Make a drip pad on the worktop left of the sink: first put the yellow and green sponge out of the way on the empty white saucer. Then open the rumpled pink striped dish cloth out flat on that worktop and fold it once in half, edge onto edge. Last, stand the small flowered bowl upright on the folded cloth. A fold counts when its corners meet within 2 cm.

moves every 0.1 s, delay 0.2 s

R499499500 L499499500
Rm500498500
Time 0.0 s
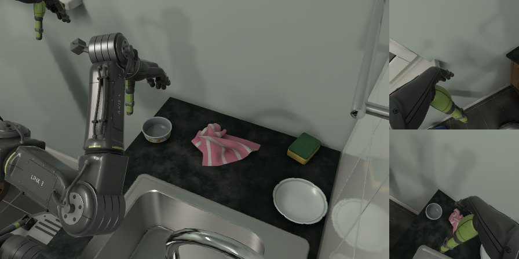C545 R470642412500600500544500590096t515488623i521606624m504606625r487607622l472604602e458634326 L396632481500600500457500410096t515512623i521394624m504394625r487393622l472396602e313598481

Ri498500500m500481499r500489501l500498501
Ri496500500m500456485r500458494l502476507
Ri495500500m502445462r502437467l506446496
Rm502460456r503450448l507439468
R499499501i498500500l505462455
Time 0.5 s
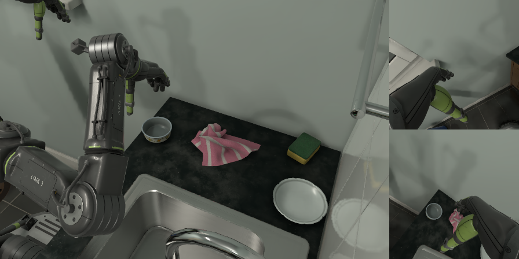C545 R470642412500600500544500590085t515488623i518605624m504572617r487576620l473589608e458634326 L396632481500600500457500410096t515512623i521394624m504394625r487393622l472396602e313598481

Rl501489465
Rm500499494l500500486
Rt500501500i500499500m500500495r500501495l500501494
R502499500501502500500t500508502i500492502
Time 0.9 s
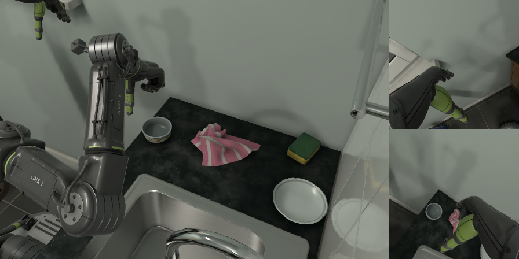C545 R470642412500600500544500590071t515488623i516605624m506544579r490540571l479538566e458634326 L396632481500600500457500410096t515512623i521394624m504394625r487393622l472396602e313598481

R507501500502505500500t500516504i500485504m500500497r500500496l501501497
R515503500504509500500t500508501i500493501m501500500r500500499
R521505500506512501500t500513502i500487502m500500499r500500499
R525506499507515501500t501525500i501473500m500500497r500500497l500500498
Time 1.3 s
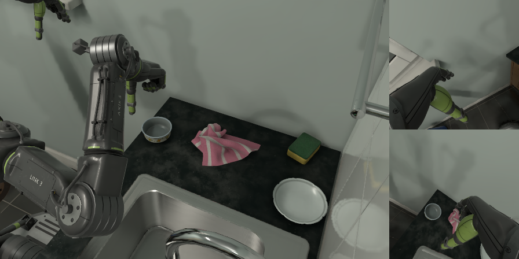C545 R472642412500600502547498588060t515495625i515598626m506544574r490540566l479539560e457633325 L396632481500600500457500410096t515512623i521394624m504394625r487393622l472396602e313598481

R526506499508516500500t501539497i502462495l500500497
R526507500508517500500t501532496m500500497r500500497
R525507500508517501500t499488498i498516498m500500502r500500502l500500502
R525506500508517501500t499464500i498539501r500500502l500500502
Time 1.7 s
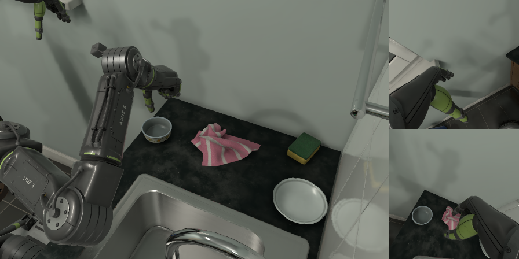C545 R483645412500599512564491576017t516523626i516566627m506544571r490540564l479539557e453632320 L396632481500600500457500410096t515512623i521394624m504394625r487393622l472396602e313598481

R524506499508517500500t499465500i498537501
R523506499508517500500t500481499i500518499m500500502r500500501l500500501
R523506500508517500500
R523506500508517501500
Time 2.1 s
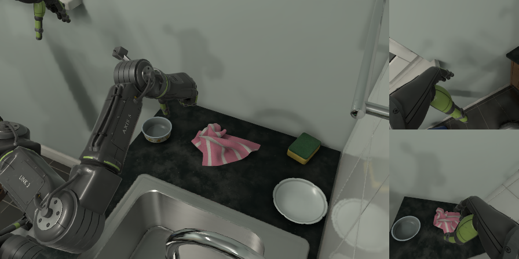C545 R494649412503597524582484555048t515504625i515591626m506543573r490540565l479539559e450631318 L396632481500600500457500410096t515512623i521394624m504394625r487393622l472396602e313598481

R522506500508516501500 L499500501
R522506500508516500500
R522506500508517500500
R522506501508517501500
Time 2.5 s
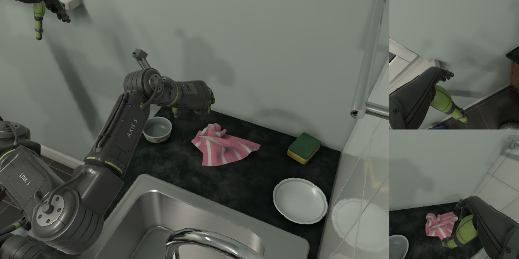C545 R505652412509594534593480531057t515498624i515596625m506543574r490540566l479539559e450630319 L396632481500600500457500410096t515512623i521394624m504394625r487393622l472396602e313598481

R522506501508517501500
R522506500508517501500
R522506500508517501500
R522506500507517500500
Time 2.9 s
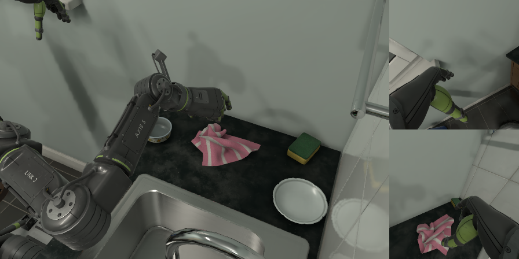C545 R516654412518589542598479504057t515498624i515596625m506543574r490540566l479539559e453632321 L396632481500600500457500410096t515512623i521394624m504394625r487393622l472396602e313598481

R523507500507517500500
R523507501508517501500
R523506501508517501500
R524506500508517501500
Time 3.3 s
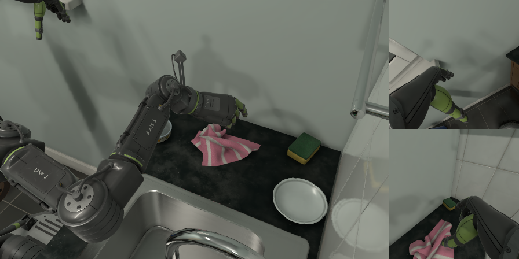C545 R526658412528584546595481477057t515498624i515596625m506543574r490540566l479539559e458634326 L396632481500600500457500410096t515512623i521394624m504394625r487393622l472396602e313598481

R525506500508517500500
R526508500508517500500
R529509501508517501500
R535512501507515501500
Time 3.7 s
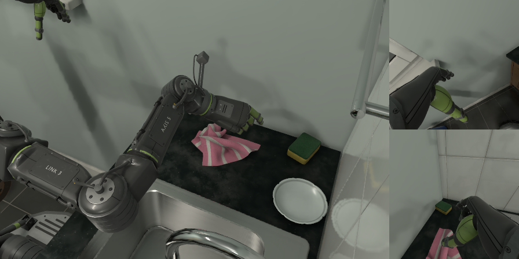C545 R538661412539579547586487451057t515498624i515596625m506543574r490540566l479539559e464639333 L396632481500600500457500410096t515512623i521394624m504394625r487393622l472396602e313598481

R540516501506513500500
R542519501504509500500
R541520501502505500500
R539519500501503499500
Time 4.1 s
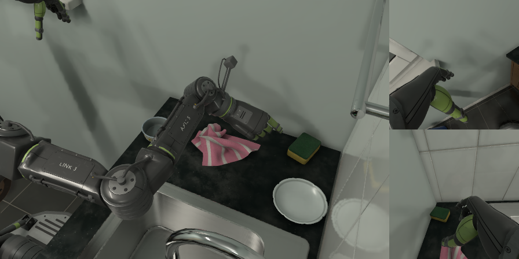C545 R554667412548575546573494432057t515498624i515596625m506543574r490540566l479539559e470647344 L396632481500600500457500410096t515512623i521394624m504394625r487393622l472396602e313598481

R538519500
R532515500
R523510500
R513505499
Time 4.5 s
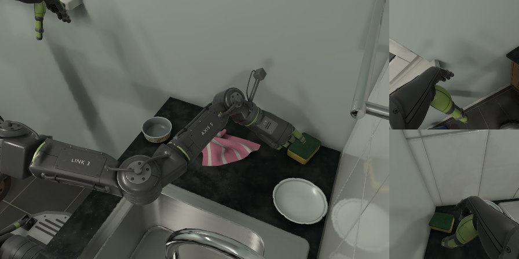C545 R572676412550574545569496428057t515498624i515596625m506543574r490540566l479539559e473655358 L396632481500600500457500410096t515512623i521394624m504394625r487393622l472396602e313598481

R504500499
hold
hold
hold
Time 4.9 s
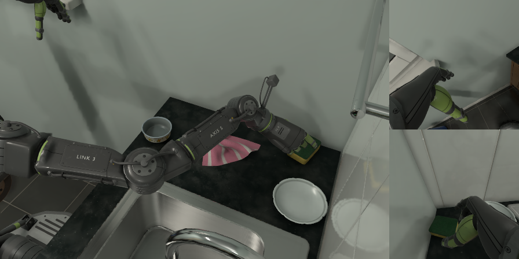C545 R579680412551574545569496428057t515498624i515596625m506543574r490540566l479539559e474657364 L396632481500600500457500410096t515512623i521394624m504394625r487393622l472396602e313598481

hold
hold
R498496499
hold
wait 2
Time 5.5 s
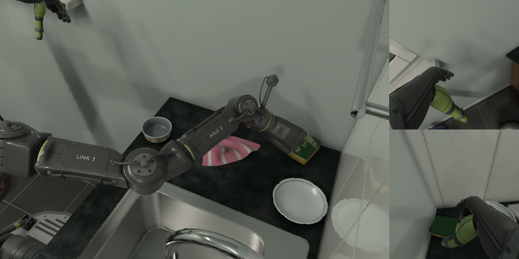C545 R578680412551574544569496428057t515498624i515596625m506543574r490540566l479539559e474657364 L396632481500600500457500410096t515512623i521394624m504394625r487393622l472396602e313598481

R502503502
R506509504
R510516507
R511519508
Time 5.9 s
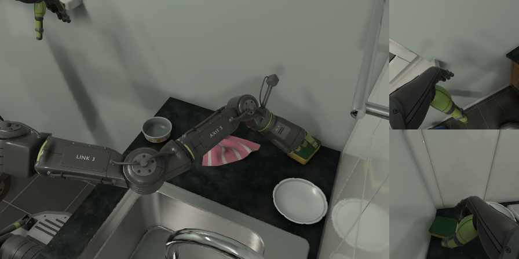C545 R579681412551574545569496428057t515498624i515596625m506543574r490540566l479539559e474658367 L396632481500600500457500410096t515512623i521394624m504394625r487393622l472396602e313598481

R508521507
R505519503
R501516500
R499512500
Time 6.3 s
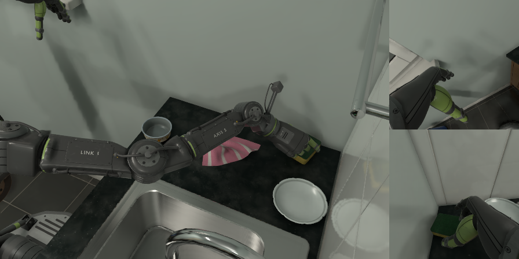C545 R584690416551574545569496428057t515498624i515596625m506543574r490540566l479539559e474661376 L396632481500600500457500410096t515512623i521394624m504394625r487393622l472396602e313598481

R498505499
hold
R498498499
hold
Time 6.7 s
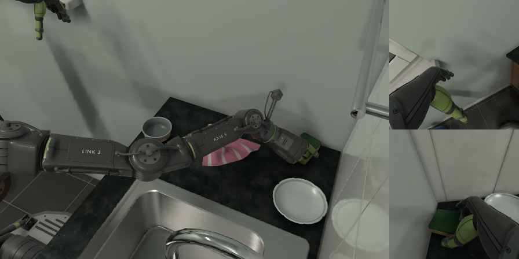C545 R584695416551574545569496428057t515498624i515596625m506543574r490540566l479539559e474662377 L396632481500600500457500410096t515512623i521394624m504394625r487393622l472396602e313598481

Rt500506500i500494500
Rt500512500i500488500
Rt500512500i500488500
Rt500511500i500488500
Rt500502500i500497500
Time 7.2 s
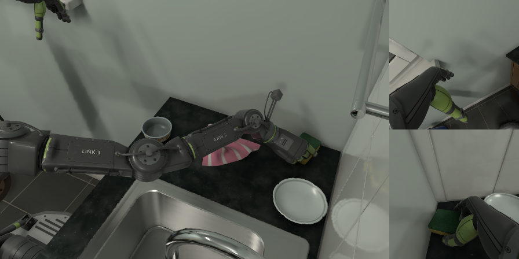C545 R584695415551574544569496428044t515506624i515587625m506543574r490540566l479539559e474662377 L396632481500600500457500410096t515512623i521394624m504394625r487393622l472396602e313598481

Rt500507500i500493500m500500498r500501498l500500498
Rt500509499i501491499m500500497r500500497l501500497
Rm500500497
Rt500509499i500492499m500500497r500500497l501501497
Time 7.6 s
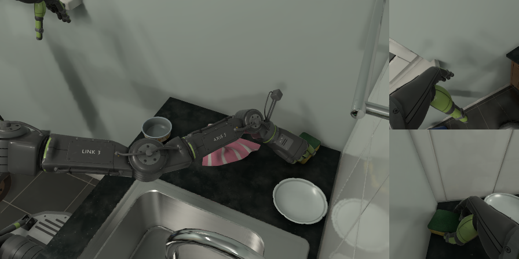C545 R584695416551574545569496428035t515512625i515580625m506543573r490540565l478539558e474662377 L396632481500600500457500410096t515512623i521394624m504394625r487393622l472396602e313598481

Rt500508499i500492499m500500497r500500497
Rm500500497l500500498
Rt500505500i500495500m500500497r500500497l500500498
Rt500503500i500497500m500500497r499501498l500501498
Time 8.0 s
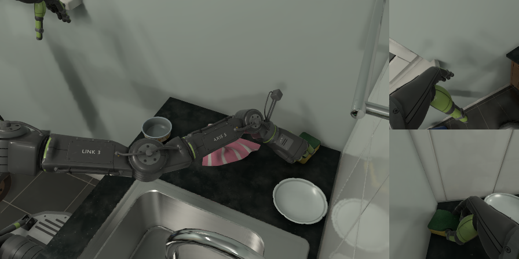C545 R584695416551574545569496428025t515518624i515573625m506544568r491540560l479540554e474662377 L396632481500600500457500410096t515512623i521394624m504394625r487393622l472396602e313598481

Ri500498500m500501499l500501500
Rm500500501r500501501l500500501
Rt499502500i500498500m500500503r500500502l500500502
R498497499i500498500m500500503r500500503l500499503
R498491497m500500503r500500503e501494496
R497484495t500502500i500498500l501499502
R496475491m500500502r500500502
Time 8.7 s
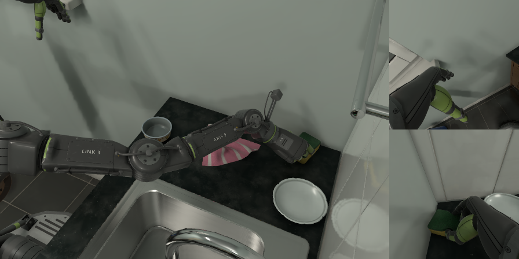C545 R584694416551574545569496428027t515517624i515575625m506544569r490541561l478540555e474662376 L396632481500600500457500410096t515512623i521394624m504394625r487393622l472396602e313598481

R495470490l501500501
R496473491l500500501
R496481494t500502500m500500501
R497489497r500500501l500500501
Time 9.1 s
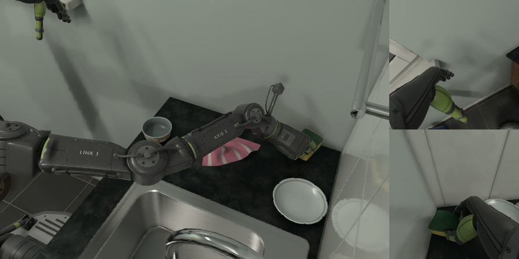C545 R583686412551574544569496428028t515516624i515576626m506544571r490541564l479539557e474658371 L396632481500600500457500410096t515512623i521394624m504394625r487393622l472396602e313598481

Rm500500501
hold
hold
R496498492
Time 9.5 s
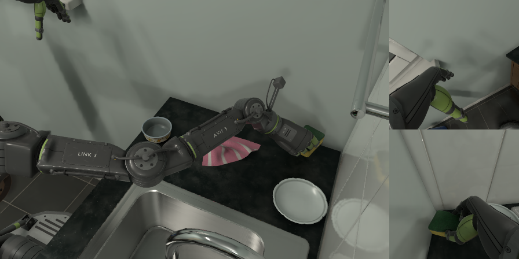C545 R583681411551574544569496428029t515516625i515576626m506544572r490541565l479539558e475657369 L396632481500600500457500410096t515512623i521394624m504394625r487393622l472396602e313598481

R493498483
R490498471
R486498462499500501500
R484497456
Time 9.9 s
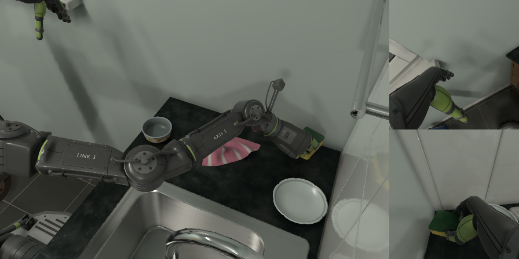C545 R581681406551574545569496428029t515516625i515576626m506544572r490541565l479539558e474656360 L396632481500600500457500410096t515512623i521394624m504394625r487393622l472396602e313598481

R483498454499500502500
R483498453
R484499454499499502500
R486504458e483474473
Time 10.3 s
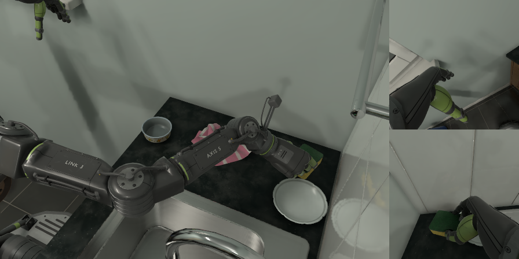C545 R576681389550575543569495428029t515516625i515576626m506544572r490541565l479539558e470648344 L396632481500600500457500410096t515512623i521394624m504394625r487393622l472396602e313598481

R488510466499500501500e486483481
R491517478e493493490
R495521489
R498519497
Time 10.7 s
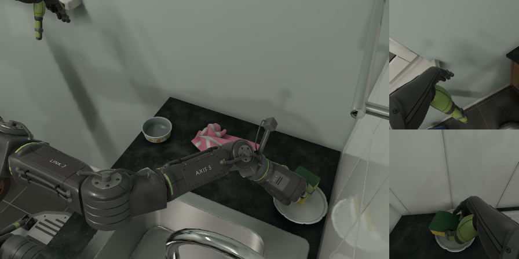C545 R570683371549576543569496428029t515516625i515576626m506544572r490541565l479539558e462636332 L396632481500600500457500410096t515512623i521394624m504394625r487393622l472396602e313598481

R499515500
R499507501
R499501500
R499499500
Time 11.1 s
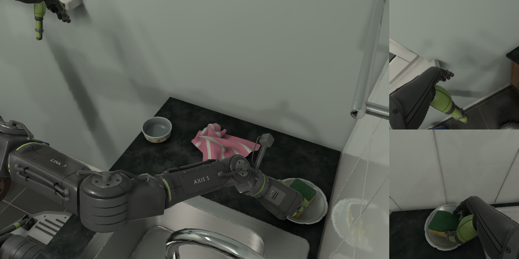C545 R569691368549576542569496428029t515516625i515576626m506544572r490541565l479539558e462636332 L396632481500600500457500410096t515512623i521394624m504394625r487393622l472396602e313598481

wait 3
R499499501
hold
R499499501
hold
hold
Rt500501500i500499500m500500501
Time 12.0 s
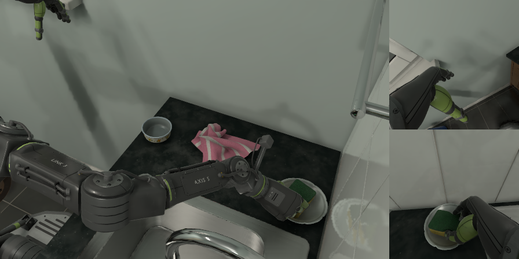C545 R569692369549576542569495428029t515516625i515576626m506544572r490541565l479539558e463637332 L396632481500600500457500410096t515512623i521394624m504394625r487393622l472396602e313598481

Rt500496500i500505500r500500501l500500501
Rt500490500i500511500m500500501
Rt500489500i501511500m500500501
Rt500491499i501509499
Rt500496500i500504500
Rt500499500i500501500
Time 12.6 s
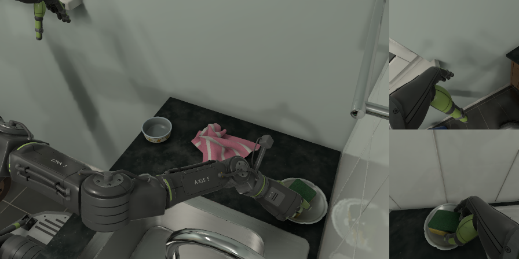C545 R569692369549576542569495428045t515506625i515588626m506544574r490541566l478539559e463637332 L396632481500600500457500410096t515512623i521394624m504394625r487393622l472396602e313598481

hold
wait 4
R497494499
R495486498
R493475497
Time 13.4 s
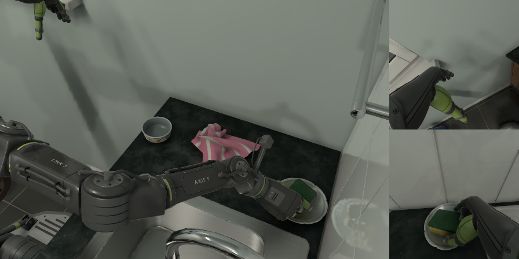C545 R569692369549576542569495428049t515503624i515590626m506544574r490541566l478539559e463637332 L396632481500600500457500410096t515512623i521394624m504394625r487393622l472396602e313598481

R491465496499499500500 L498499500
R490466502495496500500
R490476515490492500500
R492487525487490500500
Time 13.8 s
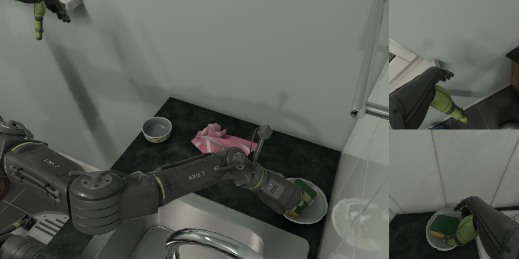C545 R566681367549577542570494429049t515503625i515590626m506544574r490541566l478539559e460632329 L396632481500600500457500410096t515512623i521394624m504394625r487393622l472396602e313598481

R494493529486489499500
R495496530486488499500
R494496529486488499500
R493495528486489499500
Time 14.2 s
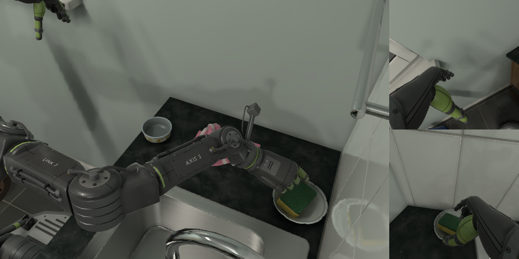C545 R563676377543584533580482443049t515503625i515590626m506544574r490541566l478539559e460632330 L396632481500600500457500410096t515512623i521394624m504394625r487393622l472396602e313598481

R494495528486489499500
R494495529486489499500
R494496529486489499500
R494496529486489499500
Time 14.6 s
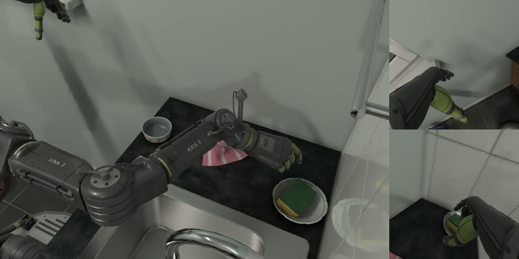C545 R561675389539590521588471462049t515503625i515590626m506544574r490541566l478539559e464635334 L396632481500600500457500410096t515512623i521394624m504394625r487393622l472396602e313598481

R494496528486489499500
R493497531486489498500
R492499536487489498500
R491504538490492499500
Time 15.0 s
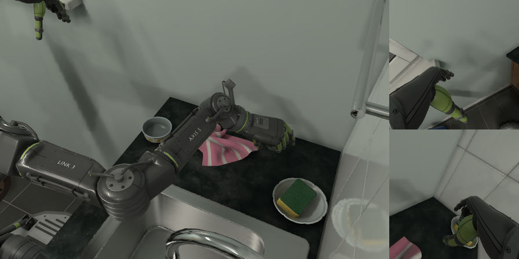C545 R558674401537593508592464485049t515503625i515590626m506544574r490541566l478539559e468643341 L396632481500600500457500410096t515512623i521394624m504394625r487393622l472396602e313598481

R491509538495496500500
R492510533498498500500
R494508525
R496505514
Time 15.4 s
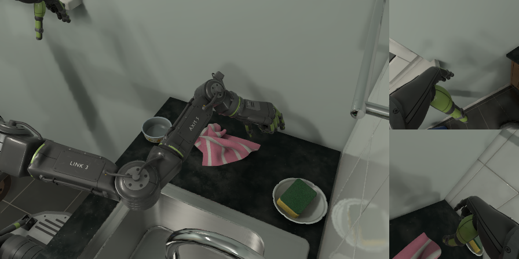C545 R555677418537593500593463499049t515503625i515590626m506544574r490541566l478539559e472655353 L396632481500600500457500410096t515512623i521394624m504394625r487393622l472396602e313598481

R498501505
hold
hold
hold
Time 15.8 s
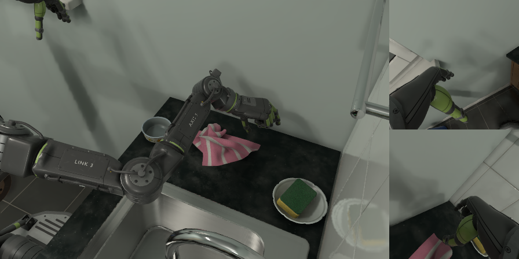C545 R554679423537593499593463499049t515503625i515590626m506544574r490541566l478539559e473660359 L396632481500600500457500410096t515512623i521394624m504394625r487393622l472396602e313598481

hold
hold
R498498499
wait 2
R499498499
hold
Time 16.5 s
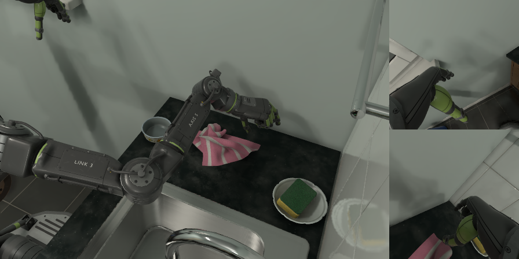C545 R554679423537593500593463499049t515503625i515590626m506544574r490541566l478539559e473659359 L396632481500600500457500410096t515512623i521394624m504394625r487393622l472396602e313598481

R499499499t500505500i500495500
R499502500502499500500t500511500i500489500
R499505500503498500500t500511500i500489500
R499506500503498500500t500510500i500489500
R499507501504498500500t500501500i500498500
R499508501504497500500t500505499i500494499m500500498r500500498l501500498
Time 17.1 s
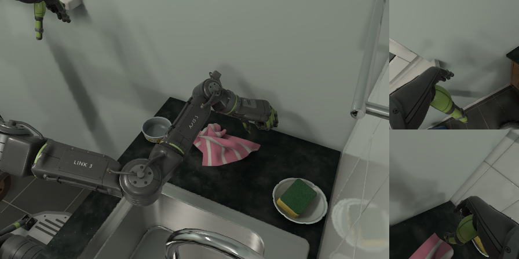C545 R554681423537593502593463500035t515512625i515581626m506544574r490541566l478539559e473659358 L396632481500600500457500410096t515512623i521394624m504394625r487393622l472396602e313598481

R500509500503497500500t500502500i500497500m500500501r500499500l501500500
R500510500503498500500t500504500m500500501l500500501
R499512500503499500500i500497500m500500501r500500501l500500501
R499515499t501507499i501492499m500500497r500501498l500500498
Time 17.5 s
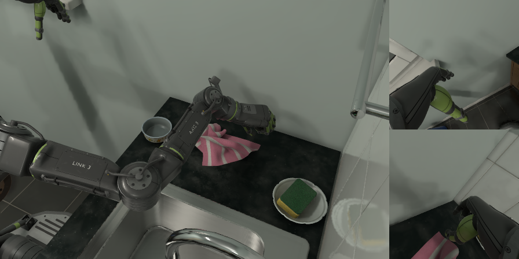C545 R555685424537593508593463501026t515518624i515574625m506543573r490540565l479539558e472659355 L396632481500600500457500410096t515512623i521394624m504394625r487393622l472396602e313598481

R499516499t500501500i500501500m500501500r500500501l501500500
R499516500m500500501r500500501l500500501
R498514500
R498508500
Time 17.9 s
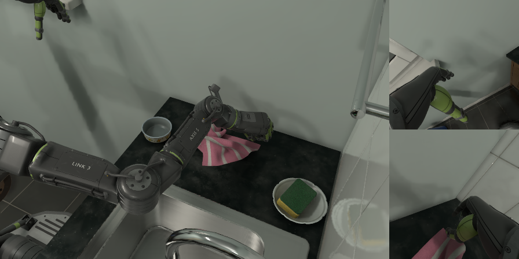C545 R555692424537592511593463501019t516522624i516569625m506544572r490540565l479539558e472659353 L396632481500600500457500410096t515512623i521394624m504394625r487393622l472396602e313598481

hold
R499498499
hold
hold
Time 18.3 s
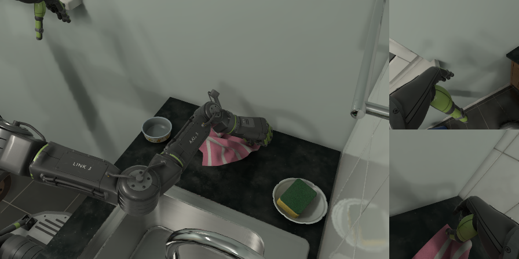C545 R555696424537592511593463501023t515520624i515574626m506543574r490540566l479539560e471660353 L396632481500600500457500410096t515512623i521394624m504394625r487393622l472396602e313598481

hold
R499501500
R499503500
R498503500
hold
Rt500499500
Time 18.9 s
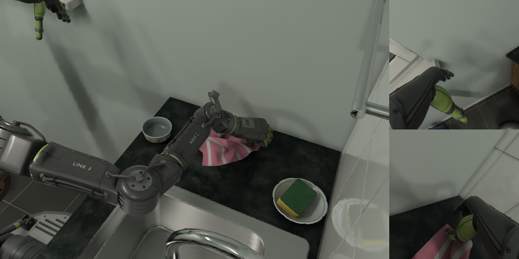C545 R555697424537592511593463501023t515520624i515574626m506543574r490540566l479539560e471661354 L396632481500600500457500410096t515512623i521394624m504394625r487393622l472396602e313598481

hold
Rt500498500
R499501500
R499504500t500497500
hold
R500503500500499500500t499496501
R500503500
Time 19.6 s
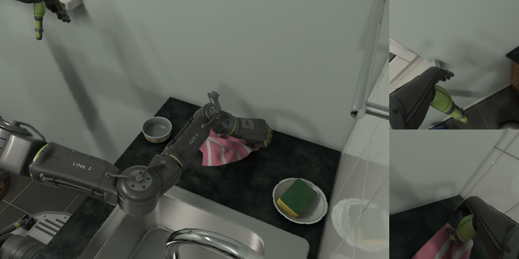C545 R555697424537592511593463501022t515522624i515574626m506543574r490540566l479539560e471661354 L396632481500600500457500410096t515512623i521394624m504394625r487393622l472396602e313598481

R500503500500500500500t499495501
R501503500
R508503499t499495501
R516502498499500499500t499495501
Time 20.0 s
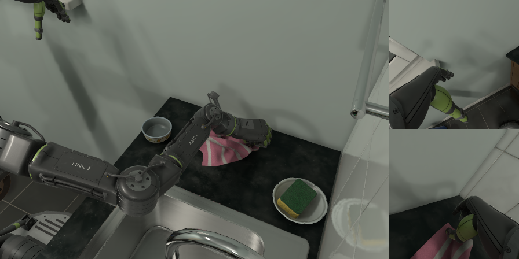C545 R555697424537592512593463502022t515521624i515574626m506543574r490540566l479539560e471661353 L396632481500600500457500410096t515512623i521394624m504394625r487393622l472396602e313598481

R523502497499501498500
R528503497499501497500
R530503497498500497500
R531503496498500497500
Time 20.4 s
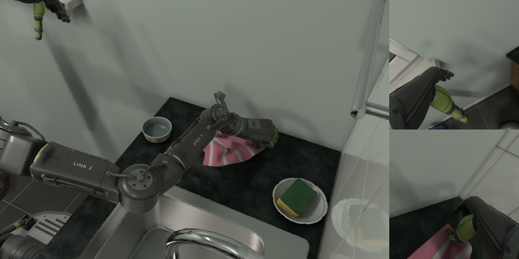C545 R561697423537592511593462501025t515519625i515574626m506543574r490540566l479539560e472663357 L396632481500600500457500410096t515512623i521394624m504394625r487393622l472396602e313598481

R531503496499501497500
R530501496499501497500t499498500
R525495497498501497500
R518485498
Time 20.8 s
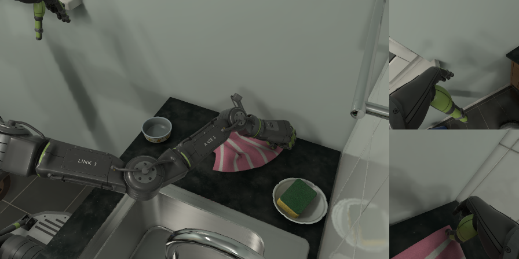C545 R574697421540591510592460501025t515519625i515574626m506543574r490540566l479539560e473666367 L396632481500600500457500410096t515512623i521394624m504394625r487393622l472396602e313598481

R504472501t499500500
R489464503500499499500t500502500
R472470508501498500500
R458481514502497501500e499496465
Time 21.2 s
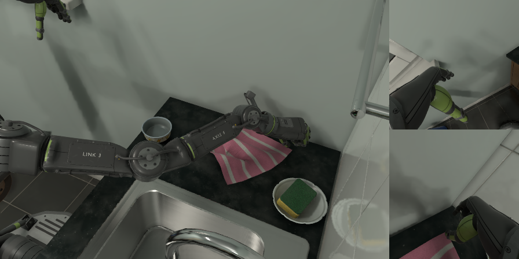C545 R581690421541591508591459502026t514517625i515574626m506543574r490540566l479539560e474663374 L397632481500600500457500410096t515512623i521394624m504394625r487393622l472396602e313598481

R451489516502496501500
R449492517501496502500
R450491518501496502500
R450490518502496503500
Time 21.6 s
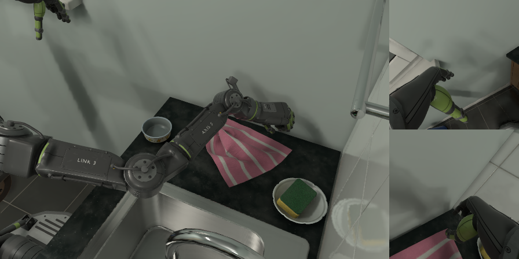C545 R566682426541591511591459505025t514519625i515574626m506543574r490540566l479539560e473661363 L396632481500600500457500410096t515512623i521394624m504394625r487393622l472396602e313598481

R450490517502496503500
R451490516502496502500
R453491516502496502500
R457491515502497502500
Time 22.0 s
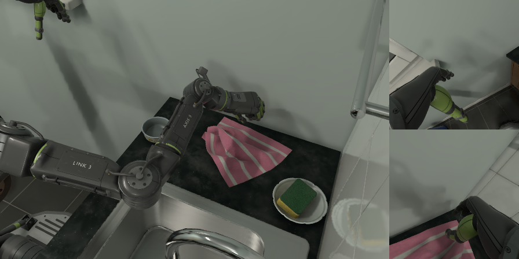C545 R543678435538591516591461509025t515519625i515574626m506543574r490540566l479539560e472658355 L396632481500600500457500410096t515512623i521394624m504394625r487393622l472396602e313598481

R467493512501498502500
R478495508501498501500
R489497504
hold
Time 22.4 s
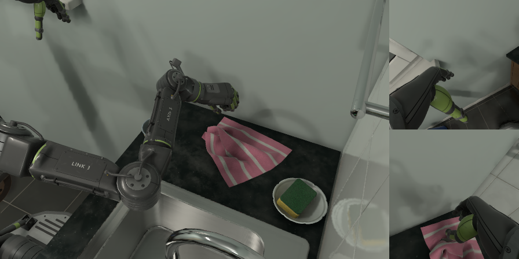C545 R528676441535592519592462512025t515519625i515574626m506543574r490540566l479539560e472658355 L396632481500600500457500410096t515512623i521394624m504394625r487393622l472396602e313598481

hold
hold
R500502501501502501500
R503506504503505501500
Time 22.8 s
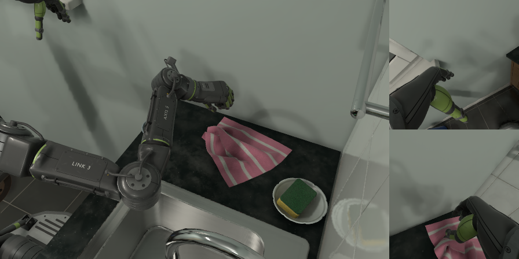C545 R525676442535592520592462513025t515519625i515574626m506543574r490540566l479539560e472658355 L396632481500600500457500410096t515512623i521394624m504394625r487393622l472396602e313598481

R506511507505509500500
R509516509506512500500e501513519
R511519510507513500500e500516521
R512519511508514500500e499517523
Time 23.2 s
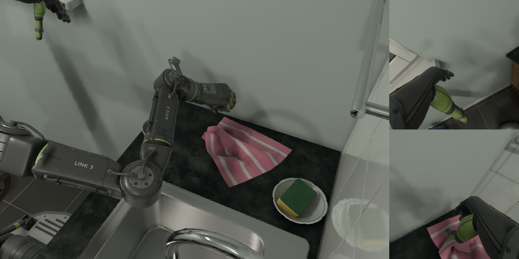C545 R527680444536591521593463502025t515519625i515574626m506543574r490540566l479539560e473662358 L396632481500600500457500410096t515512623i521394624m504394625r487393622l472396602e313598481

R509522509507513500500e497519520
R507522507505510500500e497515517
R504522504503506500500e497512509
R501519501
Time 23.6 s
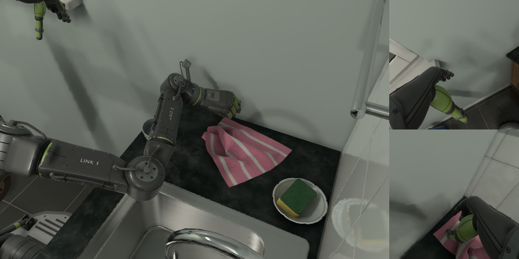C545 R533689449540589523591464480025t515519625i515574626m506543574r490540566l479539560e472669368 L396632481500600500457500410096t515512623i521394624m504394625r487393622l472396602e313598481

R499516499
R498512499
R498507500
R499505500
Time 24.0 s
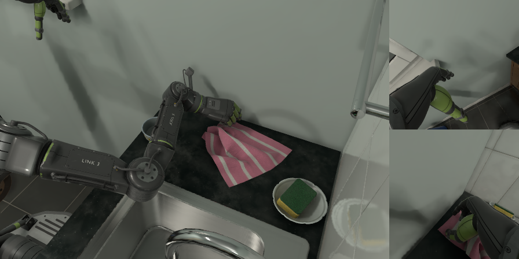C545 R534697450541588524590464476024t515520625i515574626m506543574r490540566l479539560e471673370 L396632481500600500457500410096t515512623i521394624m504394625r487393622l472396602e313598481

Rt499497500
hold
R499504500t498495501
R492502501498499500500
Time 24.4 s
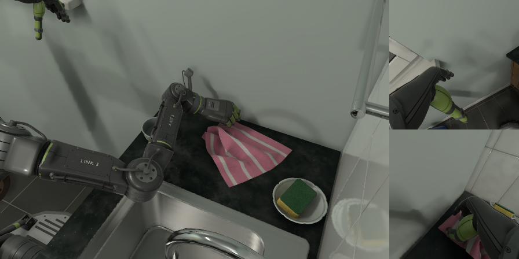C545 R533698449541588524590465476021t516523624i515574626m506543574r490540566l479539560e471673370 L396632481500600500457500410096t515512623i521394624m504394625r487393622l472396602e313598481

R483501502497498500500t497493501
R475500503495497500500
R470500503494497500500t497491501
R468499503494496500500t497490501
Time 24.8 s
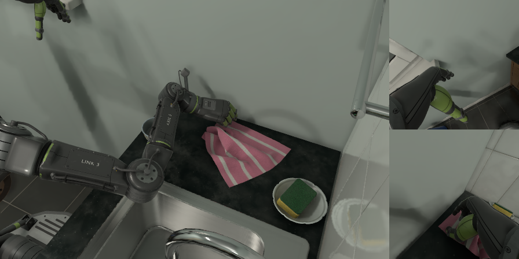C545 R529698450540589523591464478020t516524624i515574626m506543574r490540566l479539560e471673369 L396632481500600500457500410096t515512623i521394624m504394625r487393622l472396602e313598481

R471496503494496501500
R482483501t498491500
R493469496498499500500t498494500
R499467481498499500500t501502500
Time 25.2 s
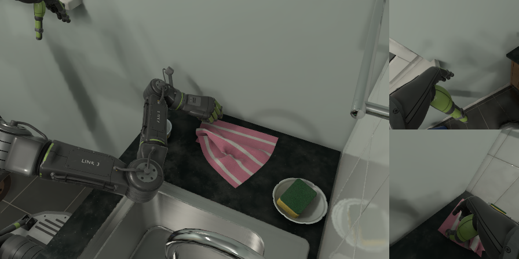C545 R517696451538591517592464486027t514517625i515574626m506543574r490540566l479539560e471674370 L396632481500600500457500410096t515512623i521394624m504394625r487393622l472396602e313598481

R501476466496499500500t502505500e504475468
R503486455495499500500t502506500e502466457
R504493451494498500500
R504495450494498500500
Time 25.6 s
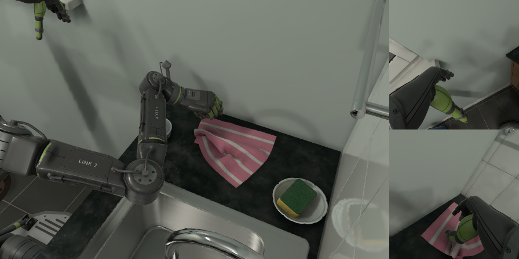C545 R518685441539591514592463488027t515517625i515574626m506543574r490540566l479539560e472667364 L396632481500600500457500410096t515512623i521394624m504394625r487393622l472396602e313598481

R503495450495499501500
R503495450495499501500
R503495451494499500500
R504495452494499500500
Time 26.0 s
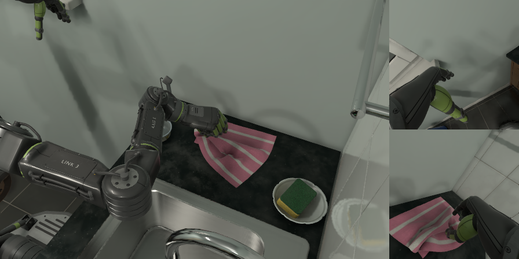C545 R520684419538592508592462493024t515520625i515574626m506543574r490540566l479539560e469646343 L396632481500600500457500410096t515512623i521394624m504394625r487393622l472396602e313598481

R504495456495499501500
R502496467497499501500
R501497478498499500500
R500498489498500500500
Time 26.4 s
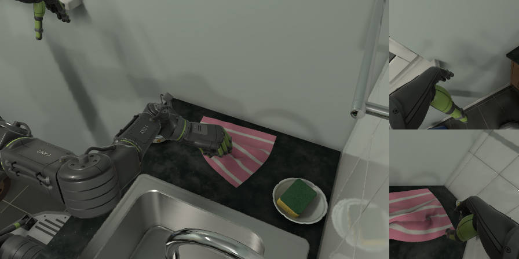C545 R521682399538593501593462498024t515520625i515574626m506543574r490540566l479539560e458623331 L396632481500600500457500410096t515512623i521394624m504394625r487393622l472396602e313598481

hold
hold
hold
hold
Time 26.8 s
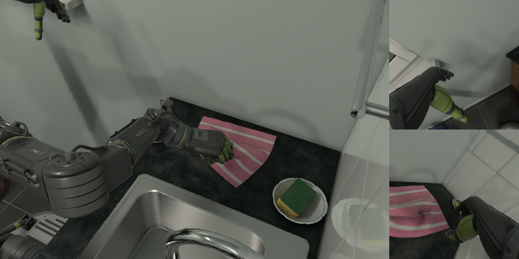C545 R522682394537593500593463499024t515520625i515574626m506543574r490540566l479539560e454618328 L396632481500600500457500410096t515512623i521394624m504394625r487393622l472396602e313598481

hold
R500499501
R500499502
hold
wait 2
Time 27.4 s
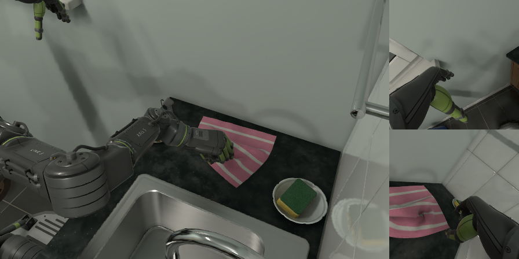C545 R522682395537593499593463499024t515520625i515574626m506543574r490540566l479539560e454619329 L396632481500600500457500410096t515512623i521394624m504394625r487393622l472396602e313598481

R497501507500499500500
R496503515500498500500
R494506524500498500500
R492508532500497500500
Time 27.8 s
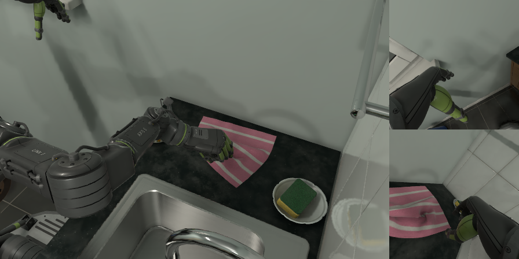C545 R521683397537593500593463500024t515520625i515574626m506543574r490540566l479539560e455619329 L396632481500600500457500410096t515512623i521394624m504394625r487393622l472396602e313598481

R491510537500496499500
R491510538500496499500
R493513532500497500500
R494517523501498500500
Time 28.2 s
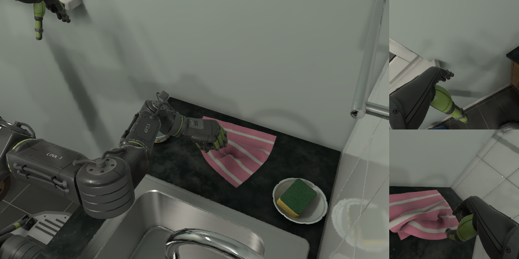C545 R518687411538593502593462505024t515520625i515574626m506543574r490540566l479539560e463630335 L396632481500600500457500410096t515512623i521394624m504394625r487393622l472396602e313598481

R496518513
R498516505500499500500
R498514500
R498512499
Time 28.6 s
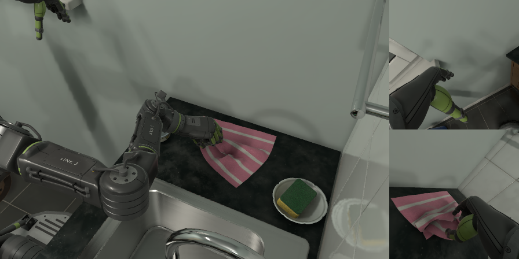C545 R517694420537593503593463507024t515520625i515574626m506543574r490540566l479539560e468643341 L396632481500600500457500410096t515512623i521394624m504394625r487393622l472396602e313598481

R499507500
hold
Rt500496501
Rt500495501
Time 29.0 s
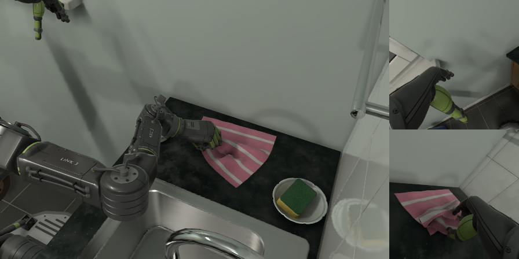C545 R516697420537593503592463507020t515523624i515574626m506543574r490540566l479539560e469645342 L396632481500600500457500410096t515512623i521394624m504394625r487393622l472396602e313598481

R500505499t500494501
R496504494499498500500t500493501
R492502489499495500500t500492501
R488502482500491500500
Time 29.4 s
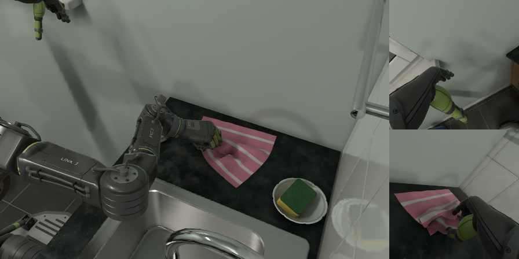C545 R516697420537593504593463507020t515524624i515574626m506543574r490540566l479539560e468645342 L396632481500600500457500410096t515512623i521394624m504394625r487393622l472396602e313598481

R484502476500487501500t498490501
R482502472499486502500t497489501
R483502471499486502500t497488501
R485503471499486502500t497488500
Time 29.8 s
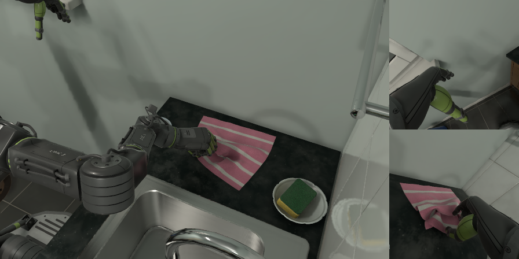C545 R512697412536593509590463521020t517524624i515574626m506543574r490540566l479539560e463629336 L396632481500600500457500410096t515512623i521394624m504394625r487393622l472396602e313598481

R486502472499486502500t497489500
R488496475498489504500t496489500
R491488480497491506500
R496474488496494508500
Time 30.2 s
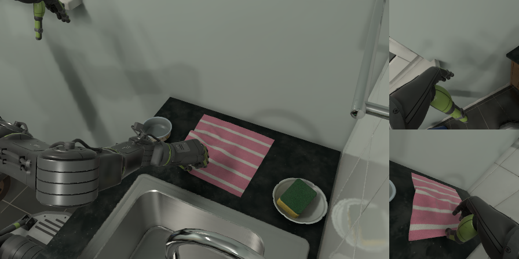C545 R506697401531594515585465540025t516519624i515574626m506543574r490540566l479539560e452614329 L396632481500600500457500410096t515512623i521394624m504394625r487393622l472396602e313598481

R500463496494495509500t501505500
R502462500494492509500t502508500
R503467501495488508500
R503474500497487506500t501504500
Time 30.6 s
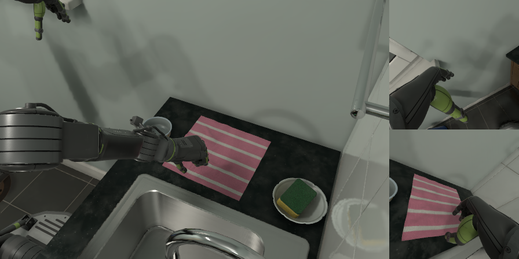C545 R504686396518598510584479550030t513514624i515574626m506543574r490540566l479539560e441596333 L396632480500600500457500410096t515512623i521394624m504394625r487393622l472396602e313598481

R502480499498488505500e492491508
R501484496497491504500e497502491
R501487495496493504500e498505488
R501489496497495503500e500504492
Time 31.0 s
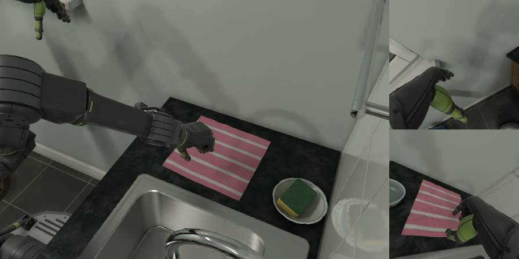C545 R505676396509599508575488565025t515519624i515574626m506543574r490540566l479539560e434584345 L396632481500600500457500410096t515512623i521394624m504394625r487393622l472396602e313598481

R500494499499497501500
hold
hold
hold
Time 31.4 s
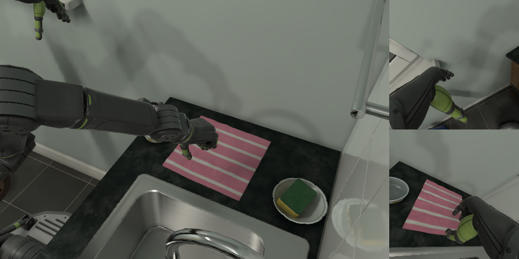C545 R506672395505600505571493570024t515519624i515574626m506543574r490540566l479539560e433585341 L396632481500600500457500410096t515512623i521394624m504394625r487393622l472396602e313598481

hold
R502500499499497499500t500502500i499497500
R506501497499493499500i500497500
R510503494499488498500t501507499i501492499m500500497r500500498l500500498
R514504492499485497500t500502500i500497500m500501500r499500500l501500500
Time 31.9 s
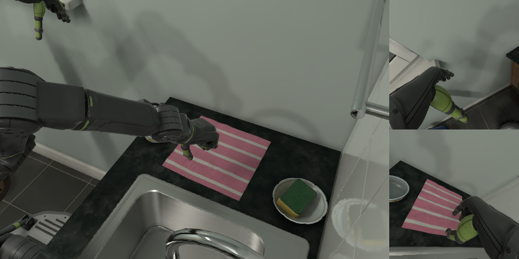C545 R506673394506600505569493572023t515520624i515573626m506543574r490540566l479539560e434586341 L396632481500600500457500410096t515512623i521394624m504394625r487393622l472396602e313598481

R516504492498482497500t500505499i500494499m500500499r500500499l500500499
R516504492498482496500t500499500i499503500m500500502r500500501l500500501
R516504492498482496500
R516504492498481496500t500498501
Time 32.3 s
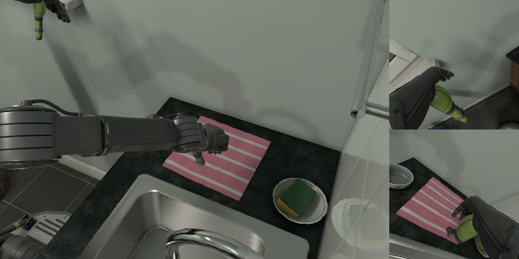C545 R513675391508600504550493586015t515525624i516567625m506544573r490540565l479539559e440596333 L396632481500600500457500410096t515512623i521394624m504394625r487393622l472396602e313598481

R516504492498481497500i500501500
R516504492498482497500
R516504492498482496500
R516504492498482496500
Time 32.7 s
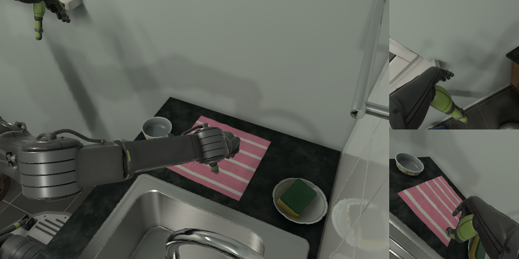C545 R521678387513599503524494597019t515523624i515571625m506544575r490540566l478539560e448608328 L396632481500600500457500410096t515512623i521394624m504394625r487393622l472396602e313598481

R516504492498482497500
R516504492498482497500
R516504492498482496500
R515504492498484496500
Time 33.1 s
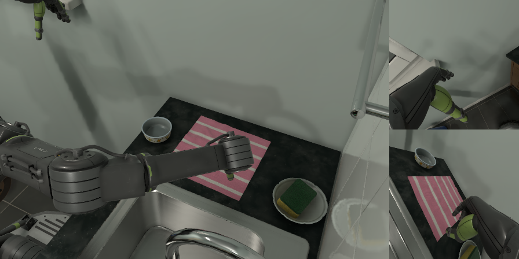C545 R528680383517599504496496600019t515523625i515571625m506544575r490540566l478539560e455618330 L396632481500600500457500410096t515512623i521394624m504394625r487393622l472396602e313598481

R511503494498488498500
R507501496499492499500
R503500498499496499500
hold
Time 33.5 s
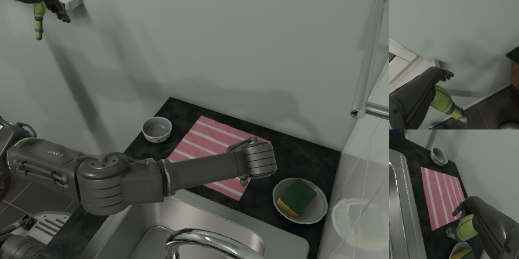C545 R534682380519598506475499597019t515523625i515571625m506544575r490540566l478539560e463628335 L396632481500600500457500410096t515512623i521394624m504394625r487393622l472396602e313598481

hold
hold
hold
R497505501500499501500
R496512501499498503500
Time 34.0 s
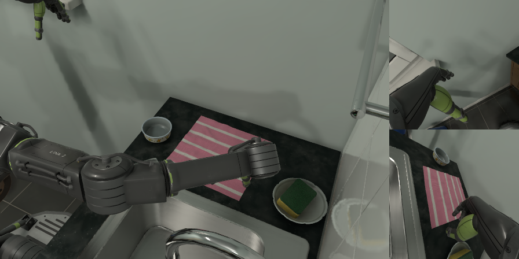C545 R535682380520598506473500596019t515523625i515571625m506544575r490540566l478539560e464630337 L396632481500600500457500410096t515512623i521394624m504394625r487393622l472396602e313598481

R496521502499497504500
R496528503499497504500
R496529502499498503500
R497525501
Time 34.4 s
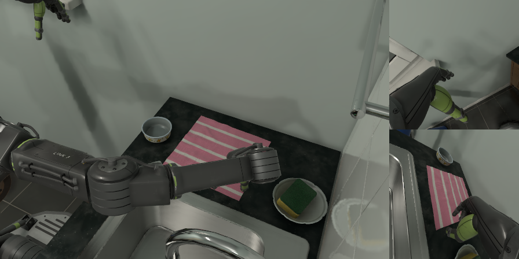C545 R534689380515599505469500595019t515523625i515571625m506544575r490540566l478539560e465633338 L396632481500600500457500410096t515512623i521394624m504394625r487393622l472396602e313598481

R498518500
R498513500
R499506500
hold
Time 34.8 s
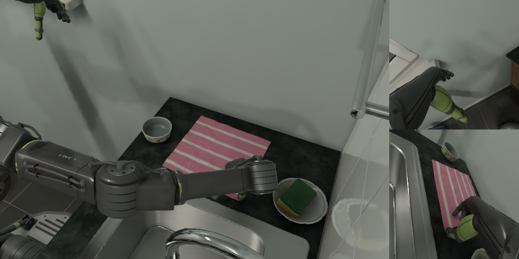C545 R533700381514599505468500595019t515523624i515571625m506544575r490540566l478539560e467638340 L396632481500600500457500410096t515512623i521394624m504394625r487393622l472396602e313598481

R499504500
hold
Rt501505500i500496500
Rt500505500
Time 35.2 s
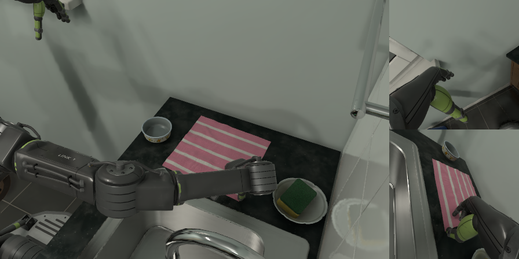C545 R533700381514599505468500595019t515523624i515571625m506544575r490540566l478539560e467639340 L396632481500600500457500410096t515512623i521394624m504394625r487393622l472396602e313598481

R499503500
Rt500506500i500495500
Rt501506500
Rt500507499i500495500
Rt500508499i500495500
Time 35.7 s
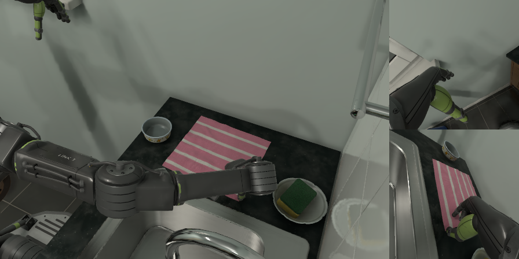C545 R533700380514599504468500595016t515525625i515568625m506543574r490540566l478539560e467639340 L396632481500600500457500410096t515512623i521394624m504394625r487393622l472396602e313598481

Ri500495500
Rt501505500i501495500
Rt501504500i501495500
Rt501504500i501494500
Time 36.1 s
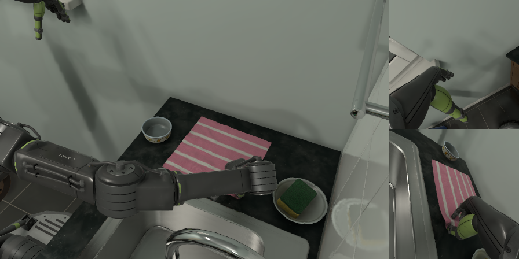C545 R533700381514599505468500595007t514531624i515562626m506543574r490540566l478539560e467639340 L396632481500600500457500410096t515512623i521394624m504394625r487393622l472396602e313598481

Rt500505500i501494500
Rt500504500i501492499
Rt500504500i501491499
Rt500505500i501491498
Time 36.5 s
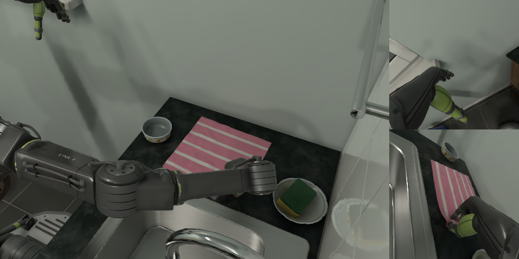C545 R533699381514599506468499595000t515536624i516560627m506544574r490540566l478539560e467639340 L396632481500600500457500410096t515512623i521394624m504394625r487393622l472396602e313598481

Rt500505500i502490498
Rt500506500i502491498
Ri501494498
R499504499t500505498i501491497
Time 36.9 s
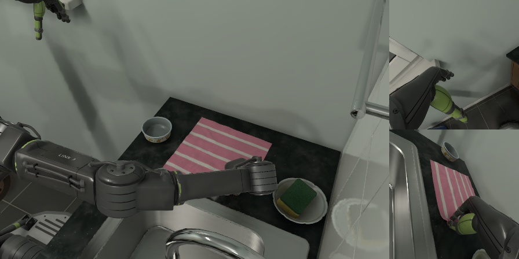C545 R533699381514599506468499595000t515540625i516556627m506544574r490540566l478539560e467639340 L396632481500600500457500410096t515512623i521394624m504394625r487393622l472396602e313598481

Rt501514495i503482494m500500497r500500498l501500498
Rt502521491i504475490r500500497
Rt502524489i504473488m500500497l501500497
Rm500500497r500500497
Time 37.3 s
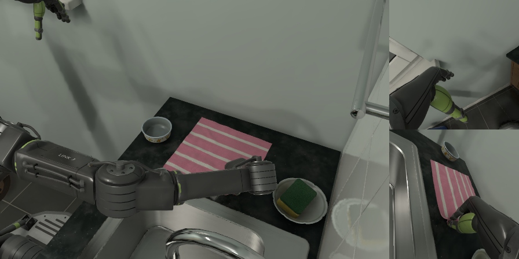C545 R533699381514599505468500595000t515541625i518555627m506544573r490540565l479539559e467639340 L396632481500600500457500410096t515512623i521394624m504394625r487393622l472396602e313598481

Rm500500497r500500497l501500497
Rm500500497r500500497
Rm500500497r500500497l500500498
Rm500500497r500500497l500500498
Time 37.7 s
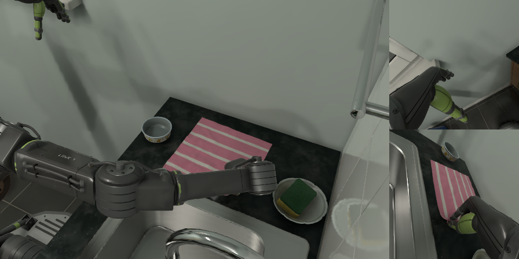C545 R533699381514599505468499595000t515541625i517554626m506544569r490540561l479539555e467639340 L396632481500600500457500410096t515512623i521394624m504394625r487393622l472396602e313598481

Rm500500497l500500498
Rm500500497r500501498l500501498
hold
Rm500501498
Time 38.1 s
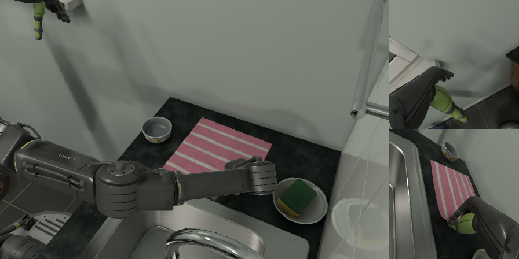C545 R533699381514599505468499595000t515541625i517554626m506544565r491540558l479539553e467639340 L396632481500600500457500410096t515512623i521394624m504394625r487393622l472396602e313598481

Rr499501499l500501499
Rm500501499
Rr499501499l500501499
Rr500502499
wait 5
R501498501499503500500
R502491503499507500500
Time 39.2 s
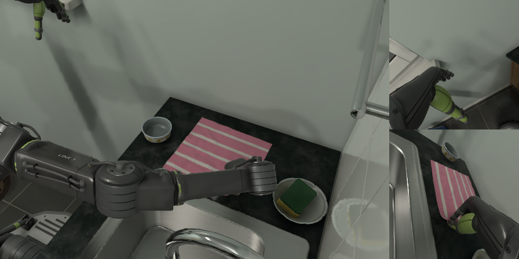C545 R533699381514599505468499595000t515541625i517554626m506545563r490543556l478541551e467639340 L396632481500600500457500410096t515512623i521394624m504394625r487393622l472396602e313598481

R503481506500511499500
R503472508500513498500t502521492i503477491
R504468510500515499500t501515495i502483494
R505470512500516500500t501512496i501486495
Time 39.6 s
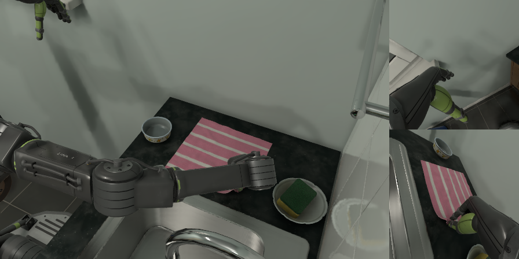C545 R535695383514599503480500598000t515541625i517554626m506545563r490543556l478541551e466635339 L397632481500600500457500410096t515512623i521394624m504394625r487393622l472396602e313598481

R508476515500517501500i502486495
R510481519500517502500e504499507
R511485522500517504500e506503512
R512487524501517504500e507499517
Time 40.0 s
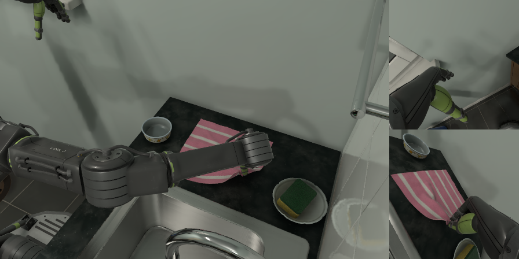C545 R538683388514599499504500600000t514539625i517553626m506545563r490543556l478541551e464628339 L396632481500600500457500410096t515512623i521394624m504394625r487393622l472396602e313598481

R513490525500516502500e507496520
R513493526500515501500t501515495i501487495
R514497527500514500500t502518494i502484494
R514499526500513500500t503520493i503482493
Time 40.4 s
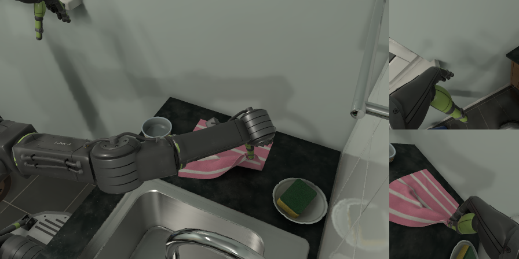C545 R544678399508600497528500596000t515539625i517552626m506545563r490543556l478541551e467627345 L396632481500600500457500410096t515512623i521394624m504394625r487393622l472396602e313598481

R511500521501510499500t503522492i503480492
R507499515501507499500t502524490i502478490
R503498507500504499500t503522492i504480492
Rt502515495i502487495
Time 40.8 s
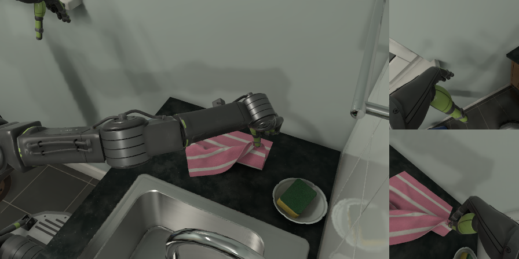C545 R550678409508600496544500590000t514539625i517552626m506545563r490543556l478541551e470624357 L396632481500600500457500410096t515512623i521394624m504394625r487393622l472396602e313598481

Rt502514495i502488495
hold
Rt502516496i502488496
hold
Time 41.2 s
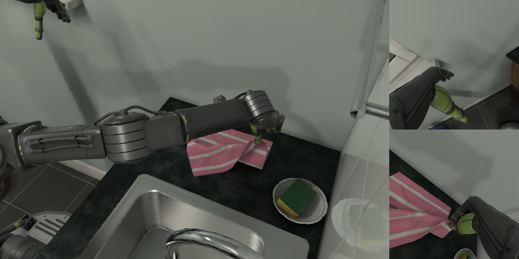C545 R551678410508600496546500589000t514538625i517551626m506545563r490543556l478541551e470623359 L396632481500600500457500410096t515512623i521394624m504394625r487393622l472396602e313598481

R497498499
R497498498t502515495
Ri502486495
hold
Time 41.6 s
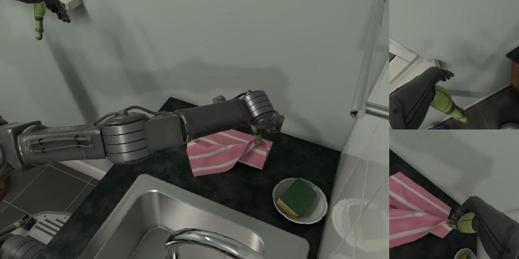C545 R550678410508600496546500589000t514540626i517553626m506545563r490543556l478541551e470623359 L396632481500600500457500410096t515512623i521394624m504394625r487393622l472396602e313598481

hold
R501502502500503500500
R504506507500506501500
R508510512500509501500
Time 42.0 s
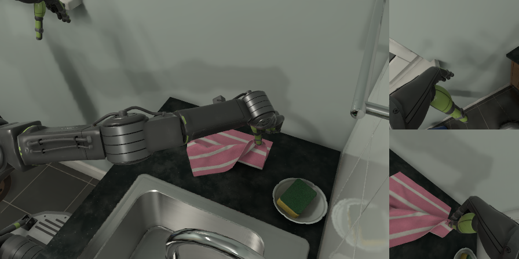C545 R550678410508600496547500588000t513540625i516553626m506545563r490543556l478541551e470623358 L396632481500600500457500410096t515512623i521394624m504394625r487393622l472396602e313598481

R510514516500512500500
R511517518501513500500
R511517517501513500500t503515495i503485494
R509517514501513499500t503514495i503486495
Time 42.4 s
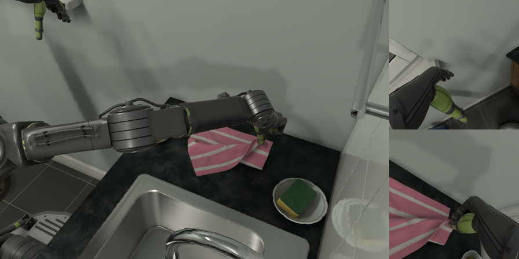C545 R555685417505600495561500579000t513540625i516553626m506545563r490543556l478541551e472625369 L396632481500600500457500410096t515512623i521394624m504394625r487393622l472396602e313598481

R506517511501512498500i502486495
R503517508502511498500
R501516506502510497500
R500513504501508498500
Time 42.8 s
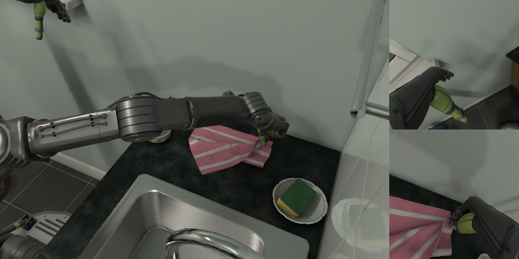C545 R559692422506600496573499568000t514540625i518553626m506545563r490543556l478541551e473627376 L396632481500600500457500410096t515512623i521394624m504394625r487393622l472396602e313598481

R500509503501506498500
R500504502
hold
Rt502516495i502485494
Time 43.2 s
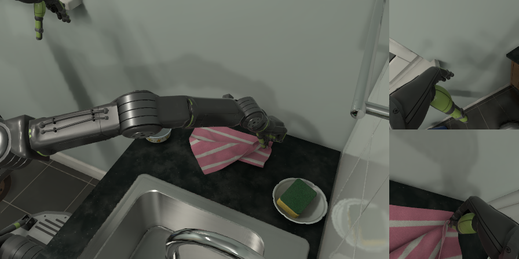C545 R560698424508600497580495560000t513540625i517553626m506545563r490543556l478541551e472627379 L396632481500600500457500410096t515512623i521394624m504394625r487393622l472396602e313598481

Rt502515496i502486495
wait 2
Rt503515495i503485495
Rt503513495i502486495m500500501
Rt502502498i500497498m500499504r500498504l501499502
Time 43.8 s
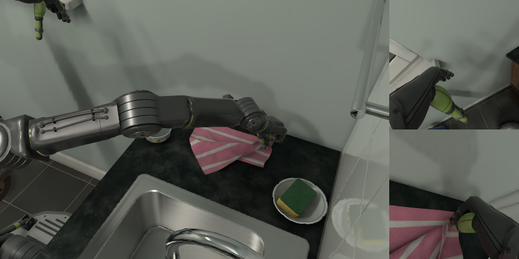C545 R560698424508600497580495560000t513540626i516553626m506545563r490543556l478541551e473628379 L396632481500600500457500410096t515512623i521394624m504394625r487393622l472396602e313598481

Rt501489499i498512500m500500506r500496505l501498506
Rt502484499i499519500m500498508r500498508l500498505
Rt502483499i499520499m500499508r500499506l500499503
Rt501486499i499511499m500499504r500501504l500500502
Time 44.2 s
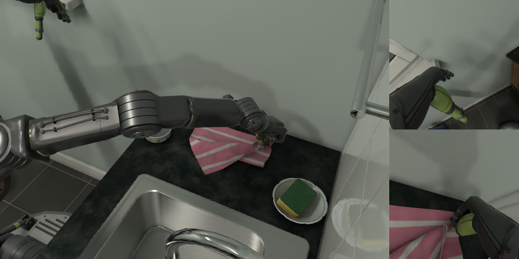C545 R560698424508600497580495560000t514535625i516556626m506544568r490540560l479540555e473628379 L396632481500600500457500410096t515512623i521394624m504394625r487393622l472396602e313598481

Rt500491499i499503500m500500502r500500502
Rl500500502
Rt500499500i500499500m500501501
Rt500504501l500500502
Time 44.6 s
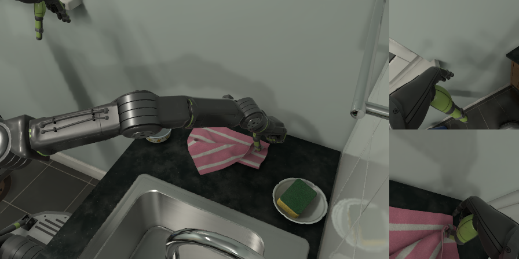C545 R560698424508600497580495560024t515518623i515572626m506543574r490540566l478539558e473628379 L396632481500600500457500410096t515512623i521394624m504394625r487393622l472396602e313598481

Rl501500501
hold
R498494500t500503500
R498485500
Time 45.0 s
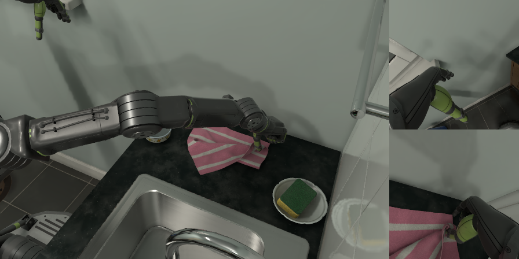C545 R560698424508600497580495560021t515521624i515571625m506544574r490540566l479539559e473628379 L396632481500600500457500410096t515512623i521394624m504394625r487393622l472396602e313598481

R497475499t500501500
R494467498500499501500
R485468494500495502500
R471476486501490503500e490474469
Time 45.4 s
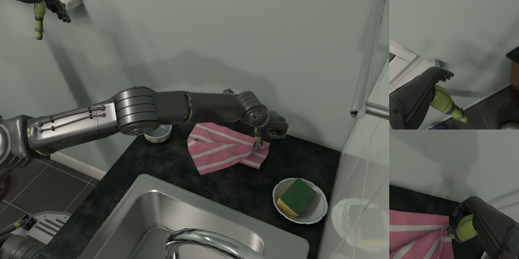C545 R559689424508600497580495560019t515523624i515571625m506544574r490540566l479539559e471622378 L396632481500600500457500410096t515512623i521394624m504394625r487393622l472396602e313598481

R460485478502487504500e486473458
R454489475502485505500e485481452
R451491475502483506500e485490450
R450492475502482506500e484495451
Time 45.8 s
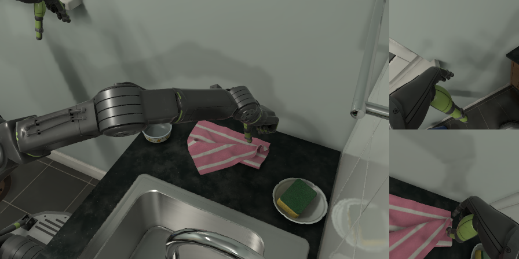C545 R544682416503600500568497573019t515523624i515571625m506544574r490540566l479539559e465611361 L396632481500600500457500410096t515512623i521394624m504394625r487393622l472396602e313598481

R451493476502483506500e483497456
R454493477502484506500e483499462
R459493479502485505500e484499470
R470495484501489504500e488500480
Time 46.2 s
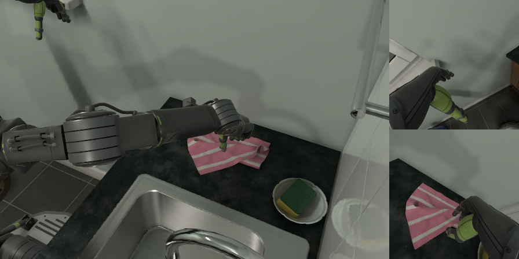C545 R526680407496600504551499586019t515523624i515571625m506544574r490540566l479539559e459609345 L396632481500600500457500410096t515512623i521394624m504394625r487393622l472396602e313598481

R481497490500493503500
R491498496
hold
hold
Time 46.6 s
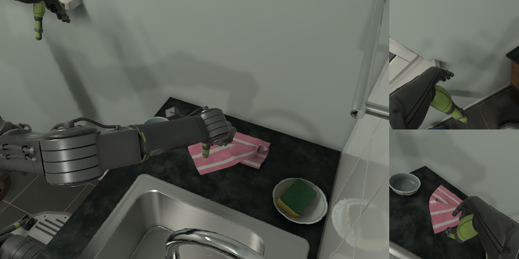C545 R514678401491599504538499593019t515523624i515571625m506544574r490540566l479539559e453609335 L396632481500600500457500410096t515512623i521394624m504394625r487393622l472396602e313598481

hold
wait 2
R500499501
hold
hold
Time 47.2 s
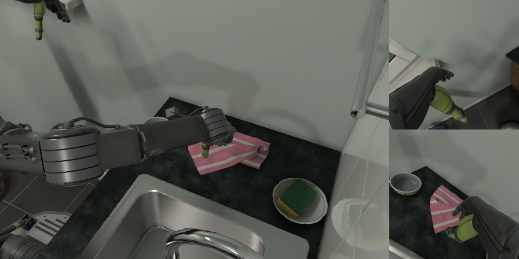C545 R514678401490599504538500593019t515523624i515571625m506544574r490540566l479539559e453608335 L396632481500600500457500410096t515512623i521394624m504394625r487393622l472396602e313598481

hold
R498506501500501499500
R496515502499502498500
R494526503499503497500
R493533504499503496500
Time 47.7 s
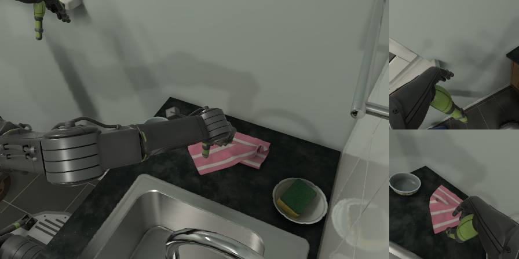C545 R514679401491600504538500592019t515523624i515571625m506544574r490540566l479539559e454609336 L396632481500600500457500410096t515512623i521394624m504394625r487393622l472396602e313598481

R495534503
R498531501
R499524499
R499516500
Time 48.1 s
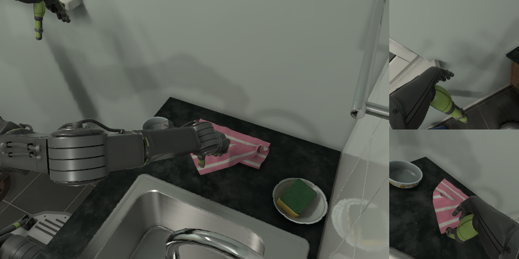C545 R513693403495600503541499591019t515523624i515571625m506544574r490540566l479539559e456611337 L396632481500600500457500410096t515512623i521394624m504394625r487393622l472396602e313598481

R499507500
R498505499499500500500
hold
hold
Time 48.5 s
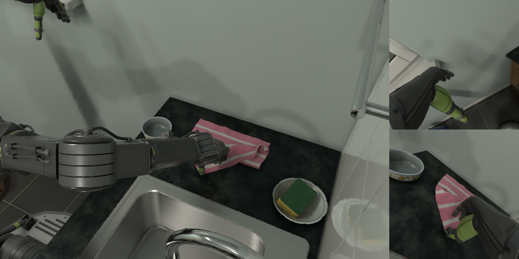C545 R513699403496600503542499591019t515523624i515570625m506544574r490540566l479539559e458614337 L396632481500600500457500410096t515512623i521394624m504394625r487393622l472396602e313598481

R498504500t500504500i500496500
hold
R498503500t500505500
Rt500505500i500496500
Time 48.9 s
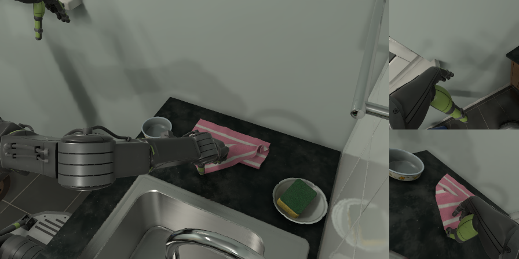C545 R513699403496600503542499591019t515523624i515570625m506544574r490540566l479539559e458614337 L396632481500600500457500410096t515512623i521394624m504394625r487393622l472396602e313598481

Ri500496500
Rt500505500i500496500
Rt500505500i500495500
Ri501495500
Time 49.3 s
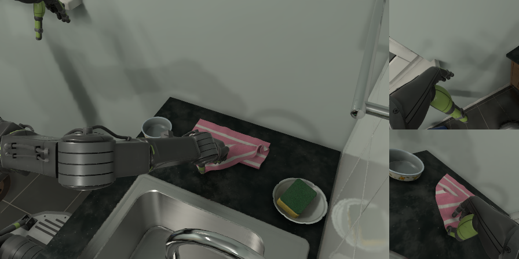C545 R513699403496600503542499591013t515527624i515567625m506544574r490540566l479539559e458614337 L396632481500600500457500410096t515512623i521394624m504394625r487393622l472396602e313598481

Rt500505500i501495500
Rt500505500i501494500
Rt499505500i500494500
R498504499t500505500i501494500
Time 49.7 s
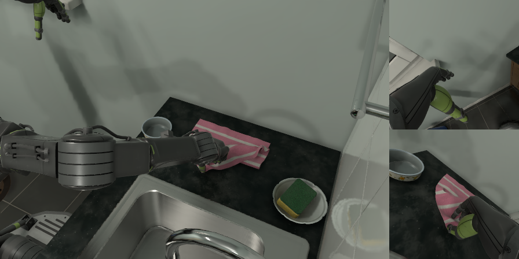C545 R513699403496600503542499591007t515532625i516563626m506544574r490540566l479539559e458614337 L396632481500600500457500410096t515512623i521394624m504394625r487393622l472396602e313598481

Rt500505500i501493500
Rt500505500i501493500
Rt500506500i501492499
R498504499t500506500i501491498
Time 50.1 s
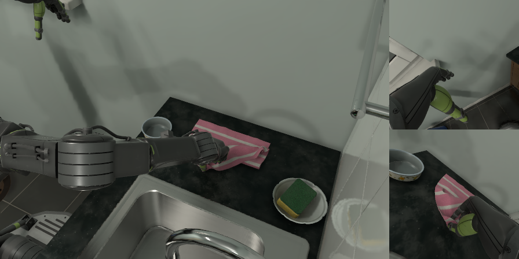C545 R513699403496600503542499591000t515537625i516557626m506544574r490540566l479539559e458614337 L396632481500600500457500410096t515512623i521394624m504394625r487393622l472396602e313598481

Rt500504499i501495498
Rt501511496i502486496m500500498r500500499l500500499
Rt502519492i504478491m500500497r500500497l500500497
Rt502525489i504474488m500500497
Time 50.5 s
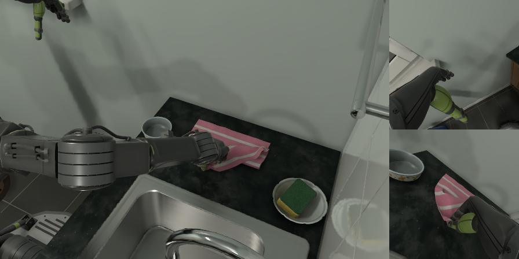C545 R513699403496600503542499591000t515540626i516555626m506544574r490540566l479539559e458614337 L396632481500600500457500410096t515512623i521394624m504394625r487393622l472396602e313598481

Rt502524490m500500497r500500497l501500497
Rm500500497r500500497l501501498
Ri504474488m500500497l501501498
R498501501500498501500m500500497r500500497l500500498
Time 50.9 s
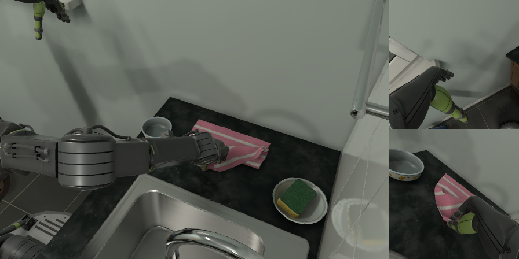C545 R513699403496600503542499591000t516540625i517554626m506544571r490540563l479539556e458614337 L396632481500600500457500410096t515512623i521394624m504394625r487393622l472396602e313598481

R497496505500495501500m500500497l500500498
R497487510501492501500m500500497r500501497l500500498
R496477514501488500500m500500497l500501498
R495472518501485500500m500500497e504506501
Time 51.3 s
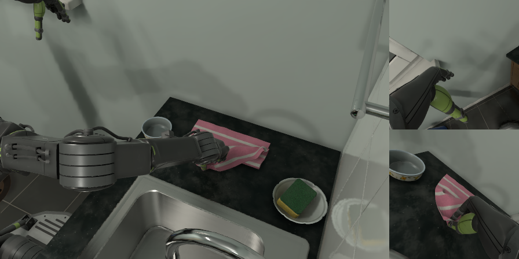C545 R513699403495600503539500592000t515540625i516554626m506544567r490540559l479540554e458615337 L396632481500600500457500410096t515512623i521394624m504394625r487393622l472396602e313598481

R493474522500485499500m500501498r499501499e506507505
R493478524500486497500l500501499
R492482526499487497500r500501499
R493485527499487497500r500501499
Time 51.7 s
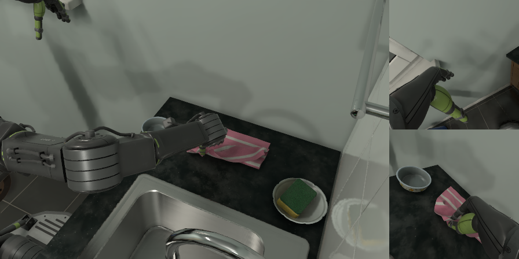C545 R511689411495600502520499598000t515540625i516554626m506544563r490541557l479541552e460616338 L396632481500600500457500410096t515512623i521394624m504394625r487393622l472396602e313598481

R494491527499489498500r500502499
R496496525500491498500
R498500523501492499500
R498501521501492500500
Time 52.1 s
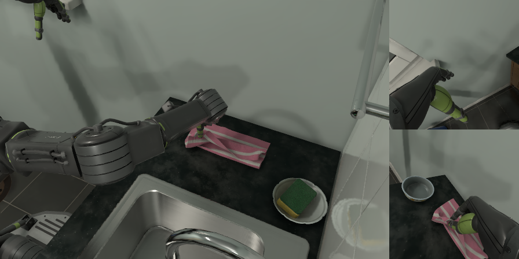C545 R508683423499600500501500600000t515540625i516554626m506545563r490542556l478542551e463618344 L396632481500600500457500410096t515512623i521394624m504394625r487393622l472396602e313598481

R498501519500493500500
R498500514501495499500
R498499507
hold
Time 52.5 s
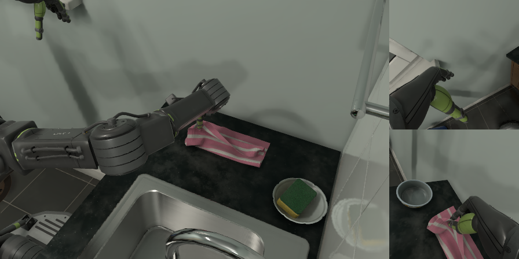C545 R508684432500600500489500599000t515540625i516554626m506545563r490543556l478542551e467621352 L396632481500600500457500410096t515512623i521394624m504394625r487393622l472396602e313598481

R499498499
hold
hold
hold
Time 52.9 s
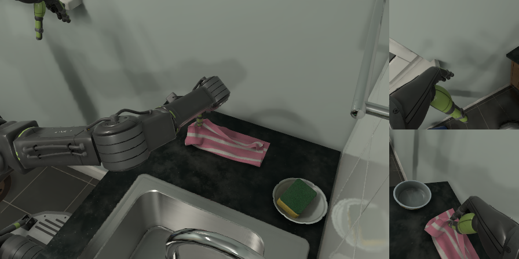C545 R508684434500600501487499599000t515540625i516554626m506545563r490543556l478542551e468621354 L396632481500600500457500410096t515512623i521394624m504394625r487393622l472396602e313598481

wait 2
R501503506499497500500
R503508513499494500500
R505513518500492500500
R506516520501491501500
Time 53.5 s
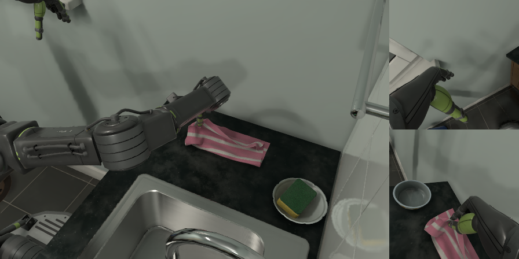C545 R509685436500600500484500599000t515540625i516554626m506545563r490543556l478542551e469622358 L396632481500600500457500410096t515512623i521394624m504394625r487393622l472396602e313598481

R506518518500491502500
R505518515500493502500
R503516511500495502500
R501513507500496502500
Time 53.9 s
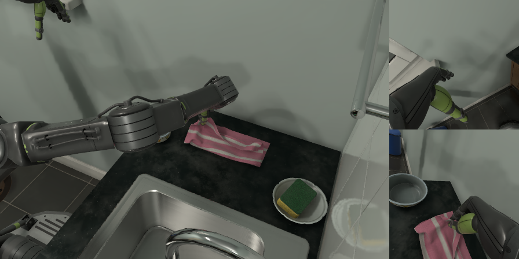C545 R512693444498600499471500596000t515540625i516554626m506545563r490543556l478542551e472626373 L396632481500600500457500410096t515512623i521394624m504394625r487393622l472396602e313598481

R500507503
R499502500
hold
hold
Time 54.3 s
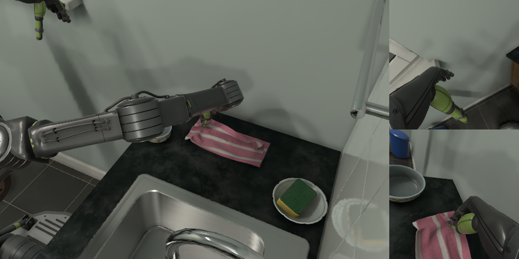C545 R513698447496600499467500594000t515540625i516554626m506545563r490543556l478542551e473629378 L396632481500600500457500410096t515512623i521394624m504394625r487393622l472396602e313598481

hold
hold
hold
R499498499
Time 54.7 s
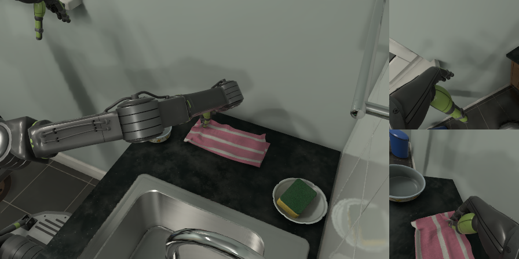C545 R513698447496600499467500594000t515540625i516554626m506545563r490543556l478542551e473629378 L396632481500600500457500410096t515512623i521394624m504394625r487393622l472396602e313598481

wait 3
Rt502520491i504478490r500500501l500500501
Rt501506496i501493496m500499505r500498503l501499503
Rt500489499i499512500m500498508r500499505l501498507
Rt500483500i498519500m500499506r500498505l500498504
Rt500481501i499519500
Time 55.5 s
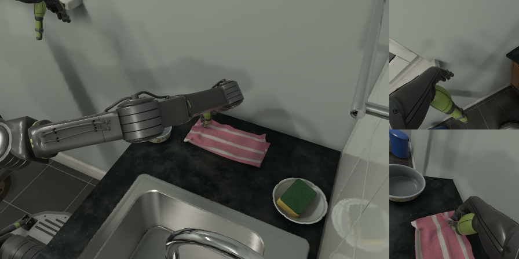C545 R513698447496600499467500594000t515540624i516554626m506544566r490542558l479541553e473629378 L396632481500600500457500410096t515512623i521394624m504394625r487393622l472396602e313598481

Rt500490500i499509499m500500502r500500502l500500502
Rt500497500i500501500m500500502r500500502
Rm500500502r500500502
Rm500500502r500500502l500500502
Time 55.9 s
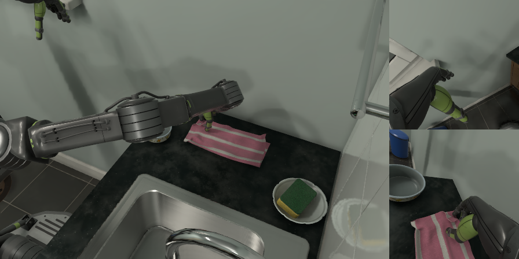C545 R513698447496600499467500594021t515522624i515572625m507543571r490541563l478539557e473629378 L396632481500600500457500410096t515512623i521394624m504394625r487393622l472396602e313598481

Rm500500502r500500502
hold
Rl501500500
R498498500501500498500
R496498503502500496500
R495498506505501493500
R493498509508501490500
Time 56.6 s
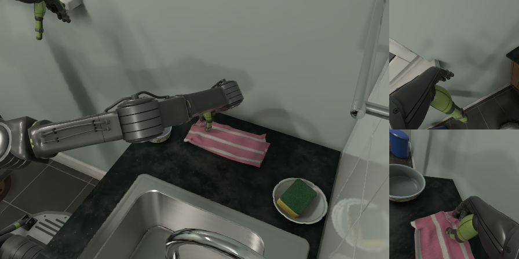C545 R513698447497600499467499594020t515522624i515571626m507543574r490541566l479539559e473629377 L396632481500600500457500410096t515512623i521394624m504394625r487393622l472396602e313598481

R491497512510501488500
R491497514511501487500
R491495511510501489500
R492489506507501492500
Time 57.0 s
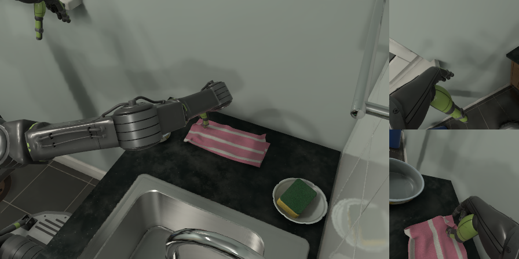C545 R511698451511599510468494594020t515522624i515571626m507543574r490541566l479539559e472627370 L396632481500600500457500410096t515512623i521394624m504394625r487393622l472396602e313598481

R494481500504501495500
R495472495e496493485
R501470489500503500500
R511475484499508502500
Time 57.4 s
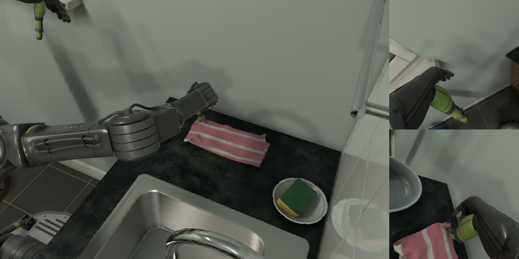C545 R509693455523595520468488594020t515522624i515571626m507543574r490541566l479539559e471626363 L396632481500600500457500410096t515512623i521394624m504394625r487393622l472396602e313598481

R519483480499513503500
R524489479498516503500
R526494479498517503500
R526495480498517503500
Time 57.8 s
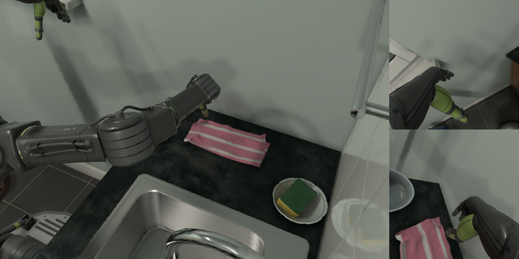C545 R513683448523596517479488597020t515522624i515571626m507543574r490541566l479539559e469622357 L396632481500600500457500410096t515512623i521394624m504394625r487393622l472396602e313598481

R527495480498517503500
R526495480498517503500
R525495480498518503500
R526495480498518503500
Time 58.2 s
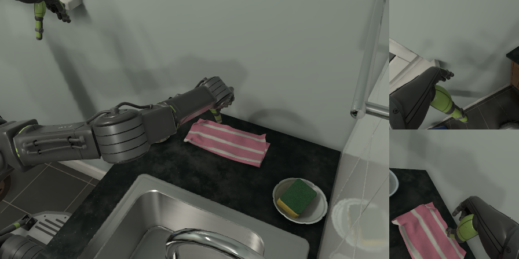C545 R525681439521597509505490599020t515522624i515571626m507543574r490541566l479539559e468619356 L396632481500600500457500410096t515512623i521394624m504394625r487393622l472396602e313598481

R526496480498517503500
R526496480498517503500
R527495479498517503500e502501509
R527495480499517503500
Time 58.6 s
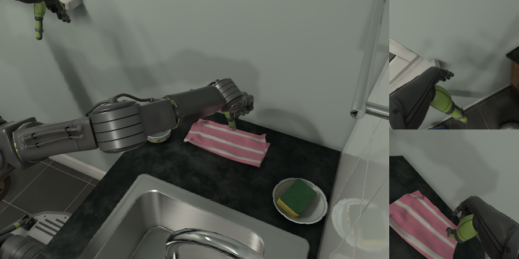C545 R536680430517598502531493595020t515522624i515571626m507543574r490541566l479539559e467615359 L396632481500600500457500410096t515512623i521394624m504394625r487393622l472396602e313598481

R526496480499517503500
R525495480498516503500
R521495483498514502500
R514496489499510501500
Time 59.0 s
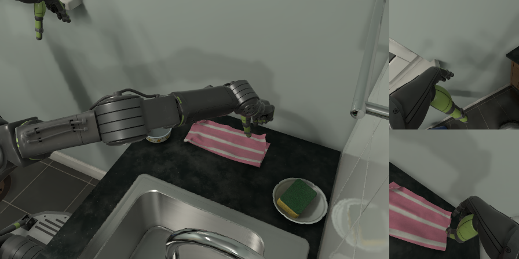C545 R548679421512599496555497584020t515522624i515571626m507543574r490541566l479539559e468616364 L396632481500600500457500410096t515512623i521394624m504394625r487393622l472396602e313598481

R507497493499505501500
R502498497500502500500
hold
hold
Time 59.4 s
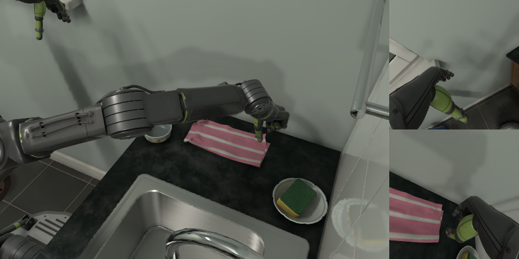C545 R556678415507599493567500574020t515522624i515571626m507543574r490541566l479539559e469618369 L396632481500600500457500410096t515512623i521394624m504394625r487393622l472396602e313598481

hold
R500500502501502500500t500503500i500495499
R502503506504504500500t501510498i501489497m500500499r500500499l500500499
R503506511507507501500t500504499i500495499m499500500r500499500l500499500
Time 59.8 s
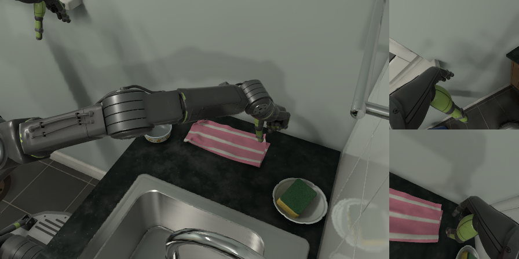C545 R556678415508599493567500574020t515522624i515571626m507543574r490541566l479539559e469618369 L396632481500600500457500410096t515512623i521394624m504394625r487393622l472396602e313598481

R504509514509510501500t500509498i501491498m500500498r500500498l500500499
R506511517510511501500t500500501i500501501m500500501r500500501l500500501
R506511518511512501500t501506499i501495499m500500499r500500499l500500499
R506511518512512501500t500494502i499507502m500500502r500500502l500500501
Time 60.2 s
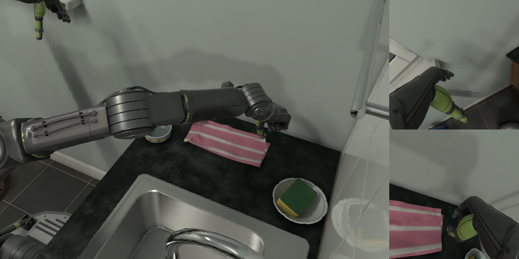C545 R558681420506600502574494567009t515529623i516563624m506543573r490540565l479539559e470620371 L396632481500600500457500410096t515512623i521394624m504394625r487393622l472396602e313598481

R505512517511512501500i499506501
R504514513509510500500t499494501
R502516510507507500500e502509512
R500517505
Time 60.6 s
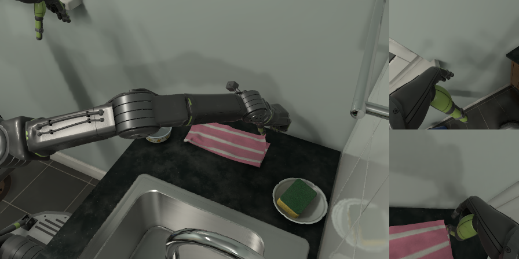C545 R561687429506598517585486551011t515528624i516566625m506543574r490540566l478539559e472624376 L396632481500600500457500410096t515512623i521394624m504394625r487393622l472396602e313598481

R499517502501501500500
R499515499
R499512498
R498506499
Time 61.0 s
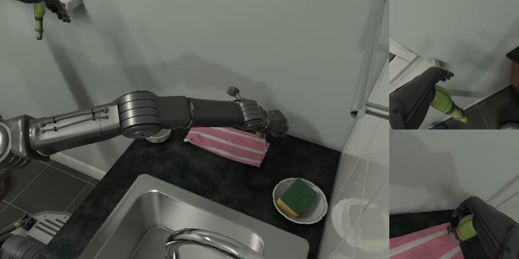C545 R562694432507597523588483544014t515526624i515568625m506543574r490540566l478539560e473628379 L396632481500600500457500410096t515512623i521394624m504394625r487393622l472396602e313598481

hold
hold
hold
R498503499t500504500i500496500
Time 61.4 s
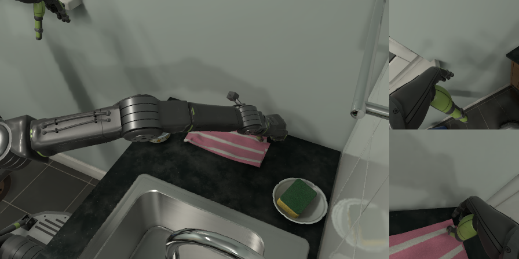C545 R562698432507597523588483544013t515527624i515568625m506543574r490540566l478539560e473630379 L396632481500600500457500410096t515512623i521394624m504394625r487393622l472396602e313598481

R498504499
Ri500496500
R499504500t499502501i500496500
R499504500t499502501i500496500
Ri500495500
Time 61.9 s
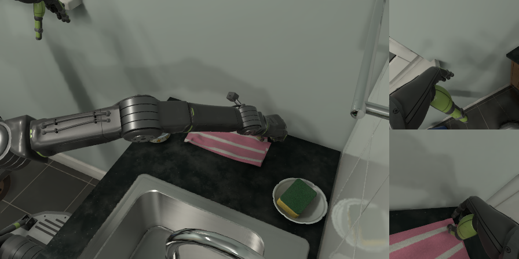C545 R562698432507597524588483544007t516532624i515564625m506543574r490540566l478539560e473631380 L396632481500600500457500410096t515512623i521394624m504394625r487393622l472396602e313598481

Rt499503500i500495500
Rt499503500i501495500
Rt499503500i501495500
Rt499502500i501495500
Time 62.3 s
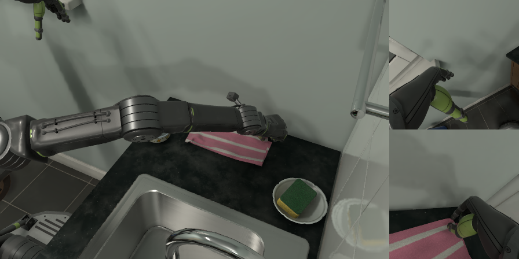C545 R562698432507597524588483544001t516535624i516559626m506543574r490540566l478539560e473631380 L396632481500600500457500410096t515512623i521394624m504394625r487393622l472396602e313598481

Rt499502501i501495500
Rt499502501i501494499
Rt499503500i501493498
Rt499504500
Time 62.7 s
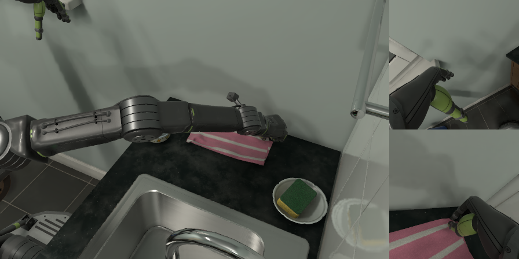C545 R562698432507597524588483544000t516539624i517554626m506543574r490540566l478539560e473631380 L396632481500600500457500410096t515512623i521394624m504394625r487393622l472396602e313598481

R500502496t499509497i501489496m500500499r500500499l500500499
R501500493t500516494i503481493m500500497r500500497l501500497
R501499491t501522490i505474489
R500499490m500500497r500500497l501501497
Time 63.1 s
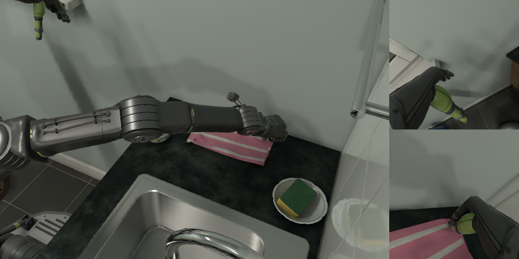C545 R562698431507597524588483544000t516540625i516554626m506543574r490540566l478539559e473631379 L396632481500600500457500410096t515512623i521394624m504394625r487393622l472396602e313598481

R499499489m500500497r500500497l501500498
R499499490m500500497r500500497l500500498
R499499494m500500497r500500497l500500498
Rm500500497r500500497l500500498
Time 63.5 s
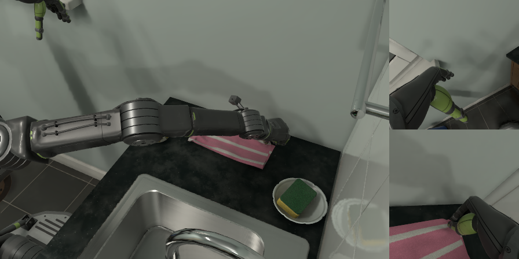C545 R563698427507597523588483544000t516539625i516552626m506543570r490540562l479540556e473631377 L396632481500600500457500410096t515512623i521394624m504394625r487393622l472396602e313598481

R498499499m500500497l500501498
Rm500500497r500501497l500501498
Rm500500497l500501498
R498498499m500501498
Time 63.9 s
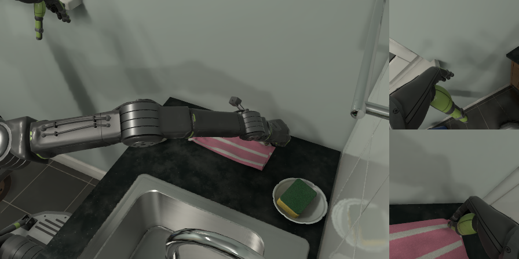C545 R563698426507597523588483544000t516539625i516552626m507543566r491540559l479540553e474631376 L396632481500600500457500410096t515512623i521394624m504394625r487393622l472396602e313598481

R496492495500498502500r499501499l500501499
R493485491499495504500m500501499
R491478488498493505500m500501499r499502499e498492494
R488474485497492506500e497490493
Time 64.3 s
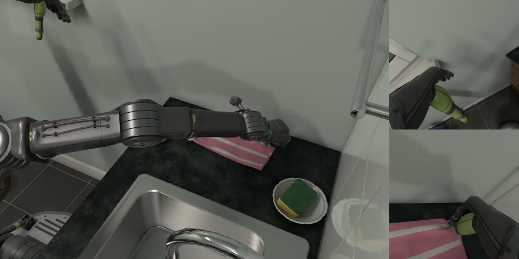C545 R562695424503597523587486547000t516539625i516552626m506544563r490542556l478542551e473630374 L396632481500600500457500410096t515512623i521394624m504394625r487393622l472396602e313598481

R485473484496491504500e496486489
R482477482495490502500
R480478482494490501500
R478480482493490499500
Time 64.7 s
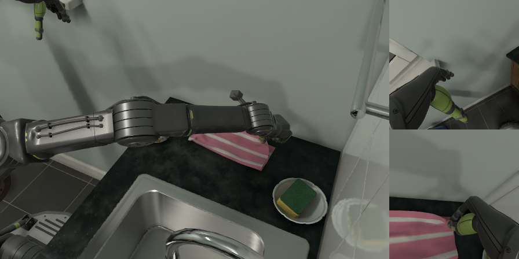C545 R557687418495598518582494557000t516539625i516552626m506545563r490543556l478542551e472625371 L396632481500600500457500410096t515512623i521394624m504394625r487393622l472396602e313598481

R476484482493491498500
R474490481494491498500
R473495482495491499500
R473499483496491499500
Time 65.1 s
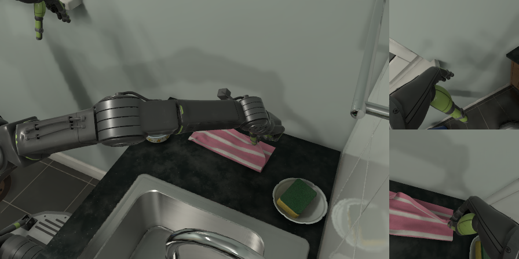C545 R546680409495600506572499570000t516539625i516552626m506545563r490543556l478542551e466613359 L396632481500600500457500410096t515512623i521394624m504394625r487393622l472396602e313598481

R474504483497492499500
R476507485498493499500
R480510487498493499500
R484512489497494499500
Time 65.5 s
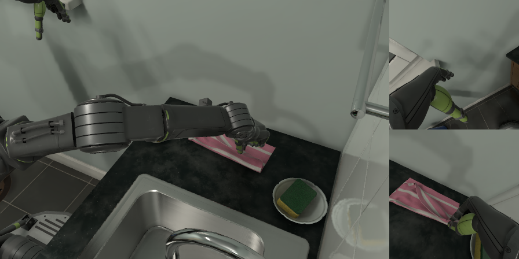C545 R536682402497600501563501578000t516539625i516552626m506545563r490543556l478542551e460608350 L396632481500600500457500410096t515512623i521394624m504394625r487393622l472396602e313598481

R487512491497495500500
R490510493498496500500
R494506496
hold
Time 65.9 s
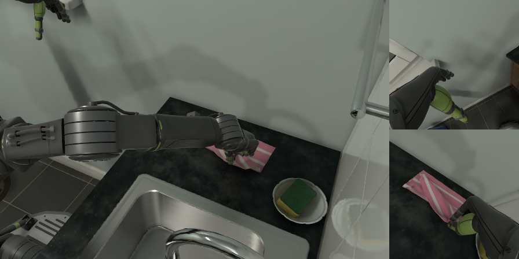C545 R531687398498600498557503582000t516539625i516552626m506545563r490543556l478542551e459608346 L396632481500600500457500410096t515512623i521394624m504394625r487393622l472396602e313598481

hold
R499498500
R500497500500501500500
R503492502500503500500
R507485504500506500500
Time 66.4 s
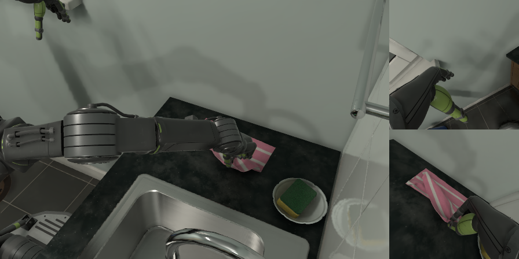C545 R530688397498600497557504582000t516539625i516552626m506545563r490543556l478542551e459608345 L396632481500600500457500410096t515512623i521394624m504394625r487393622l472396602e313598481

R511480506499509500500
R513477508500510500500
R515479510501510500500
R518482512501508500500
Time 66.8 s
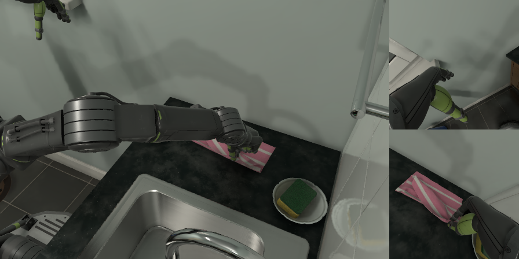C545 R534682399497600497565504576000t516539625i516552626m506545563r490543556l478542551e459605350 L396632481500600500457500410096t515512623i521394624m504394625r487393622l472396602e313598481

R520489515502506500500
R520496517503504499500
R519504517503503499500
R519508517502504498500
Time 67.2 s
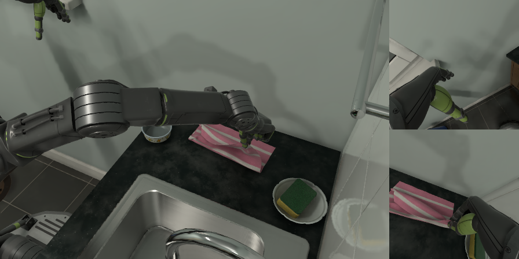C545 R542676405497600500573502569000t516539625i516552626m506545563r490543556l478542551e461605358 L396632481500600500457500410096t515512623i521394624m504394625r487393622l472396602e313598481

R517512516501507498500
R516515514501509497500
R515517512500509496500
R514517511500509497500
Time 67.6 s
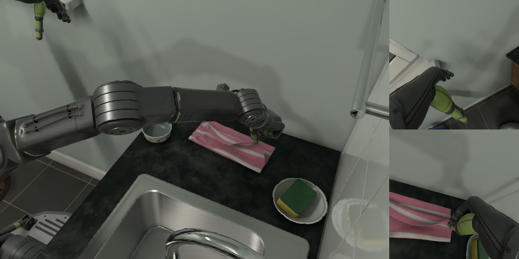C545 R551680412499600503578499563000t516539625i516552626m506545563r490543556l478542551e466611366 L396632481500600500457500410096t515512623i521394624m504394625r487393622l472396602e313598481

R512517509501508498500
R511517508502507498500
R510518506503506498500
R509517505504506498500
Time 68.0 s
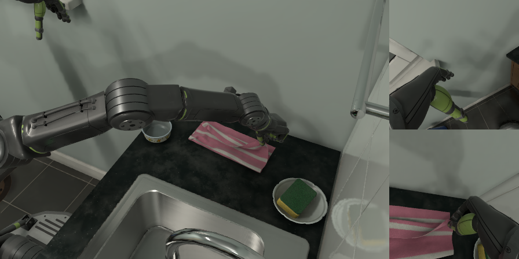C545 R558688417502600503585496552000t516539625i516552626m506545563r490543556l478542551e469617375 L396632481500600500457500410096t515512623i521394624m504394625r487393622l472396602e313598481

R508515504503505498500
R506512503502504499500
R502506502
R499501500501501500500
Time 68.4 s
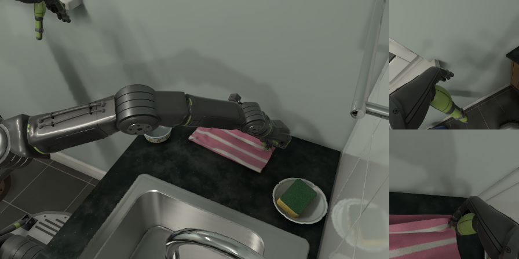C545 R562696420505600507589492545000t517539625i517552626m506545563r490543556l478542551e472624380 L396632481500600500457500410096t515512623i521394624m504394625r487393622l472396602e313598481

hold
hold
hold
hold
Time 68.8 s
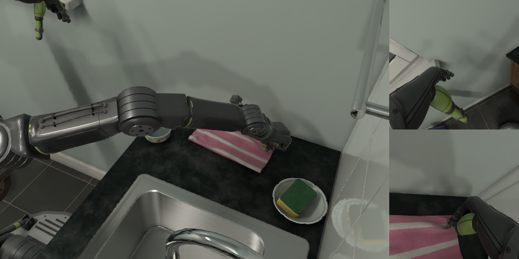C545 R563697420505600508590492544000t517539625i517552626m506545563r490543556l478542551e472626380 L396632481500600500457500410096t515512623i521394624m504394625r487393622l472396602e313598481

hold
Rt501520492i504480491m500500501r500500501
Rt499507496i501494497m500499505r500498503l501498502
Rt499492499i499512500m500501507r500499505l501497505
Rt498486500i498516500m500499509r500499505l501498507
Rt499485501i499517500m500499507r500499504l500499506
Rt499492501i499508500r500500502
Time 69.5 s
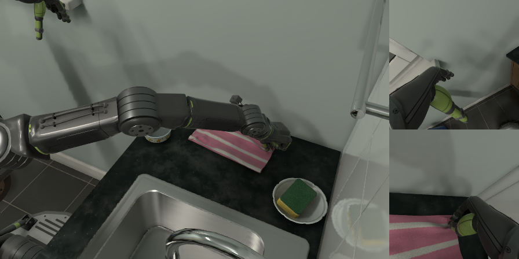C545 R563697420505600508590492544000t516539624i516554625m507545567r490541559l479540553e472626380 L396632481500600500457500410096t515512623i521394624m504394625r487393622l472396602e313598481

Rr500500502
Ri500499500r500500502
Rr500500502
Rr500500502
hold
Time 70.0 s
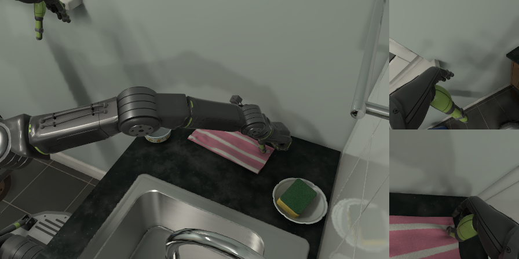C545 R563697420505600508590492544016t515525625i515568626m507544574r490541564l478539559e472626380 L396632481500600500457500410096t515512623i521394624m504394625r487393622l472396602e313598481

Rr500499501
R500497501501500498500
R504496503502501497500
R507495504503501495500
R509495505504501493500
R509495505506502492500
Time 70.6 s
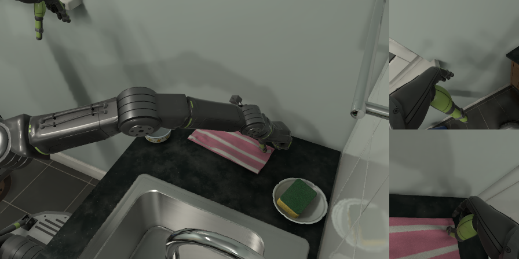C545 R564697421507599510590489543016t515525625i515568626m507544574r490540566l478539559e472627381 L396632481500600500457500410096t515512623i521394624m504394625r487393622l472396602e313598481

R508497502507503492500
R505500501507502493500
R503502500506501494500
R502504500503501496500
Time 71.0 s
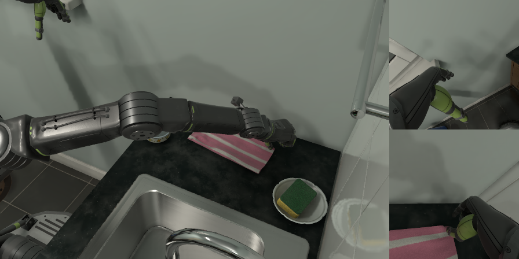C545 R569696423518597517589477539016t515525625i515568626m507544574r490540566l478539559e473629379 L396632481500600500457500410096t515512623i521394624m504394625r487393622l472396602e313598481

R500507499
R499508499
Rt500498500
hold
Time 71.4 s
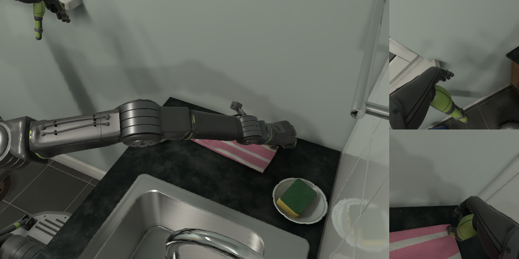C545 R570697423524594522588469536013t515527624i515568626m507544574r490540566l478539559e474631376 L396632481500600500457500410096t515512623i521394624m504394625r487393622l472396602e313598481

Rt500496501
R499506500500500500500t499494501
hold
Rt499493502
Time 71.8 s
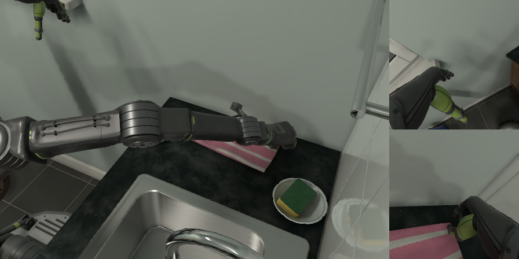C545 R571697423524594522588469536011t516529623i515568626m507544574r490540566l478539559e474632376 L396632481500600500457500410096t515512623i521394624m504394625r487393622l472396602e313598481

R498501499t499493502
R498492499t499492502
R496480501499498500500t498492501e496484502
R491468502499495500500
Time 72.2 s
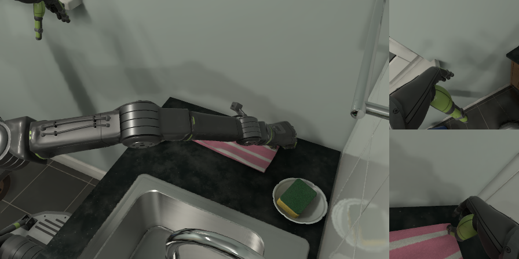C545 R571697423524594522588469536012t516528624i515568626m507544574r490540566l478539559e474632376 L396632481500600500457500410096t515512623i521394624m504394625r487393622l472396602e313598481

R485468503498491499500t500502500
R478480505497486499500t501504499
R475491506497482499500t501504499
R474495506497481499500
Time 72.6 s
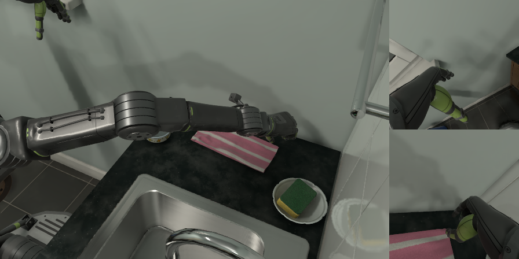C545 R568687424523595522585469543020t514521625i515568626m507544574r490540566l478539559e471623374 L396632481500600500457500410096t515512623i521394624m504394625r487393622l472396602e313598481

R474494505497481499500t500501500
R474493506497481499500
R475494506497481499500
R475494505497481499500
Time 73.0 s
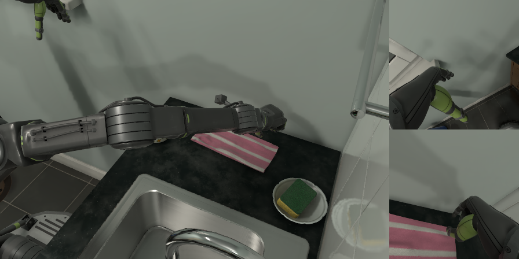C545 R557685427518596523570471566016t515525624i515568626m507544574r490540566l478539559e470621364 L396632481500600500457500410096t515512623i521394624m504394625r487393622l472396602e313598481

R475495505497481499500
R475494505497482499500
R476494505497482499500
R476494505497481499500
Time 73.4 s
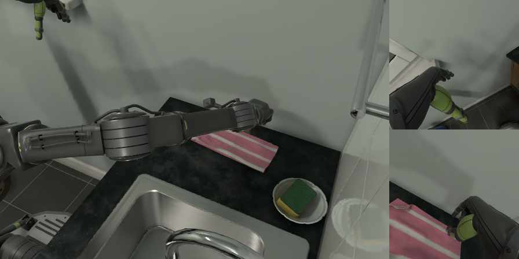C545 R547683430514597522548474584015t515526624i515568626m507544574r490540566l478539559e470622359 L396632481500600500457500410096t515512623i521394624m504394625r487393622l472396602e313598481

R475495505497481499500
R475495506497482500500
R475495506497482500500
R475494506497481499500
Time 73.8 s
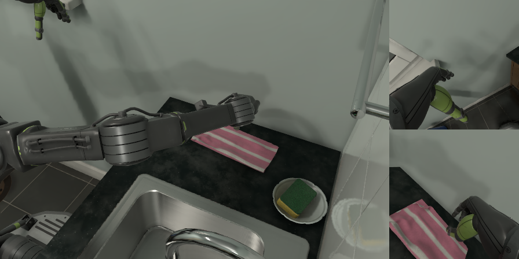C545 R536681432510597521522478595015t515526624i515568626m507544574r490540566l478539559e469623357 L396632481500600500457500410096t515512623i521394624m504394625r487393622l472396602e313598481

R474494505497482499500
R475494505497483499500
R478495505497485499500e501501504
R484497503498489500500e501502503
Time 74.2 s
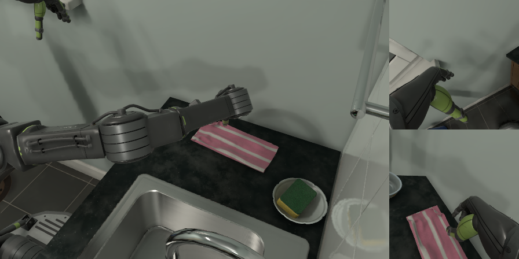C545 R526680435506598518495483598015t515526624i515568626m507544574r490540566l478539559e469622358 L396632481500600500457500410096t515512623i521394624m504394625r487393622l472396602e313598481

R490498501499494500500
hold
hold
hold
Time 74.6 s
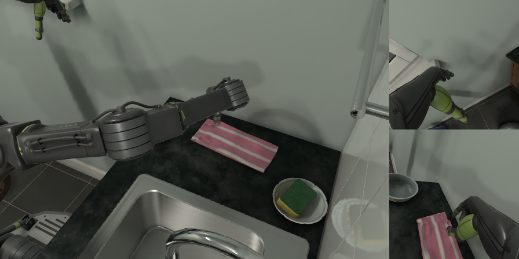C545 R519679437504599515478486597015t515526624i515568626m507544574r490540566l478539559e470621360 L396632481500600500457500410096t515512623i521394624m504394625r487393622l472396602e313598481

R499501501503499500500
R499504503507497499500
R499509505511495498500
R498513506514493497500
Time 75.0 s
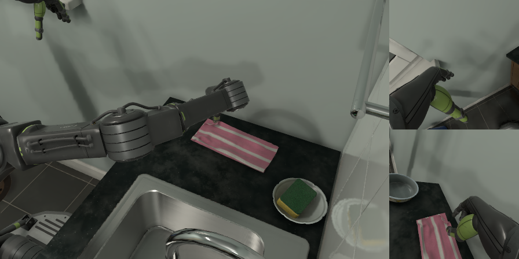C545 R519680437504598518476483596015t515526624i515568626m507544574r490540566l478539559e470622359 L396632481500600500457500410096t515512623i521394624m504394625r487393622l472396602e313598481

R498514507516493497500
R499515507516493497500
R499517506514494497500
R499519505511496498500
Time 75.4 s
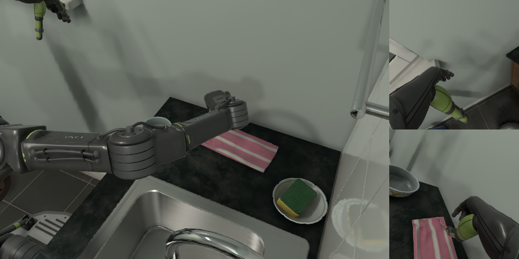C545 R519685441505592539466465587015t515526624i515568626m507544574r490540566l478539559e472632356 L396632481500600500457500410096t515512623i521394624m504394625r487393622l472396602e313598481

R499518504506498499500
R498515502
R498508501
hold
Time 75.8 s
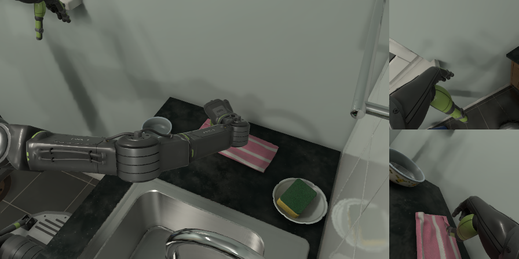C545 R519694444505586550460456580015t515526624i515568626m507544574r490540566l478539559e473638359 L396632481500600500457500410096t515512623i521394624m504394625r487393622l472396602e313598481

hold
hold
R498500503
R499502508e501497512
R498502510e501494515
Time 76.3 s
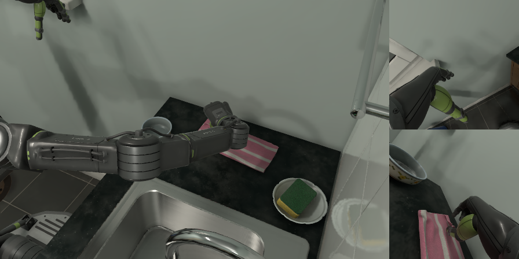C545 R519695444505586550460456581015t515526624i515568626m507544574r490540566l478539559e474639360 L396632481500600500457500410096t515512623i521394624m504394625r487393622l472396602e313598481

R496500510
R495497510
R496496509
R496494508
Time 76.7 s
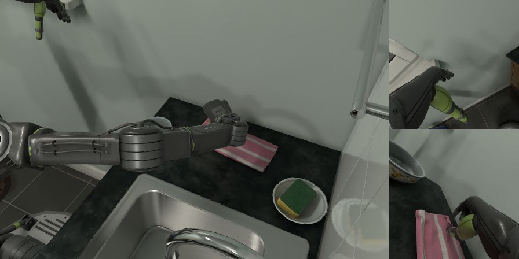C545 R519697448505587550460456581015t515526624i515568626m507544574r490540566l478539559e474637365 L396632481500600500457500410096t515512623i521394624m504394625r487393622l472396602e313598481

R496493508
R496493509
R496494509
R495496510
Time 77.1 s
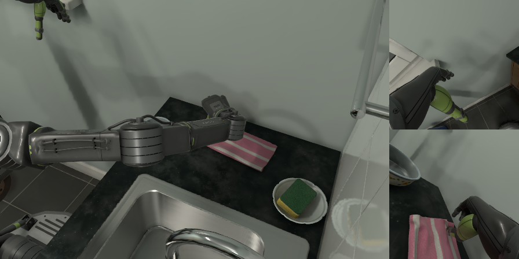C545 R518695453505587550460456581015t515526624i515568626m507544574r490540566l478539559e474635368 L396632481500600500457500410096t515512623i521394624m504394625r487393622l472396602e313598481

R495499510
R496502509
R497504507
R497505505
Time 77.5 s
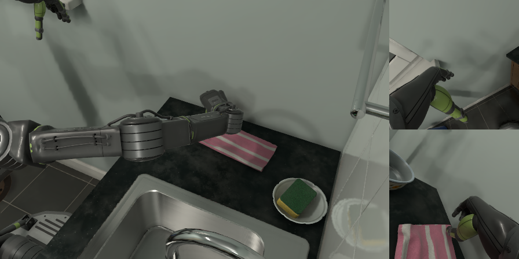C545 R516694457505587550460456581015t515526624i515568626m507544574r490540566l478539559e474635370 L396632481500600500457500410096t515512623i521394624m504394625r487393622l472396602e313598481

R497505504
R498504502e501501508
R498503501e500499507
Re500500504
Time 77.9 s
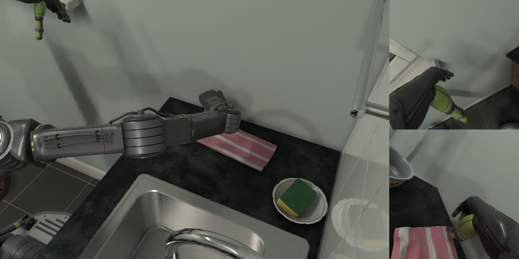C545 R516697460505586550460456580015t515526624i515568626m507544574r490540566l478539559e474636372 L396632481500600500457500410096t515512623i521394624m504394625r487393622l472396602e313598481

hold
R499502499t502497501
hold
R499500499t502489501i500506500
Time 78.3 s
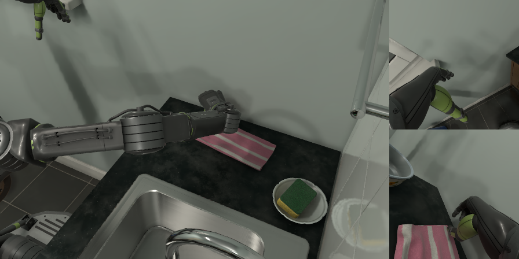C545 R516697460506586550460456580012t514528624i515568626m507544574r490540566l478539559e474635374 L396632481500600500457500410096t515512623i521394624m504394625r487393622l472396602e313598481

R498493498t502474500i500518500
R497485497t502458498i500528500
R493475494498502500500t502451492i500530498
R488469491496504501500t502462489
R481471488493507501500t500491497i500509498
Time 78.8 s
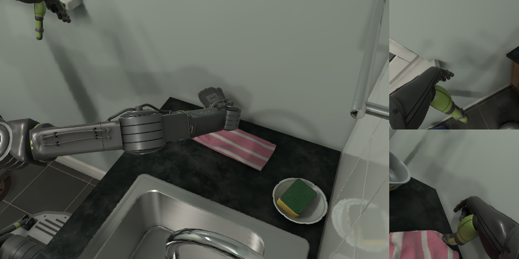C545 R515693460506587549460456581055t516497624i515592626m507544574r490540566l478539559e474633373 L396632481500600500457500410096t515512623i521394624m504394625r487393622l472396602e313598481

R475478486490509501500t498507502
R471480485488510502500t498513506e485467477
R471479485488511502500t499509504
R469481484488512502500
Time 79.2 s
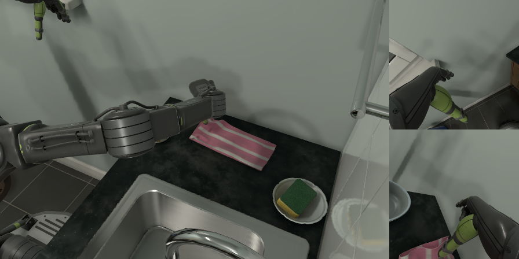C545 R507683454509592538471466589079t516481620i515606624m507544574r490540566l478539559e470622361 L396632481500600500457500410096t515512623i521394624m504394625r487393622l472396602e313598481

R466484482487513503500
R463488480487512504500
R461493481488511504500
R461497482489511504500
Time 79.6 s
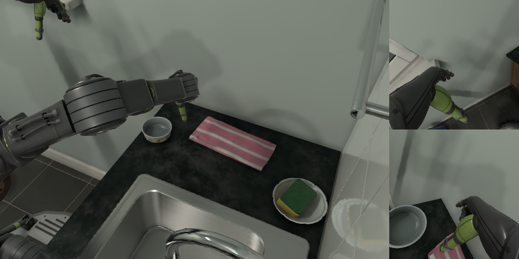C545 R493676446510598519490482598072t515488623i515606624m507544574r490540566l478539559e459602357 L396632481500600500457500410096t515512623i521394624m504394625r487393622l472396602e313598481

R462500483490510504500e470472506
R468501487493507504500e478482502
R477500491495505503500e486489501
R487500494496503502500e492494501
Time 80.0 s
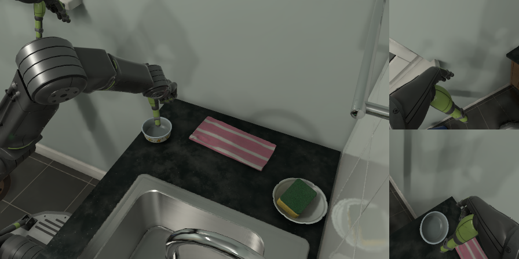C545 R477676438506600504506496600072t515487623i515606624m507544574r490540566l478539559e444586360 L396632481500600500457500410096t515512623i521394624m504394625r487393622l472396602e313598481

Re497498500
hold
hold
hold
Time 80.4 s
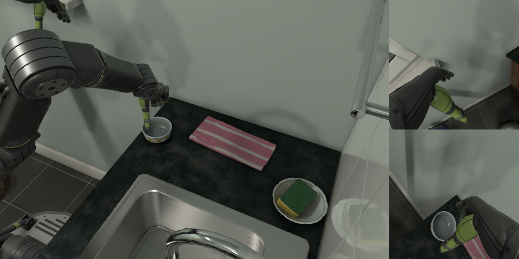C545 R472676436503600499510500599072t515487623i515606624m507544574r490540566l478539559e440583361 L396632481500600500457500410096t515512623i521394624m504394625r487393622l472396602e313598481

hold
hold
R498499501
hold
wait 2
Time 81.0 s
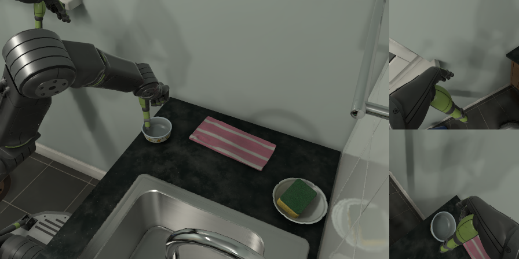C545 R472676436503600499510500600072t515487623i515606624m507544574r490540566l478539559e440583361 L396632481500600500457500410096t515512623i521394624m504394625r487393622l472396602e313598481

Rt500499499i501502499m500500502
Rt500492496i502510495m499507517r500500507l500500502
Rt499485492i504518489m497534538r498513533l500502521
Rt500480487i505521486m497564536r494554548l496528544
Rt498485489i504516487m498575515r496579532l491570534
Rt500490491i502509492m501551498r498575504l490578505
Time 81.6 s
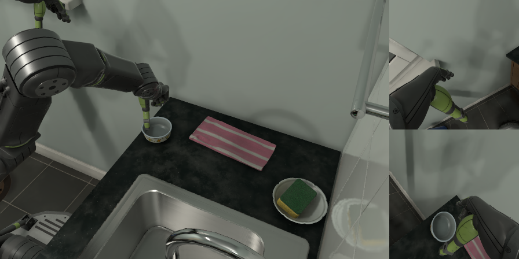C545 R472676436503600499510500600088t515480619i517614620m505552595r490540578l479538565e440583361 L396632481500600500457500410096t515512623i521394624m504394625r487393622l472396602e313598481

Rm501523494r503541489l494554483
Rm501510496r502516492l500520486
R499499500t500502501i500496503m500501501r501501501l502504496
R500505501t500510508i500487510m500490509r500490509l503496504
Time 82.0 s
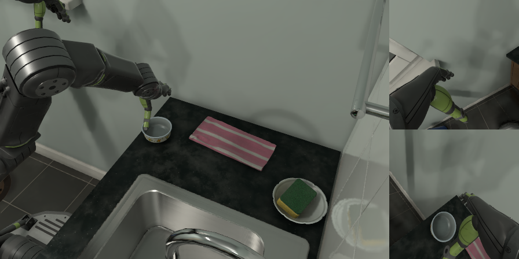C545 R472676436503600499510500600096t515464607i521630608m504625611r486625608l469616593e440583361 L396632481500600500457500410096t515512623i521394624m504394625r487393622l472396602e313598481

R502514502t500512509i500487510m500488509r500489509l502496504
R503521502t500510508i500495504m500494504r500494504l501496504e519514501
R502525502t500503503i500499500r500497502l500497503e521516502
R500526502t500499499i500498501m500498500e519515505
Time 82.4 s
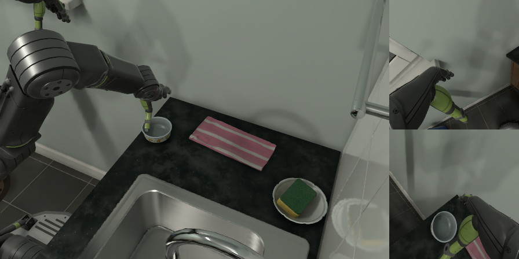C545 R472679437503600499510500599096t515472613i521619616m504620617r487621613l471618592e442584362 L396632481500600500457500410096t515512623i521394624m504394625r487393622l472396602e313598481

R499524500t500497498m500498502e516514505
R499520500t500501500e514513503
R499517500t500503502m500500501e512512503
R499511500t500510504i500495502m500497500e508508502
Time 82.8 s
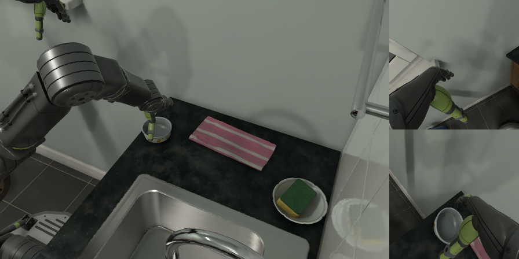C545 R473691437503600499510501600096t515474615i521617617m504617618r487618615l471615595e451591364 L396632481500600500457500410096t515512623i521394624m504394625r487393622l472396602e313598481

R499504499t500501501i500501500m500500499e503504500
Rm500501500e501501499
Ri500503499
Rt500499500i500498502m500499502r500498502l501498502
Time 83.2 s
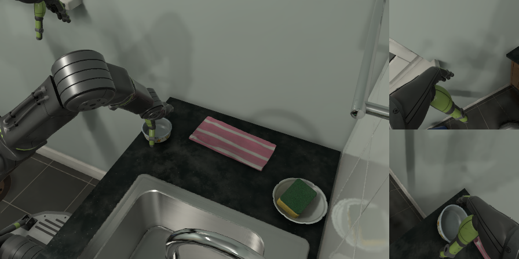C545 R474696437503600499510500600096t515481618i521614619m504615619r487618615l471615595e454594365 L396632481500600500457500410096t515512623i521394624m504394625r487393622l472396602e313598481

Rt500511506i500488507m500487506r500488506l501489508
Rt500512506i500487507m500487506r500487506
Rt500514506i500484505m500487504r500488504l500490506
Rt500513502i500487502m500490501r500490501l500490505
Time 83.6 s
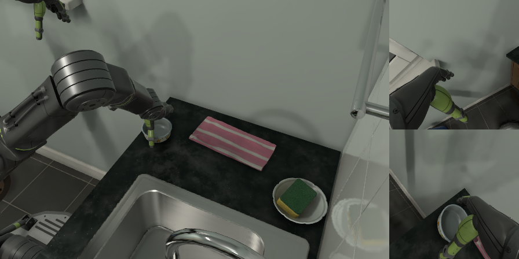C545 R474696437503600499510500600096t515479619i521613621m504614622r487614618l472611598e454594364 L396632481500600500457500410096t515512623i521394624m504394625r487393622l472396602e313598481

Rt501499500i500503499m500488500r500487500
Rm500489500r500488500l500498502
Rt500507502i500494501m500502500r500497500l500498501
Rt500520504i500487502
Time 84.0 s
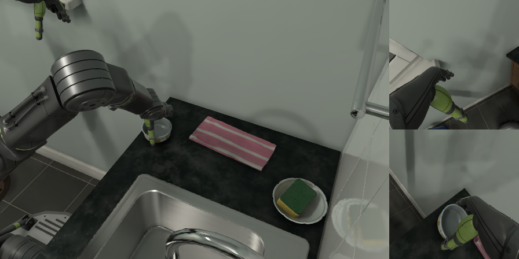C545 R474696437503600499510500600092t515491624i521601625m504597625r487597621l472597606e454594364 L396632481500600500457500410096t515512623i521394624m504394625r487393622l472396602e313598481

Rt500526504i500486502m500502500
Rm500498500
Rt500517502i499488502
Rm500497500
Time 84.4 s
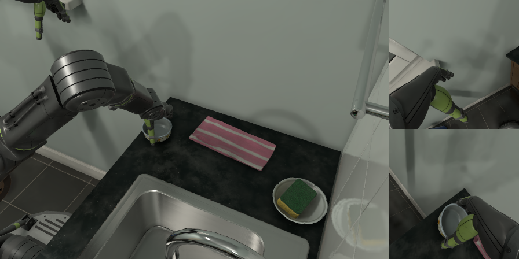C545 R474696437503600499510500600089t515495625i521600625m504598625r487594621l472596606e454594365 L396632481500600500457500410096t515512623i521394624m504394625r487393622l472396602e313598481

hold
hold
hold
hold
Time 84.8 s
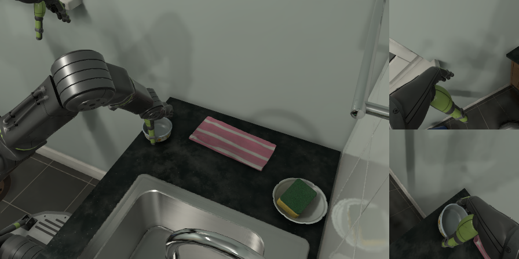C545 R474696437503600499510500600087t514496625i521600625m504598625r487594621l472596606e454594365 L396632481500600500457500410096t515512623i521394624m504394625r487393622l472396602e313598481

hold
hold
hold
hold
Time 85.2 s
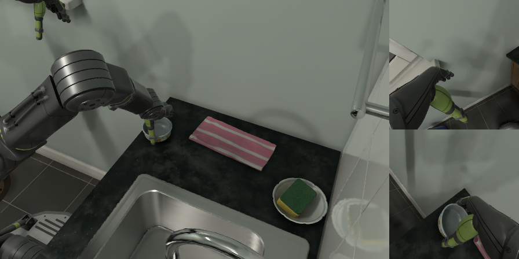C545 R474696437503600499510500600087t514496625i521600625m504598625r487594621l472596606e454594365 L396632481500600500457500410096t515512623i521394624m504394625r487393622l472396602e313598481

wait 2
R499494500
R500487500
R504479500t502515502
R509474499
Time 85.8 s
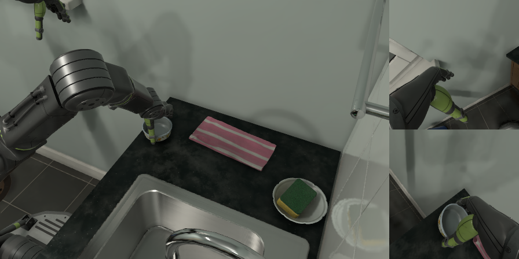C545 R474695437503600499510500600087t514496625i521600625m504598625r487594621l472596606e454594364 L396632481500600500457500410096t515512623i521394624m504394625r487393622l472396602e313598481

R510476498
R508482498
R505489499
hold
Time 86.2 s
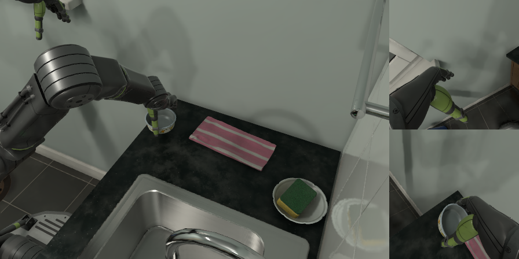C545 R477685437503600499510500599087t515496625i521600625m504598625r487594621l472596606e449590362 L396632481500600500457500410096t515512623i521394624m504394625r487393622l472396602e313598481

R499498500
Rt500515502
hold
R504499499
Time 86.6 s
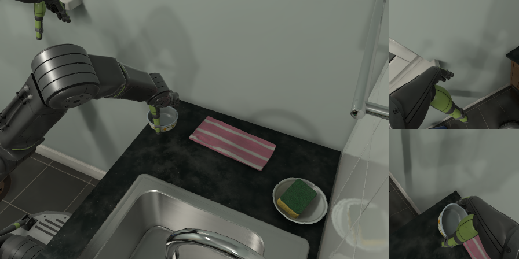C545 R479683437503600499510500599087t515496625i521600625m504598625r487594621l472596606e449589361 L396632481500600500457500410096t515512623i521394624m504394625r487393622l472396602e313598481

R512499498
R524499497
R534499497
R541499496501500500500
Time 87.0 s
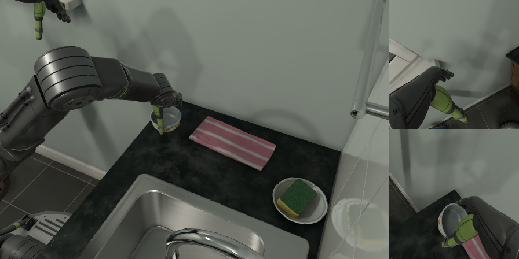C545 R484684436503600499510500600087t515496625i521600625m504598625r487594621l472596606e451592361 L396632481500600500457500410096t515512623i521394624m504394625r487393622l472396602e313598481

R543499496
R544499495t499515502m501497501
R543499495
R543498495
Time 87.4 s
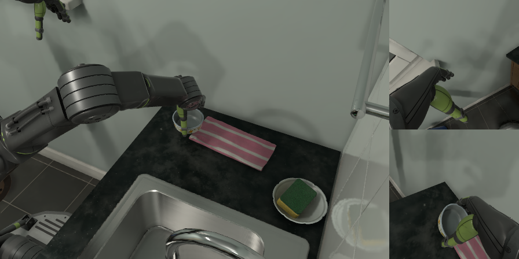C545 R501684434503600500510500600087t515496625i521600625m504598625r487594621l472596606e457598360 L396632481500600500457500410096t515512623i521394624m504394625r487393622l472396602e313598481

R544499495
R543500495
R542501495
R535506496
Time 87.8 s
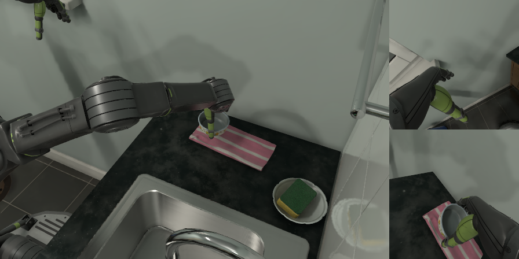C545 R520684432503600500510500600088t514496625i521600625m505598626r487594621l472596606e464608364 L396632481500600500457500410096t515512623i521394624m504394625r487393622l472396602e313598481

R525513497
R514517498
R505517498t501515502i499487502m499497500
R500513499
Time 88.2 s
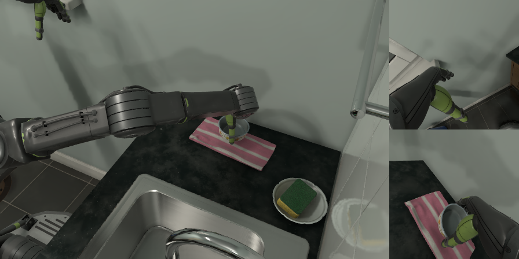C545 R534689431503600499510500600088t514496625i521600625m505598626r487594621l472596606e470619371 L396632481500600500457500410096t515512623i521394624m504394625r487393622l472396602e313598481

R499509500
R498505500
R498501499
hold
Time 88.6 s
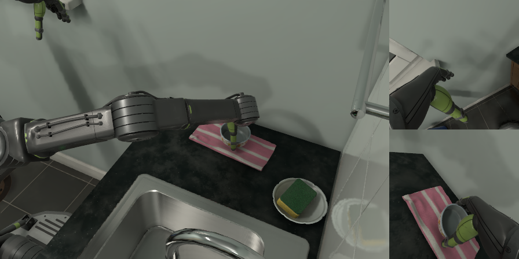C545 R535695430503600500510500600087t514496625i521599625m504597626r487594621l472596606e472624373 L396632481500600500457500410096t515512623i521394624m504394625r487393622l472396602e313598481

hold
Rt501513502i499489502
Rt501506501i500495501m500499500
Rt500499500i500501500m500501500
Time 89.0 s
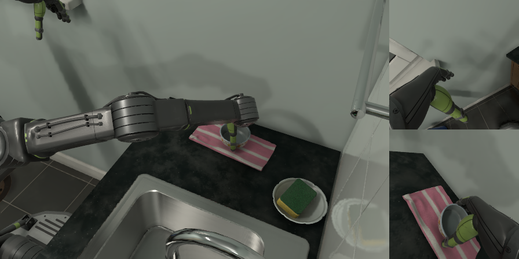C545 R535695430503600500510500600087t514496625i521599625m504597626r487594621l472596606e472624372 L396632481500600500457500410096t515512623i521394624m504394625r487393622l472396602e313598481

Rt500498500i500503500m500503500r500503500l500502499
Rt500497499i500504500m500505500r500505500l500504498
Rt500491497i500512496m500513497r500518497l500514492
Rt501485491i500514493m500514495r500518495l500514491
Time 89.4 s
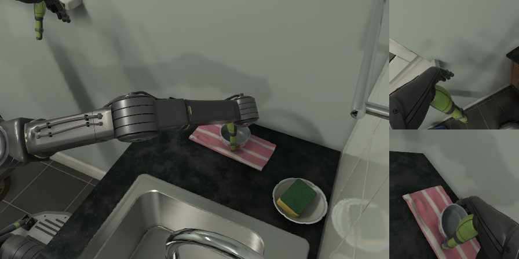C545 R535695430503600500510500600094t514492624i521603624m504599626r487596622l472597606e472624372 L396632481500600500457500410096t515512623i521394624m504394625r487393622l472396602e313598481

Rt501487494i500510495r500513496
Rt500495497i500502498l500505497
Rt502500500l500502499
Ri500498501
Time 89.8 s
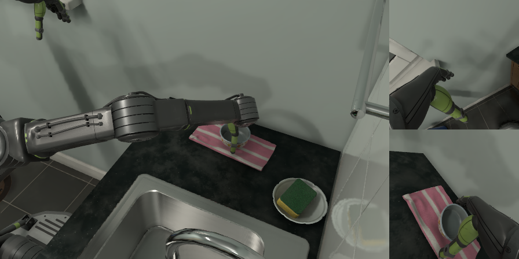C545 R535695430503600500510500600096t515478618i521616619m504614621r487615617l472612597e472624372 L396632481500600500457500410096t515512623i521394624m504394625r487393622l472396602e313598481

Rt501501501
Rt498501501
Rt498501500
hold
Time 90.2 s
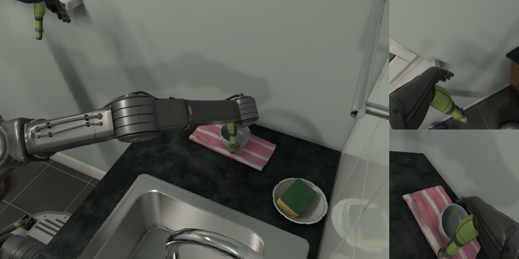C545 R535695430503600500510500600096t517479619i521614620m504614621r487615617l472612597e472624372 L396632481500600500457500410096t515512623i521394624m504394625r487393622l472396602e313598481

hold
hold
R499493500
R499485500
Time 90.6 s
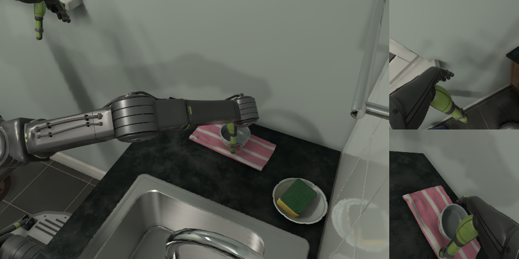C545 R535695430503600500510500600096t515480618i521614620m504614621r487615617l472612597e472624372 L396632481500600500457500410096t515512623i521394624m504394625r487393622l472396602e313598481

R498477500
R498472499
R495468497
R490467493
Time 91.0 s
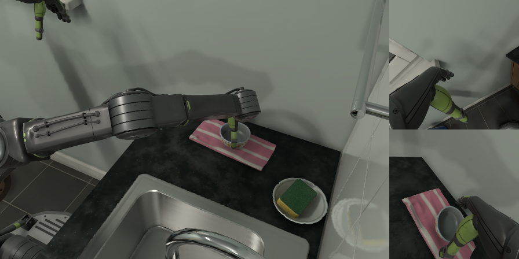C545 R535689430503600500510500600096t515480618i521614620m504614621r487615617l472612597e471621372 L396632481500600500457500410096t515512623i521394624m504394625r487393622l472396602e313598481

R483466488
R476467482
R473469480
R474470481
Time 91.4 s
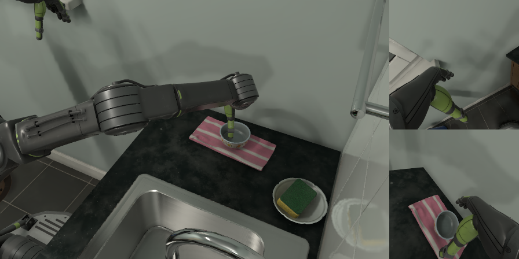C545 R530675427503600500510500599096t515480618i521614620m504614621r487615617l472612597e467613367 L396632481500600500457500410096t515512623i521394624m504394625r487393622l472396602e313598481

R479476484
R485484489
R491491494
hold
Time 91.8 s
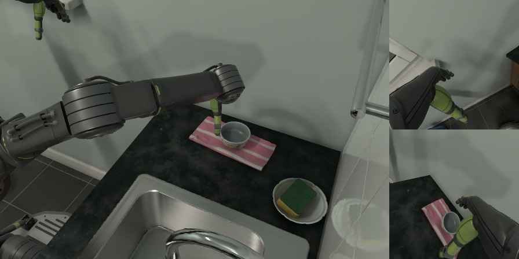C545 R520664419504600500510499599096t515480618i521614620m504614621r487615617l472612597e459602355 L396632481500600500457500410096t515512623i521394624m504394625r487393622l472396602e313598481

hold
hold
hold
hold
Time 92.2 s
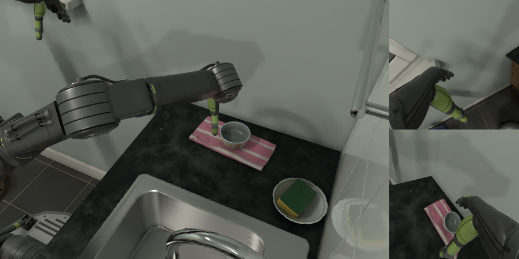C545 R519663418503600500510500599096t515480618i521614620m504614621r487615617l472612597e457601354 L396632481500600500457500410096t515512623i521394624m504394625r487393622l472396602e313598481

hold
hold
hold
hold
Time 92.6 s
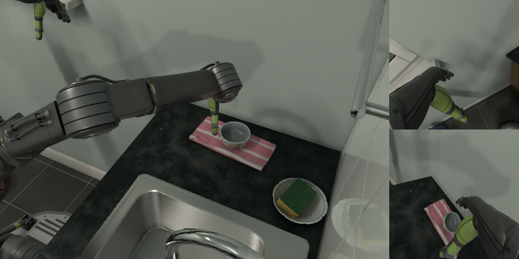C545 R519663418503600500510500599096t515480618i521614620m504614621r487615617l472612597e457601354 L396632481500600500457500410096t515512623i521394624m504394625r487393622l472396602e313598481

hold
hold
hold
hold
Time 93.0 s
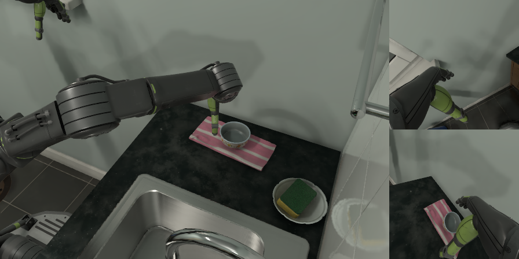C545 R519663418503600500510500599096t515480618i521614620m504614621r487615617l472612597e457601354 L396632481500600500457500410096t515512623i521394624m504394625r487393622l472396602e313598481

hold
hold
hold
hold
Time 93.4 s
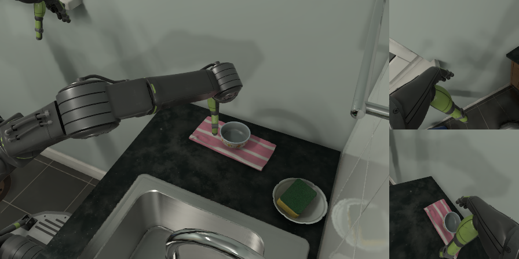C545 R519663418503600500510500599096t515480618i521614620m504614621r487615617l472612597e457601354 L396632481500600500457500410096t515512623i521394624m504394625r487393622l472396602e313598481

done
